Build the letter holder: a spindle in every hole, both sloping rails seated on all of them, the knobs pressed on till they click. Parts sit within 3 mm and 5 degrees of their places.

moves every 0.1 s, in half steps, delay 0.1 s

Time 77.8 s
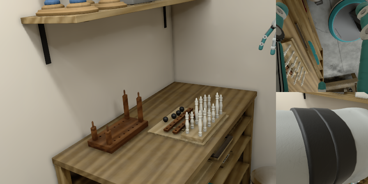C519 R653574567500600500478500402158t500410647i585472647m553573647r447573647l415472647e665472474

hold
Ri502499499l498499499
Ri510497495l490497495
Ri519494489l481494489
Ri518494489l482494489
Ri516495489l484495489
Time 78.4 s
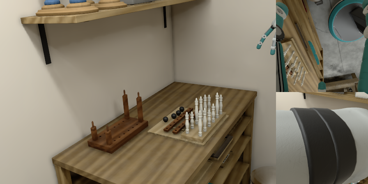C519 R653574567500600500478500402158t500410647i598468640m553573647r447573647l402468640e664472474

Ri512496491l488496491
hold
hold
hold
R500504500
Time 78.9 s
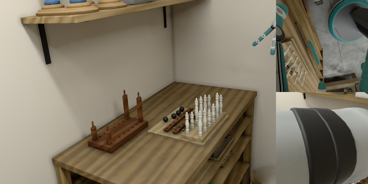C519 R653574567500600500478500402158t500410647i613463629m553573647r447573647l387463629e664472474

R500516500e500518500
R500534498e500536498
R500546498e500544500
R500548500e501542504
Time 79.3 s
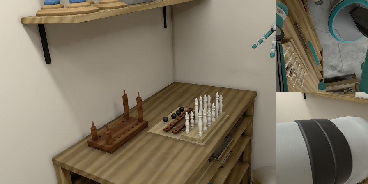C519 R653579567500600500478500402158t500410647i613463629m553573647r447573647l387463629e664476474

R500546500e500540502
R500542500e500540500
R500538498e500540498
R500534498e500540498
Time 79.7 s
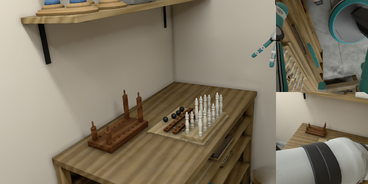C519 R653590567500600500478500402158t500410647i613463629m553573647r447573647l387463629e664487475

R500524500e501540494
R500510500
hold
hold
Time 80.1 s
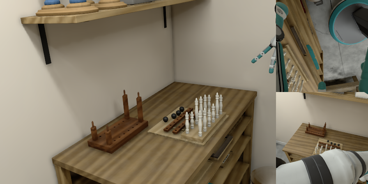C519 R653594567500600500478500402158t500410647i613463629m553573647r447573647l387463629e665493474

hold
hold
R481500483500510500500t500502500m499498500r501498500
R460498464500522500500t500506500m497496500r503496500
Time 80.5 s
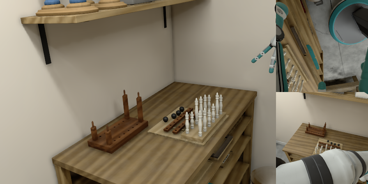C519 R653594567500600500477500403158t500410647i613463629m553573647r447573647l387463629e664492473

R443496448500530500500t500509500m495493500r505493500
R436498441500534500500t500510500m494492500r506492500
R431498438500538500500t500510500m494492500r506492500
R431498438500538500500t500507500m494492500r506492500
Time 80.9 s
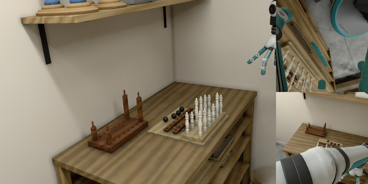C519 R642594557500600500458500409146t500419647i613463629m548565647r452565647l387463629e665492466

R431498438498538502500t500505500m494491500r506491500
R431498438498538502500t500505500m494491500r506491500
R431498438498538500500t500506500m494491500r506491500
R430498440500538500500t500507500m493491500r507491500
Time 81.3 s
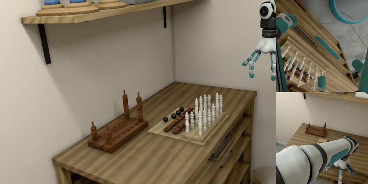C519 R625594542501600500431501427121t500429647i613463629m539554647r461554647l387463629e669492458

R430498440500538502500t500508500m493491500r507491500
R432498440498538502500t500508500m493491500r507491500
R432498440498538502500t500508500m493491500r507491500
R432498442498536502500t500508500m493491500r507491500
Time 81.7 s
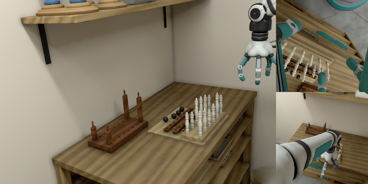C519 R610593528501600501413501450097t500438647i613463629m532543647r468543647l387463629e672492457

R444498450498530500500t500508500m493490500r507491500
R458500464498522500500t500509500m493490500r507490500
R477500481498512502500t500510500m493490500r507490500
Rt500511500m493490500r507490500
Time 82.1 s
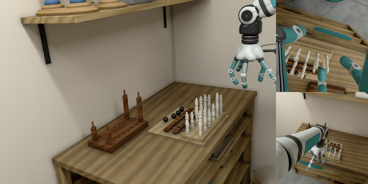C519 R599593518501600500405501468072t500449647i613463629m523532647r477533647l387463629e672492458

Rt500511499m493490499r507490499
Rt500511499m493490499r507490499
R500500502500500500500t500511500m496495500r504495500
Rt500511500m497496500r503496500
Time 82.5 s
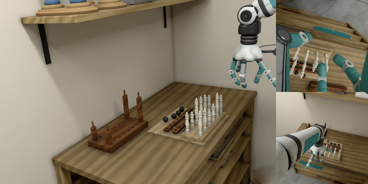C519 R599593518500600500405500469047t500461646i613463629m516522647r484522647l387463629e672492458

Rt500511500r502497500
R502498500t500506500r501499500
Rt500510495i498501501m493490495r507490495l502501501
Rt500501500i500501500m499499500r500499500l500501500 B501501499
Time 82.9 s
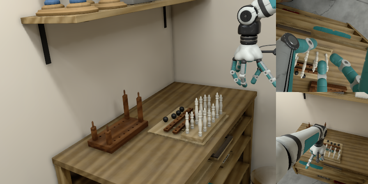C519 R599593518500600500405500469032t500473647i613463629m514519647r487519647l387463629e672492458

Rt500503501i501500499l499500499 B506505495
Rt500506498i499500501m497496498r503496498l501500501 B515511488
Rt500520489i495501505m490486490r511486490l505501505 B526519481
Rt500499501i500499500m502502501r499502501l500499500 B535526474
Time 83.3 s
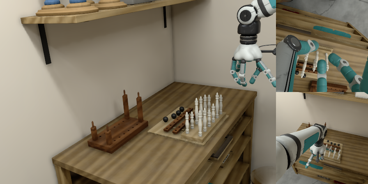C519 R597593518500600500404500471019t500481644i612464630m510514645r490514645l388464630e665492455

Ri502499498l498499498 B543531468
B548534464
Rt500496502i501500499 B551536462
Ri502500498l498500498 B551537461
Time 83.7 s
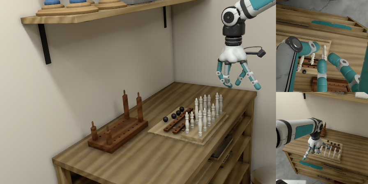C519 R580593517500600500402500481026t500478646i611464631m513516646r488517646l389464631e641492448

B549536462
B545533465
Ri503499497l497499497 B540528469
B532523475
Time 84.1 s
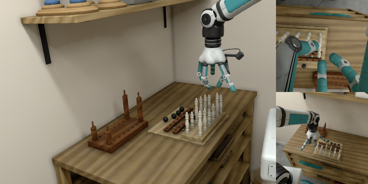C519 R564593517500600500400500491028t500478647i611464631m513517647r487517647l389464631e623492443

B523517482
B512510490
hold
hold
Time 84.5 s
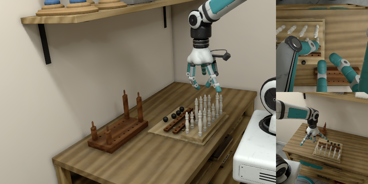C519 R555593519500600500400500497028t500478647i612464630m513517647r487517647l388464630e610492441

hold
hold
hold
hold
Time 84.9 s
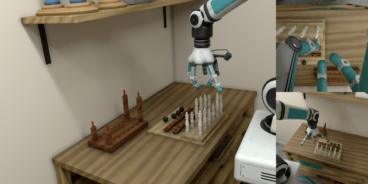C519 R557593519500600500400500497028t500478647i612464630m513517647r487517647l388464630e610492442

hold
hold
R490522514500500502500
R478546528501500504500
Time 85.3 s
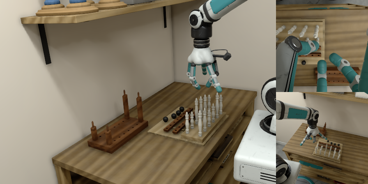C519 R556594519500600500400500497028t500478647i612464630m513517647r487517647l388464630e608492443

R470568539499502504500
R465578546499502506500
R461584549501502506500
R463582546501502506500
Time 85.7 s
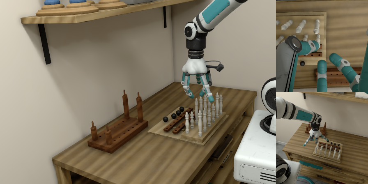C519 R550607527497600499400497497028t500478647i612464630m513517647r487517647l388464630e601492455

R473570535501500506500
R483552521
R493528509
hold
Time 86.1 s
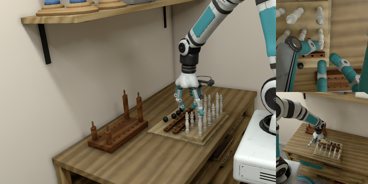C519 R543623535494600499400494498028t500478647i612464630m513517647r487517647l388464630e590496470

hold
hold
hold
hold
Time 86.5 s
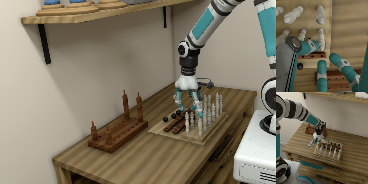C519 R543623535494600500400494498028t500478647i612464630m513517647r487517647l388464630e591496470

hold
hold
R504498499
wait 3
R500518498500502502500
R500538498t500502500i501499499m499499500r501499500l499500499
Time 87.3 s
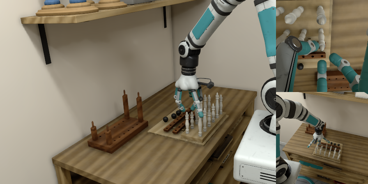C519 R543623535494600500400494498028t500478647i612464630m513517647r487517647l388464630e591496470

R500544500t500505500m497496500r503496500
R500538500
R500522500t500505500i501500499m497496500r503496500l498499498
R500506500t500505500m496496500r503495500
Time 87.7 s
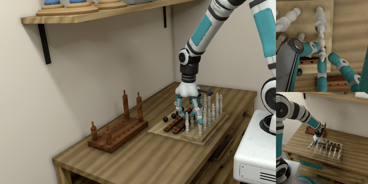C519 R543633535493600500400493499020t500482647i612463630m511514647r490514647l389464631e587498475

Rt500505500m497496500r503496500
Rt500505500m496496500r503495500
Rt500501499m499499499r501499499
Rt500506496i500500499m496495496r504494496l501500500
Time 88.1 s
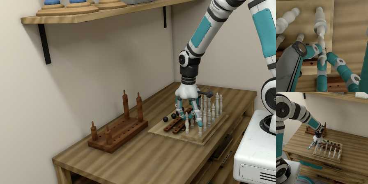C519 R542633535493600500400493499012t500486648i611464631m508511648r492511648l388464630e587498475

R502496500t500512492i497501502m493490492r508490492l503501503
R502470500t500516490i495502505m491488491r509488491l506502505
R496446499i495502504l506502505
R462450500500506500500i496501503l506502505
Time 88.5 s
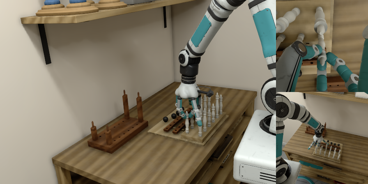C519 R542629535493600500400493499009t500487646i605466636m508510646r492510646l393465635e589497472

R425468502500514500500i496501503l506502505
R402484507500518500500i494502504
R396492508500518500500
R396494508500518500500
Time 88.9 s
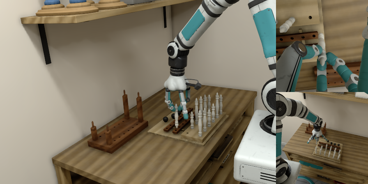C519 R528623535493600501401493507009t500487646i601467639m508510646r492510646l399467639e584498473

R396492508500520500500i497501502m492489492
R396492508500520500500
R398490508500518502500i497501502
R397490504500518502500
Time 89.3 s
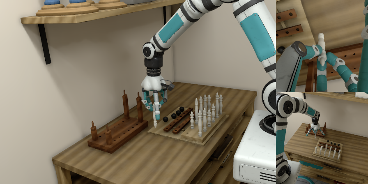C519 R502621537495600502403494523009t500487646i596469642m508510646r492510646l400467640e569506479

R397490502500520500500i499500500
R397492502500520500500
R398494510500518502500
R403498525500516502500i498501501
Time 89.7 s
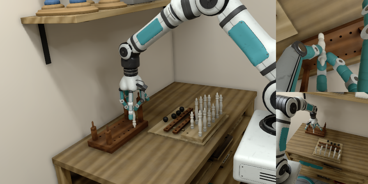C519 R479620538495600502407495537009t500487646i594469643m508510646r492510646l400467640e556516483

R410502543498516500500
R423508553498516500500i497501502
R438510558500514502500
R457516549503508504500
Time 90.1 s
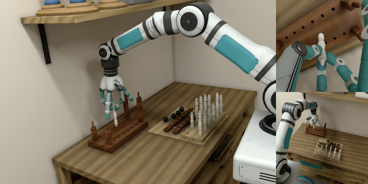C519 R462621545496600502412496547009t500487646i593470644m508510646r492510646l400467640e545530489

R475526534502504502500
R489522518i501500499r509490492
hold
hold
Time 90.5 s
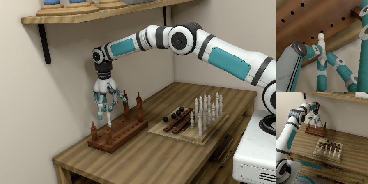C519 R454626553496600503414495551009t500487646i592470644m508510646r492510646l400467640e539543494

R504496499500500502500i498500500
hold
R502500500i497501501
R502504500
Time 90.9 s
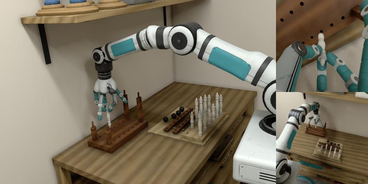C519 R455626553495600503414495551009t500487646i590471644m508510646r492510646l400467640e540542494

R502510498498500502500
R502516500
R502520500
R502522500
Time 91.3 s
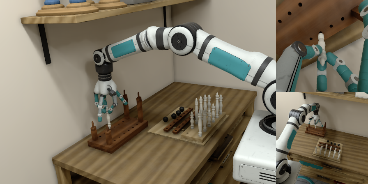C519 R454629553494600502414494551009t500487646i589471645m508510646r492510646l400467640e539544494

R502518500
R502508500
hold
hold
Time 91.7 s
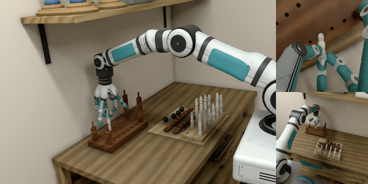C519 R454632553494600502414494551009t500487646i589471645m508510646r493510646l400467640e539544495

Rt500513492m493490493r508491493
Rt500506497m497495497r504496497
Rt500499500m500501500r500501500
hold
Rm500501500r499500500
Rt500499500r499500500
Rt500498500i502499499m501501500r499502500l499500499
Rt500495499m503504499r497504499
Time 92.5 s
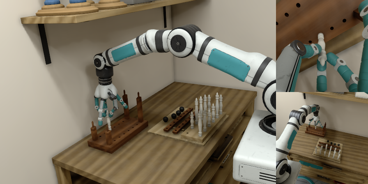C519 R454632553494600502414494551014t500485646i589471645m509512647r491511647l400467640e539545495

hold
R504498499t500498500i510497495m502503500r498503500l494498496
Rt500499501i513496492l491497493
Ri513496492l491497492
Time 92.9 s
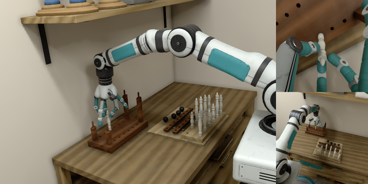C519 R454632553494600502414494551022t500481646i595469642m511515646r489515646l397467637e539544495

Ri512496491l493498494
Ri509497493r500501500l495498496
Ri507498494
Ri505499496
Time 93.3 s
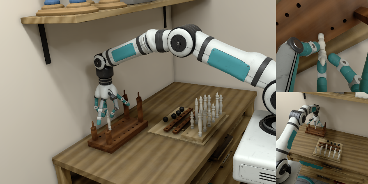C519 R454632553494600502414494551023t500480646i609465632m511516646r489516646l388464630e539544495

R502474500l499500499
R502442500t500499500i502499499m501501500r499501500
R520436485t500498500m502502500r499502500
R544458461
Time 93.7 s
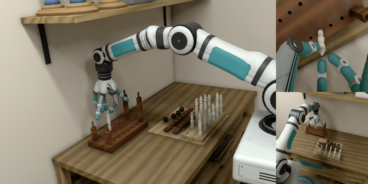C519 R456624552494600502414494551025t500480646i613463629m512516646r488517646l389464631e541539493

R562472446
R576480441t500499500
R586484444
R596488454
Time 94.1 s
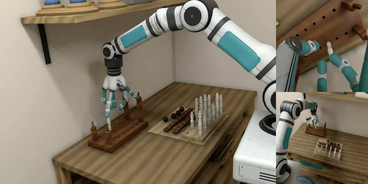C519 R469619541494600502414493551028t500478646i611464631m513518646r488518646l389464631e550523487

R602490466
R606492477500500498500
R607490485
R605488487
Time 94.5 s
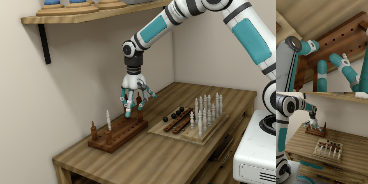C519 R494617535494600503414493551028t500478646i611464631m513518646r488518646l389464631e568506477

R605488485
R604488482
R604486478500500500500
R604488478
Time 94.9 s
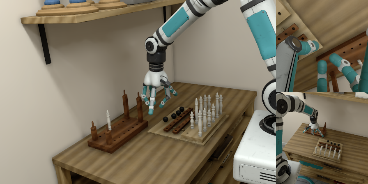C519 R516615531494600503414493551028t500478646i611464631m513518646r488518646l389464631e582498470

R606492479
R604496482
R605500485
R605506487
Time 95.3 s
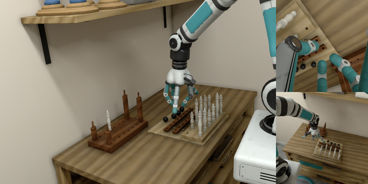C519 R539614527493600503414493551028t500478646i611464631m513518646r488518646l389464631e595493460

R596514491
R572522495502500498500
R544524497
R518514499
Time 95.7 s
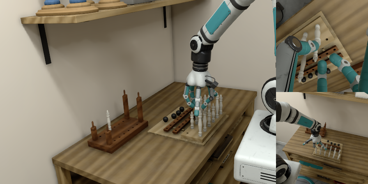C519 R554618526494600503414493551028t500478646i611464631m513518646r488518646l389464631e600492456

hold
hold
hold
R502498502
R502506502
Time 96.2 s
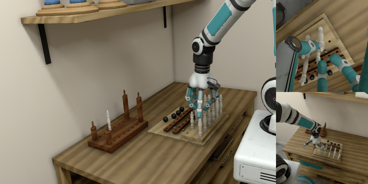C519 R555619526494600504414493551028t500478646i611464631m513518646r488518646l389464631e600492456

R500524502
R500540502t500502500m499499500r501498500
R500544502t500505500m497497500r502497500
R502534502500500502500r502497500
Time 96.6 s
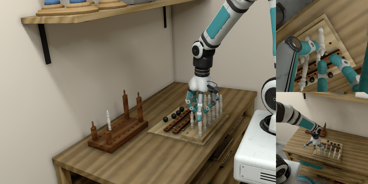C519 R555625526494600503414493551027t500479646i611464631m513517646r488517646l389464631e597493461

R502518500t500505500m497497500r502496500
Rt500505500m498496500r502496500
Rt500505500m498496500r502496500
Rt500505500m498496500r503496500
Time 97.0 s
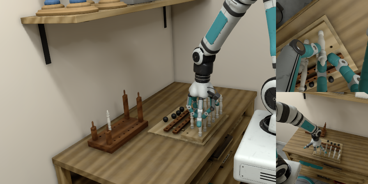C519 R555629526494600504414493551017t500484647i611464631m510514646r490514646l389464631e596494463

Rt500505500m497496500r503496500
Rt500502499m499499499r501499499
R502488500t500508495i499500500m495494496r504495496l501500500
R500462500t500513491i497501503m492490492r508490492l503501503
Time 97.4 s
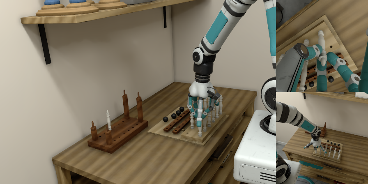C519 R555628526494600504414493551012t500487647i611464631m509512647r491512647l389464631e597493462

R488444504t500516490i494502505m491488491r509488491l506502505
R456450515i494502505m491487491l506502505
R427468528i494502504r509489492l506502504
R410482534i495502504m491488492l505502504
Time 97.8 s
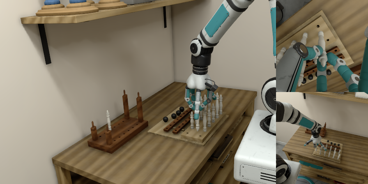C519 R549618528493600504414492551010t500489646i604466637m508511646r492510646l396466637e596493461

R407488537500500498500i496502503l504501503
R409492539i495502503l505501503
R410494543i498501501l502500501
R412496544i498501501
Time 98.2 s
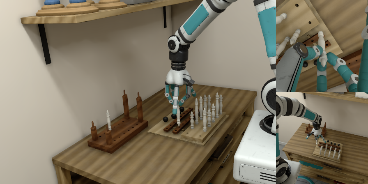C519 R528616536495600503414494551010t500489646i598468641m508511646r492511646l402468641e585497471

R412498546i496501502l502501501
R414500548
R414500548i495501502l503501502
R414500548i496501502l504501502
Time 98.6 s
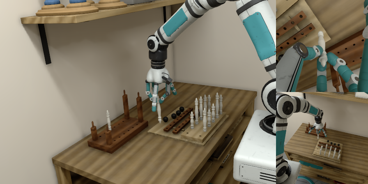C519 R511616545495600503414494551010t500489646i595469642m508511646r492511646l403468642e575503479

R414500546500500500500i496501502m491488491
R414500546
R412500544i497501501l502501501
R411500540500500502500
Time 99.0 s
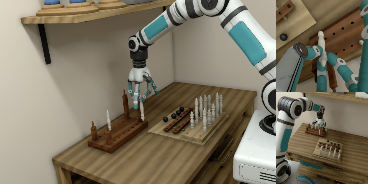C519 R491616555496600503414495551010t500489646i591470645m508511646r492511646l407470644e562514489

R413502538
R418504535r510490492l502501501
R428506530
R449516520
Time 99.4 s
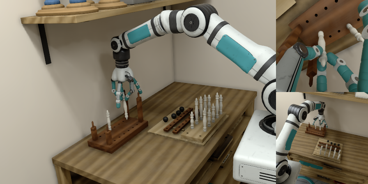C519 R470618564496600502414495551010t500489646i588471645m508511646r492511646l409470644e547536498

R472522513
R490514504
hold
R502498500
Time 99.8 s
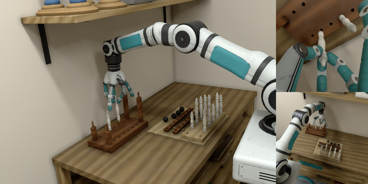C519 R464621567496600503414495551010t500489646i588471645m508511646r492511646l410471645e544542500

hold
hold
R502502500498500502500
R502506500496498503500
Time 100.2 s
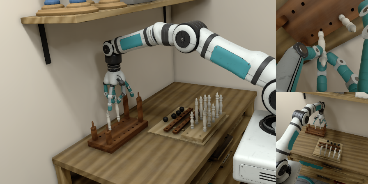C519 R464622567495600503414494551010t500489646i588471645m508511646r492511646l410471645e544542500

R504514501
R504520501
R502522500
R502518498
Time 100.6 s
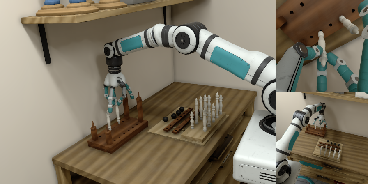C519 R464625567494600501414495550010t500489646i588471645m508511646r492511646l410471645e544544501

R502510498
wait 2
R504498499
Rt500511494m493490494r507492495l501500500
Rt500504498m498497498r503497498
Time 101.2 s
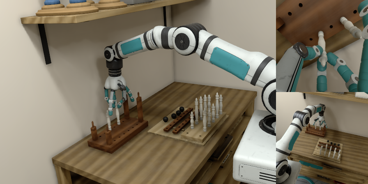C519 R464628567494600501414494551010t500489646i588471645m508511646r492511646l410471645e544544501

Rt500499500m500501500r500501500l499500500
Rm500501500l499500500
Rr500501499
Rt500499499m500501499r500501499
Rt500497499i502499499m502502499r498502499l499500499
Rt500493499i509497495m503504499r497505500l492497495
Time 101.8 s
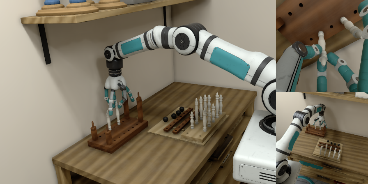C519 R464628567494600501414494551014t500487646i588471645m510513647r491512646l409471645e544544501

Rt500494501i513496493r497504501l487496492
Rt500496501i517495489m501502501r499502501l487496492
Ri514496490l488496491
Ri511496492l490496492
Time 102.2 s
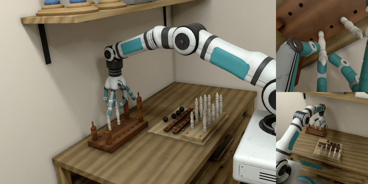C519 R464628567494600501414494551024t500480646i600467639m512516646r488516646l399467638e544544501

Ri507498494l492497493
hold
Ri501500499
R502494500
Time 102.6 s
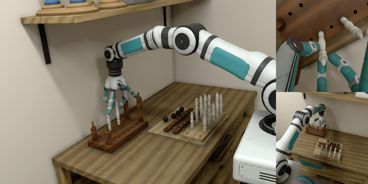C519 R464628567494600501414494551024t500480647i610464631m512517647r488516646l389464630e544544501

R502466500i502499498
R508436499t500498500i504499496m501501500r499502500
R532426499
R563434500
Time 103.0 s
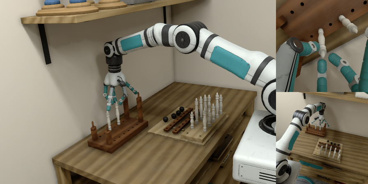C519 R465619567494600501414494550025t500479647i610465632m512517647r488517646l388463629e547538499

R583446501
R593458499i502499497
R597470499
R599478499
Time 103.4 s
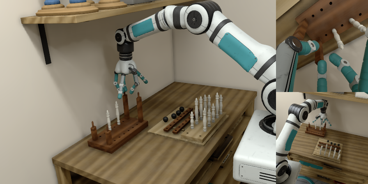C519 R481609567494600501414494551028t500478647i610465632m513517647r487518646l388463629e556525496

R601488498500500498500i502499498
R603496498499500496500i502499498
R603504496
R600510494497502496500
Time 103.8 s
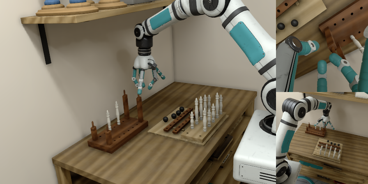C519 R505607567495600501414495550028t500478647i608465633m513517647r487518646l388463629e571511491

R600514494i504499496
R600516494499500496500
R600516494
R598516495499500496500
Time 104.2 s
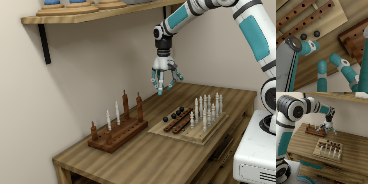C519 R527610567497600501414497551028t500478647i608465633m513517647r487518646l388463629e581505488

R600516494
R601516496
R601516496499500496500
R594518495
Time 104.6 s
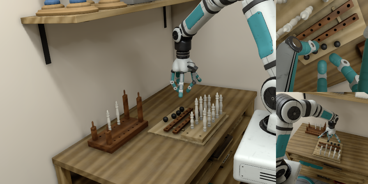C519 R546614566498600500414498551028t500478647i608465633m513517647r487518646l388463629e587502486

R574520496
R554520498
R528512498
R510502498
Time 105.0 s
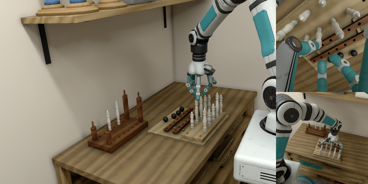C519 R563619566499600500414499551028t500478647i608465633m513517647r487518646l388463629e592501485

R500498498500500498500
R500498498
R500502498
R500518498
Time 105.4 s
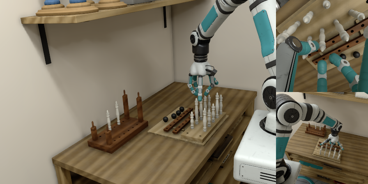C519 R563619566500600500414500551028t500478647i608465633m513517647r487518646l388463629e592501485

R500536498t500502500i505498496m499498500r501499500
R500544500t500505500m497496500r502496500
R500538500502502500500m497496500
R500522498t500505500m497496500r503496500
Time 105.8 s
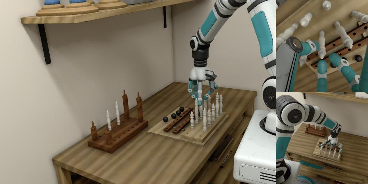C519 R563626566500600499414500551025t500480647i611464631m512516647r488517647l388463629e591503488

Rt500505500m497495500r503496500
Rt500505500m497495500r503496500
Rt500505500m496495500r503496500
Rt500501499m498499499r501499499
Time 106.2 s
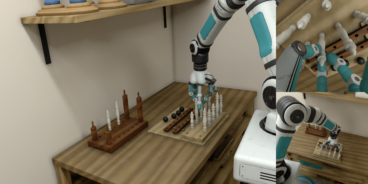C519 R563629566500600500414500552013t500486647i613463629m509511647r491513647l388463629e590504490

Rt500507496i498501502m496495496r504495497l502501502
R502494500t500513492i494502505m493490492r507491493l505502505
R502470500t500516489m491488490r509488491l506502505
R495446497t500515490i494502505m491488491l506502505
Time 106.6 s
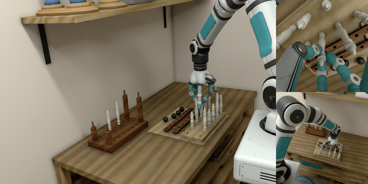C519 R563628566500600500414500552011t500487646i611464631m508510647r492511647l389464631e590503489

R462450490i494502505l506502505
R423468486500502500500i494502505l506502505
R402486483498504498500i494502504m491489492l506502504
R396494482498506500500i494502504l506502504
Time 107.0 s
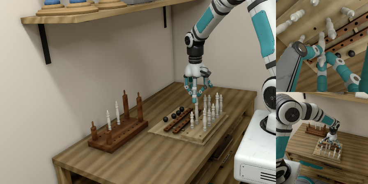C519 R552619564500600500415500553009t500488646i603467638m508509646r492511646l397467638e587502486

R396494482500506502500i493502504l504501503
R396492482500504502500i493502504l506502503
R396492480500504500500i493502504l504501502
R398492480500504500500i494502503l501500500
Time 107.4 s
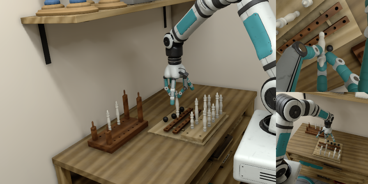C519 R532618560501600500417501556009t500488646i596469642m508509646r492511646l402468641e580505486

R398492480500504502500i495502502l503501501
R398492480500504502500
R396494484500506502500r508488492l505502502
R395498490500506502500
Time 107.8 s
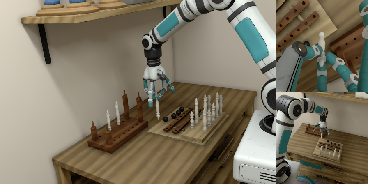C519 R506616555501600500419501559009t500488646i589471645m508509646r492511646l408470643e567511488

R400504497500506502500
R411510502
R438520504500502502500
R464526504500502502500
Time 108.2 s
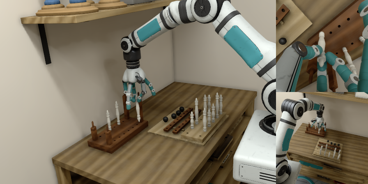C519 R485618555501600500421501562009t500488646i589471645m508509646r492511646l410471644e556521491

R486516502
R498504500
hold
hold
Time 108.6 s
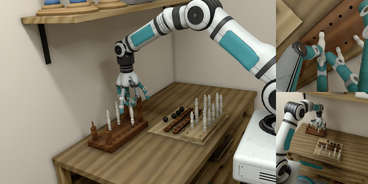C519 R481621555500600500422500562009t500488646i589471645m508509646r492511646l410471644e554523492

R502504500502500502500
R502510500504500501500
R502516500
R502520500
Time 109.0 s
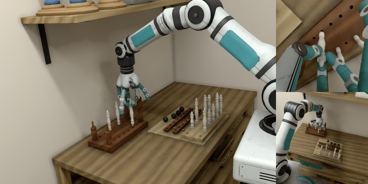C519 R481623555500600502422499562009t500488646i589471645m508509646r492511646l410471644e554523492

R502522500
R502520500
hold
R504502499
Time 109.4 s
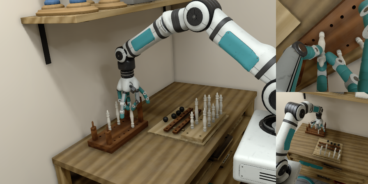C519 R481627555500600502422498562009t500488646i589471645m508509646r492511646l410471644e553525493

hold
R502498500
Rt500511494m493492495r506491494l501500501
Rt500504498m498497498r502497498l501500500
Rt500499500m500500499r500501500l500500499
Rm500501500l499500500
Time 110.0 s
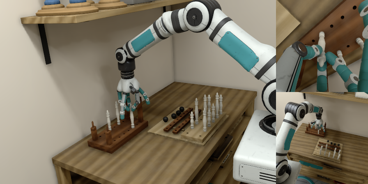C519 R481628555500600502422498562012t500486646i589471645m508510646r491512647l411471644e553525493

Rm500501500r500501500l499500500
Rt500499500m500501500r499500500
Rt500497500i502499499m502503500r498502500l499500499
Rt500494500i509497496m504505500r497504500l492497496
Ri513496493m503504500l485495491
Rt500497500i516495490m502503500r499502500l485495490
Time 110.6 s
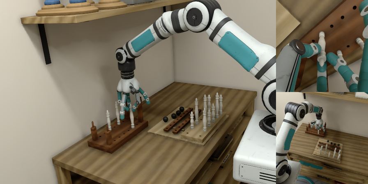C519 R481628555500600502422498562020t500482646i594470643m511514646r489515647l405469642e553525493

Ri513496491l488496491
Ri511496492l491497493
Ri507498494
Ri504499496l496499497
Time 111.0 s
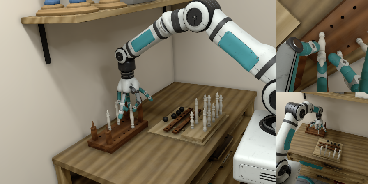C519 R481628555500600502422498562024t500480646i609465633m512516646r488516647l392465633e553525493

Ri502499498l498499498
hold
hold
R502466500
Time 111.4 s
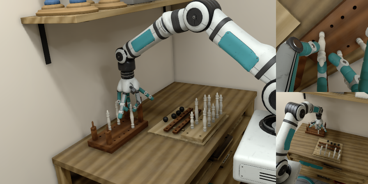C519 R481628555500600502422498562024t500480646i611464631m512516646r488516647l388464630e553525493

R508436499t500498500m501502500r499501500
R542432497
R580450495500496500500
R603468496498494500500r499501500
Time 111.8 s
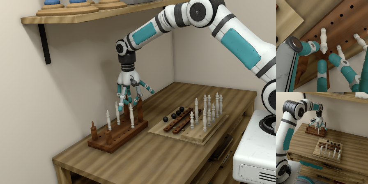C519 R487617555499600502422498562027t500478646i612463630m513517646r488517647l387463629e561516489

R609482495498494500500
R609490497498496498500
R609494497500496498500
R611494497500494498500
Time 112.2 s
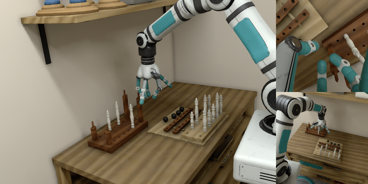C519 R510613554499600501419499559028t500478646i612463630m513518647r487518647l387463629e574506484

R611492497498494498500
R611494497498494498500
R611498499500494498500
R611500501500494498500
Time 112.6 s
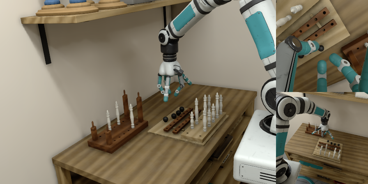C519 R534612554499600501416499555028t500478646i612463630m513518647r487518647l387463629e586500479

R606504504498494498500
R583516503
R557524503500498500500
R529518502
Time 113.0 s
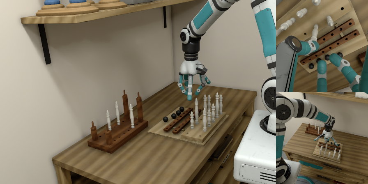C519 R553614555500600500414500552028t500478646i612463630m513518647r487518647l387463629e591498477

hold
hold
hold
R500518500
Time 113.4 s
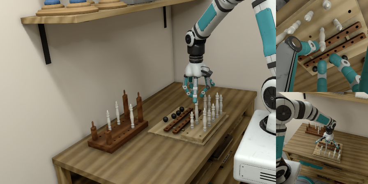C519 R557617555500600500414500551028t500478646i612463630m513518647r487518647l387463629e592498478

R500536500500500498500t500501500m499499500r501498500
R500544498t500504500m497496500r503496500
R500538498r503496500
R502522498t500504501m497496500r503496500
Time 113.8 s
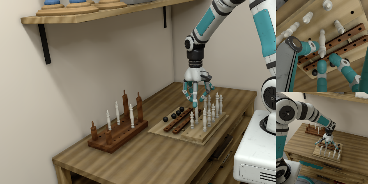C519 R556624555501600500414501551023t500480646i612463630m512516647r488516647l387463629e590500482

Rt500504501m497496500r503496500
Rt500505500m497496500r503496500
Rt500506500m497496500r504495500
Rt500506500m497495500r504495500
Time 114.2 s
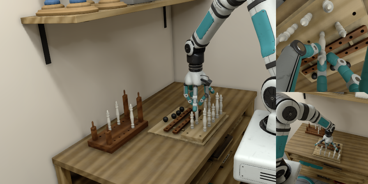C519 R556626555501600500414501551014t500485647i612463630m509512647r491512647l387463629e589500483

Rt500504498m498497498r503497498
R502494500t500509493i498501502m494492494r506492493l504501504
R502472500t500515489i495502505m491488490r509488490l506502505
R494446499t500516489i492503507r509488490l506502505
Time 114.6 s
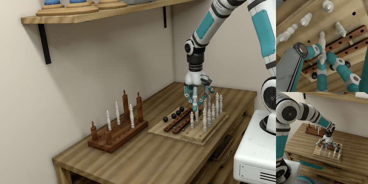C519 R556625555501600500414501551010t500487647i612464630m508510647r492510647l389464630e590500481

R459448498i492502506l506502505
R421466498i494502505l506502505
R399484502t500515491i494502505r509489492l506502505
R393492503i494502504l506502504
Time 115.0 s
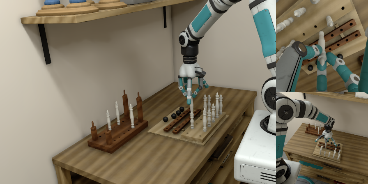C519 R548616555501600500414501551009t500487646i604466637m507510646r492510646l395466636e588499480

R391492501i497501502l506502504
R393488501i498501501
R394488498i497501502l505502503
R394488496
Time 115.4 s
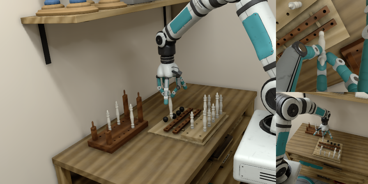C519 R523614556501600500414501551009t500487646i599468641m507510646r492510646l402468641e578504484

R392490499
R394494507l503501502
R402502523
R417512537
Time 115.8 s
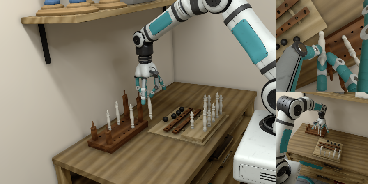C519 R497613556501600500414501551009t500487646i596469643m507510646r492510646l406470643e562515490

R446526533
R475534520l499500499
R493522509
hold
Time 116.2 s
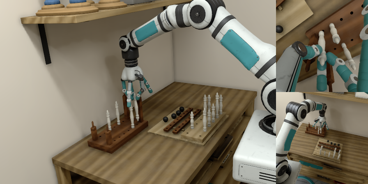C519 R486619562501600499414501551009t500487646i596469643m507510646r492510646l407470644e556524495

Rl502500501
R504498497500498502500
hold
R502498500
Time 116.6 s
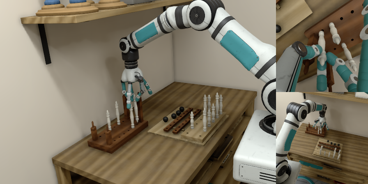C519 R486619562500600500414500551009t500487646i596469643m507510646r492510646l409470644e556524495

R502500500
R500504502500502502500
R500508502498502502500
R502514502498500502500
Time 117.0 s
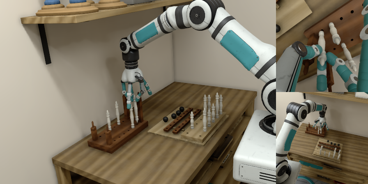C519 R486620562499600500414500551009t500487646i596469643m507510646r492510646l409470645e556524495

R502520500
R502522500
R502520498
R502510500
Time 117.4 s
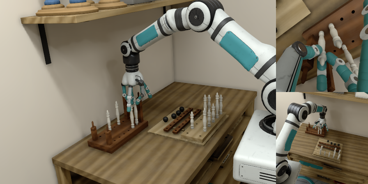C519 R486624563499600499414499551009t500487646i596469643m507510646r492510646l409470645e555525496

hold
hold
Rr510489491
Rt500511494m494491494r508492494
Rt500504498m498497498r503497498
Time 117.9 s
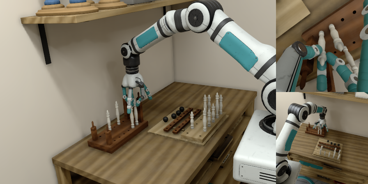C519 R486625563499600499414499551009t500487646i596469643m507510646r492510646l409470645e555526497

Rt500499500m500501500r499500500
Rr499500500
Rm500501500r499501500
Rt500500499
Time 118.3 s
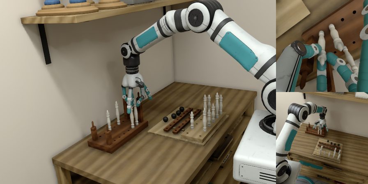C519 R486625563499600499414499551013t500485647i596469643m508512647r491511647l409470645e555526497

Rt500497499m502502499r499503499
Rt500494499i506498496m504505499r497505499l493498496
Rt500494501i509497493m503504500l487496492
Rt500497501i512496491l487496492
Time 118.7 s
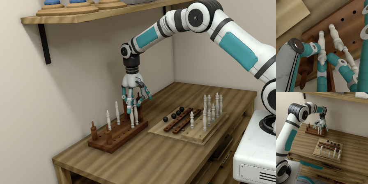C519 R486625563499600499414499551022t500480646i600468640m511515646r489515646l404468642e555526497

Rt500500501i511496491r499501501l488496491
Ri509497493l491497493
Rl493498494
Ri503499497l494499495
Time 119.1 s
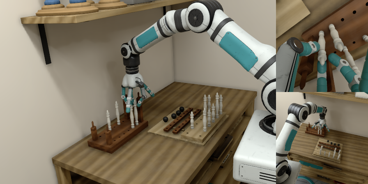C519 R486625563499600499414499551024t500480647i611464631m512516647r488516647l390464632e555526497

Rl497499497
R502494500
R502466500i501500499
R508436497t500498500m501501500r499501500l498499498
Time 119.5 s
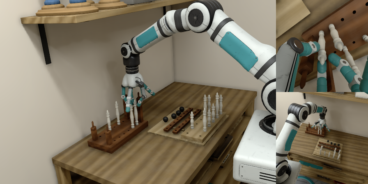C519 R486623563499600499414499551024t500480647i612463629m512516647r488516647l389464631e556525496

R533426481m501502500r499502500
R561438466502500502500t500498500
R586460466m501501500l499500499
R603482476
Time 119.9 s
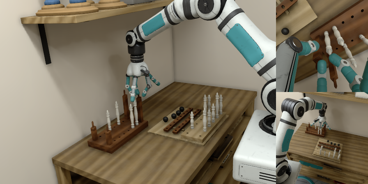C519 R498610557497600501414497551028t500478647i613464629m513518647r487518647l387463629e566512488

R610496493500500502500
R610500507
R610504515
R610506519500500500500
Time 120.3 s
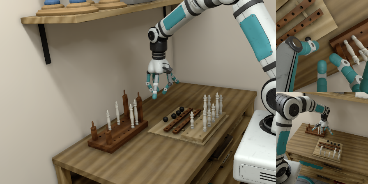C519 R521610558496600501414496551028t500478647i613464629m513518647r487518647l389464631e579504484

R610504519502500500500
R612502517
R613504511502500500500
R613504509
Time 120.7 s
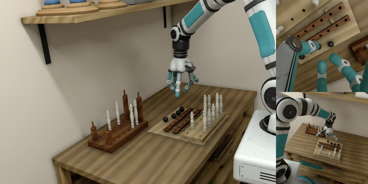C519 R545612562495600502414495551028t500478647i613464629m513518647r487518647l389464631e589500481

R611502509
R609502511502500502500
R611506513
R608508515
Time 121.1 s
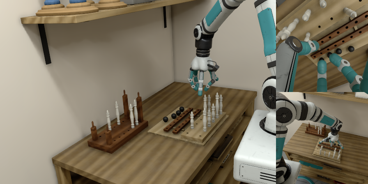C519 R569613565494600503414493551028t500478647i613464629m513518647r487518647l389464631e597498479

R585516515
R558522511
R529516504
R510504500
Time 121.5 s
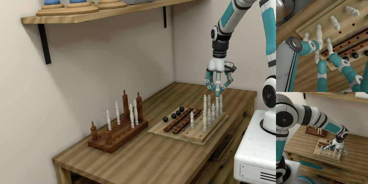C519 R583616568494600503414493551028t500478647i613464629m513518647r487518647l389464631e600498481

hold
R500498498
hold
hold
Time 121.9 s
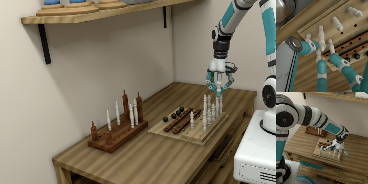C519 R583617568494600503414494551028t500478647i613464629m513518647r487518647l389464631e600499482

R498498498
hold
hold
hold
R500518498
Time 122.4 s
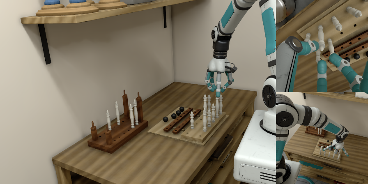C519 R583616568494600503414494551028t500478647i613464629m513518647r487518647l389464631e600498481

R500538500502502502500t500502500m499499500r501498500
R500546500t500505500m497496500r503495500
R502540500t500505500
R502522498t500505500m497496500r504495500
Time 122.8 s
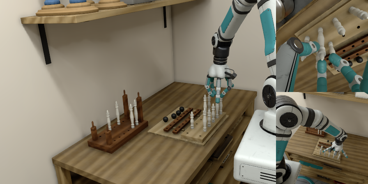C519 R583625568494600504415493552021t500482647i613464629m511515647r489515647l389464631e599501486

Rt500505500m497496500r504495500
R500498498t500505500m497496500r504495500
Rt500505500m497495500r504495499
Rt500502499m499499499r502498498
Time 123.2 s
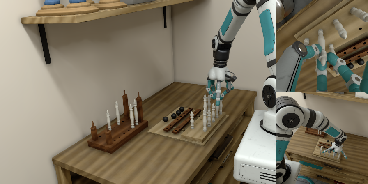C519 R583626568494600504415493552012t500486647i613464629m509512647r492511648l389464631e599501486

Rt500507495i498501502m496494495r505494495l500500499
R502494498t500513491i495502505m493490492r508490492l503501502
R502470498t500517489i494502505m491488491r509488491l506502505
R494446499t500516491i494502505l505502504
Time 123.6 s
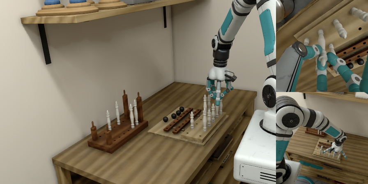C519 R583624568494600504415493551010t500488646i609465633m508511646r493510646l395466636e599500485

R463446494t500515491i494502505l504501503
R428460491i494502505
R404476495i494502504l501500500
R397486500i494502504
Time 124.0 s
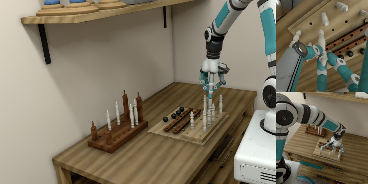C519 R569615567494600504415493552009t500488646i602467638m508511646r493510646l401468641e596499481

R396490508i494502504l499500499
R397490514498498500500i493502504
R400490524
R404492533
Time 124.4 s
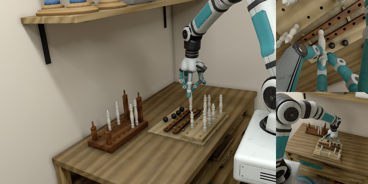C519 R546613570495600503414494551009t500488646i594470643m508511646r493510646l405469643e588502486

R407490541i496501502
R408490547
R410488549
R410488547
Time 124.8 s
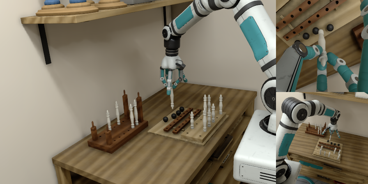C519 R526611580495600503414494551009t500488646i591471645m508511646r493510646l405469643e577511496

R407488541
R404488531i498500500
R400488510
R401490487
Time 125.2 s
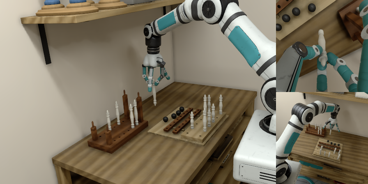C519 R504609586495600503414494551009t500488646i589471645m508511646r493510646l405469643e566523503

R406492466500500500500
R411492451
R412496445500500500500
R415504447
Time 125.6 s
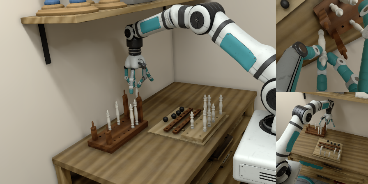C519 R484608577495600503414495551009t500488646i589471645m508511646r493510646l405469643e556530501

R420522470500500500500
R430538495
R457548507
R485546504
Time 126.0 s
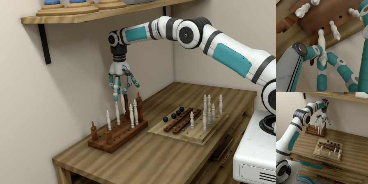C519 R470614573496600502414495551009t500488646i589471645m508511646r493510646l405469643e548540502

R500524502
R504506499
hold
hold
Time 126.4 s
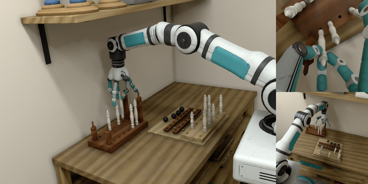C519 R469619574495600503414495551009t500488646i589471645m508511646r493510646l405469643e546544503

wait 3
R504496501
hold
R504498499
Rm490488492r509490493
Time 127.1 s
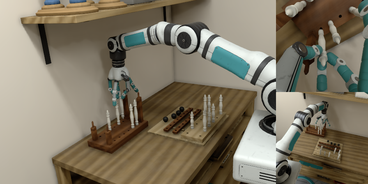C519 R469619574495600503414495551009t500488646i589471645m508511646r493510646l405469643e546544503

hold
R502500500
R502506500500500502500
R502512500
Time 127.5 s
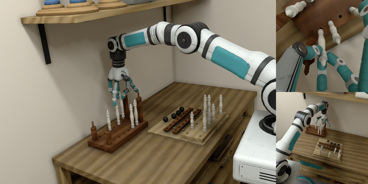C519 R469619574495600503414495551009t500488646i589471645m508511647r493510647l405469643e546544503

R504516499
R504522497
R502522498
R502516498
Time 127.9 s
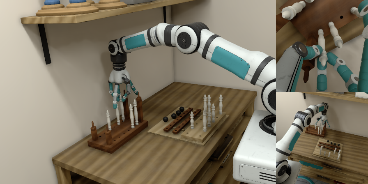C519 R469624574495600503414494551009t500488646i589471645m508511647r493510647l405469643e546545503

hold
hold
R502498500
hold
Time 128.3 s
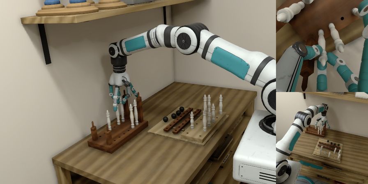C519 R469625574495600503414494551009t500488646i589471645m508511647r493510647l405469643e546545503

hold
Rt500508496m495494496r505495496l498499499
Rt500499500m500499500r500499500l499500500
Rm500501500r500501500
Rm500501500r500501500
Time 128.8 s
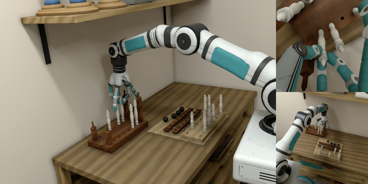C519 R469625574495600503414494551011t500486647i589471645m509512647r492510647l405469643e546545504

Rt500500499m500501499r500501499
Rt500499499i502500499m501501499r499501499l498499499
Rt500495499i506498497m503504499r496505499l495498497
Rt500494500i512496494m504505500r496506500l490497493
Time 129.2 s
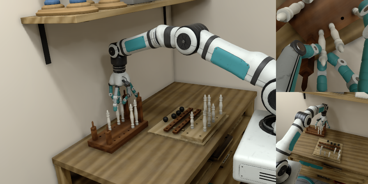C519 R469626574495600503414494551014t500485646i590471644m509513646r492511646l405469643e546545504

Rt500496501i517495490m502503501r497504501l487496490
Rr499502501
Ri511497491m500499500l493498494
Ri507498494
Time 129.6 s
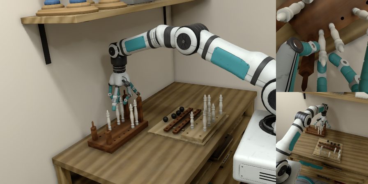C519 R469626574495600503414494551024t500480647i607465634m512517647r488516647l395466637e546545504

Ri505498495l496498497
Ri503499497
Rl490497491
Rl492498493
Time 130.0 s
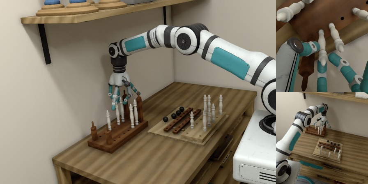C519 R469626574495600503414494551024t500480647i612464630m512516647r488516647l394465635e546545504

hold
hold
R502464500
R506432497t500498500m500501500r499501500
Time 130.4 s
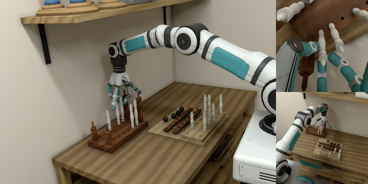C519 R469623574495600502414494551024t500480647i612464629m512516647r488516647l387464630e546544503

R527418490m501502500r499502500
R550424482
R573444476
R591468472
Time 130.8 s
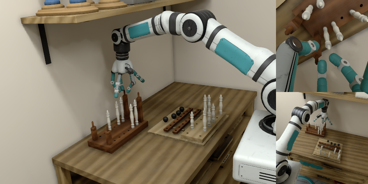C519 R476609572494600503414494551028t500478647i612464629m513518646r487518647l387464629e551534500

R601486472
R603494476
R605502483498500498500
R603506488
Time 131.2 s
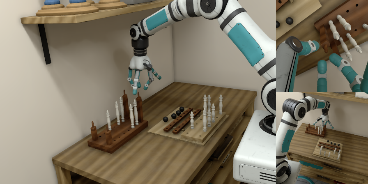C519 R500607566494600503414494551028t500478647i612464629m513518647r487518647l387464629e568513491

R604510492497500496500
R604510492
R604512490499500496500
R603512488499500496500
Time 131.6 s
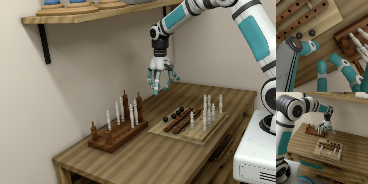C519 R523609565496600502414496551028t500478647i612464629m513518647r487518647l387464629e578505487

R603512484
R602512482497500496500
R602512482
R602512482
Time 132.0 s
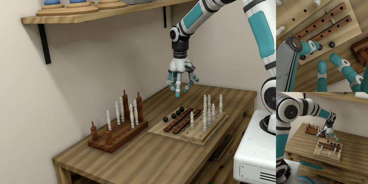C519 R545613561498600500414498551028t500478647i612464629m513518647r487518647l387464629e588500482

R603514484499500496500
R603516484
R599526486
R589536488
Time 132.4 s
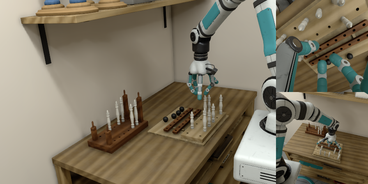C519 R567617558499600500414499551028t500478647i612464629m513518647r487518647l387464629e595498478

R562546492500500498500
R534546497
R512528498
hold
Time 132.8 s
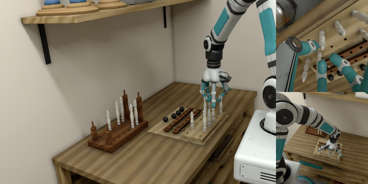C519 R576625557499600500414500551028t500478647i612464629m513518647r487518647l387464629e597498481

R500498498
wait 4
R500500500
hold
hold
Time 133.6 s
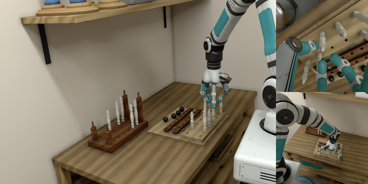C519 R576626558500600500414500551028t500478647i612464629m513518647r487518647l387464629e596499481

R500498498
hold
R500508498
R500528498
R500540498t500504500i501500500m498497500r502496500
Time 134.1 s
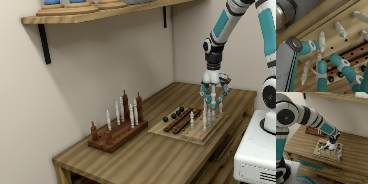C519 R576629557500600500414500551028t500478647i612464629m513518647r487518647l387464629e596499483

R500542500500502498500t500505500m497496500r503495500
R500532500t500506500
R500514498500500500500t500506500m497496500r504495500
Rt500505500m497496500r504495500
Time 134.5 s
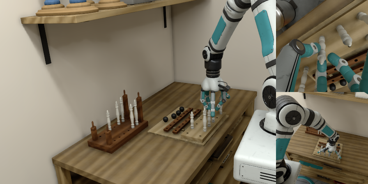C519 R575635558501600500414501551017t500485647i613463629m510514647r490513647l387464629e594502487

Rt500506500m497496500r504495500
Rm497495500r503496499
Rt500505497i499500501m497497498r503496497
Rt500510493i497501503m494492494r506491493l503501502
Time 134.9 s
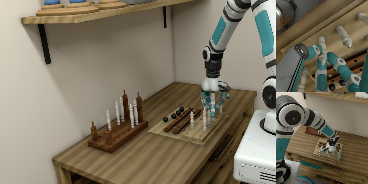C519 R576635557500600500414501551012t500487648i613464629m509512648r492511648l387464629e595502487

R502484500t500516489i494502505m491488490r509487490l506502505
R502456500t500516489i492502506r510487490l508502507
R489432496i494502505r510488491l506502505
R468424491i494502505l504501503
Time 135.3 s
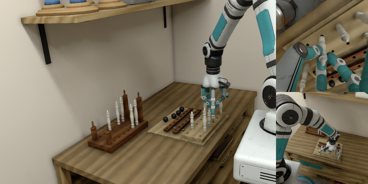C519 R575629558500600500414501551009t500488646i606466635m508511646r492510647l396466637e595500485

R441436487t500515491i494502504
R416458483i494502504l503501502
R402476481i494502504
R398488482i493502504
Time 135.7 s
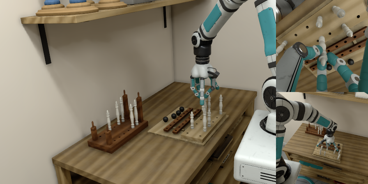C519 R561618554501600500414501551009t500488646i599468640m508511646r493510647l400468640e594497477

R400494483l502501501
R399496486
R399496488i496501502l503501502
R399496490i496501502l504501502
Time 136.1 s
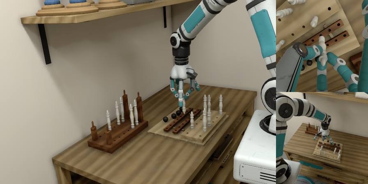C519 R535616550501600500414501551009t500488646i593470643m508511646r493510647l402469641e584500479

R399494490
R397492490
R399490490r510489492l503501501
R401488487
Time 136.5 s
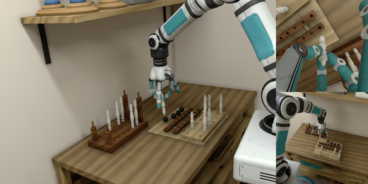C519 R513615548501600500414501551009t500488646i590471645m508511646r493510647l407470643e574505482

R400488485l503501501
R400488483r510489491l503501501
R400490483
R399492486
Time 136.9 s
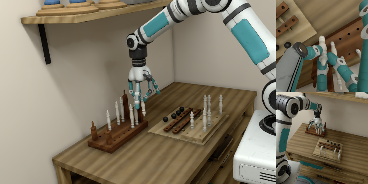C519 R493613545501600500414501551009t500488646i590471645m509511646r493510647l410471645e565510483

R399498490
R400504496
R401512503
R402520507
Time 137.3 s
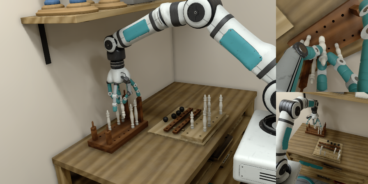C519 R470613543501600500414501551009t500488646i590471645m509511646r493510647l411471645e552521486

R410532510
R425544512
R449550510
R475550506
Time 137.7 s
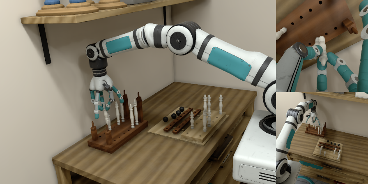C519 R452622545501600499414501551009t500488646i590471645m509511646r493510647l411471645e538542491

R494536503
R502516502
hold
Rm490488491
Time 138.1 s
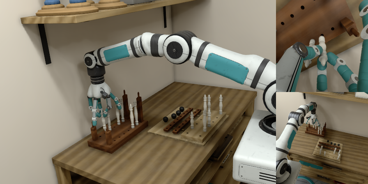C519 R450628545501600500414501551009t500488646i590471645m509511646r493510647l411471645e535549492

hold
hold
hold
R504496499
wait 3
R504500501500498502500
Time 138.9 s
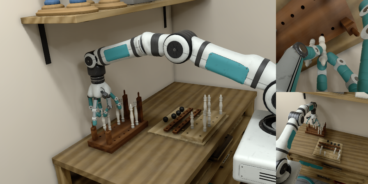C519 R450628545500600500414501551009t500488646i590471645m509511646r493510647l411471645e535549492

R506504501499498504500
R506504501499500506500
R504506501499500506500
R502510502
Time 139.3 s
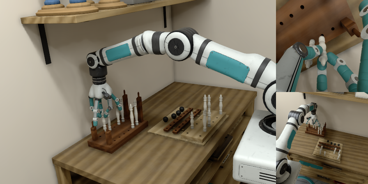C519 R450629546497600499414498551009t500488646i590471645m509511646r493510647l411471645e536547492

R502518500
R502522500
R502520500
R504512499
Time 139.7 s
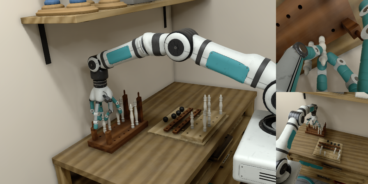C519 R450634546496600499414497551009t500488646i590471645m509511646r493510647l411471645e536548493

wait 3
R502498500t500507496m495494496r505495496
Rt500499500m500499500r500499500
Rm500501500r500501500
Rm500501500r500501500
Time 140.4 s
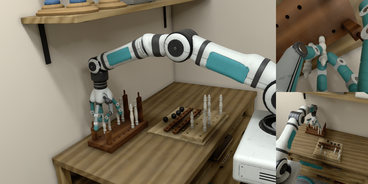C519 R450635546496600499414497551012t500487647i590471645m509512647r492510647l411471645e536548493

Rt500500499m500501499r500501499
Rt500499499i501500499m501501499r499501499l498499499
Rt500495499i503499499m503504499r497505499l497499499
Rt500493500i512496493m503505500r496506500l487496493
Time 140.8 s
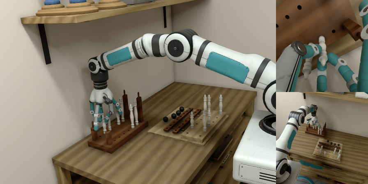C519 R450635546496600499414498551015t500486646i590471645m510513646r491512646l410471644e536548493

Rt500495501i515495491m502503501r497504501l484495490
Ri516495489m500501501r499502501l485495490
Ri511497492l489496492
Ri507498494l492497494
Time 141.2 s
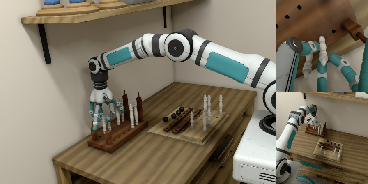C519 R450635546496600499414498551025t500480647i607465635m512517647r488517647l394466635e536548493

Ri504499496
Ri503499497l498499498
Ri504499497
R502480500i503499497l498500498
R502448500
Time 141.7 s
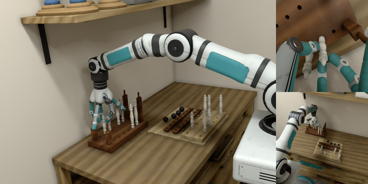C519 R450635546497600499414498551025t500480647i611464631m512516647r488517647l389464631e536547493

R517426495500498500500t500498500m501501500r499501500
R541420488500496500500l497499497
R566430482500494500500
R584446479500492498500
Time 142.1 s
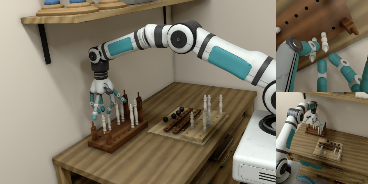C519 R455620544496600499413497549027t500478647i612464629m512517647r488517647l389464631e543532489

R596466483500490498500
R601480488500488498500l498499498
R604492494500488498500
R605504500500488498500
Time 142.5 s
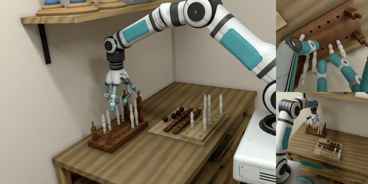C519 R476613541497600499409498542028t500478647i612464629m513517647r488517647l388464630e557515484

R604514502500488498500l500500499
R602518506502488498500
R602518506502488498500
R604516506500488498500l497499497
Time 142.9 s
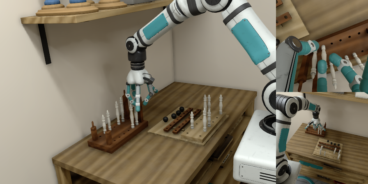C519 R498617542498600500406498533028t500478647i612464629m513517647r488517647l390464632e569507481

R604514504500488498500l496499496
R604512504500488498500
R604514502500488498500
R604514504502488498500
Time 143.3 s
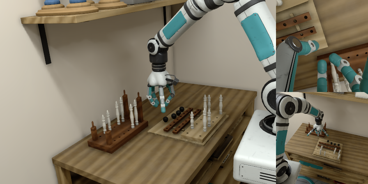C519 R518620543498600499403499525028t500478647i612464629m513517647r488517647l390464631e577503479

R602516504502488498500
R600518504500488498500
R588522504500488498500
R567526504502492498500
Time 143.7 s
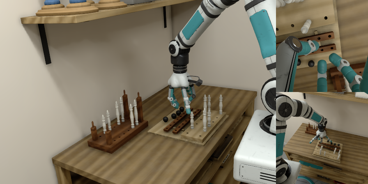C519 R543624544499600499401499515028t500478647i612464629m513517647r488517647l390464632e587499477

R541520502502496498500
R516508501
R504500499500500500500
hold
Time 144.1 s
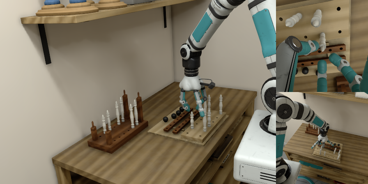C519 R550628545500600500401500512028t500478647i612464629m513517647r488517647l390464632e588499478

hold
R500518500
R500538500t500502500m499498500r501498500l497499497
R500546498t500505500m497495500r503495500
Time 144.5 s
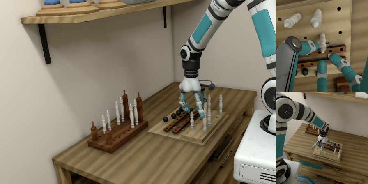C519 R550632545500600500401500512027t500478647i612464629m512517647r488517647l390464632e587500480

R498540498t500505500
R500524498t500505500m496495500r504495500
Rt500505500m496495500r504495500
Rt500505500m496495500r504495500
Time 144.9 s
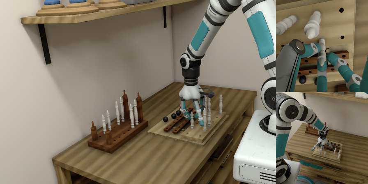C519 R549638545500600500401500512016t500484647i612464629m509512647r491512647l389464631e585502484

Rt500505500m496495499r504494499
Rt500504497m497496497r503496497l498499498
Rt500510493i496501504m494492493r506492493l501500500
Rt500516489i494502505m491488490r509488490l504501503
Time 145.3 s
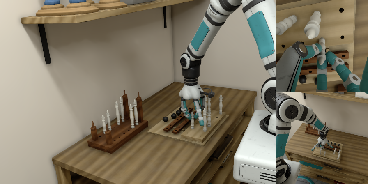C519 R549638545500600500401500512011t500485647i612464629m508510648r492510648l389464631e585502484

Rt500517490i494502505l506502505
Ri494502505r509488491l505502504
R500498498t500515491i494502505l503501502
Ri494502505l502500501
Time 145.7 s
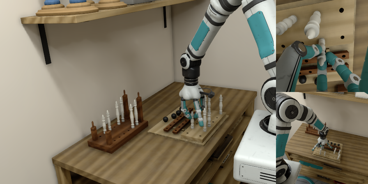C519 R549638545500600500401500512009t500487646i605466636m507509646r493510647l400468640e585502484

Ri494502504
hold
Ri497501502l497499498
R502484500i495501503
R502456500
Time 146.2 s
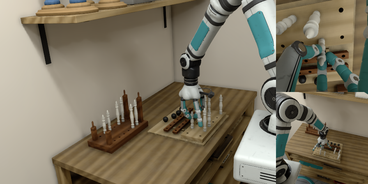C519 R549638545500600500401500512009t500487646i599468640m507509646r493510647l404468642e585502484

R481446495500502500500
R446462488500506500500
R416482483500510500500
R406494480500514500500
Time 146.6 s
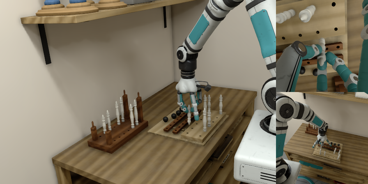C519 R541629543500600500401500515009t500487646i594469643m507509646r493510647l402468641e583500479

R404500479500514500500
R404498479498514500500
R404496479498514502500
R404496481500514502500
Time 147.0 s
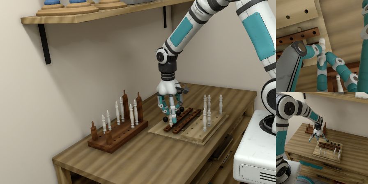C519 R522628539501600500403501524009t500487646i594469643m507509646r493510647l402468641e576503480

R404496481500512502500
R404496479500512502500
R404496479500514502500
R404498481500514500500
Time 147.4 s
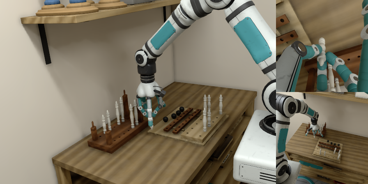C519 R501628535500600500406500534009t500487646i594469643m507509646r493510647l402468641e566508481

R404498481500514500500
R404494481500514502500
R408494480500512502500
R414496483500512502500
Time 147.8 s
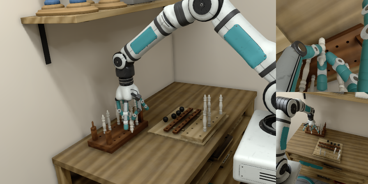C519 R479628530501600500410501544009t500487646i594469643m507509646r493510647l402468641e554516481

R431504487500510502500
R456516491498506502500
R479520495
hold
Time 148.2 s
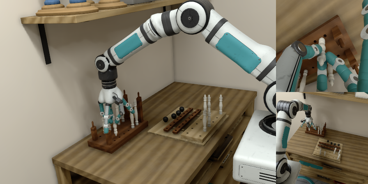C519 R464629527501600500414501550009t500487646i594469643m507509646r493510647l402468641e545525481

hold
R504498501
Rt500516490i499501501m491489492r508487491
hold
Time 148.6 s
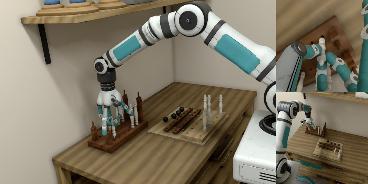C519 R463631526500600500414500551009t500487646i594469643m507509646r493510647l402468641e544526482

hold
R502498502i501500499
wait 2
Ri499500500
Ri497501501
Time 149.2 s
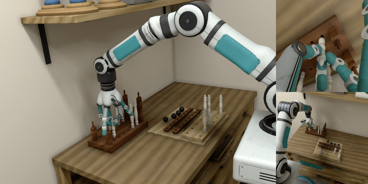C519 R463631527500600500414500550009t500487646i592470644m507509646r493510647l402468641e544526482

hold
R502502502502502500500i496501502
R500508502502502498500
R500516500
R502520500
R502520502
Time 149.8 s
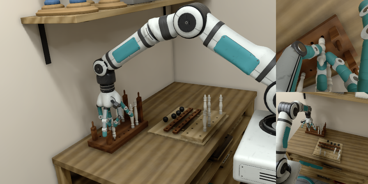C519 R462634527501600500414501551009t500487646i589471645m507509646r493510647l402468641e543528482

R502520502
hold
R504502499
hold
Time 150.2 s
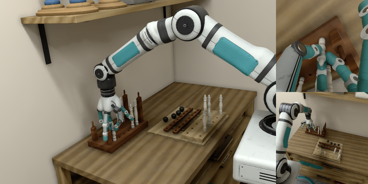C519 R462637527501600500414501551009t500487646i589471645m507509646r493510647l402468641e542529483

hold
Rt500512493m493492494r506491494l499500499
Rt500504498m498497498r502497498l499500500
Rt500499500m500501500r500501500
hold
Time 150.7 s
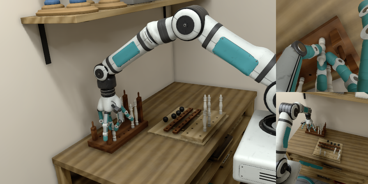C519 R462637527501600500414501551011t500486647i589471645m508510647r492511647l403468642e542529483

Rt500499500m500501500r500500499
Rm501500499r499500499l501500501
Rt500497499m502502499r498502499
Rt500494500i508497496m504505500r495506500l495498497
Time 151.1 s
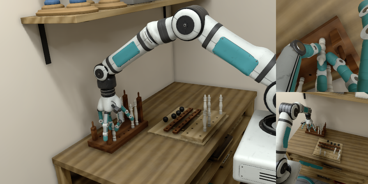C519 R462637527501600500414501551013t500484647i589471645m509511647r492511647l402468641e542529483

Ri513496492m503505500r497505500l492497494
Rt500498500i516495489l490497493
Ri515495489l494498495
Rt500501500i512496491l495499496
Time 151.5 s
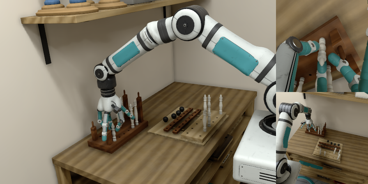C519 R462637527501600500414501551024t500479646i602467637m512516646r488516646l395466636e542529483

Rl493498494
Ri504499497
hold
R502492500
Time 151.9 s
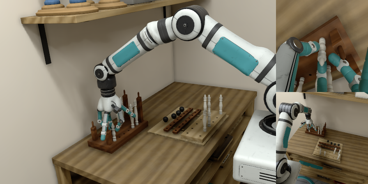C519 R462637527501600500414501551024t500480647i612463630m512516646r488516646l388463630e542529483

R502466500l499500499
R509438503t500498500m501502500r499502500
R542438510
R578456520r499501500
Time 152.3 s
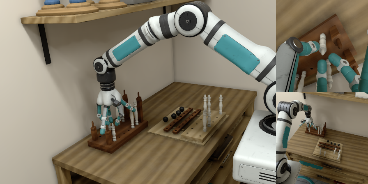C519 R466627528501600500414501551027t500478647i612464630m512517646r488517646l389464631e547523481

R599476525l498499498
R605488526
R607494524
R607496524l499500499
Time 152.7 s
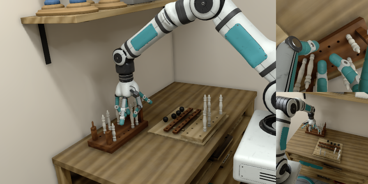C519 R488624533501600500414500551028t500478647i612464630m513518646r487518646l387463629e560512481

R609496521
R609496521500500500500
R607496522
R607496524
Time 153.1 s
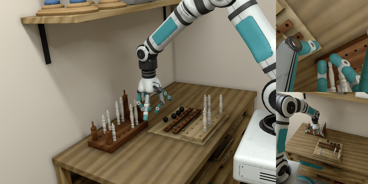C519 R511624538500600500414500551028t500478647i612464630m513518646r487518646l389464631e572504480

R605496526l498499498
R605496526
R607496526
R607496522
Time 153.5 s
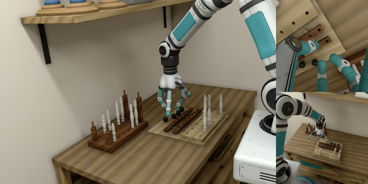C519 R534623544500600500414500551028t500478647i612464630m513518646r487518646l387463629e583500478

R608496515
R607498511500500500500
R608502505
R603508500
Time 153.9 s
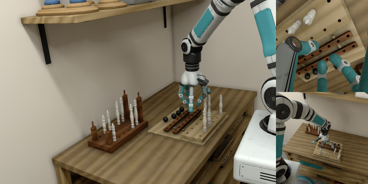C519 R554623547499600500414499551028t500478647i612464630m513518646r487518646l387463629e590498476

R581520497
R552530498
R524520498
R506506499
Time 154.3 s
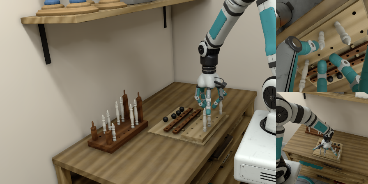C519 R569628547499600500414500551028t500478647i612464630m513518646r487518646l387463629e595497476

hold
hold
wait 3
R500500498
hold
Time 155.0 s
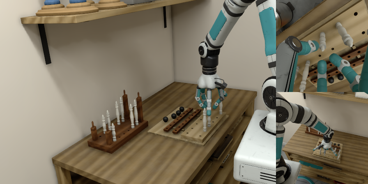C519 R569628547500600500414500551028t500478647i612464630m513518646r487518646l387463629e595497476

hold
hold
R502518500
R502536500t500502500m499499500r501499500
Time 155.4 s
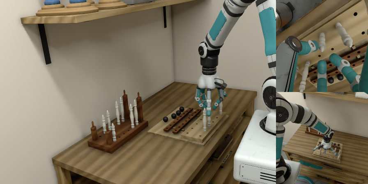C519 R569630547500600500414500551028t500478647i612464630m513518646r487518646l387463629e595497477

R500544500t500505500m498496500r503496500
R500538500t500505500
R500522498t500505500m497496500r503496500
Rt500505500m497496500r503496500
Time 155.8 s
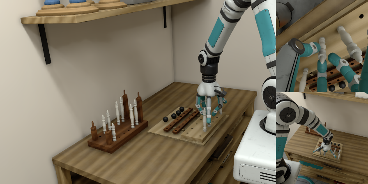C519 R569638547500600500414500551019t500483647i612464630m511515646r490514647l387463629e593500483

Rt500505500m497496500r503496500
Rt500505500m497496500r503496500
Rt500501500m497496500
Rt500506496m497496497r503496497l501501501
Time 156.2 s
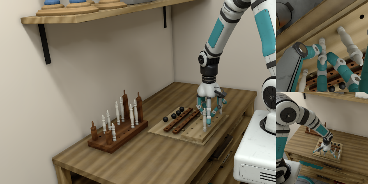C519 R569637547500600500414500551012t500487648i612464630m509512648r492511648l387463629e593500482

R502496500t500512492i497501502m494492493r506491493l504501504
R502472500t500517489i494502505m491489491r509488491l507502506
R496446499i492502506
R461444496t500515491i495502504m492489492r508489492l506502505
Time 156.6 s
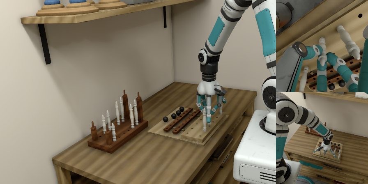C519 R568632547500600500414500551010t500488646i604466637m508511646r492510646l393465634e594498479

R424456496i497501502l506502505
R402470495l506502505
R396480494l506502504
R394484493
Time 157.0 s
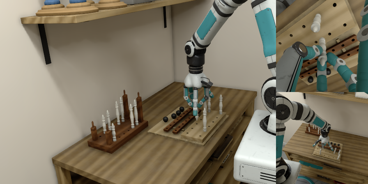C519 R552625546500600500414500551010t500488646i597468642m508511646r492510646l398467638e591498476

R396486492
R395486490i503499498r509490492l503501502
R395486490t500514491l505502503
R397486488
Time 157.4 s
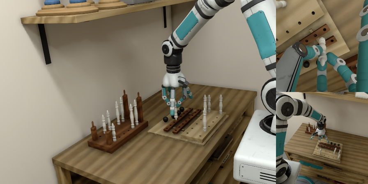C519 R528622544501600500414501551010t500488646i597469642m508511646r492510646l402468641e582501479

R397486486
R396484484
R396482484l502501501
R398480484
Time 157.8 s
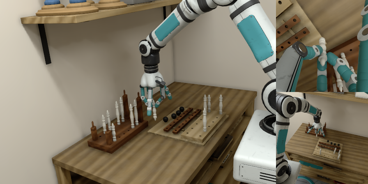C519 R505619541501600500414501551010t500488646i598468642m508511646r493510646l406470643e571505480

R399480486
R397482486
R397486488l502500501
R398494494
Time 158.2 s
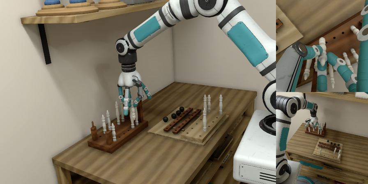C519 R482615537501600500414501551010t500488646i598468641m508511646r493510646l408470644e560512482

R396502498
R397514502
R400526506
R412540508
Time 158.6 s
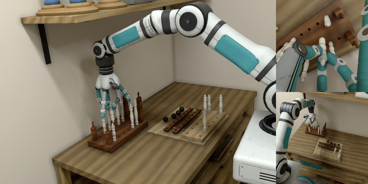C519 R456618537501600500414501551010t500488646i598468641m508511646r493510646l409470645e541532486

R429550509
R457552507
R482546503
R496524501
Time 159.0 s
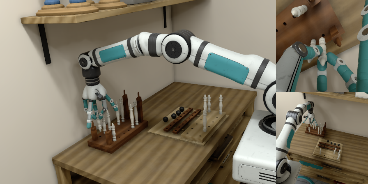C519 R445629538501600500414501551010t500488646i598468641m508511646r493510646l409470645e534548488

hold
R502498502
hold
hold
R504502501500498502500
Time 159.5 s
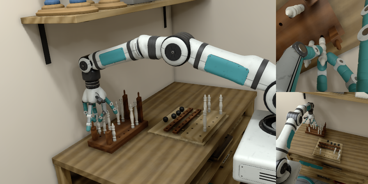C519 R445631538500600500414500551010t500488646i598468641m508511646r493510646l409470645e533550489

R507506503501498504500
R505512503
R504518501
R502522500
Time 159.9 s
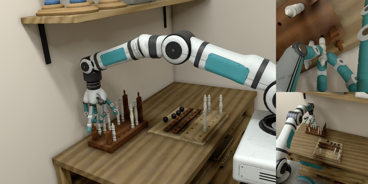C519 R445632539498600500414498550010t500488646i598468641m508511646r493510646l409470645e533549489

R502520500
R504512499
hold
Rt500514492m491489491r509490492
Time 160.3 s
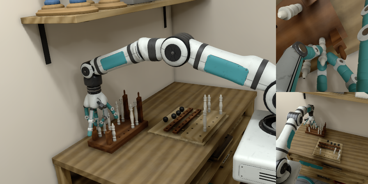C519 R445637539498600500414499550010t500488646i598468641m508511646r493510646l409470645e533550489

hold
hold
hold
hold
R504498501
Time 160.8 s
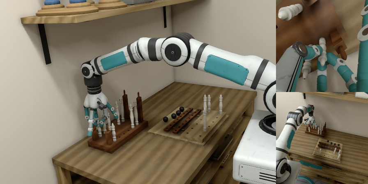C519 R445637539499600500414499550010t500488646i598468641m508511646r493510646l409470645e533550489

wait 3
Rt500507496i501500499m495494496r505495496
Rt500499500i501500500m500499500r500499500
Rm500501500r500501500
Rm500501500r500501500
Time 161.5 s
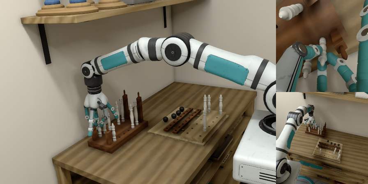C519 R445637539498600500414499550011t500487646i597469642m509511646r492511646l409470645e533550489

Rt500500499m500501499r500501499
Rt500499499i499500501m501501499r499501499
Rt500495500i500500501m503504500r497504500l499500499
Rt500494500i507497495m503505500r497504500l489496493
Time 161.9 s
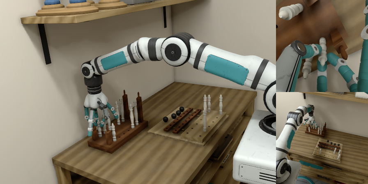C519 R445637539498600500414499550014t500486646i598468641m510513646r491512646l409470645e533550489

Ri511496492m502503501l484495490
Ri508497493r499502501l483495488
Rt500500501l488497491
Ri504499497l493498494
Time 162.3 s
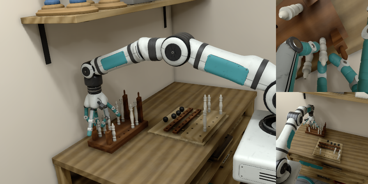C519 R446637539498600500414499550024t500480646i605466636m512517646r489516646l395466636e533550489

Rl496498496
Rl498499498
Ri504499497
R504480499i504499497l499500499
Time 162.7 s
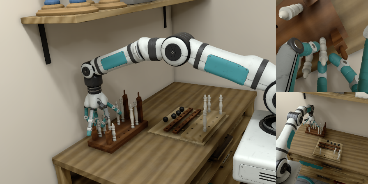C519 R445637539498600500414499550024t500481647i607465634m512517647r488516647l388463630e533550489

R504448499i504499496
R518424501t500497500i504499496m501501500r499501500
R545420505
R573430511i502499498
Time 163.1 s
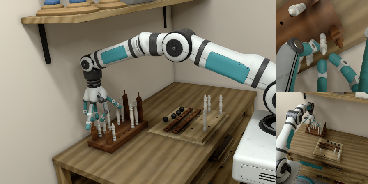C519 R448626539498600500414498550026t500479647i609465633m512517647r488517647l388464629e537540488

R593446514r499501500
R601462514
R606470518i504499496
R607480522
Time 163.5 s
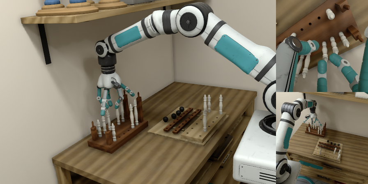C519 R465616541498600500414498550028t500478647i609465633m513518647r487518647l388463629e548525486

R605488526500500500500
R606496528i502499498
R606500532
R605506534502500500500
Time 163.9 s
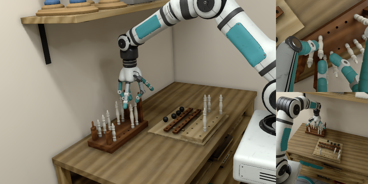C519 R488613547497600501414497550028t500478647i609465632m513518647r487518647l388463629e562513485

R603510534502500502500i504499496
R602510532
R604508532500502500500
R604506532502502500500i502499498
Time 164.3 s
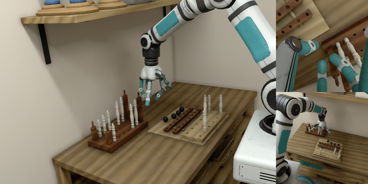C519 R510615555496600501414496550028t500478647i609465632m513518647r487518647l388463629e572507485

R604504530502500502500
R604502530
R604502532i504499496
R604504532
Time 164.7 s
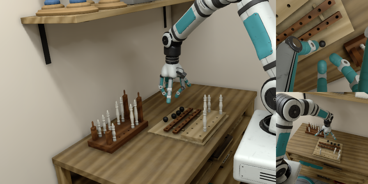C519 R532617562495600502414494551028t500478647i609465633m513518647r487518647l388463629e582504486

R605504534502502500500
R605506534i502499498
R603508534502500500500
R590512530
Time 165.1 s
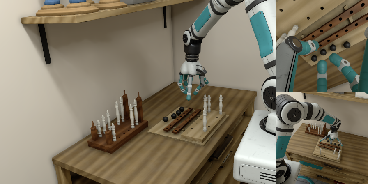C519 R558618571494600503414494551028t500478647i609465633m513518647r487518647l388463629e592503488

R570514523500500500500i504499496
R545512515
R519504507
hold
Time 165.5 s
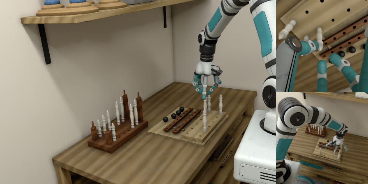C519 R571621576494600503414493551028t500478647i610465632m513518647r487518647l388463629e595504491

hold
hold
hold
hold
R499498496
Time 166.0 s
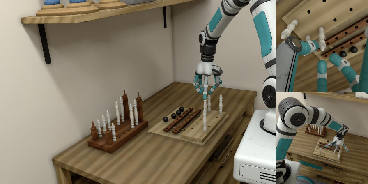C519 R571621576494600503414494551028t500478647i610465632m513518647r487518647l388463629e595504491

hold
hold
hold
R500518498
R500538498502500502500t500502500m499499500r501498500
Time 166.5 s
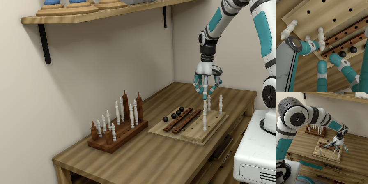C519 R570621576494600503414494551028t500478647i610465632m513518647r487518647l388463629e595504491

R500544498t500506500m497496500r503495500
R500536498
R500522498t500506500m497496500r504495500
Rt500506500m497496500r504495500
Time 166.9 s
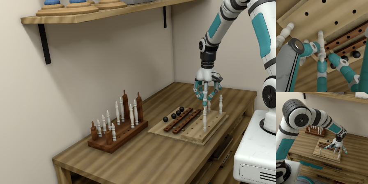C519 R570630576494600504414493551019t500483647i610465632m511515647r490514647l388463629e594506495

Rt500506500m497496500r504495500
Rm497496499
Rt500503498i503499497m499498499r502497498
Rt500508495i502499498m496494496r505493495l502501502
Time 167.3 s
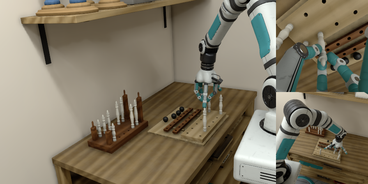C519 R570631576494600504414493551012t500487648i610465632m509512647r492511648l388463629e594506495

R502494500t500514491i499500501m493490493r508489492l505502504
R502470500t500518489i496501504m491488491r510486490l506502505
R495444497i494502505l506502505
R463444484t500516490i494502505l506502505
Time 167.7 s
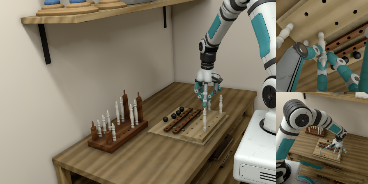C519 R570628576494600504414493551010t500488647i608465634m509511646r493510647l392465633e594505494

R429458471i494502504m491489492l506502505
R409472464498500498500l506502504
R403480463r509487491l506502504
R399484463i495502503l507502504
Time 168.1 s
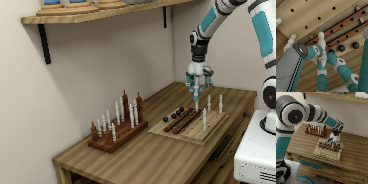C519 R557619571494600504414493551010t500488646i600468640m508511646r493510647l398467638e591503488

R401484463i494502504l507502504
R401484465500500500500i494502504l507502504
R402482467i496501502l506502503
R402482467498498500500
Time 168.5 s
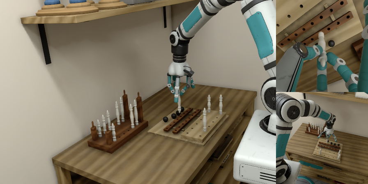C519 R535616563495600504414494551010t500488646i595469643m508511646r492510647l406470643e583503485

R402480467
R403478463498500500500i498501501r510488491l502500501
R404476458
R406474458500500500500
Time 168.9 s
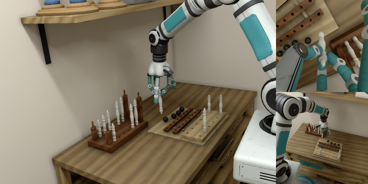C519 R510611554496600502414495551010t500488646i592470644m508511646r493510647l410471645e573506483

R407476462
R402478471498500500500
R400484481
R399494500
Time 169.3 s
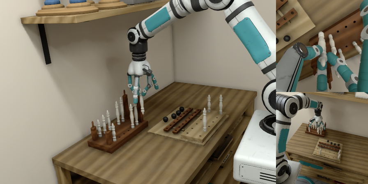C519 R489606547497600502414496551010t500488646i591471645m508511646r493510647l411471645e563511483

R402504520
R409520541
R421534551
R441548550503500504500
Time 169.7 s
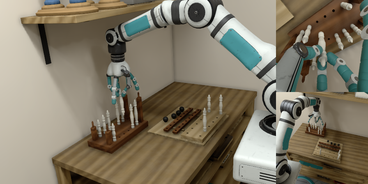C519 R468609552497600501414497551010t500488646i591471645m508511646r493510647l411471645e548529492

R460556541
R480554525
R494548511
R500526502
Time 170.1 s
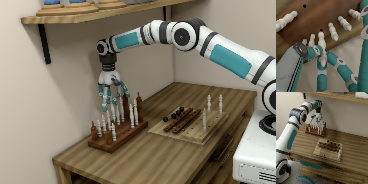C519 R460620559496600502414496551010t500488646i591471645m508511646r493510647l411471645e542541496

R502508500
hold
hold
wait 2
R504496501
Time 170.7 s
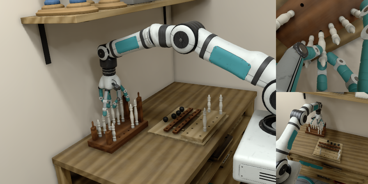C519 R459624559496600502414495551010t500488646i591471645m508511646r493510647l411471645e542542497

hold
hold
hold
R502502500502500502500
R502508500503500504500
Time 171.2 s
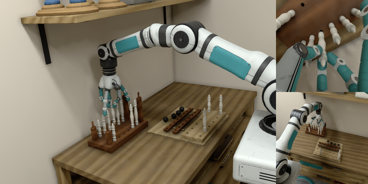C519 R459624560496600502414495551010t500488646i591471645m508511646r493510647l411471645e542542497

R504514499
R504520499
R502524500
R502520500
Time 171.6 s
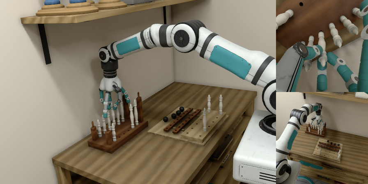C519 R460628560494600504414493551010t500488646i591471645m508511646r493510647l411471645e542542497

R502510500
hold
hold
Rt500515491i499500500m490489492r510487490
Rt500512493m492492494r508490493
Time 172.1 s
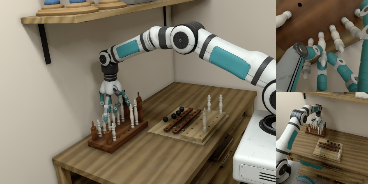C519 R459630560494600504414493551010t500488646i591471645m508511646r493510647l411471645e542542497

Rt500504498m497497498r503497498
Rt500499500i501500500m501500500r500501500
Rm501500500
Rm500501500r500501500
Rt500500499m500501499r499501499
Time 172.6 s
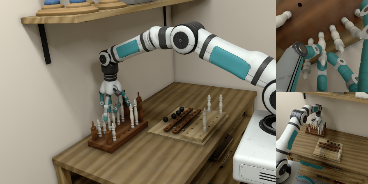C519 R459630560494600504414493551013t500486647i591471645m510512647r492512648l411471645e542542497

Rt500497499m501503499r498502499
Rt500493499i507498496m504505499r496506499l492498496
Rt500494500i512496492m503505500r497504500l485495491
Ri516494489m502502500l484495490
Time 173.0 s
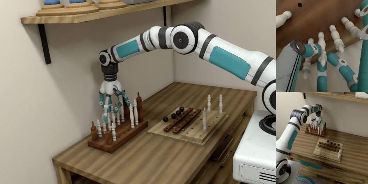C519 R459630560494600504414493551018t500483646i592470644m511514646r490514646l410470645e542542497

Rm500500501l485495490
Ri510496492l490497493
Ri507498494l493498494
hold
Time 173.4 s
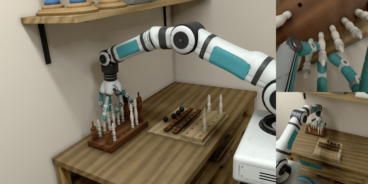C519 R459630560494600504414493551025t500480646i609464632m512517647r488516647l390464632e542542497

Rl498499498
R504494499l496499496
R502466500l496499496
R508436501t500498500m501502500r499502500
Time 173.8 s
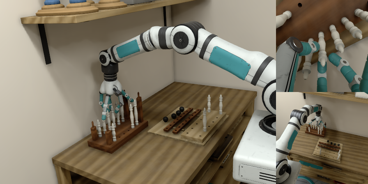C519 R459630560494600504414493551025t500480646i612464630m512516647r488516647l389464631e542542497

R535424507500496500500l497499497
R569430513500494500500r499501500l498499498
R590440520500494500500
R601452523500494498500l497499497
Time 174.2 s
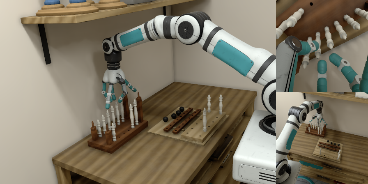C519 R469614562494600504413493548028t500478646i612464629m513518647r487518647l389464631e551528495

R605464522497494496500
R607472522497492496500
R607484522500492498500
R609494521500494498500
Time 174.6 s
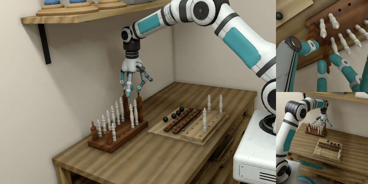C519 R492607567495600502410494543028t500478646i612464629m513518647r487518647l388464630e564517493

R611504521499494496500
R609512521499492496500
R607520522500492498500
R607524522498494498500
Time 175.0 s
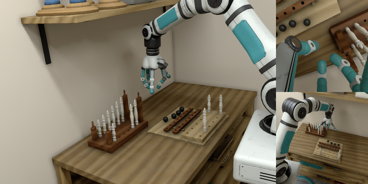C519 R512608572496600502408496539028t500478646i612464629m513518647r487518647l388464630e572512493

R607524522500494498500
R605526522499494496500
R605524522499494496500
R605524522500494498500
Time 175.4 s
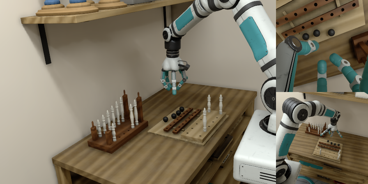C519 R538615578498600501406498534028t500478646i612464629m513518647r487518647l388464630e582509495

R607522522500492498500
R607522522500492498500
R607522522500494498500
R602522520499494496500
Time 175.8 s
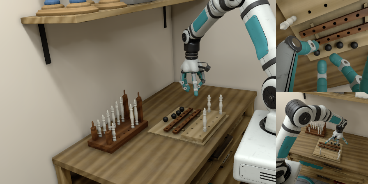C519 R558620582498600500404498529028t500478646i612464629m513518647r487518647l388464630e588509497

R584524517
R560522511500496498500
R531512505
hold
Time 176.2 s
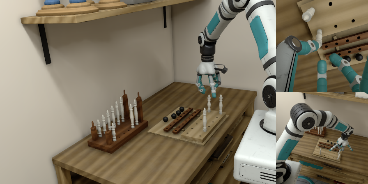C519 R576625587500600499403500526028t500478646i612464629m513518647r487518647l388464630e594510501

R500498498
hold
hold
hold
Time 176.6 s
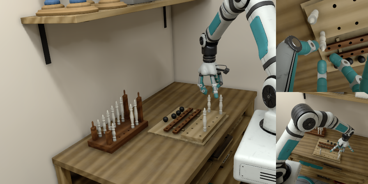C519 R577626587500600500403500525028t500478646i612464629m513518647r487518647l388464630e595511501

R501498496
R499498496
R499498496
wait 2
R502518498
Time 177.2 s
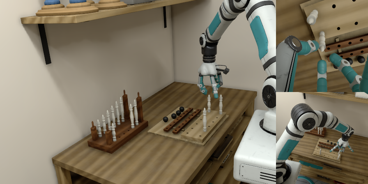C519 R577626587500600500403500525028t500478646i612464629m513518647r487518647l388464630e594510501

R500536498t500501500m499498500r501498500l499500499
R500544498502500500500t500505500m497496500r503496500
R500538498m497496500r503496500
R500522498t500505500m497495500r503496500
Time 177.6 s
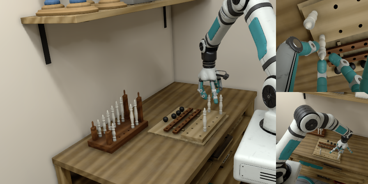C519 R577633587500600500403500525023t500480647i612464629m512516647r489515647l389464631e594513504

Rt500505500m496495500r503495500
R502498498t500505500m496495500r503495500
Rt500505500m496495499r504495499
Rt500501500m498498499r502498499
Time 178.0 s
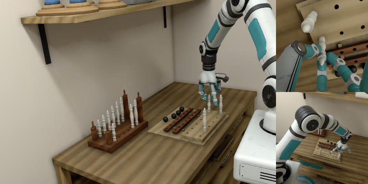C519 R577635587500600500403500525012t500486647i612464629m508511648r492511648l389464631e594514505

Rt500506496i499500501m496495496r504495496l499500499
R502494498t500512492i494502505m493490493r507491493l502501502
R500468498t500517489m491488491r509488491l505501504
R493444495t500516490i494502505l507502505
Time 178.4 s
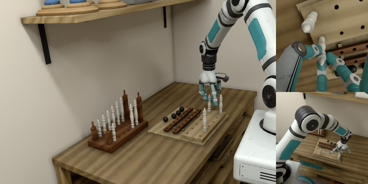C519 R577635587500600500403500525010t500487646i610464632m507510647r493510646l391465633e594513505

R462450478500502500500t500515491i494502505l507502505
R429472461500506500500i494502505l506502505
R409488452500508500500i494502504l506502504
R403494450500506500500i494502504l506502504
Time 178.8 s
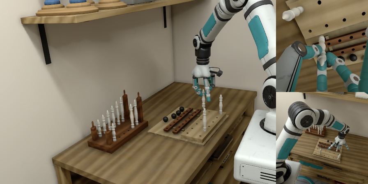C519 R564626580500600501404500529009t500487646i602467638m507510647r493510646l399467639e590509497

R403498449500506500500i494502504l504501502
R403498449500508502500i493502504l504501502
R403496450498508502500l504501502
R403494450498506502500l505502502
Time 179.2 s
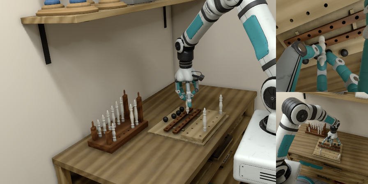C519 R542626569500600500406500534009t500487646i594469643m507510647r493510646l405469642e582508493

R403494450500506500500i496501502r508488492l504502502
R403494450500508500500i496501502l504502502
R403494449498508502500
R405494448498506502500
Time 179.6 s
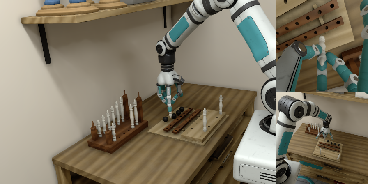C519 R521625558500600500408500539009t500487646i590470645m507510647r493510646l410471645e574508489

R405496450500506500500
R403496450500508500500
R403496452500508502500
R404498454500506502500
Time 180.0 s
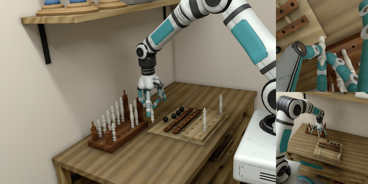C519 R502624548501600500410501544009t500487646i590471645m507510647r493510646l410471645e567511487

R402498455498506502500
R400498457498506502500
R403500461500508500500
R412504465500506500500
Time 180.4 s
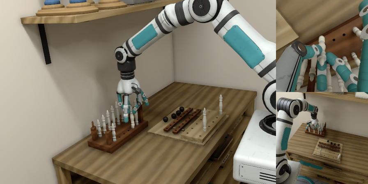C519 R477624537501600500413501549009t500487646i590471645m507510647r493510646l410471645e553519484

R435516476500504502500
R463522486
R487516494500502502500
R498504498
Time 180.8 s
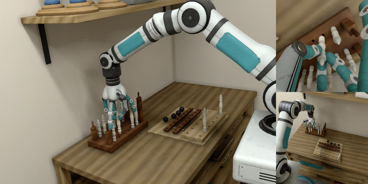C519 R467628533501600500414500551009t500487646i590471645m507510647r493510646l410471645e547524484

hold
Rm493488492
R504498501
hold
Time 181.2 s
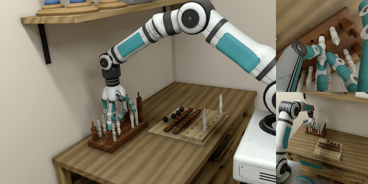C519 R467628533500600500414500551009t500487646i590471645m508510647r493510646l410471645e547524484

R504498501
R505498503
R505498503
hold
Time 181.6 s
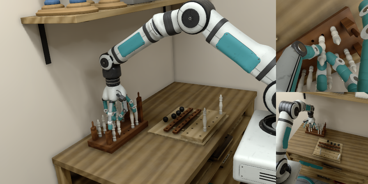C519 R468628534500600500414500551009t500487646i590471645m508510647r493510646l410471645e547524484

hold
R500502502
R500508502498500502500
R500514502
R502518500
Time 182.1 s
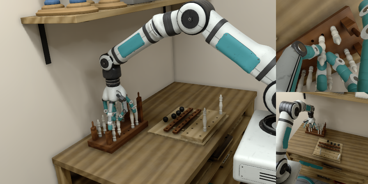C519 R467629534500600500414500551009t500487646i590471645m508510647r493510646l410471645e547525485

R502522500
R502522500
hold
hold
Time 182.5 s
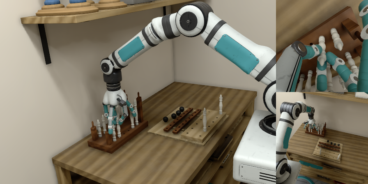C519 R467635534500600499414500551009t500487646i590471645m508510647r493510646l410471645e545527486

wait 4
R502498500
Rm492488492r507488492
hold
R502498500
hold
hold
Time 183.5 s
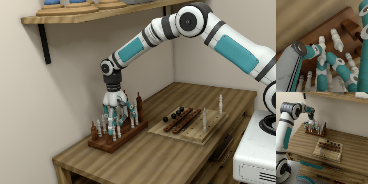C519 R467635534499600500414500551009t500487646i590471645m507510647r493510646l410471645e545527486

Rt500508496m496494496r504494496
Rt500501500m500499500r500499500
Rt500499500m500501500r500501500
R502498500m500501500r500501500
Rt500500499m501501499r499501499
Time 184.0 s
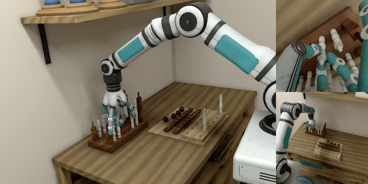C519 R467634534499600500414500551013t500485647i590471645m508511647r492511647l410471645e545527485

Rt500499499
Rt500495499i502500499m503504499r497504499l498499499
Rt500494500i512496493m503505500r497505500l488496493
Rt500496501i516495490l487495492
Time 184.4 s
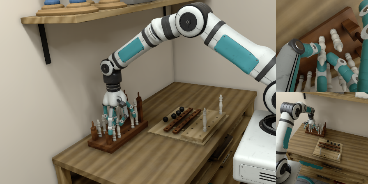C519 R467635534499600500414500551020t500481646i593470644m510514646r490514646l408470644e545527485

Rt500499501i515495490l487496492
Ri512496491m501501500l488496491
Ri508497493l490497492
Ri506498495l492497494
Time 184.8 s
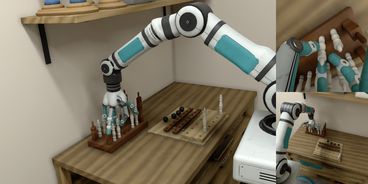C519 R467635534499600500414500551024t500480647i608465633m512516646r488516646l394466634e545527485

hold
hold
R502466500
R509436503t500498500m501501500r499501500l499500499
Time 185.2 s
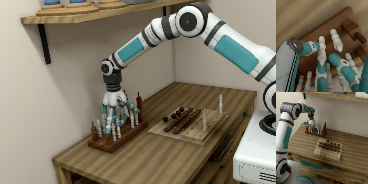C519 R467632534499600499414500551024t500480647i613463629m512517646r488516646l389464631e546526485

R541438514
R577462524
R596478531r499501500l498499498
R600488533
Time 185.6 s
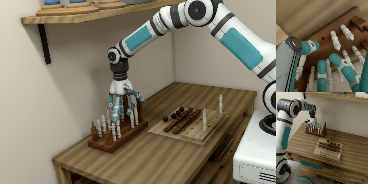C519 R480623539499600500414499551027t500478647i613463629m513517646r488517646l389464631e556516484

R603494534
R603496534l499500499
R602496532
R600496533
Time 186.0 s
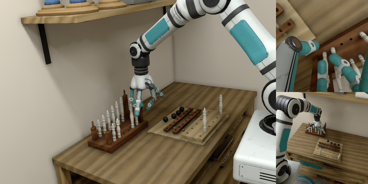C519 R499622545499600499414499551028t500478647i613463629m513517646r487518646l388463630e564511485

R601496535
R601496535l498499498
R602494532
R602494532
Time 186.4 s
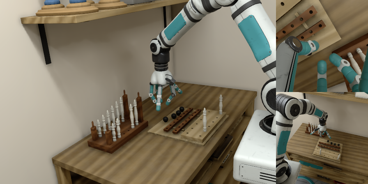C519 R521621553499600499414499551028t500478647i613463629m513517646r487518646l388464630e575506485

R602496530502500498500l499500499
R600496531
R600496531
R602496532
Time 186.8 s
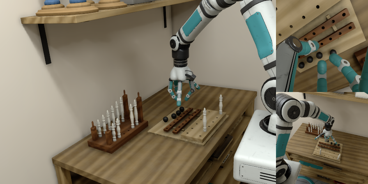C519 R546621561499600500414499551028t500478647i613463629m513517646r487518646l388464630e586503486

R600496533l498499498
R601494535
R601494535
R599496535l500500499
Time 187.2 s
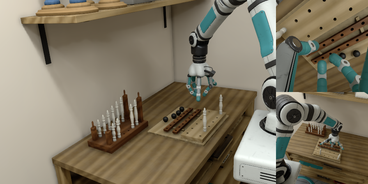C519 R568620570499600500414499551028t500478647i613463629m513517646r487518646l387463629e593502488

R597500535
R595504536
R575514529
R551520518l500500501
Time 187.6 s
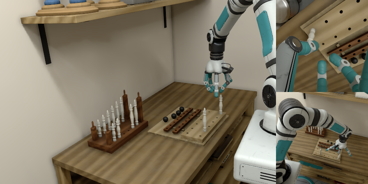C519 R585621577499600500414500551028t500478647i613463629m513517646r487518646l388464629e598503491

R526514508
Rl500500501
hold
hold
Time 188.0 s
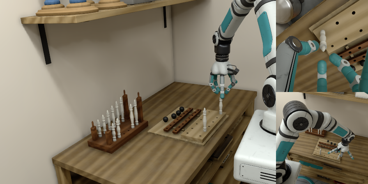C519 R590624579500600500414500551028t500478647i613463629m513517646r487518646l388464630e600505494

Rl499500499
hold
R497498496
hold
Rl498499498
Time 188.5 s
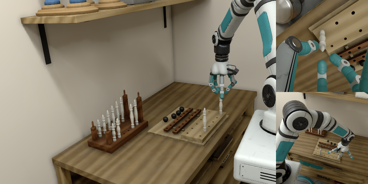C519 R590623578500600500414500551028t500478647i613463629m513517646r487518646l389464631e600505494

hold
hold
R500518498
R500538498t500502500m499499500r501499500
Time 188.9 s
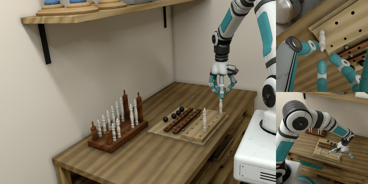C519 R590625578500600500414500551028t500478647i613463629m513517646r487518646l387463629e600505495

R500544500t500505500m497497500r503496500
R500538500t500505500
R500522498t500505500m497496500r503496500
Rt500505500m497496500r503496500
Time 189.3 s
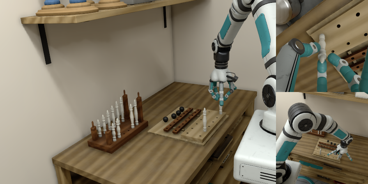C519 R589633579500600500414500551019t500483647i613463629m510515646r490514647l387463629e599508499

Rt500505500m498496500r503496500
Rt500505500m497496500r503496500
R502498498t500501500m497496500r503495500
Rt500506496i499501501m497496497r503496497l501500501
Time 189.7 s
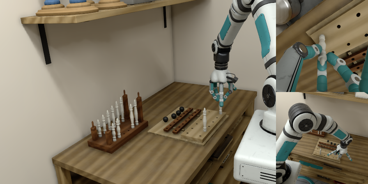C519 R589633579500600500414500551012t500487648i613463629m509512647r492512647l387463629e599508499

Rt500512492i496501503m494492493r506492493l504501504
Rt500518488i493502506m492489490r509489490l507502506
R500482498t500516490i494502505m492489492l507503506
R500454498i494502505r508489492l506502505
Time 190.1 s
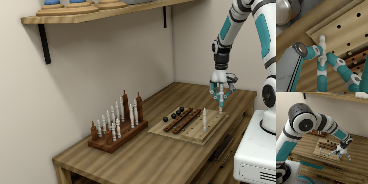C519 R589632579500600500414500551010t500488646i607465634m508511646r492510646l393465634e599507498

R478446491i494502505l506502505
R440460477i494502504l506502505
R410480468i494502504l506502504
R397490464i495502504l503501502
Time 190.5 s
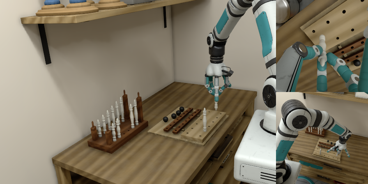C519 R578624575500600500414500551010t500488646i600467640m508511646r492510646l400467640e596504492

R395496464i494502504
R395498464i496502503l503501502
R395496464i499500500
R395494464
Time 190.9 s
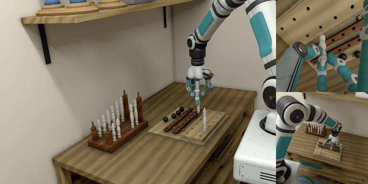C519 R558623568500600500414500551010t500488646i595469643m508511646r492510646l402468641e590503489

R395494466i500500499r509490492
R397494466i498501501
R397494464t500514491i496502502
R397492462i495502503
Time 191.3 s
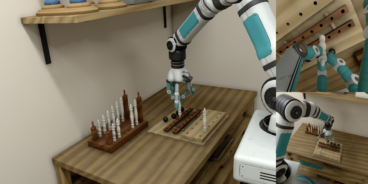C519 R535622560500600500414500551010t500488646i595469642m508511646r492511646l404469642e582505487

R397492462
R397494464
R397494466
R397496466
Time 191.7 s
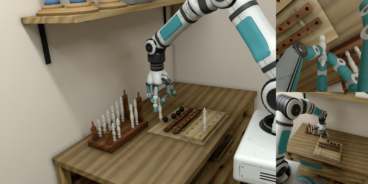C519 R512621552500600500414500551010t500488646i590471645m508511646r493511646l404469642e572507486

R396498468
R394500470
R397502474
R401506475
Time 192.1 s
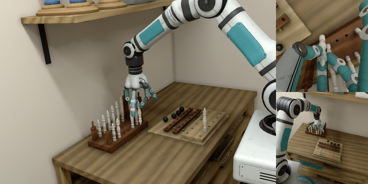C519 R485621544501600500414500551010t500488646i590471645m508511646r493511646l404469642e558516486

R418514481
R445524486
R473522494
R494510499
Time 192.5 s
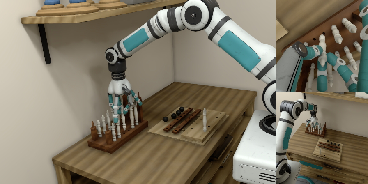C519 R472626541500600500414500551010t500488646i590471645m508511646r493511646l404469642e549524487

hold
hold
hold
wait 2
R504498501
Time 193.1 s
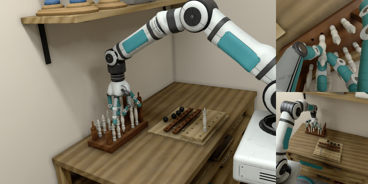C519 R472626541500600500414500551010t500488646i590471645m508511646r493511646l404469642e549524487

hold
R504498501
hold
hold
R502502500
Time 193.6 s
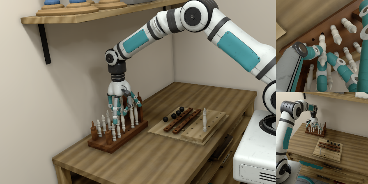C519 R472626541500600500414500551010t500488646i590471645m508511646r493511646l404469642e550523487

R500508502t500514492m491488492
R500516502
R502520500
R504522499
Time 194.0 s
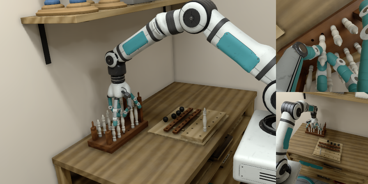C519 R472630541500600500414500551010t500488646i590471645m508511646r492511646l404469642e549525488

R502520500
R502510500
R502502500
hold
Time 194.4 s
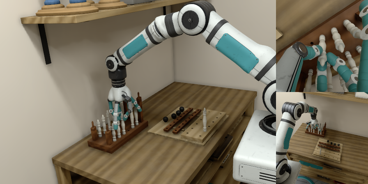C519 R472632541500600500414500551010t500488646i590471645m508511646r492511646l404469642e548526488

hold
Rt500507496m496494496r505495496
Rt500499500m500499500r500499500
Rm500501500r500501500
Rm500501500r500501500
Rt500500499m500501499r500501499
Rt500499499m501501499r499501499
Rt500495500i501500499m503504500r497504500l499500499
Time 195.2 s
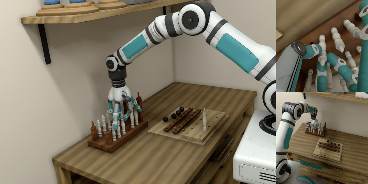C519 R472632541500600500414500551014t500486646i590471645m509513646r491512646l404469642e548526488

Rt500493500i512496493m503504500r497504500l491497494
Rt500495501i516495490r498503501l490497493
Ri517494488m501501501l491497493
Rl495498496
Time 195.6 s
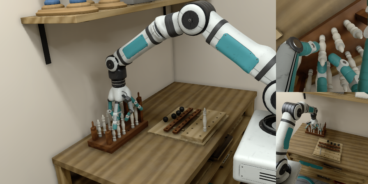C519 R472633541500600500414500551024t500480647i604466637m512516646r489516646l396466637e548526488

Ri508497493l496499496
hold
Rl496499497
Ri502499498l495498496
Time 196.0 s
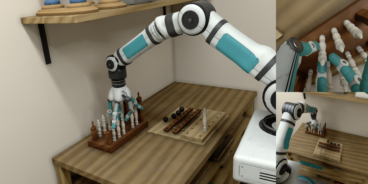C519 R472632541500600500414500551024t500480647i612464630m512516647r488516647l395466636e548526488

R502480500l496499496
R502448500l496499497
R522434499t500498500m501501500r499502500l495498495
R558444495
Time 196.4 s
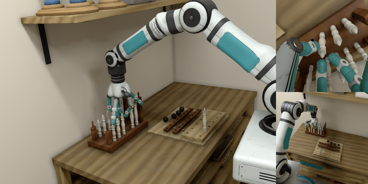C519 R473624541500600500414500551025t500479647i613463629m512516647r488516647l390464632e551522486

R586464493t500499500l497499497
R598478491
R600488492
R602492492
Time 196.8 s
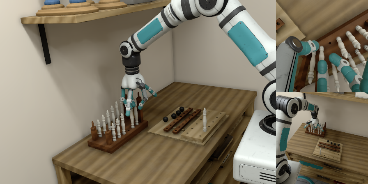C519 R491619540499600500414499551027t500478647i613463629m513517647r488518647l387463629e561512483

R602494492
R602494494
R602494494
R602492492
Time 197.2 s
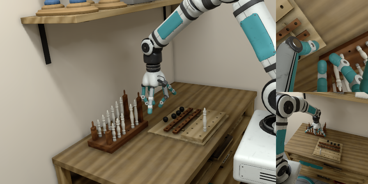C519 R515618538499600500414499551027t500478647i613463629m513517647r487518647l387463629e577501477

R602490490
R602492490
R602494492
R602496494
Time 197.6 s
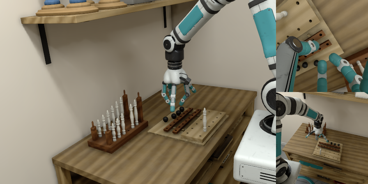C519 R537616537499600500414499551027t500478647i613463629m513517647r487518647l387463629e589496470

R601500496
R599506501
R585514501
R563524500
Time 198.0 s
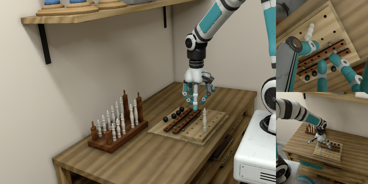C519 R556617537499600500414499551027t500478647i613463629m513517647r487518647l387463629e595494465

R535524501
R514512500
R504502499500500498500
hold
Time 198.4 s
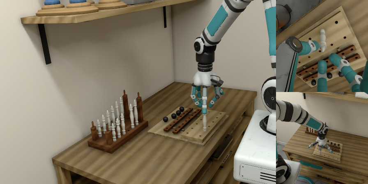C519 R563621537500600500414500551027t500478647i613463629m513517647r487518647l387463629e597494466

hold
hold
hold
R498500500
hold
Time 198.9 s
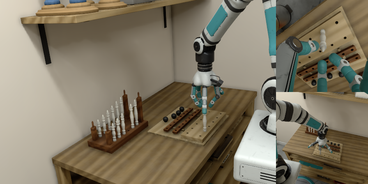C519 R562621537500600500414500551027t500478647i613463629m513517647r487518647l387463629e597494466

hold
hold
R502518498
R502536498t500502500m498498500r501498500
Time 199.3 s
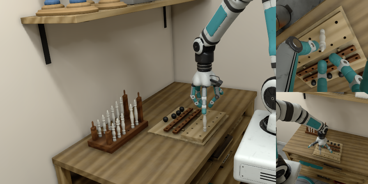C519 R562623537500600500414500551027t500478647i613463629m513517647r487518647l387463629e596494467

R500544500t500506500m497495500r503496500
R500538500m497495500r503496500
R500522500t500506500m496495500r503495500
Rt500506500m496495500r503495500
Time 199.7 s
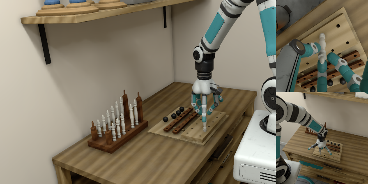C519 R562630537500600500414501551018t500483647i613463629m510513647r490515647l387463629e594496472

Rt500506500m496495500r503495500
Rt500502499m497496499r504495499
Rt500506496i499501501m496494496r504495496l502500502
Rt500513492i495502505m493490492r507491493l505502505
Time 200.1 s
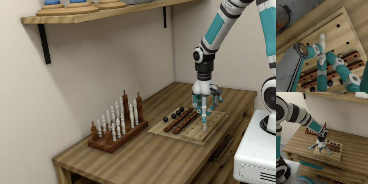C519 R562631537500600500414500551011t500486648i613463629m508510648r492511648l387463629e593496472

R502496500t500518489i494502505m490488490r509488491l506502505
R502470498i494502505l506502505
R494446499i494502505l506502505
R458452505i494502505m491488491l506502505
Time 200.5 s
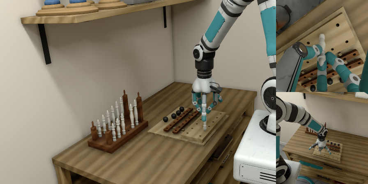C519 R562626537500600500414500551009t500487647i606465634m507510647r492511647l393465634e594495470

R421472510i494502504l506502505
R399490514i494502504l506502504
R391496515i494502504
R391498515i493502504
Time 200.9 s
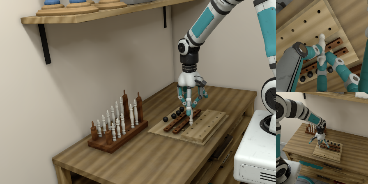C519 R544621539501600500414501551009t500487647i600468640m507510647r492511647l400468640e591496471

R393496515i493502504l504501502
R393494513l505501503
R393494513i496501502l505502503
R393494513
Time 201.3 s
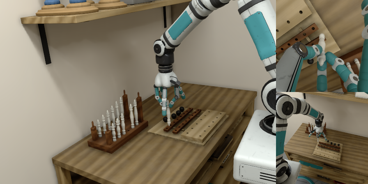C519 R517620542501600500414501551009t500487647i592470644m507510647r492511647l406469643e576503480

R393496513
R393496513i498501501l502500501
R393496517
R398498518
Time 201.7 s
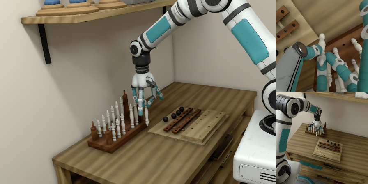C519 R496620544501600500414501551009t500487647i590471645m507510647r492511647l408470644e565510484

R408502519
R435514514
R463524510
R485518504
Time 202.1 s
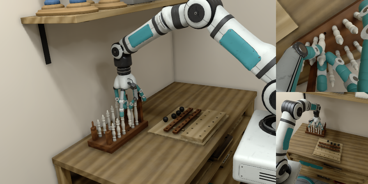C519 R478622548501600500414501551009t500487647i590471645m507510647r492511647l408470644e553521489

hold
hold
hold
hold
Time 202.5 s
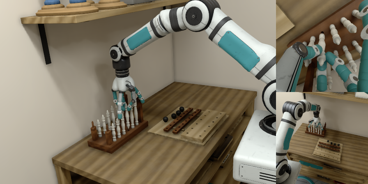C519 R477624548500600500414500551009t500487647i590471645m507510647r492511647l408470644e552524490

hold
R504498499
R504496499
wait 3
R500502498
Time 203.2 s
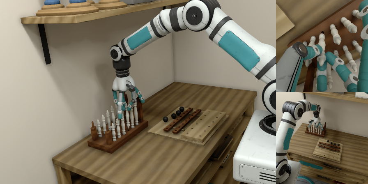C519 R477624548500600500414500551009t500487647i590471645m507510647r492511647l408470644e552523490

R498508498502500498500
R500516498
R502520500m492489492r508488491
R502520500
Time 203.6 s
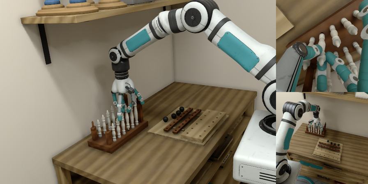C519 R476627548501600500414501551009t500487647i590471645m507510647r492511647l408470644e550525490

R502518500
R502512500
hold
hold
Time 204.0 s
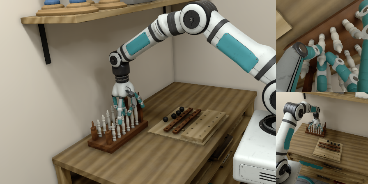C519 R476630548501600501414501551011t500487647i590471645m508510647r491511647l408470644e550526491

Rt500512493m494491494r506491494
Rt500504498m498497498r502497498
Rt500499500m500501500r500501500
hold
Rt500499500m500501500r500501500
Rm501501500r499500500
Rt500497499m502502499r498502499
Rt500494499i508497496m504505499r496505499l493498496
Ri513496492l488496492
Rt500497500i513496492r498503500l487496492
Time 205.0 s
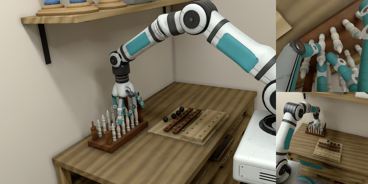C519 R476630548501600501414501551020t500481646i593470643m510514646r489515646l405469643e550526491

Ri513496491r500500501l488496491
Ri511496491l490497492
Ri509497493l493498494
Rl495499496
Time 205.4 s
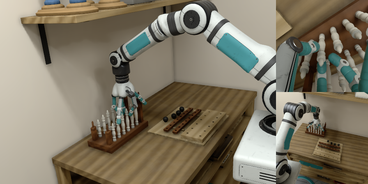C519 R476630548501600501414501551025t500480646i608465633m512516646r488516647l391464633e550526491

Ri503499497
R502492500
R502466500
R504440501500502500500t500498500m501502500r499502500
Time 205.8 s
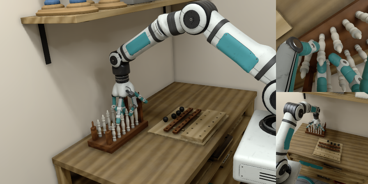C519 R476629548501600500414501551025t500480646i612464630m512516646r488516647l387464630e550525490

R514442502500514500500t500496500m502504500r498504500
R525462502500528500500m502503500
R527478504500536500500
R527484506500538500500r499501500
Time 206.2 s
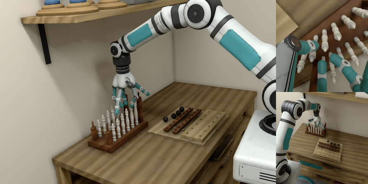C519 R479619548501600501422501563031t500476646i612463629m514519646r486519647l387464630e554520489

R527486506500538500500
R527488506500538500500
R527488506500538500500
R528488508500536502500
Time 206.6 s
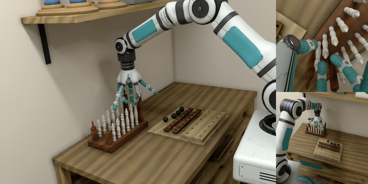C519 R484616550501600500440501580032t500476646i612463629m514519646r486520647l387464630e557518488

R526490508500536500500
R524490508500538500500
R524492508500538500500
R524492510500536500500
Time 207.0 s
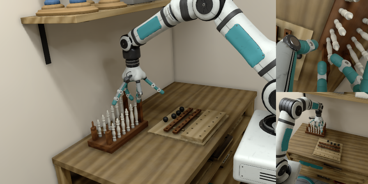C519 R490614552501600500469500595032t500476646i612463629m514520646r486520647l387464630e561515488

R524490512500536500500
R522490513500538500500
R520492513500538500500
R520494513500536500500
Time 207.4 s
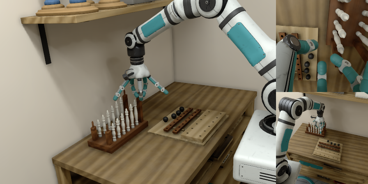C519 R494613554501600500493500600032t500476646i612463629m514520646r486520647l387464630e563514488

R521496515500536500500
R521496517502536500500
R521498517502536500500
R519498517500538500500
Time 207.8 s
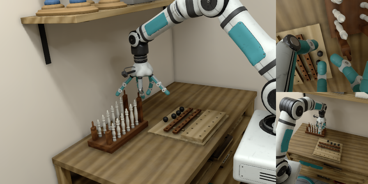C519 R498612558501600500524500597032t500476646i612463629m514520646r486520647l387464630e565513490

R519500517500538500500
R521504517500536500500
R523506515500536500500
R523508515500538500500
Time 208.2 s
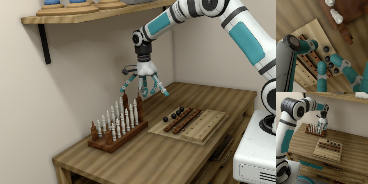C519 R502613562501600500548500588032t500476646i613463629m514520646r486520647l387464630e566514491

R523512515500538500500
R523516515502536500500
R524516512502536500500
R528516512500536502500
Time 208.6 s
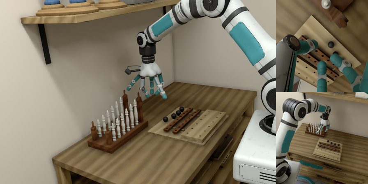C519 R507616565501600500573499568032t500476646i613463629m514520646r486520647l387464630e567514493

R528520512500538502500
R528522510500538500500
R528522508500536500500
R530522507502536500500
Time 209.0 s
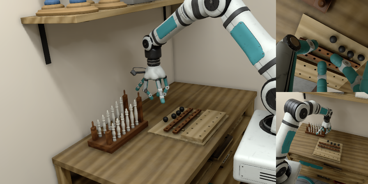C519 R512620568500600499588500548033t500476646i613463629m514520646r486520647l387464630e569515495

R531522505502538500500
R531522505500538500500
R531522505500536500500
R531524505500536500500
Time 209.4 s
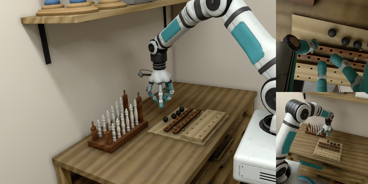C519 R519626570500600500598500518033t500476646i613463629m514520646r486520647l387464630e571515497

R531522503500536500500
R531522503500538500500
R531522503500538500500
R533524501500536500500
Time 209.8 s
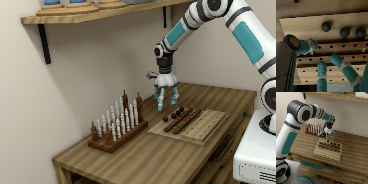C519 R525631571500600500600500493033t500476646i613463629m514520646r486520647l387464630e572515498

R533524501502536500500
R533524501502536500500
R533528503500538500500
R533532501500536500500
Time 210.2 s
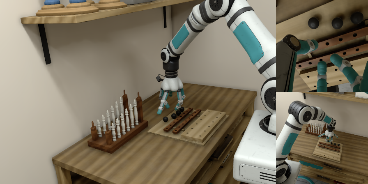C519 R532637572500600500593500463033t500476646i613463629m514520646r486520647l387464630e575516500

R526536500500528500500
R518536499500520500500
R510522498500512500500
hold
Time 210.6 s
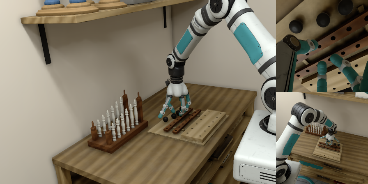C519 R537645572500600499584500446033t500476646i613463629m514520646r486520647l387464630e575518503

hold
hold
hold
R500498498
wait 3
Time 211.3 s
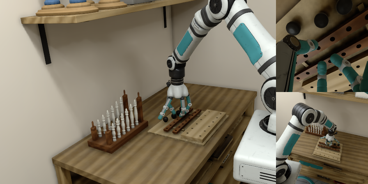C519 R537645572500600500583500445033t500476646i613463629m514520646r486520647l387464630e575518503

R500514498
R500532498502498500500t500501500m499499500r501498500
R500538498t500505500m497496500r503496500
R500532498r503496500
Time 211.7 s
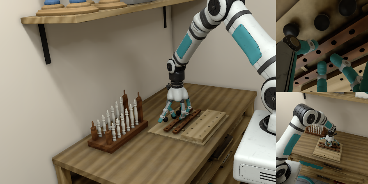C519 R537651572500600500584500445030t500477646i613463629m513519646r487518647l387464630e574520505

R502518498t500505500m497496500r503496500
Rt500505500m497496500r503495500
Rt500501500m500499500r501499500
Rt500506496i498501502m497495497r503495496l501500501
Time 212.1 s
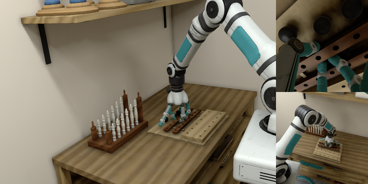C519 R537654572500600500584500445023t500481647i613463629m511516647r489516648l387464630e573522506

Rt500512492i496501504m494491493r506491493l504501503
Rt500516490i494502505m492488492r508488492l507502506
R500494498i494502505m494489493
R502470498i494502505r505489494l506502505
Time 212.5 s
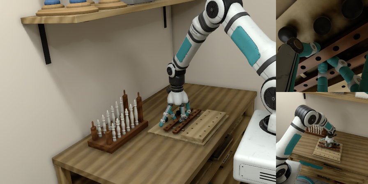C519 R537654572500600500584500445019t500482645i608465633m508515645r492515645l392465634e573522506

R500444498500498500500i494502505m496489494l506502505
R491428497500488498500i494502504r503488494l506502505
R481426495497476496500i494502504m497489494l506502504
R474438492497466496500i494502504l502501502
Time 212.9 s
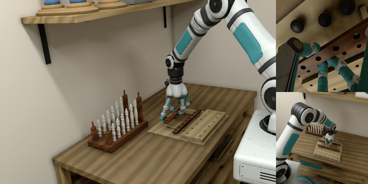C519 R535640571501600500588499453018t500482645i600467639m508515645r492514645l400468640e575516501

R472450492497462496500i493502504r503488494l501500501
R470458493497462496500i493502504m498488495l502501501
R472462492497462496500r502488494l501500501
R472464490497462496500i495502502l500500499
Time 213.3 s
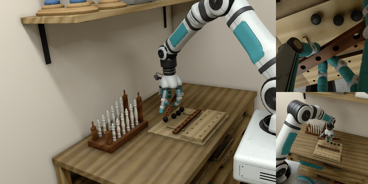C519 R529631570504600499597496477018t500482646i594469643m509514645r492514645l403469642e574514498

R472464490495464497500
R472464492495464497500
R474466492497462494500
R474464490497462494500m499488494r501488495
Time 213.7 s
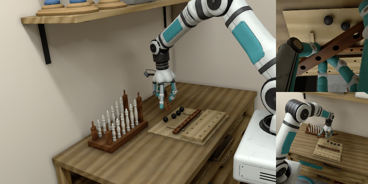C519 R522623568508600498599492509018t500482646i589471645m509514645r491514645l405469643e571514496

R472460490497462496500
R474460490497462496500
R476460490497462496500
R476460490497464496500
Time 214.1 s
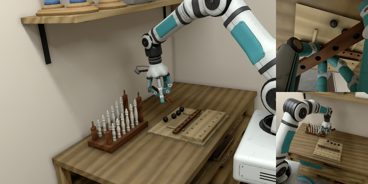C519 R516615566512599499592489537018t500481646i589471645m509514645r491514645l405469643e568514493

R476460490497464496500m500488494r500487494
R476462490497462496500
R476466488497462496500
R476470488497462496500
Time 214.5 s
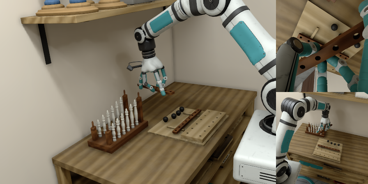C519 R511607564515599501578487562018t500481646i589471645m509514645r491513645l405469643e566513491

R478474487495464495500m501488495r500488495
R478478487497464496500
R478486487497462496500
R480490487497462496500
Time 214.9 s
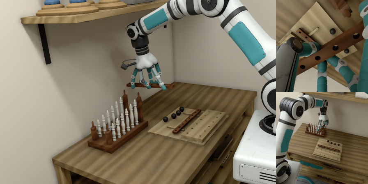C519 R505603561518598504557487581018t500481646i589471645m509513645r491513645l405469643e564514489

R477496485497462496500
R479502485497464496500
R480506487497464496500t500516491m502488495r499488495
R480508487497462496500
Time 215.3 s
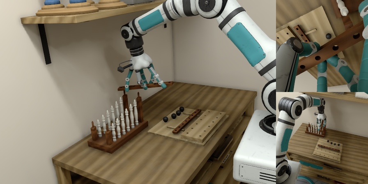C519 R501603558519598506535487593018t500481646i589471645m509513645r491513645l405469643e562514488

R478508487497462496500
R477510485497462496500
R478510487497462496500
R478510487497462496500m502488496r498488496
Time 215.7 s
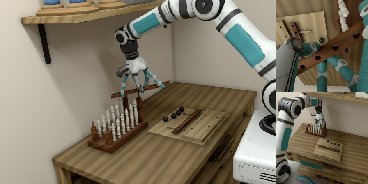C519 R496605556520597510506488599018t500481646i589471645m509513645r491513645l405469643e559515487

R478510487497464496500
R478510487497464496500
R478508487497462496500
R478508487497462496500
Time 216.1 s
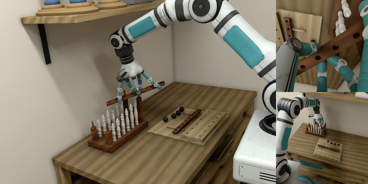C519 R490608553520597514474491596019t500481646i589471645m509513645r491513646l405469643e556517485

R476508488497462496500t500517490m503488495r497487495
R476506488497462496500
R478506489497464496500
R478506489497464496500
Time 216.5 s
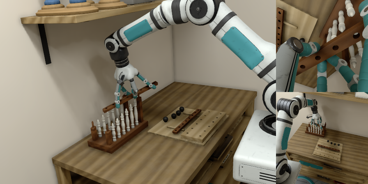C519 R484610550518597518447494585019t500481646i589471645m510513645r490513646l405469643e553518484

R476506490497462496500
R476504490497464496500
R480506491497468496500
R483506493497472496500
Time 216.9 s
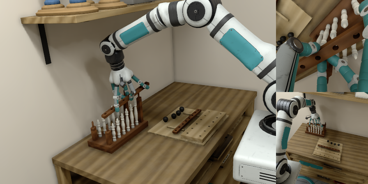C519 R479612548516597521427498568019t500481646i589471645m510513645r490513646l405469643e551520483

R485508492498476498500
R489516494498482498500
R495524497498486498500
R498518500m504488495r496488495
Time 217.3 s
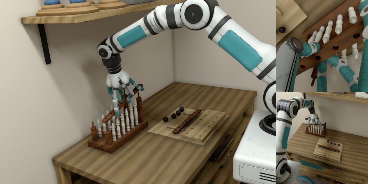C519 R476616547515597521417500556019t500481646i589471645m510513645r490513646l405469643e549522483

hold
hold
hold
hold
hold
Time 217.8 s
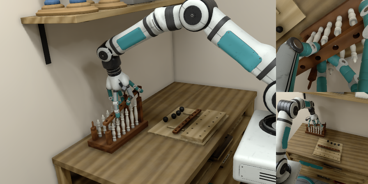C519 R475616547515597521417500556019t500481646i589471645m511513645r490513645l405469643e548522483

R504498501
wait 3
R502500500
R502502502498500498500
R500504502496500499500
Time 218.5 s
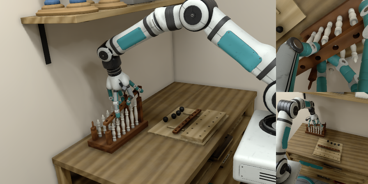C519 R475617547515597521417501556019t500481646i589471645m511513645r489513645l405469643e548523483

R500506502494500499500
R502512502t500518490m502489496r497488496
R504518501
R502522500
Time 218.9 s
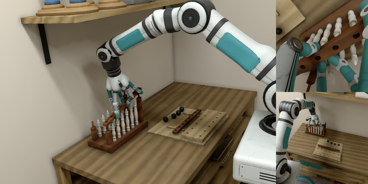C519 R475619547516597518417503555020t500481646i589471645m511513645r489513646l405469643e547525485

R502522500
R502522500
R502520500
R504512499
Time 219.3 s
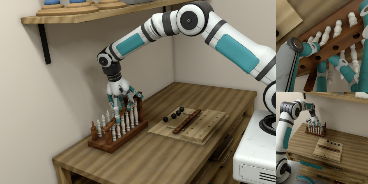C519 R475625547516597518417503555020t500481646i589471645m511514645r489513646l405469643e546526485

hold
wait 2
Rt500509495m500495498r500494498l497499498
Rt500500499m500499500r500499500l499500500
Rt500499500m501500500r499500500
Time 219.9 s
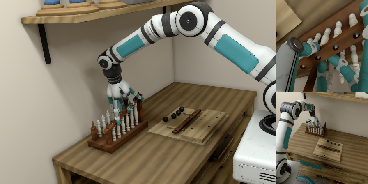C519 R475626547516597518417503555020t500481646i589471645m511514645r489514646l406469644e546526485

Rm501500500r499500500
Rt500500499m501501500r499501500
Rt500499500i502499499m502501500r498501500
Rt500498500i504499498m503503500r497503500l497499498
Rt500498500
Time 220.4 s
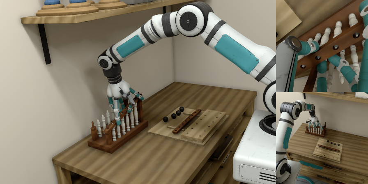C519 R475626547516597518417503555026t500478646i591471644m513516646r487516646l404469643e546526485

Rt500499500i505498497l496498497
Ri510496494r499502500l491497493
Ri512496493l491497493
Rt500499500i514495491m500501500l490497492
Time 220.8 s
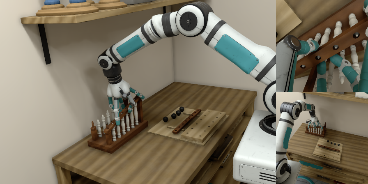C519 R475626547516597518417503555030t500477646i598468640m514518646r486518646l398467638e546526485

Ri511497492l492497493
Ri507498494l494498495
Ri503499497m500501500l496499496
R502486500i504499496
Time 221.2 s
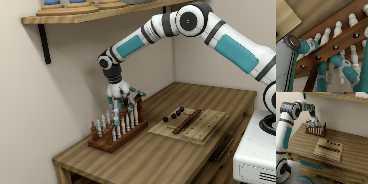C519 R475626547516597518417503555032t500476646i609465633m514519646r486519646l388464630e546526485

R502464500i502499498m500501500
R512456500500508502500i503499498m500501500r500501500
R530466497501520504500m500500501
R542480495503530506500i503499497
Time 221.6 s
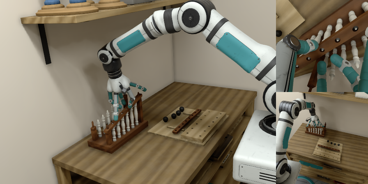C519 R478619547516597517421502561032t500476646i610464632m514520646r486519646l388464629e549522484

R546492495503534506500
R548498496501536506500
R550502498501536508500i501500499
R548502498503536508500
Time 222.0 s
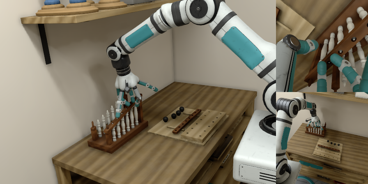C519 R486618546515598515437498578032t500476646i612464630m514520647r486520646l388464629e554518483

R548502496503536506500
R546504497501536506500
R546508499501536506500
R547508501501536506500
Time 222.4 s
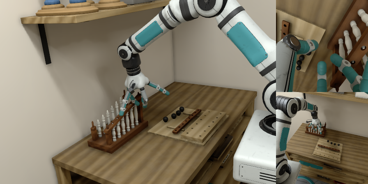C519 R497619546514598512464493593032t500476646i613464629m514520647r486520646l388464629e561512482

R547508501501536506500
R545510501503536506500
R543512503503536506500
R541512504501536504500
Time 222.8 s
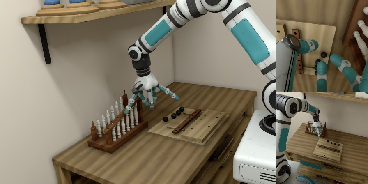C519 R507622546513599510491491599032t500476646i613464629m514519647r486520646l388464629e566509482

R541512506501538504500
R539514506501538506500
R539514506503536506500
R538514508503534504500
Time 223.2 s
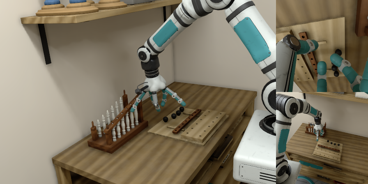C519 R515625548511599508520490598032t500476646i613464629m514520647r486520646l388464629e569507483

R534514511501536504500
R532516511501536504500
R530516511503536504500
R528514512503536504500
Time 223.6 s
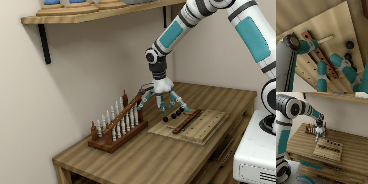C519 R522629550510599506546490588032t500476646i613464629m514520647r486520646l388464629e571507485

R526512510501536504500
R526510512501536504500
R524510512503536504500
R522510513503536504500
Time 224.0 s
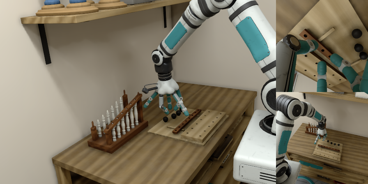C519 R527632553509600504569491572032t500476646i613464629m514520647r486520646l388464629e573508487

R520510513501536504500
R520510513501536504500
R522510513503538504500
R522508513503536504500
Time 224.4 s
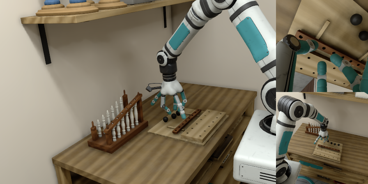C519 R531634556507600503584492553032t500476646i613464629m514519647r486520646l388464629e574509489

R520508513501536504500
R520508513501536504500
R520508513500536502500
R520508513500536502500
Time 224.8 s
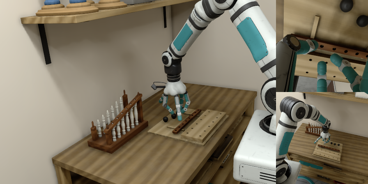C519 R535637559505600501597495525032t500476646i613464629m514519647r486520646l388464629e576509492

R520508513500536502500
R522508513501536504500
R522508513503536504500
R522508513502536502500
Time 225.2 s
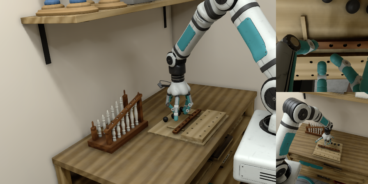C519 R539639562503600501600497501032t500476646i613464629m514519647r486520646l388464629e577510494

R522508513500536502500
R522510513500536502500
R522510513500538502500
R520510511500538502500
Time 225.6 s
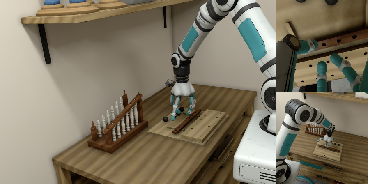C519 R544641565502600500596498473032t500476646i613464629m514520647r486520646l388464629e579511497

R522512511500536502500
R522514511500532502500
R518516509500526502500
R511512504500516502500
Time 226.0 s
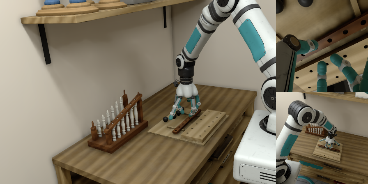C519 R548645568500600500585500447032t500476646i613464629m514519647r486520646l388464629e580513500

hold
hold
hold
hold
hold
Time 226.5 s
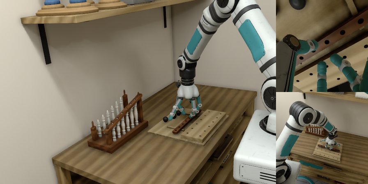C519 R548645568500600500584500445032t500476646i613464629m514519647r486520646l388464629e581513500

R500498498
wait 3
R500516498
R500532498502502500500t500501500m499498499r501499500
R500538498t500504500m497495499r503496500
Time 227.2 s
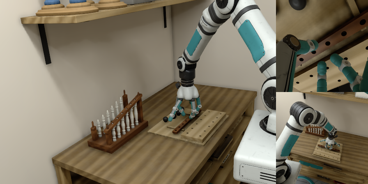C519 R548649568500600500583500445032t500476646i613464629m514519647r486520646l388464629e579515502

R500532498m497496500
R502518498t500504500m497497500r503496500
Rt500504500m497497500r503496500
Rt500499500m499498500r503496500
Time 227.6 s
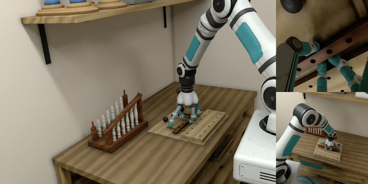C519 R548654568500600500583500444024t500480646i613464629m511516647r488516647l388464629e578517504

Rt500502499m499497499r502498499
Rt500509495i496501504m496493495r504494495l502500502
Rt500516492i494502505m493490493r506490493l504501504
R500494498t500516491i494502505m493489493r506489493l506502505
R500472498t500516491i494502505r505490494l506502505
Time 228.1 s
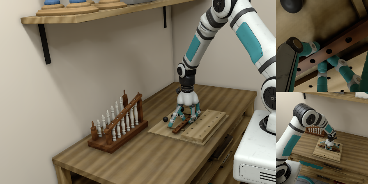C519 R548654568500600500583500444019t500481646i608465633m508514645r491514645l390464631e578517504

R500446498500498500500i494502505m496489494l506502505
R490432500500486500500i494502505r504489494l506502505
R475430498500474498500i494502504l506502504
R467442499500466498500i494502504l506502504
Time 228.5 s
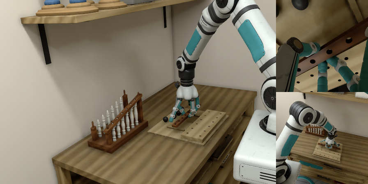C519 R547644568500600501585500448018t500481646i603467638m508514645r491514645l396466636e580513500

R465456497502464498500m497488494r503489494l506502504
R465464497502462498500i495502503l507502504
R465466497500462498500i496501502l507502504
R465468497500462498500m497488494l506502503
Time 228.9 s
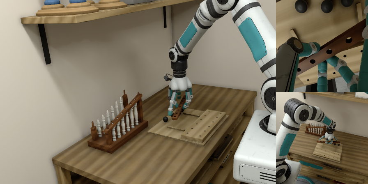C519 R538633567502600502597499476018t500481646i596469642m508514645r491514645l405469642e578510495

R465468497500462498500i497501501l505502503
R465468497500464498500i497501501m498488494r502488494
R463468498502464498500i496501502
R465470495502462498500
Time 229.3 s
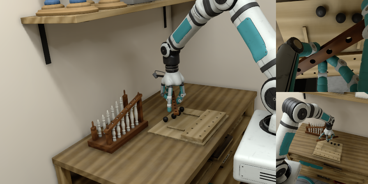C519 R531627567503600502600497501018t500481646i592470644m509514645r491514645l410471645e576510493

R465468495500462498500
R465466495499464496500
R465466495499464496500m499488495r501488495
R463466496500462498500
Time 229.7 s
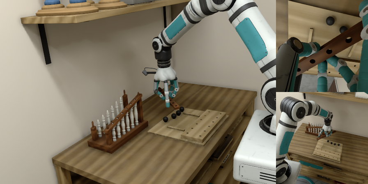C519 R523621567505600504596494529018t500481646i590471645m509514645r491514645l411471645e574510491

R465466495500462498500
R465468495501462496500
R465468495501462496500
R465470493499464496500
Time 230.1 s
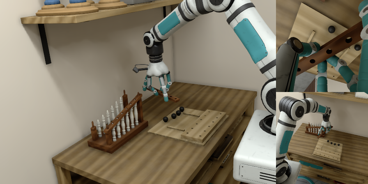C519 R514613566506600506581491558018t500481646i590471645m509514645r491514645l411471645e570511490

R465472493499464496500
R465476493499462496500m500487494r500487494
R465478493499462496500
R465484493499464496500
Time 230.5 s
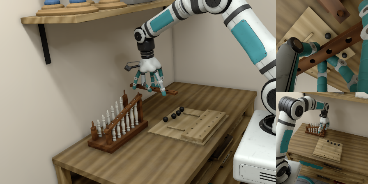C519 R506607564508599507561489579018t500481646i590471645m509513645r491513645l411471645e566512489

R464490491499464496500
R462494492499462496500
R462496492501462496500
R465502493501464496500
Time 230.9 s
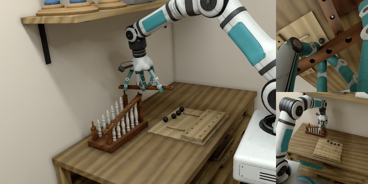C519 R498606563509599509539488591018t500481646i590471645m509513645r491513645l411471645e563514489

R464504491499464496500
R464506491499462494500m501487495r499488495
R462508492499462494500
R463508494499462496500
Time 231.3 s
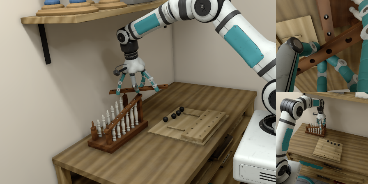C519 R489607561510599512508487599018t500481646i590471645m509513645r491513645l411471645e557519489

R465510493501464496500
R464508491501464494500
R462508492499464494500
R463508494499462494500
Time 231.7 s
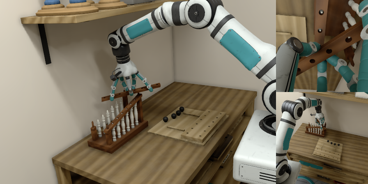C519 R482609560511598515483487598018t500481646i590471645m509513646r491513645l411471645e553522489

R463506494501462494500t500517490m501487495r498488495
R463504494501464494500
R462504492499464492500
R463506494499464492500
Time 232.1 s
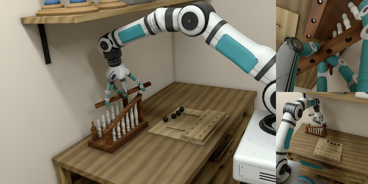C519 R473611558511598518456489589018t500481646i590471645m509513646r490513645l411471645e547528489

R463506494499464492500
R463504494499464492500
R463504494501464494500
R467506495501466494500
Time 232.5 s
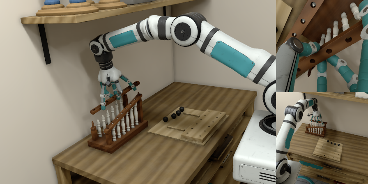C519 R463613557513597520430494571018t500481646i590471645m509513646r490513645l411471645e540537489

R471508494499472494500m502487495r497488496
R479516497499480496500
R488522498500486498500
R496514499500492498500
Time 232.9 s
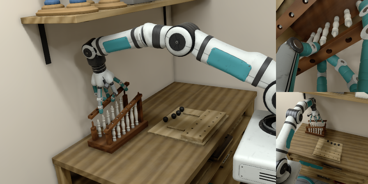C519 R457616556512597523418497557019t500481646i590471645m509513646r490513646l411471645e536544489

hold
R502498500
hold
hold
hold
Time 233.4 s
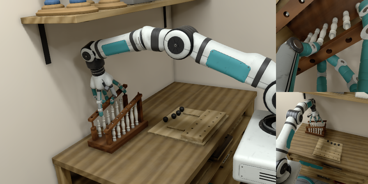C519 R456617556513597523416498555019t500481646i590471645m509513646r490513646l411471645e536545489

R504498501
R506498501
Rm503487495
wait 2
R500500502
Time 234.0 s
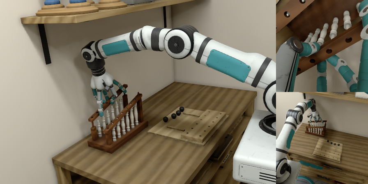C519 R456617556513597523416498555019t500481646i590471645m509513646r490513646l411471645e536544490

R501506504498498502500
R500514502
R504520499
R504522499
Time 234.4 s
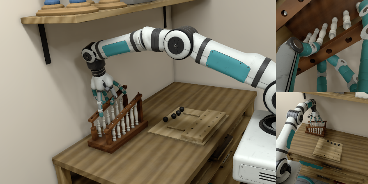C519 R456620556512597522416498554019t500481646i590471645m509513646r490513646l411471645e536545490

R502522500
R502524500
R504520499
R504510499
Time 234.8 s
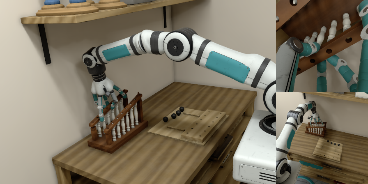C519 R456625556512597522416498554019t500481646i590471645m509513646r490513646l411471645e535547490

hold
hold
R502498500t500514492m499493497r498491497
Rt500505498m501497499r499497499
Rt500499500m501500500r499500500
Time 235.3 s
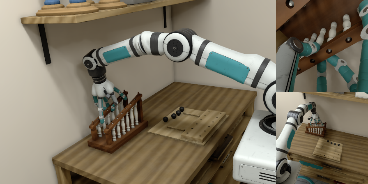C519 R456626556512597522416498554019t500481646i590471645m509514646r489513646l411471645e535547490

Rm501500500
Rt500499500m501500500r499501500
Rm501501500
Rt500498499m503502499r498502499
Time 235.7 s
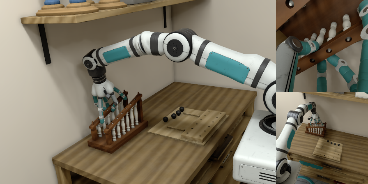C519 R456626556512597522416498554023t500478647i590471645m510515646r489515646l411471645e535547490

Rt500497499m503502499
hold
Rt500499500i510497495m502503501r498503501l490497495
Rt500501501i513496492l487496492
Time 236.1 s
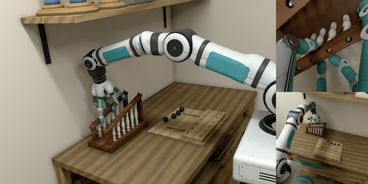C519 R456626556512597522416498554029t500475646i591470644m513517645r487517645l409471645e535547490

Ri513496492l487496492
Ri511496492l490496493
Ri511496491m501501500r500501500l489496491
Ri508497493
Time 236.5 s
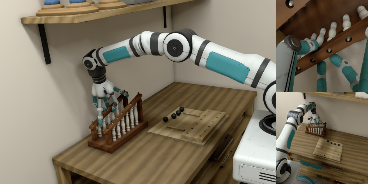C519 R456626556512597522416498554030t500477647i607465634m514519646r486518646l393465634e535547490

R504494499t500499500i506498495
R504474499l496499496
R507452503m501501501r499501501l497499498
R523440519498500500500t500499500
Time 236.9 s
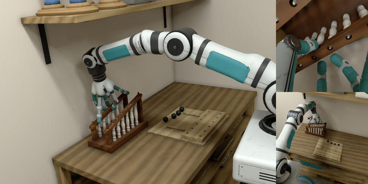C519 R456623556512597522416498554032t500476647i613463629m514519646r486519646l392465633e535546490

R546442537494498501500r500501500l496499496
R565448553490498504500r500501500l497499497
R576456557491498506500
R584466556491496506500
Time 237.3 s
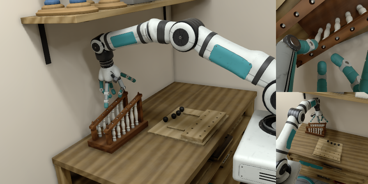C519 R466611565510598518415499553034t500475647i613463629m515520647r486520647l388464630e541539493

R587476553491496506500
R591490550490496504500
R592504546490496504500
R593518540492498503500
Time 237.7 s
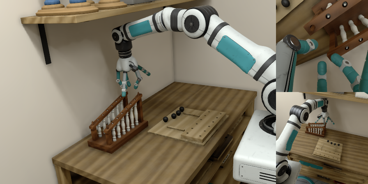C519 R485608577506599511414499550034t500475647i613463629m515520647r485520647l388464629e552530498

R593528536492498503500
R588538535494498503500
R585546535496498503500
R582552534496498501500
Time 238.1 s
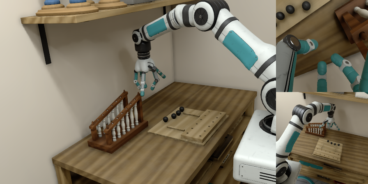C519 R506616586503600506413499549034t500475647i613463629m515520647r485520647l388464629e563526504

R582554532496498501500
R582552534496500503500
R582550534496500503500
R583548536
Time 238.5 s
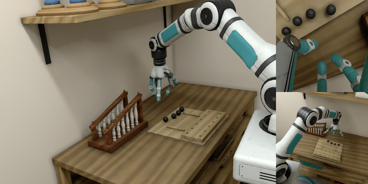C519 R522627593501600503412500548034t500475647i613463629m515520647r485520647l388464629e568527508

R581548536498498500500
R580550534498498500500
R576552533498498502500
R556550524
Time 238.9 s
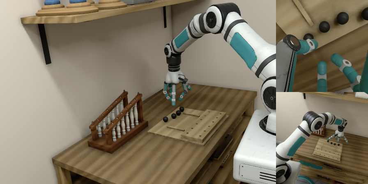C519 R539638601500600501412500547034t500475647i613463629m515520647r485520647l388464629e575531515

R532542513498500500500
R515524504
hold
R500496498502500500500
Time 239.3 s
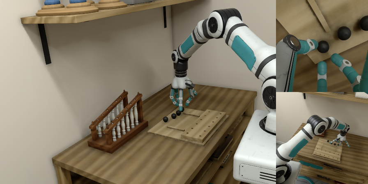C519 R545646604500600499412500547034t500475647i613463629m515520647r485520647l388464629e578536520

hold
R500498498
R497510496
R495524497502500500500t500502500m498498500r501498500
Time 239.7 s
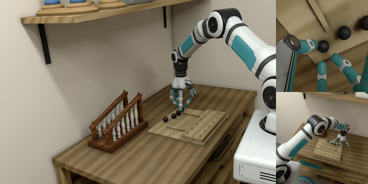C519 R545646604500600500412500547034t500475647i613463629m515520647r485520647l388464629e578536520

R497530496t500505500m496495500r503496500
R499526496t500505500r503495500
R502514498t500505500m496495500r503495500
Rt500505500m496495500r503495500
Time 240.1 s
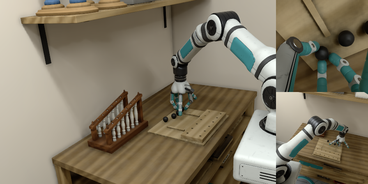C519 R544653604500600500412500547025t500480647i613463629m512516647r488517647l388464629e577539521

Rt500501499m499498499r501499499
Rt500505497i499501501m497496497r503496497l501500501
Rt500509495i496502503m495493495r505494495l506502505
R500498498t500511494i494502505m494492494r506493495
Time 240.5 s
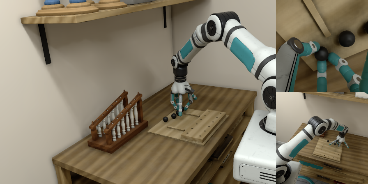C519 R545653604500600500412500547022t500481647i611464631m511514647r489515647l389464631e577539521

Ri494502505m494493495l506502505
Rt500510495i494502505l506502505
R499496496i494502505l506502505
Ri494502504l506502504
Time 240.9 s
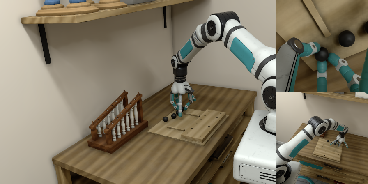C519 R544653604500600501412500547021t500481646i605466636m510514647r489515646l395466636e577539521

R499496496i494502504l506502504
Ri493502504l506502504
Ri493502504l507502504
Ri493502504r505493496l506502504
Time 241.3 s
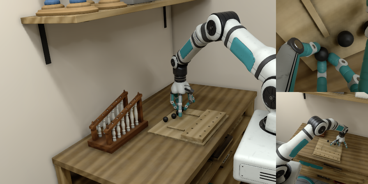C519 R544653604500600501412500547021t500481646i597468641m510514647r489515646l403468641e577539521

R500488498i493502504
R500470498l503501502
R491452491m495493496l501500500
R472442478500502500500
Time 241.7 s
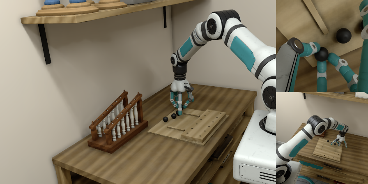C519 R544649604500600501412500547021t500481646i590471645m510514647r489515646l408470644e577538520

R452438465
R439442457500502500500l502501501
R430444452498504500500
R428444453
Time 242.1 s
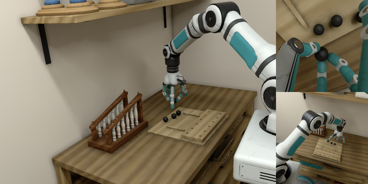C519 R531635595500600500413500549021t500481646i590471645m511514647r489515646l409470645e573529512

R430440452500502500500
R432440454500504500500
R432440454
R430442454498504500500
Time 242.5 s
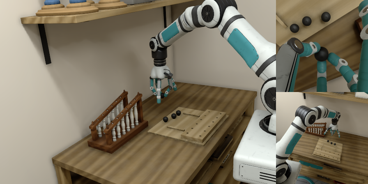C519 R515622585500600500414500551021t500481646i589471645m511514647r489515646l410471645e568524505

R430444452
R430442454500504500500
R432442454
R434444456500502502500
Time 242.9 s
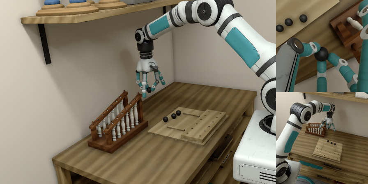C519 R500610575501600500415500553021t500481646i589471645m511514647r489515646l410471645e563521499

R448462464498502502500
R466490475498502500500
R482506487
R493506495
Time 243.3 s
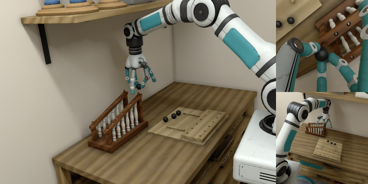C519 R491606569501600500416501554021t500481646i589471645m511514647r489515646l410471645e560522497

hold
hold
hold
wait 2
R504498499
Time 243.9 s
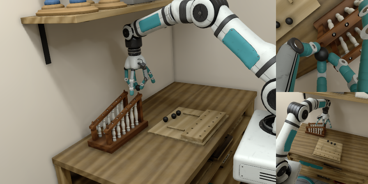C519 R491606569500600500416501554021t500481646i589471645m511514647r489515646l410471645e559522497

hold
hold
R502500500
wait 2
R500502500502500502500
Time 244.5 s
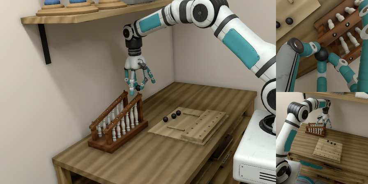C519 R491607569500600499416501554021t500481646i589471645m511514647r489515646l410471645e559522497

R500508500
R502514498
R502516500
R502516500
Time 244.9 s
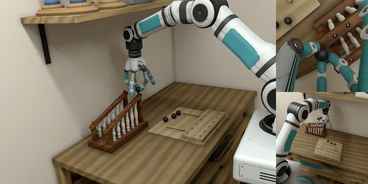C519 R491610569500600500416500554021t500481646i589471645m511514647r489515646l410471645e559523497

R502514500t500508496m496494497r504496497
Rt500503499m499498499r501499499
Rt500499500m500501500r499500500
hold
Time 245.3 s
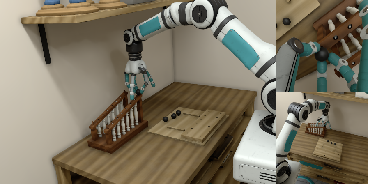C519 R491612569500600500416500554022t500481647i589471645m511515647r488516646l410471645e559523497

Rt500499500m500501500r499500500
Rt500499500m501501500r500501500
Rt500497500m502502500r499502500
hold
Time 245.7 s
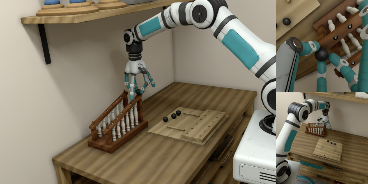C519 R491612569500600500416500554025t500479647i589471645m512516647r487516647l410471645e559523497

Rt500499500i504499498l496499498
Ri513496492m501501500l487496492
Ri513496492r500501500l487496492
Ri513496492l487496491
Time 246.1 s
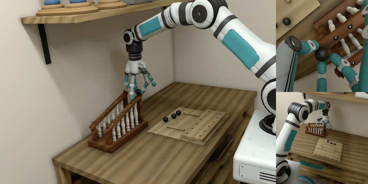C519 R491612569500600500416500554029t500477647i596469641m513518647r487518647l403469641e559523497

Ri511496491l488496491
Ri510497492l490497492
Ri505498496
Rt500501500i505498495m499499500r501499500
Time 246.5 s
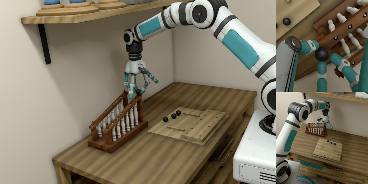C519 R491612569500600500416500554029t500478647i610464632m513518647r487518647l389464631e559523497

R502490498t500504498i502499498m497497498r502497498
R502482498t500502500i502500498m498498500r501499500l498499498
R502478500t500504500i501500499m497496500r502497500
R502480500t500503501
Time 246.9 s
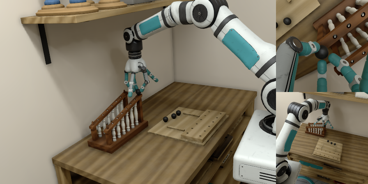C519 R491610569500600500416500554024t500480646i612464630m512516646r488517646l389464631e559523497

R502486500t500504500m497495500r502496500
R502492500t500505500m497495500r503496500
Rt500505500m497495500r503496500
Rt500505500m497496499r503496500
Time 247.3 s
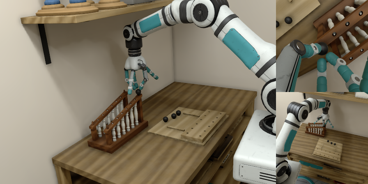C519 R491607569500600501416499554014t500485647i613463629m509512647r490513647l388464630e559522496

R502502498t500504500r503496500
R502504498t500505497i499500501m496495497r503496497
R502512498t500513492i495502504m492489493r507490493l502501502
R502518500t500499500i501500500m499500500r501500500l499500499
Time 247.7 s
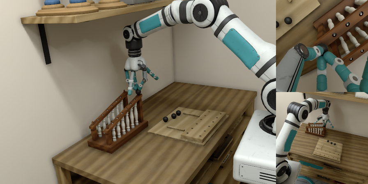C519 R490608569500600501416499554002t500492644i611464630m506507646r493508645l388464630e559522497

R504526499t500502499i499500501m497498498r503498499l501500500
R504534499i498500502l501500501
R504534499i496501504l501500501
Ri496501503
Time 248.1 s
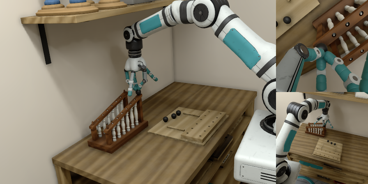C519 R490609569499600502416498554002t500493643i610464632m507507645r492508645l391465633e559522497

R504534499i498501501l501500500
Rl501500500
R504532499i499500501m497498499
R504522499t500497502i501500500m499501500r501501500l498500499
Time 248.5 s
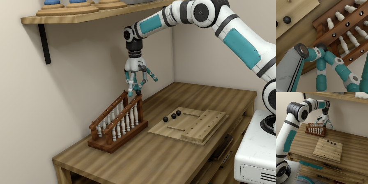C519 R490609569499600502416498554002t500493643i607465634m507507645r492508645l392465633e559522497

R504512499t500490503i504499497m503507501r498506501l496499497
R504506499t500485503i505498495m506511501r495510501l496499497
R504502499t500483504r494510502
R506502499t500483505i503499497r496506501
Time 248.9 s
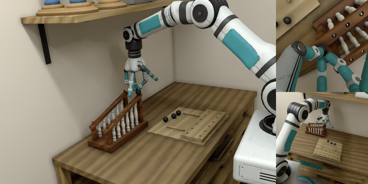C519 R490609569500600500416500554016t500486644i610464631m510513646r490514646l388464630e559523497

R504502499t500495501
R502508500
R502512498t500502500
R502508498
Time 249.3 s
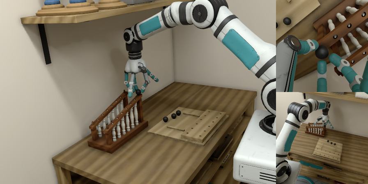C519 R491611569500600500416500554029t500477647i613463629m513517647r487518647l387464629e559523497

hold
hold
Rt500504500m498497500r502497500
Rt500506500m497496500r503496500
Rm497496500r503496500
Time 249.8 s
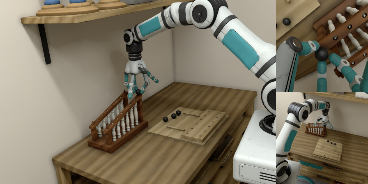C519 R491612569500600500416500554025t500480647i613463629m512517647r488517647l387464629e559523497

Rt500502499i499501501m499499499r501498499l501500500
R502496500i497501503l502501502
R502492500i496501504l502501502
R502490500t500502498i496501504l505501504
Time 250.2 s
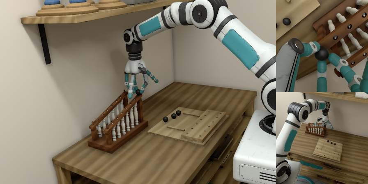C519 R491611569500600500416500554023t500481647i611464630m511515646r488516647l389464630e559523497

Rt500503499i496501504m499498500r502498499l503501503
R502496500i499501501m499498500
Rl502501501
Ri501500499l500500499
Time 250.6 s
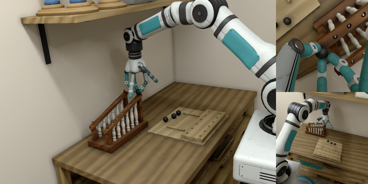C519 R491610569500600500416500554020t500482647i608465634m511514647r489515646l392465634e559523497

R502486498m499500500r500499500l499500499
R502466498t500500499i499500501m500501500r499500500
R518466509t500498500i500499500m501501500r499501500l498499499
R549488529500500502500t500494500i502499498m503504500r497505500l498499498
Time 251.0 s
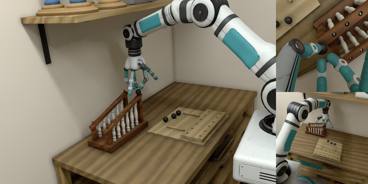C519 R491606569500600501416499554019t500483646i609465633m510515646r489514646l391465633e559522496

R573520539501500506500t500494501i503499497m504505500l498499498
R583546538503498506500i503499497m503504500l498499498
R581564528503498506500
R576574518503500504500t500499500
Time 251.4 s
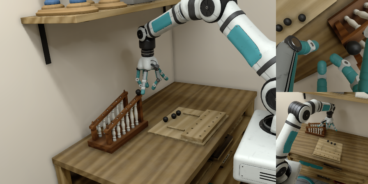C519 R506612577496600502416496553030t500477647i609465633m514519646r486519646l390464632e566519498

R573578515503500504500i504499496
R573580513503498504500
R573580513503498504500l499500499
R575578512503500504500
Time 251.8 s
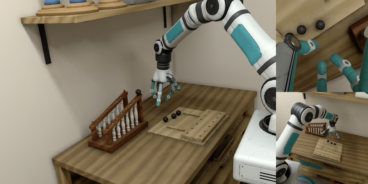C519 R522630581493600503415493553031t500476647i609465633m514519646r486519646l388463630e572518502

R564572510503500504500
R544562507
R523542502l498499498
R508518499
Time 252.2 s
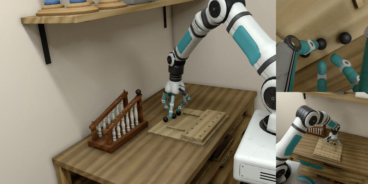C519 R533646584491600504415490552031t500476647i609465633m514519646r486519646l389464631e575522508

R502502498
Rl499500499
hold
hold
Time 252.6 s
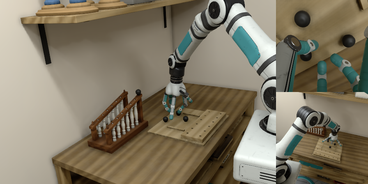C519 R534646584491600504415490553031t500476647i609465633m514519646r486519646l388464630e575522508

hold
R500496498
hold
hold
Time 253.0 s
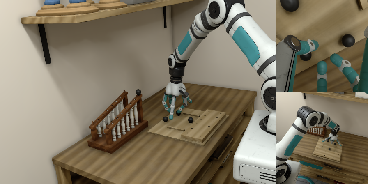C519 R533646584491600504415490553031t500476647i609465633m514519646r486519646l389464631e575522508

hold
R505498495502490498500t500501500i502499498m500499500
R509498491501478496500
R510496486501470494500
R512496486501466492500i504499496
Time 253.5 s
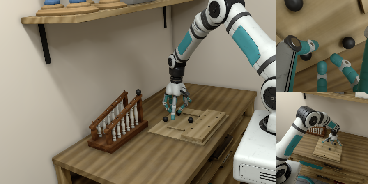C519 R534646583493600504410492543031t500477647i609465633m514519646r486519646l389464631e575521507

R514498486501464492500
R514498486501462492500
R514496486501462492500i502499498
R514496486500464490500
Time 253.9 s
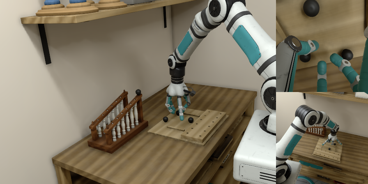C519 R537646580498600503401497516030t500477646i609465633m514519646r486519646l389464631e575520506

R514498486500464490500
R514498486501462492500i504499496
R514498484501462492500
R514498484501464492500
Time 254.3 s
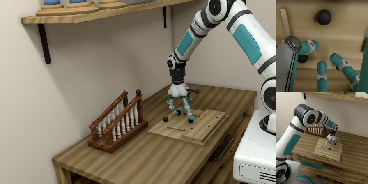C519 R540646577504600504401504488030t500477647i609464633m514519646r486519646l389464631e575519504

R514496486501464492500i502499498
R514496486500464490500
R514498486500464490500
R514498484501462492500i504499496
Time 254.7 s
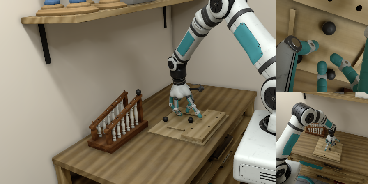C519 R543645574509599506408511461030t500477647i609464633m514519646r486519646l389464631e575517502

R514498486501462492500
R514498486501464492500
R514500486501464492500i502499498
R516500485501464492500
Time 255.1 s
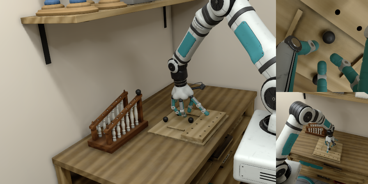C519 R546645572513599510422516440030t500477647i609465633m514519646r486519646l389464631e575515500

R516500485500464490500
R514500484500464490500i504499496
R510502486501470494500
R511502490501478496500
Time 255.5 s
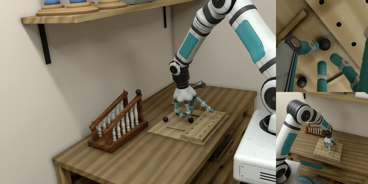C519 R549646569516598514442521421030t500477647i609464633m514519646r486519646l389464631e576513497

R507502495500488498500i502499498
hold
R502498500500500500500
Ri504499496
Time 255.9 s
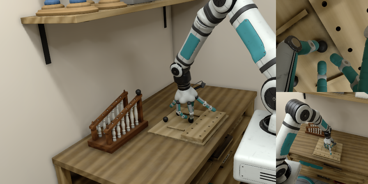C519 R550646568517597516452522415030t500477647i608464633m514519646r486519646l389464631e576512497

R502500498
R504512501
R505526503t500502500i504499496m499499500r501499500
R505530505t500505500m497497500r503497500
R505526505
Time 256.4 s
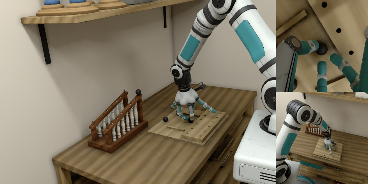C519 R551650568517597516452522415029t500478647i609465633m514518646r487519646l389464631e575515499

R505516503t500505500m497496500r503496500
Rm497496500r502496500
Rt500503498m499498499r501498499l499500499
Rt500507496i501500499m497496497r503495497l501500501
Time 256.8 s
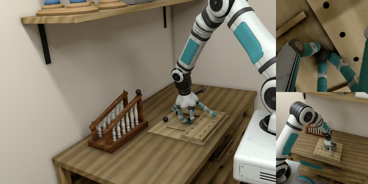C519 R551653569517597516452522415023t500481648i609465633m511516647r488516647l389464631e575516501

R502500498t500511494i498501502m496494495r505493495l505501504
Rt500507496i495502504m497496497r503495497l507502506
Ri495502504m498497498l507502506
Ri495501504l506502505
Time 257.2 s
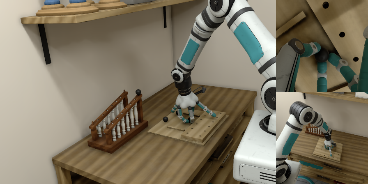C519 R551653569517597516452522415022t500482646i605466636m511515646r488516646l394465635e575516501

Ri495501504
hold
Ri498501501l502501502
hold
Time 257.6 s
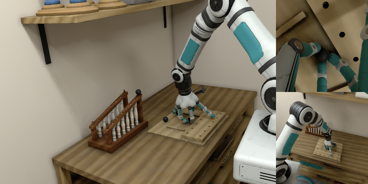C519 R551653569517597516452522415022t500482646i600467640m511515646r488516647l399467639e575516501

Ri499500500
Ri496501502l501500500
R504488497i495502503l501500501
R504470497i495502503l502501501
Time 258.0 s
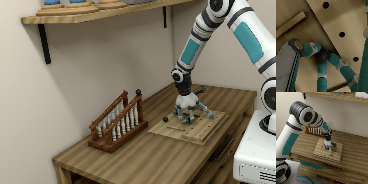C519 R551652569517597516452522415022t500482646i596469642m511516646r488516647l401468640e575515500

R492452489502496500500t500506497i495502502m498496498l503501502
R476438473500488498500
R459434456500480498500i497501501l502501501
R444440442500474500500
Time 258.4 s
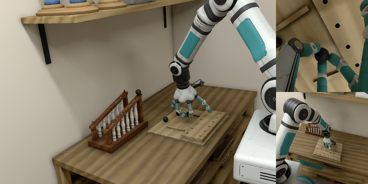C519 R548642565516597517457523413022t500482646i591471644m511515646r488516647l404469642e576511495

R435446433500470500500
R431448434498470500500i498500501r503495497l502501501
R429450436498470500500t500507497m498495498r504494496l503501501
R426450441498472502500t500508496m497495497r505493496
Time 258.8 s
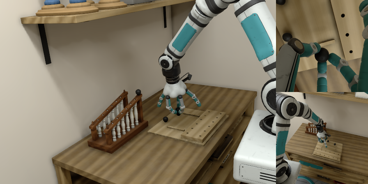C519 R533631551512597521477523405022t500482646i590471645m511515646r489516646l406470643e576504482

R421454446498474502500t500507497m497496498r504494497l503501501
R416456453500474500500t500508496m496495497r504493496l503501501
R409464460500474500500t500509495
R404474469498476500500t500506497m498496498r503494497l502500501
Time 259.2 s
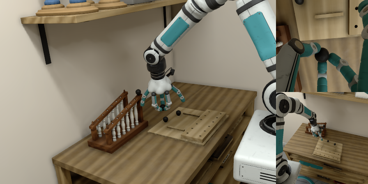C519 R515621540508597523497523403022t500482646i589471645m511515646r489516646l410471644e575501474

R401484477498480500500
R397492486500482502500
R395498490500482502500
R396500492498484502500
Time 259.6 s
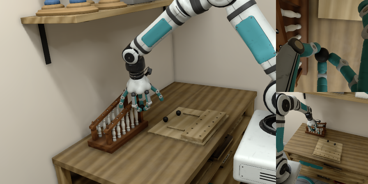C519 R492618535504597523512523403022t500482646i589471645m511515646r489516646l411471645e566505473

R396500494498484502500
R396500494500484502500t500508496m497496497r503493496
R396500492500484502500m496495497r504493496
R396500492500484502500
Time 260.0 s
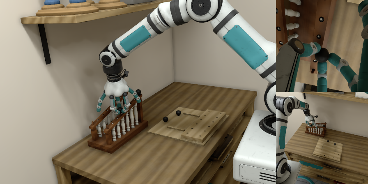C519 R465619533501597523525522406021t500482646i589471645m511515646r489516646l411471645e549518476

R397500492500484502500t500507497m498497499r503494497
R404502493500484502500t500508496m497496498
R422508494500486502500m497495497r504493496
R449518496500490502500t500509495m496494497
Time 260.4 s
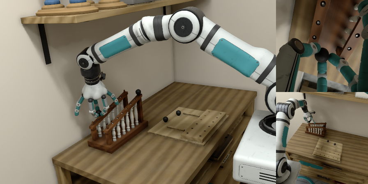C519 R444620531499597523536522409022t500482646i589471645m511515646r489516646l411471645e536533477

R473518498
R492508501t500506497m498497498r503495497
R502500502
Rr503494497
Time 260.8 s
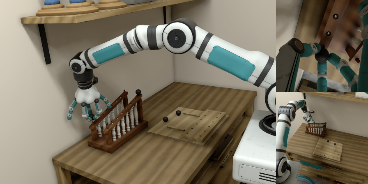C519 R440623530498597523538522410022t500482646i589471645m511516646r489516646l411471645e534537478

hold
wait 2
R503496504
hold
R504498501
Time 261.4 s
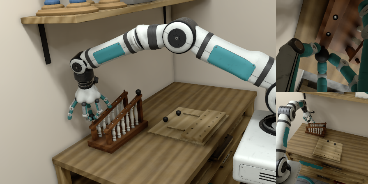C519 R441623531497597523537522410022t500482646i589471645m511516646r488516646l411471645e534537478

hold
hold
R502504502500498500500
R500510502
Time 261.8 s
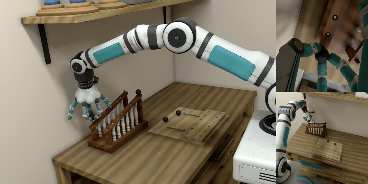C519 R441623531497597523538522410022t500482646i589471645m511516646r488516646l411471645e534537478

R500516502
R502518500
R504518499
R502514500t500504498m498497499r503496498
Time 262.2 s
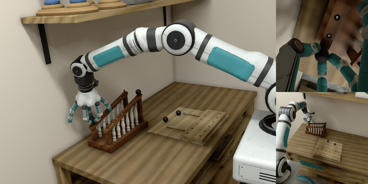C519 R440627531497597523538522410022t500482646i589471645m511516646r488516646l411471645e533539478

Rt500502499m500499499r501499499
R504500499t500500499m500501500r500501500
Rt500499500m500501500r499501500
Rm500501500r499501500
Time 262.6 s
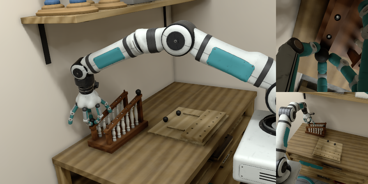C519 R440628531497597523538522410024t500480646i589471645m512516646r488517646l411471645e533539478

Rm501501500r499501500
Rt500499500m501502500r499501500
Rm501501500
Rt500499499
Rt500500499
hold
R502498502500502500500
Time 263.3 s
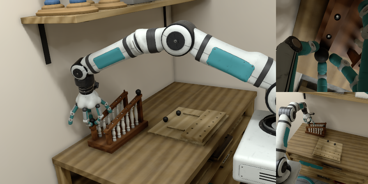C519 R440628531497597523538522410027t500479646i589471645m513517646r487518646l411471645e533539478

R502496502500512500500
R502494500498524502500t500499500i504499498l496499498
R502494500495530505500i513496493l487496493
R502494502495534505500t500498501i513496492m501501501l487496492
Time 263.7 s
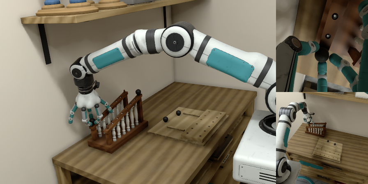C519 R440628531499597523530522407027t500479646i589471645m513517646r487518646l411471645e532540478

R502494502495536505500i513496492l487496492
R502494500495534505500i512496491r499500501l488496491
R504494501496534503500i511497492l490497492
R502494502496536503500i508498494l492496493
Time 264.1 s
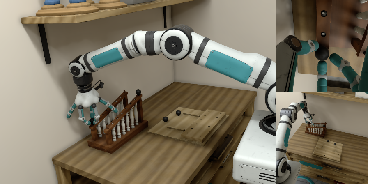C519 R440627531501598519504519402029t500477647i605466636m513518647r487518646l396467637e531543480

R501494504495536505500t500501500l494495495
R501492506495536505500t500502500m499499500r501499500l491493492
R501492506495536505500t500504499m498497499r502497499l492493492
R499492506497538505500t500502500m499498500r502498500l490493490
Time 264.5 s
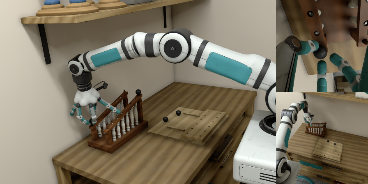C519 R441626530503599515479515403029t500478647i612464630m513518647r486518647l397470638e531545481

R501492506497538505500t500502499m499498499r502498499l490494491
R501492504495536505500t500501500m499499500r501499500l488494490
R501492506495536505500t500502499m499499499r501498499l490495491
R501492506497536505500t500507497i499500500m496495497r504494497l493496494
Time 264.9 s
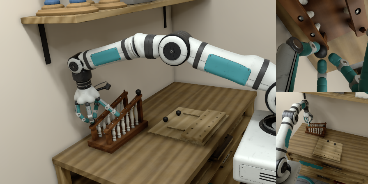C519 R440625530504599510454511412024t500481646i611464631m512516646r488516646l397468638e530548482

R503492506497536507500t500516491i497501502m491488492r509488492l498498498
R503492504495536505500t500518489i495501504m490486491r510486490l504501503
R505492503495536505500t500519486i495501504m489484488r511484487
R504496501495534505500t500512491i495501504m491489491r509489491l506502504
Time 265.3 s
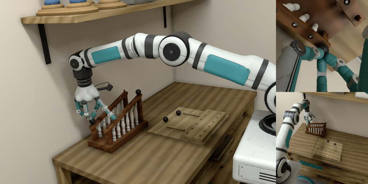C519 R440624531502600506429506430000t500495638i604466637m506506640r494506641l396466636e530549484

R504492499497534505500t500487508i508497493m504509506r496509506l490497492
R504494501496534503500t500489509i511497490m503507507r497507507
R504494501494528503500t500492508m502506506r498505506
R504496501496522503500t500501503m499500502r501500502
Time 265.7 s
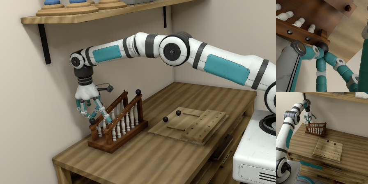C519 R440623531501600502413502450012t500486645i608465634m509511646r491511646l390464631e531549485

R504498501498512502500t500504500m497496500r503497500
R504504501t500512493i503499497m494491494r507492494l502500501
R504512501t500502500i504498496m499499500r501499500l500500499
R504520499t500502500m498498499r502498499l499500500
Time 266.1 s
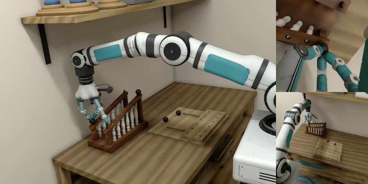C519 R440624531500600501410500457001t500493644i608465633m507507645r494507645l389464630e531549485

R504526499500500500500t500498501i502499498m498501500r501500500l502501502
R504532499t500499500i501500499m497497498r503497498l502500502
R504534499l504501504
Ri501500500l504501504
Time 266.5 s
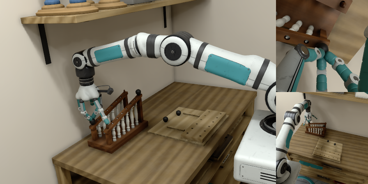C519 R440625531498600501410499457002t500494643i608465633m507508646r493508646l390464631e531549485

Rl504502504
Rt500500501l501500501
R504530499l499500499
R504522499t500496501i502499499m499501499r501501499l497499497
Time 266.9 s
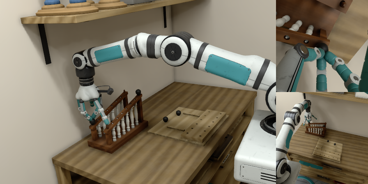C519 R440625531498600501410499457002t500494643i608465633m507508646r493508646l393465634e531549485

R504510499t500489503i503499497m503506501r497506501l496499497
R504504499t500485503i504499497m505510501r494510501l493498494
R506500501t500484505i503499497m505510502r494510502
R506502501t500484506i503499498m504506501r496506501l497499497
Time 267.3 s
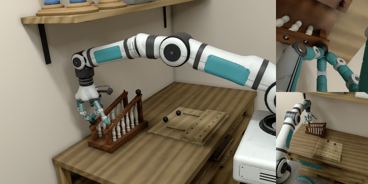C519 R440625531500600501410500457017t500485644i609464632m510514646r490514646l389464631e531549485

R504502499t500495501i504499496
R504508499t500499500i502499498
R504512499t500502499l498499498
hold
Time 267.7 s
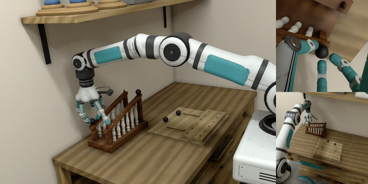C519 R440627531500600501410500457029t500477647i613463629m513518647r487518647l389464631e531549485

Rl498499498
hold
Rt500503500m498497500r502497500
Rt500505500m497496500r503496500
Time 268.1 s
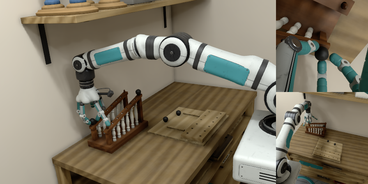C519 R440628531500600501410500457028t500478646i613463629m513518647r487518647l387463629e531549485

Rm497495500r503496500
Rt500501499m499499499r501499499l501500500
Ri498501502m499499498r501498498l502501502
Rt500501498i497501503l503501502
R504496501m499499499l505502504
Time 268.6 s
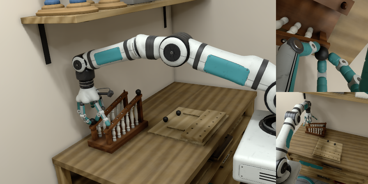C519 R440628531500600501410500457023t500480646i613463629m511515647r488516647l388464630e531549485

R504490501i497501502l505502504
R504488501t500501500
Ri499501501l502501502
R502496500i497501502
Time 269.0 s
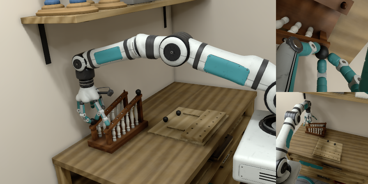C519 R440626531500600501410500457021t500481645i608465633m511515646r489515646l393465634e531549485

Rl501500501
hold
Ri499500501
R504496501t500497501i506498495m502503501r498504501l493498494
R504478501t500494501m504506501r496506501
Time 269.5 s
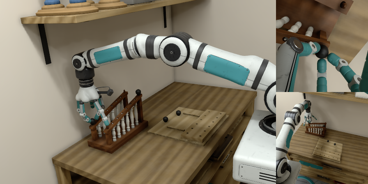C519 R440626531500600501410500457021t500481646i606465635m511515646r489514646l394466635e531549485

R509458503t500497501i506498495m502503501r498503501l494498495
R532452513t500497500m502503500r498503500
R563460525500502500500t500499500r499501500
R583464536498504502500
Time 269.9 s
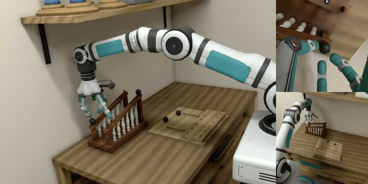C519 R447618534499600501409500458031t500476647i613463629m514519646r486519646l387463629e536539485

R591470540
R594474544500502500500
R592478546500502500500
R591478548
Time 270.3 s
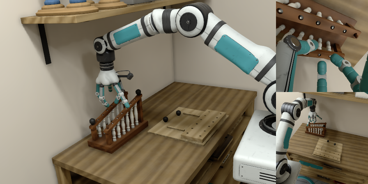C519 R466612544498600500409498459032t500476647i613463629m514520646r486519647l387463629e549524487

R589480549498504500500
R590486546498504502500
R596492542500504502500
R598502531500504502500
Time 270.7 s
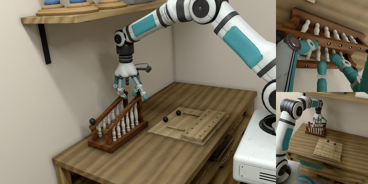C519 R483610553496600500408497461032t500476647i613463629m514520646r486519647l387463629e557518489

R599514523498504502500
R596526517498506502500
R592538518498508502500
R583550525498508502500
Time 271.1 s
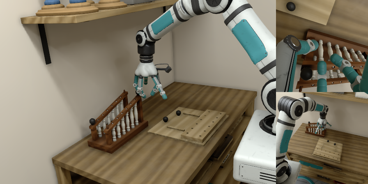C519 R506615559494600499406494466032t500476647i613463629m514520646r486519647l387463629e570510489

R572560535498508502500
R559568543498508502500
R547572551499506504500
R535576553499506504500
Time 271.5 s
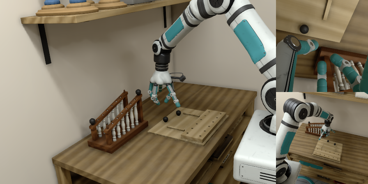C519 R519630568491600497405491471032t500476647i613463629m514520646r486519647l387463629e573514497

R526576549500506502500
R517568532
R509552517
R503528506
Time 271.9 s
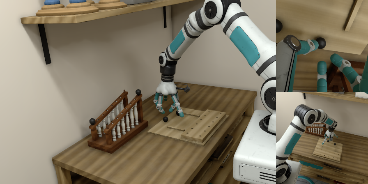C519 R523645576490599497404490474032t500476647i613463629m514520646r486519647l387463629e571523506

hold
R502498498
hold
hold
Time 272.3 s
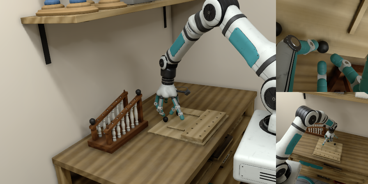C519 R523646577490600498404490474032t500476647i613463629m514520646r486519647l387463629e571524507

hold
R500498498
R499498496
R499498496
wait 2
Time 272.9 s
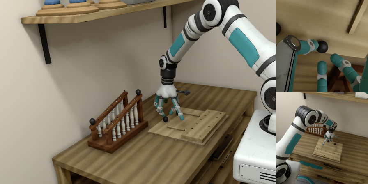C519 R522646576490600498404490474032t500476647i613463629m514520646r486519647l387463629e571524507

R500512498500502502500
R498526498t500502500m499499500r501499500
R496532499t500505500m497496500r503496500
R496526501t500505500
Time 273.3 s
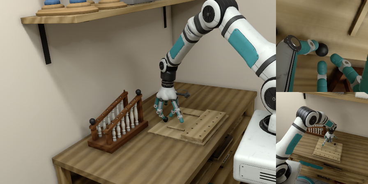C519 R522651576490599498404489474029t500478647i613463629m513519647r487518647l387463629e569526508

R500514498t500505500m497496500r503496500
Rt500505500m497496500r503496500
R502498498t500502499m499498499r501498499
Rt500505497i497501503m497496497r503495497l502501502
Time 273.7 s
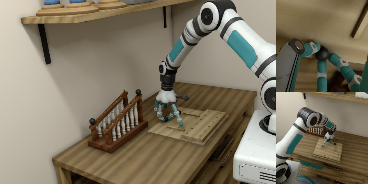C519 R521653576489599498404489474023t500481648i613463629m511516647r488516648l387463629e569527509

Rt500509494i494502505m495493495r505493495l506502505
Rt500510494i494502505r506493495l507502506
R502494498t500509495i494502505l506502505
R502478498i494502505l506502505
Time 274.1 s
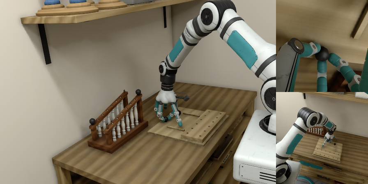C519 R521653576490599498404489474021t500482646i607465634m511515646r489515646l393465635e569527509

R498458500500502500500i494502505l506502505
R487438508500510500500i494502504r505493496l506502504
R475426518500518500500i494502504l505502504
R462424526500528500500
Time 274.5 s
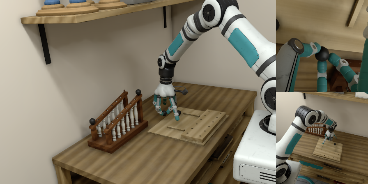C519 R519643578489599499403489479021t500482646i600467639m511515646r489515646l400468640e570524507

R450426530500534500500i495502503l504501502
R441424525500536500500l500499500
R436422518500536500500
R430426505500536500500i497501502l501500500
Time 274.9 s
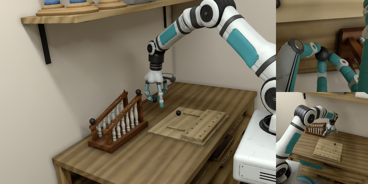C519 R508627584490599501401490505021t500482646i595469643m511515646r489515646l402468641e567524505

R422430494500536500500i497501502l500501500
R415436487500534500500
R412442483500534500500i499500500l502501501
R415448485500532502500
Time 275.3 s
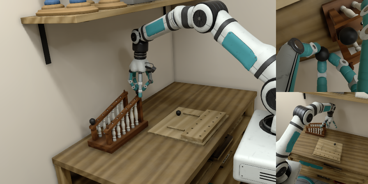C519 R490612582491600503405490531021t500482646i592470644m511515646r489515646l402468641e561527503

R421456490500528502500
R443480495500522500500i498501500m495494496l503501501
R465504497500514500500
R486508500t500508496i497501501l503501502
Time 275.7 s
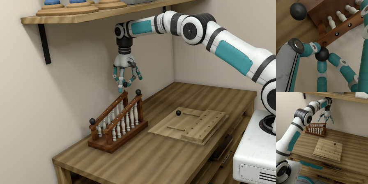C519 R475606580492600505413490548021t500482646i591471644m511515646r489515646l406470643e552537504

R498500500500502502500i499500501l504501502
R502498498
Rl502500500
Rl501500500
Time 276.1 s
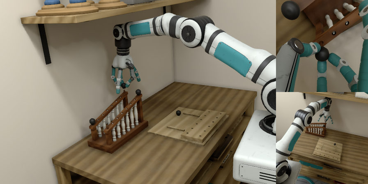C519 R473607580491599505414490550021t500482646i589471645m511515646r489515646l410471645e550539504

R502498500
R502500500
R502504500
R502510500500498500500
R502516500
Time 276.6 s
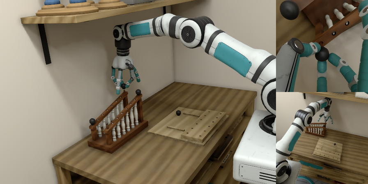C519 R473608581491599505414490550021t500482646i589471645m511515646r489515646l411471645e550540504

R502516500
R504516497
R504510497t500504498m497497498r503496498
Rt500499500m500499500r501500500
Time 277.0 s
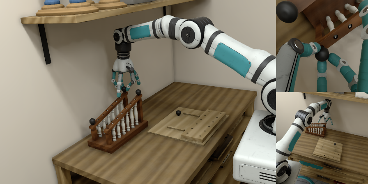C519 R473612581491599505413490549021t500482646i589471645m511515646r489515646l411471645e550540505

R502500498m500501500r500501500
Rm501501500r499501500
Rt500500499
Rt500499500m501501500r499501500
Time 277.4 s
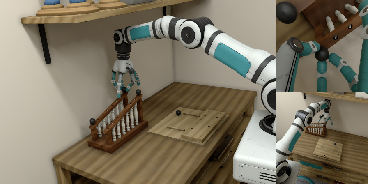C519 R473612581491599505413490549025t500480646i589471645m512517646r488517647l411471645e550540505

Rt500498500m501502500r499502500
Rm501501500
Ri506498497l494498497
Rt500499500i513496492l486496492
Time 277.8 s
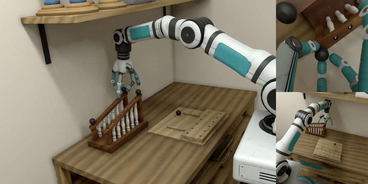C519 R473612581491599505413490549028t500478646i590471645m513518646r487518647l410470644e550540504

Rt500499500i515495491m500501500l484495490
Ri514495490l485495490
Ri511496491l490497492
Ri508497493l493498494
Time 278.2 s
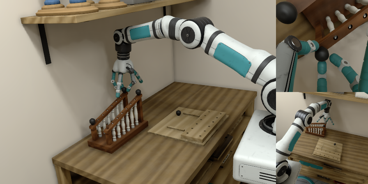C519 R473612581491599505413490549029t500478646i607465634m513519646r487518647l391464633e550540504

Ri506498495m501500500l497499497
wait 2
R504498499
Rl496499496
hold
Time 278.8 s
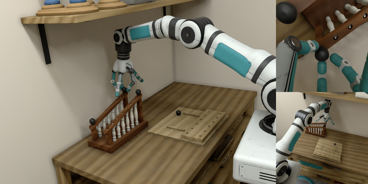C519 R473612581491599505413490549030t500478646i613463629m514518646r487518647l390464632e550540505

hold
R504488497500504500500t500501500m499499500r501498499l497499497
R504480497500508500500t500506497i498501502m496495497r504494497l498499498
R504478497500508502500t500502500i500501500m498498500r502497500l497499497
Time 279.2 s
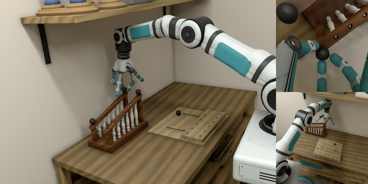C519 R474610581491599505415490552026t500479646i613463629m513517646r488517646l390465632e550539504

R502482498500506502500t500503501m498497501r502497501
R502486498500504500500i501500499r501498502
R502490498t500503500m498497500r503496500
Rt500505500m497495500r504495500
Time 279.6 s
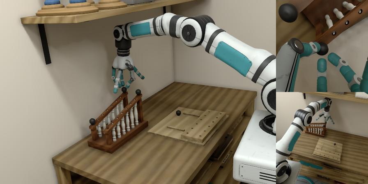C519 R474607580491599506417490554019t500482647i613464629m511515647r490513647l390465632e551539504

R504498497t500505500m497496500r504495499
R502502498t500504501m497496500
R502504500t500504500
R502512500t500512493i497501503m493490494r507490494l499499499
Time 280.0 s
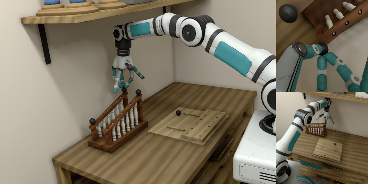C519 R474608580491599506417490554008t500488647i613464629m508510647r493509647l390465632e551539504

R502518500t500502499i500499500m498498499r501499500l497499497
R502526498t500504498i499500501m497497498r503497498l498499498
R502534498i497501502l500500499
R502534498i497501503l501500501
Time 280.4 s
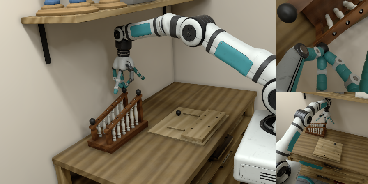C519 R474609581490599507417488554004t500492645i611464631m507509646r493508646l390464632e551539504

R500534498i496501503
Ri496501504
Ri497501502l500501500
R500532498i498501502l501500500
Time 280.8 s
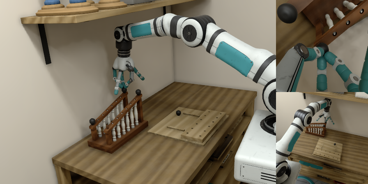C519 R474609581490599507417488554004t500492644i607465634m507509646r493509646l391464633e550539504

R500522498t500498500i501500499m499499498r501499498l499500499
R500512498t500491502i504499496m503505500r497505500l496499497
R502504498t500487502i506498494m505508500r494509500l495499496
R502500498t500486503i506498495m505509501r494510501l497499497
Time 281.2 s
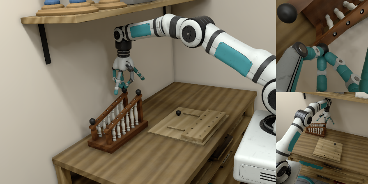C519 R474609581491599506417490554014t500485646i609465632m509512646r491512645l388464630e550540504

R504498497t500490501r495507501
R504502497t500497501m502503501r498503501
R502508500l497499497
R500512500t500502500
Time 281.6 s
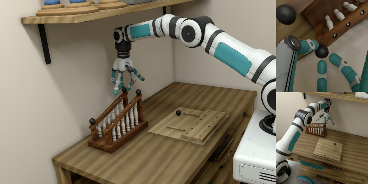C519 R474610581491599506417490554029t500477647i613463629m513518647r487518646l390464632e550539504

hold
R502502498
Rl498499498
Rt500504500m498497500r502497500l499500499
Rt500506500m497495500r503496500
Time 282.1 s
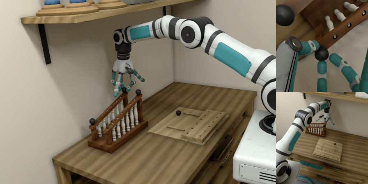C519 R473612581491599506417490554028t500478647i613463629m513518647r487518647l388464630e550540504

Rm497495500r503496500
Rt500502499i499500501m499499499r501498499l501500500
R502496500t500502498i498501502l503501503
R504492499i497501503l504501504
R504488497l504501504
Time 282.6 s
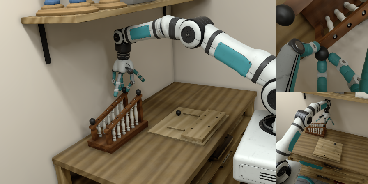C519 R473611581491599506417490554023t500481647i612464630m511516647r488516647l389464630e550540504

Rt500503498i498501502m499498499l502500502
Rt500502499r501499499
Ri499500501
hold
R502486500
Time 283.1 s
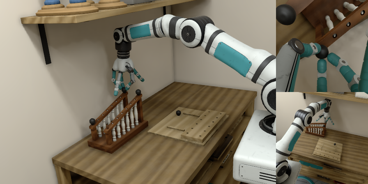C519 R474610581491599506417490554019t500483646i610465632m511514646r489515646l392465634e550539504

R502466500t500500499m500501500r500500501
R520466499t500498500i501500499m501502500r499502500
R554486496500500498500t500493501i502499498m503505501r497505501l497499497
R581510497497502496500t500492501i503499497m504505500r496505500l496499497
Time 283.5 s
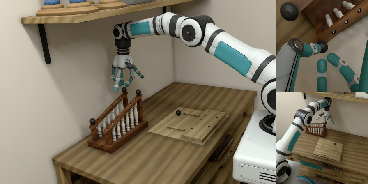C519 R476605581491599506417490554021t500482645i609465633m511515646r489515646l392465634e554534503

R591528500497500496500t500494501m503504501
R593538501497500494500i504499496l496499496
R592542506497500494500
R589546510497500496500
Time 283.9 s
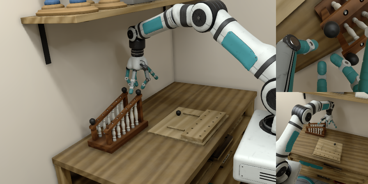C519 R493611581494600504417493555033t500475646i610464632m514519647r486520646l389464631e561526502

R587550515497500496500
R584554517497500496500
R580556520497500496500
R578558522
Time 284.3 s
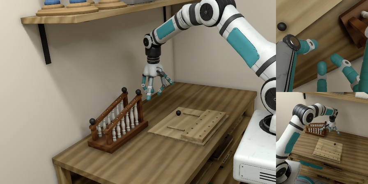C519 R512622584497600502416496555033t500475646i610464632m514520647r485520646l387463629e567523504

R578558522497500496500
R578558522
R578556522500500498500
R568552518500500498500
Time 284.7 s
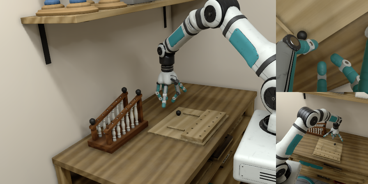C519 R531637590499600500416499555033t500475646i610464632m514520647r485520646l387463629e574526511

R546548509
R523534504500500498500
hold
R502500498
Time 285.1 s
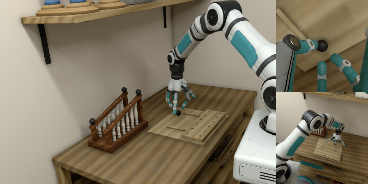C519 R539646593500600499416500555033t500475646i610464632m514520647r485520646l387463629e575529514

hold
hold
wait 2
R498496498
hold
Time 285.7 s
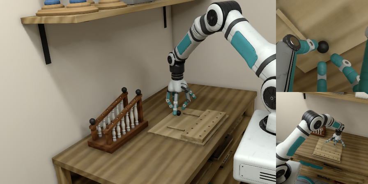C519 R539646593500600499416500555033t500475646i610464632m514520647r485520646l387463629e575529514

hold
hold
R502512500
R502528500t500502500i503499497m499498500r501499500
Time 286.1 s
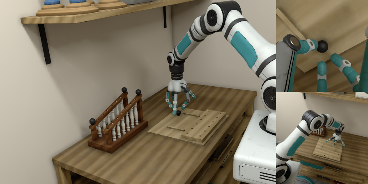C519 R539647593500600500416500555033t500475646i610464632m514520647r485520646l387463629e575530514

R500534498502500500500t500505500m497496500r503497500
R500528498m497495500
R500514498t500505500m496495500r503496500
Rt500505500m496495499r503496500
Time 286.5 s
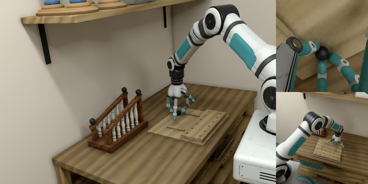C519 R539653593500600500416500555025t500480647i610464632m512516647r488517646l387463629e574533516

R502498498t500499500m499499499r502496500
Rt500502498m498497498r501499499
Rt500506496i501500499m496495497r503496497l503501503
Rt500510495i497501502m495493496r504495496l506502505
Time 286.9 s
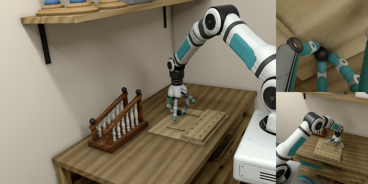C519 R539653593500600500416500555023t500480647i610464632m511515647r488516647l387463629e574533516

R502494498t500508497i494502505m496495497r503496497l506502505
R502478498i494502505l506502505
R497462494i496501503l506502505
R480452475m497494497l506502505
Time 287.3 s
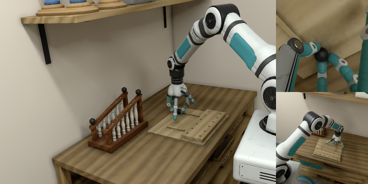C519 R539649593500600500416500555021t500481646i602467639m510515647r489516646l395466636e575531515

R460452452i498500501l506502504
R447458433l506502504
R439466425i498501501l506502504
R435468423i497501502m496494497r503495498l507502504
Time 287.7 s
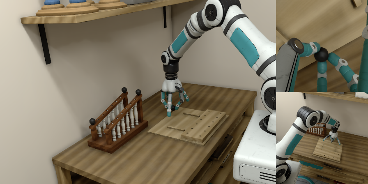C519 R528640580500600501416500555021t500481647i599467640m511514647r489516646l402468641e571522506

R435466423t500507496i496502502
R437466423t500508496i496501502r503495497
R439464423i497501502m496493496l504501502
R437464423i496501502r504494497l504501502
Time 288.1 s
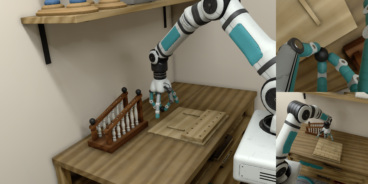C519 R514633563500600501416500555021t500482646i595469642m511515647r489516646l407470644e568516495

R436464425
R434466427
R430468430i498501501l501501500
R427472433
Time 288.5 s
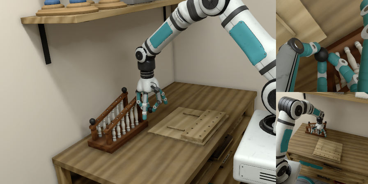C519 R499626547500600501416500555021t500482646i591470644m511514647r489516646l411471645e564512486

R423476435
R419478438
R418480442
R414482445
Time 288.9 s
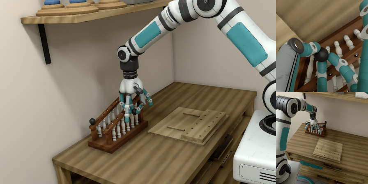C519 R482622533501600501416500555021t500481646i591471645m511514647r489516646l411471645e557514481

R413486447
R415488451
R422494456i499500500
R444508468
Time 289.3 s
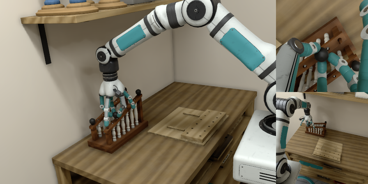C519 R465619523501600501416500555021t500482646i591471645m511514647r489516646l411471645e550518478

R467520483498500502500i499500500
R487514494t500509495r504494496
hold
R504498499
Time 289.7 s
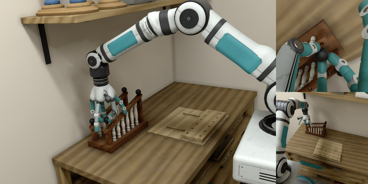C519 R458622519500600500416500555021t500482646i589471645m511514647r489516646l411471645e544524478

hold
hold
hold
R505498503
hold
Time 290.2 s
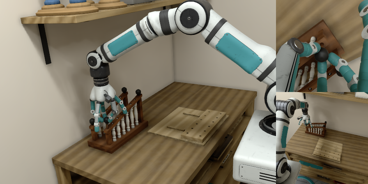C519 R458623519500600500416500555021t500482646i589471645m511514647r489516646l411471645e544523478

R505498503
hold
hold
hold
R500504500
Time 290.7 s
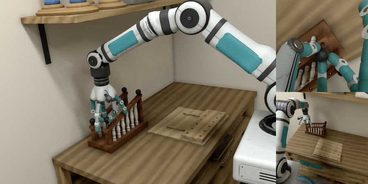C519 R458623520500600500416500555021t500482646i589471645m511514647r489516646l411471645e544523478

R498510498
R500516498
R502518500
R504516499
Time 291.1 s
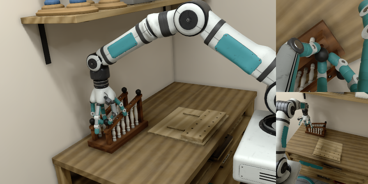C519 R458626519500600500416500555021t500482646i589471645m511514647r489516646l411471645e543525478

R504512499t500506497m496495497r503495498
R502508500t500502499m499498499r501498499
Rt500499500m501500500r499500500
Rm501500500
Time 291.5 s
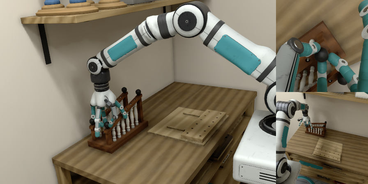C519 R458628519500600500416500555023t500481646i589471645m511515647r488516646l411471645e543526478

Rt500499500m501501500r500501500
R504498501r500501500
Rt500498500i502500499m501502500r499502500l498499499
hold
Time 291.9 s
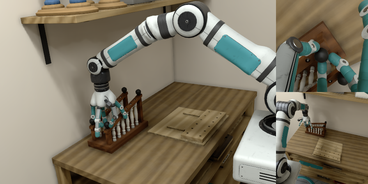C519 R458628519500600500416500555025t500480646i589471645m512516647r488518646l411471645e543526478

hold
Ri510496494m501502500l490497495
Rt500499500i516495490l484495491
Ri515495490l485495490
Ri513496491l489496491
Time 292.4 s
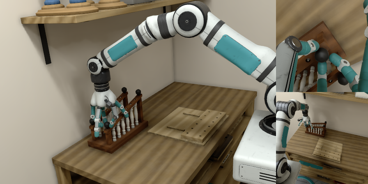C519 R458628519500600500416500555029t500478646i598468640m513518647r487519646l401468640e543525478

Rl495498496
Ri505498496
R502496500t500501500i502499498m500499499r500499500l493498493
R502488500l496499497
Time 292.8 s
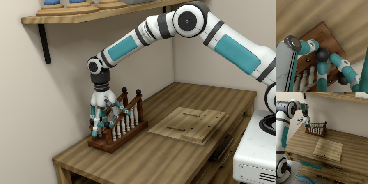C519 R458628519500600500416500555030t500477646i612464630m513518647r487519646l393465634e543525478

R502480502i501500499m499498500l495499495
R504478501t500504500m497497500r502497500l496499496
R504480501502500500500t500504500r503497500
R504486501t500504500m497496500r503496500
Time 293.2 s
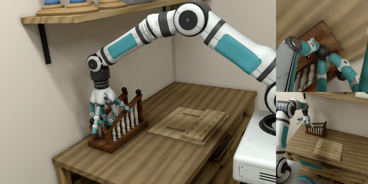C519 R458625519500600500416500555025t500480646i611464631m512516647r488517646l388464630e544524478

R502490502t500504500m497496500r503496500
Rt500504500m497496500r503496500
Rt500504500m497496500r503496500
R504500499t500505500m497496500r503496500
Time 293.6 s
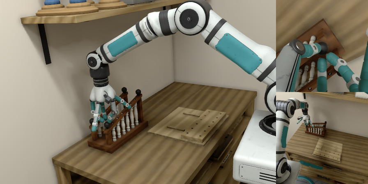C519 R458623520500600501416500555014t500485646i611464631m508512647r491513647l387464629e544524478

R504502499t500504500r503496500
R502502500t500508496i501500499m495494496r504494496l502500502
R502504502t500501500i502499498m499499499r501499499l500499500
R502510502t500505498i501499499m496495497r504495497l501500501
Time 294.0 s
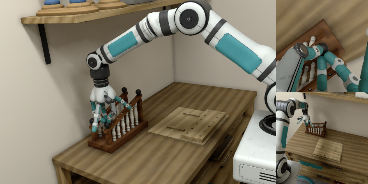C519 R458624520500600501416500555005t500490646i611464631m507508647r493509647l388464629e544524478

R504518499t500508495i499500501m494493495r507493495l505502504
R504526499t500504498i496501503m496496497r505496497l506502505
R504534499t500502499m497497498r503497498l506502505
R504534499l504502504
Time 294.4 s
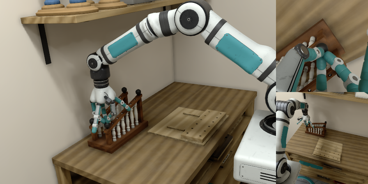C519 R458624520499600501416499555002t500492644i609465633m507507646r493507646l392465633e543525478

Ri496501503
hold
Rl499499499
Rt500502499i499501501l498499498
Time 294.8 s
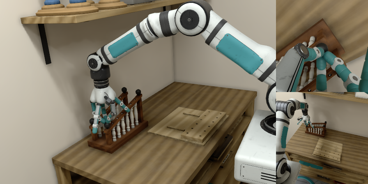C519 R458624520499600501416498555003t500492644i605465635m507507646r493507646l395466636e543525478

R504524499t500498500i502500499m499500499r501501499l496498497
R504512499t500491501i506498495m503506500r497506500l495498495
R504506499t500487502i507498493m506510501r495510501l494498495
R504500499t500486503i506498494m507511502r495510502
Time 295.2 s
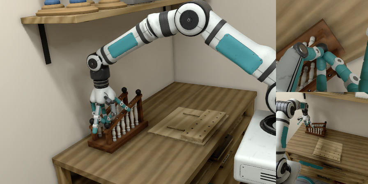C519 R457625520500600501416499555008t500488644i608465634m507509645r492510645l392465633e543525478

R506498501t500491502r496507501l497499498
R506502499t500497501i502499499r498503501l496499496
R504510499m500501500r499501500l498500498
R502512500t500501500
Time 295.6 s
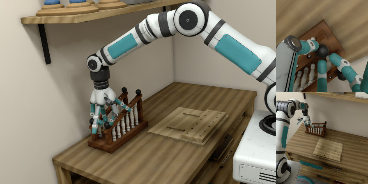C519 R458626519500600501416500555029t500477647i613463629m513518647r487518647l389464630e543525478

R502506502l499500499
R502500502
Rt500502500m499498500r501499500
Rt500506500m497496500r503496500
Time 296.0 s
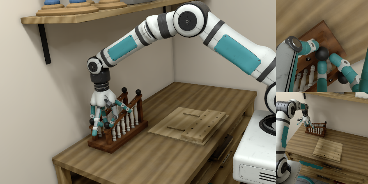C519 R458628520500600501416500555028t500478647i613463629m513518647r487518647l387464629e543525478

Rm497496500
Rt500503500m499498500r501498500
Rt500502498i499500501m499499499r501499499l502500502
R502494502i498501502l504501504
R502488500i497501502l505501505
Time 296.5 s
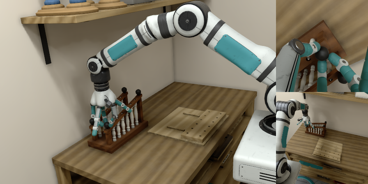C519 R458628520500600501416500555023t500481648i612463630m511516647r488516647l387464629e543525478

Ri497501502l504501503
Rt500502499i498501502m499498499r501498499l501500501
R504498501i497501503
hold
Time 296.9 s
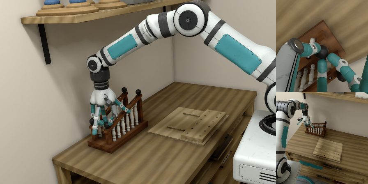C519 R458626519500600501416500555021t500482646i609464632m511515646r489516646l394465635e543525478

R502494502t500501500i498501501r500499500l499500499
R502478502i501500499m499500500r499500500l501500501
R508458501t500499500i503499497m500501500r500501500
R535450501t500496500i504498496m502503500r498503500l499500499
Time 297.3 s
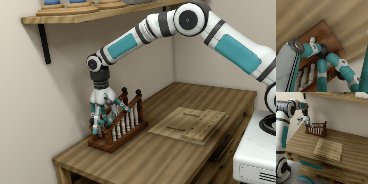C519 R458625520500600501416500555019t500483646i606466635m510514646r489514646l392465634e543524478

R563452504t500492501i504499496m505506501r496506501l497499497
R588458506t500489501i504499497m507509501r494508501l496499496
R596464507t500488501m507510501r493510501
R584472505t500488500m507510500r493510500l497499498
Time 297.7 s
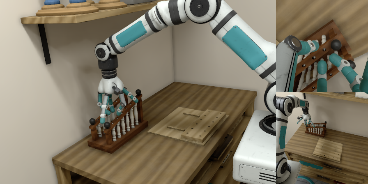C519 R472614521500600501416499555036t500474647i612464630m515521647r485521647l390464631e557511475

R561480503t500490500m506508500r494508500
R533490501
R512496502
Rl499500499
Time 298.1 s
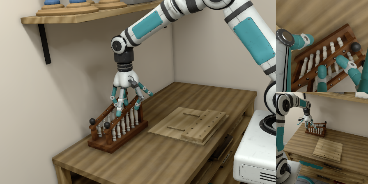C519 R483610521500600501416499555057t500463647i613464629m521529647r479529647l388463630e563506473

Rm501501500r499501500
hold
Rl497499497
hold
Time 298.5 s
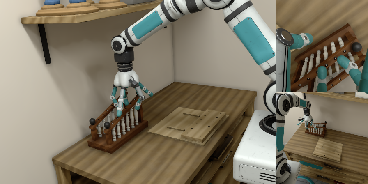C519 R483610521500600501416500555060t500462647i613464629m522531647r478531647l389464631e563507473

hold
hold
hold
hold
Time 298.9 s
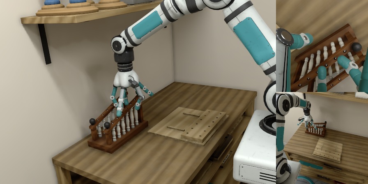C519 R483610521500600501416500555060t500462647i613464629m522531647r478531647l388463630e563507473

hold
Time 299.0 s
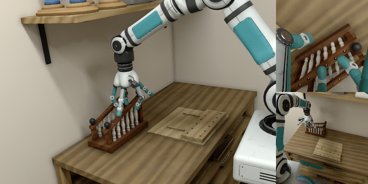C519 R483610521500600501416500555060t500462647i613464629m522531647r478531647l388463630e563507473

Rl499500499
done
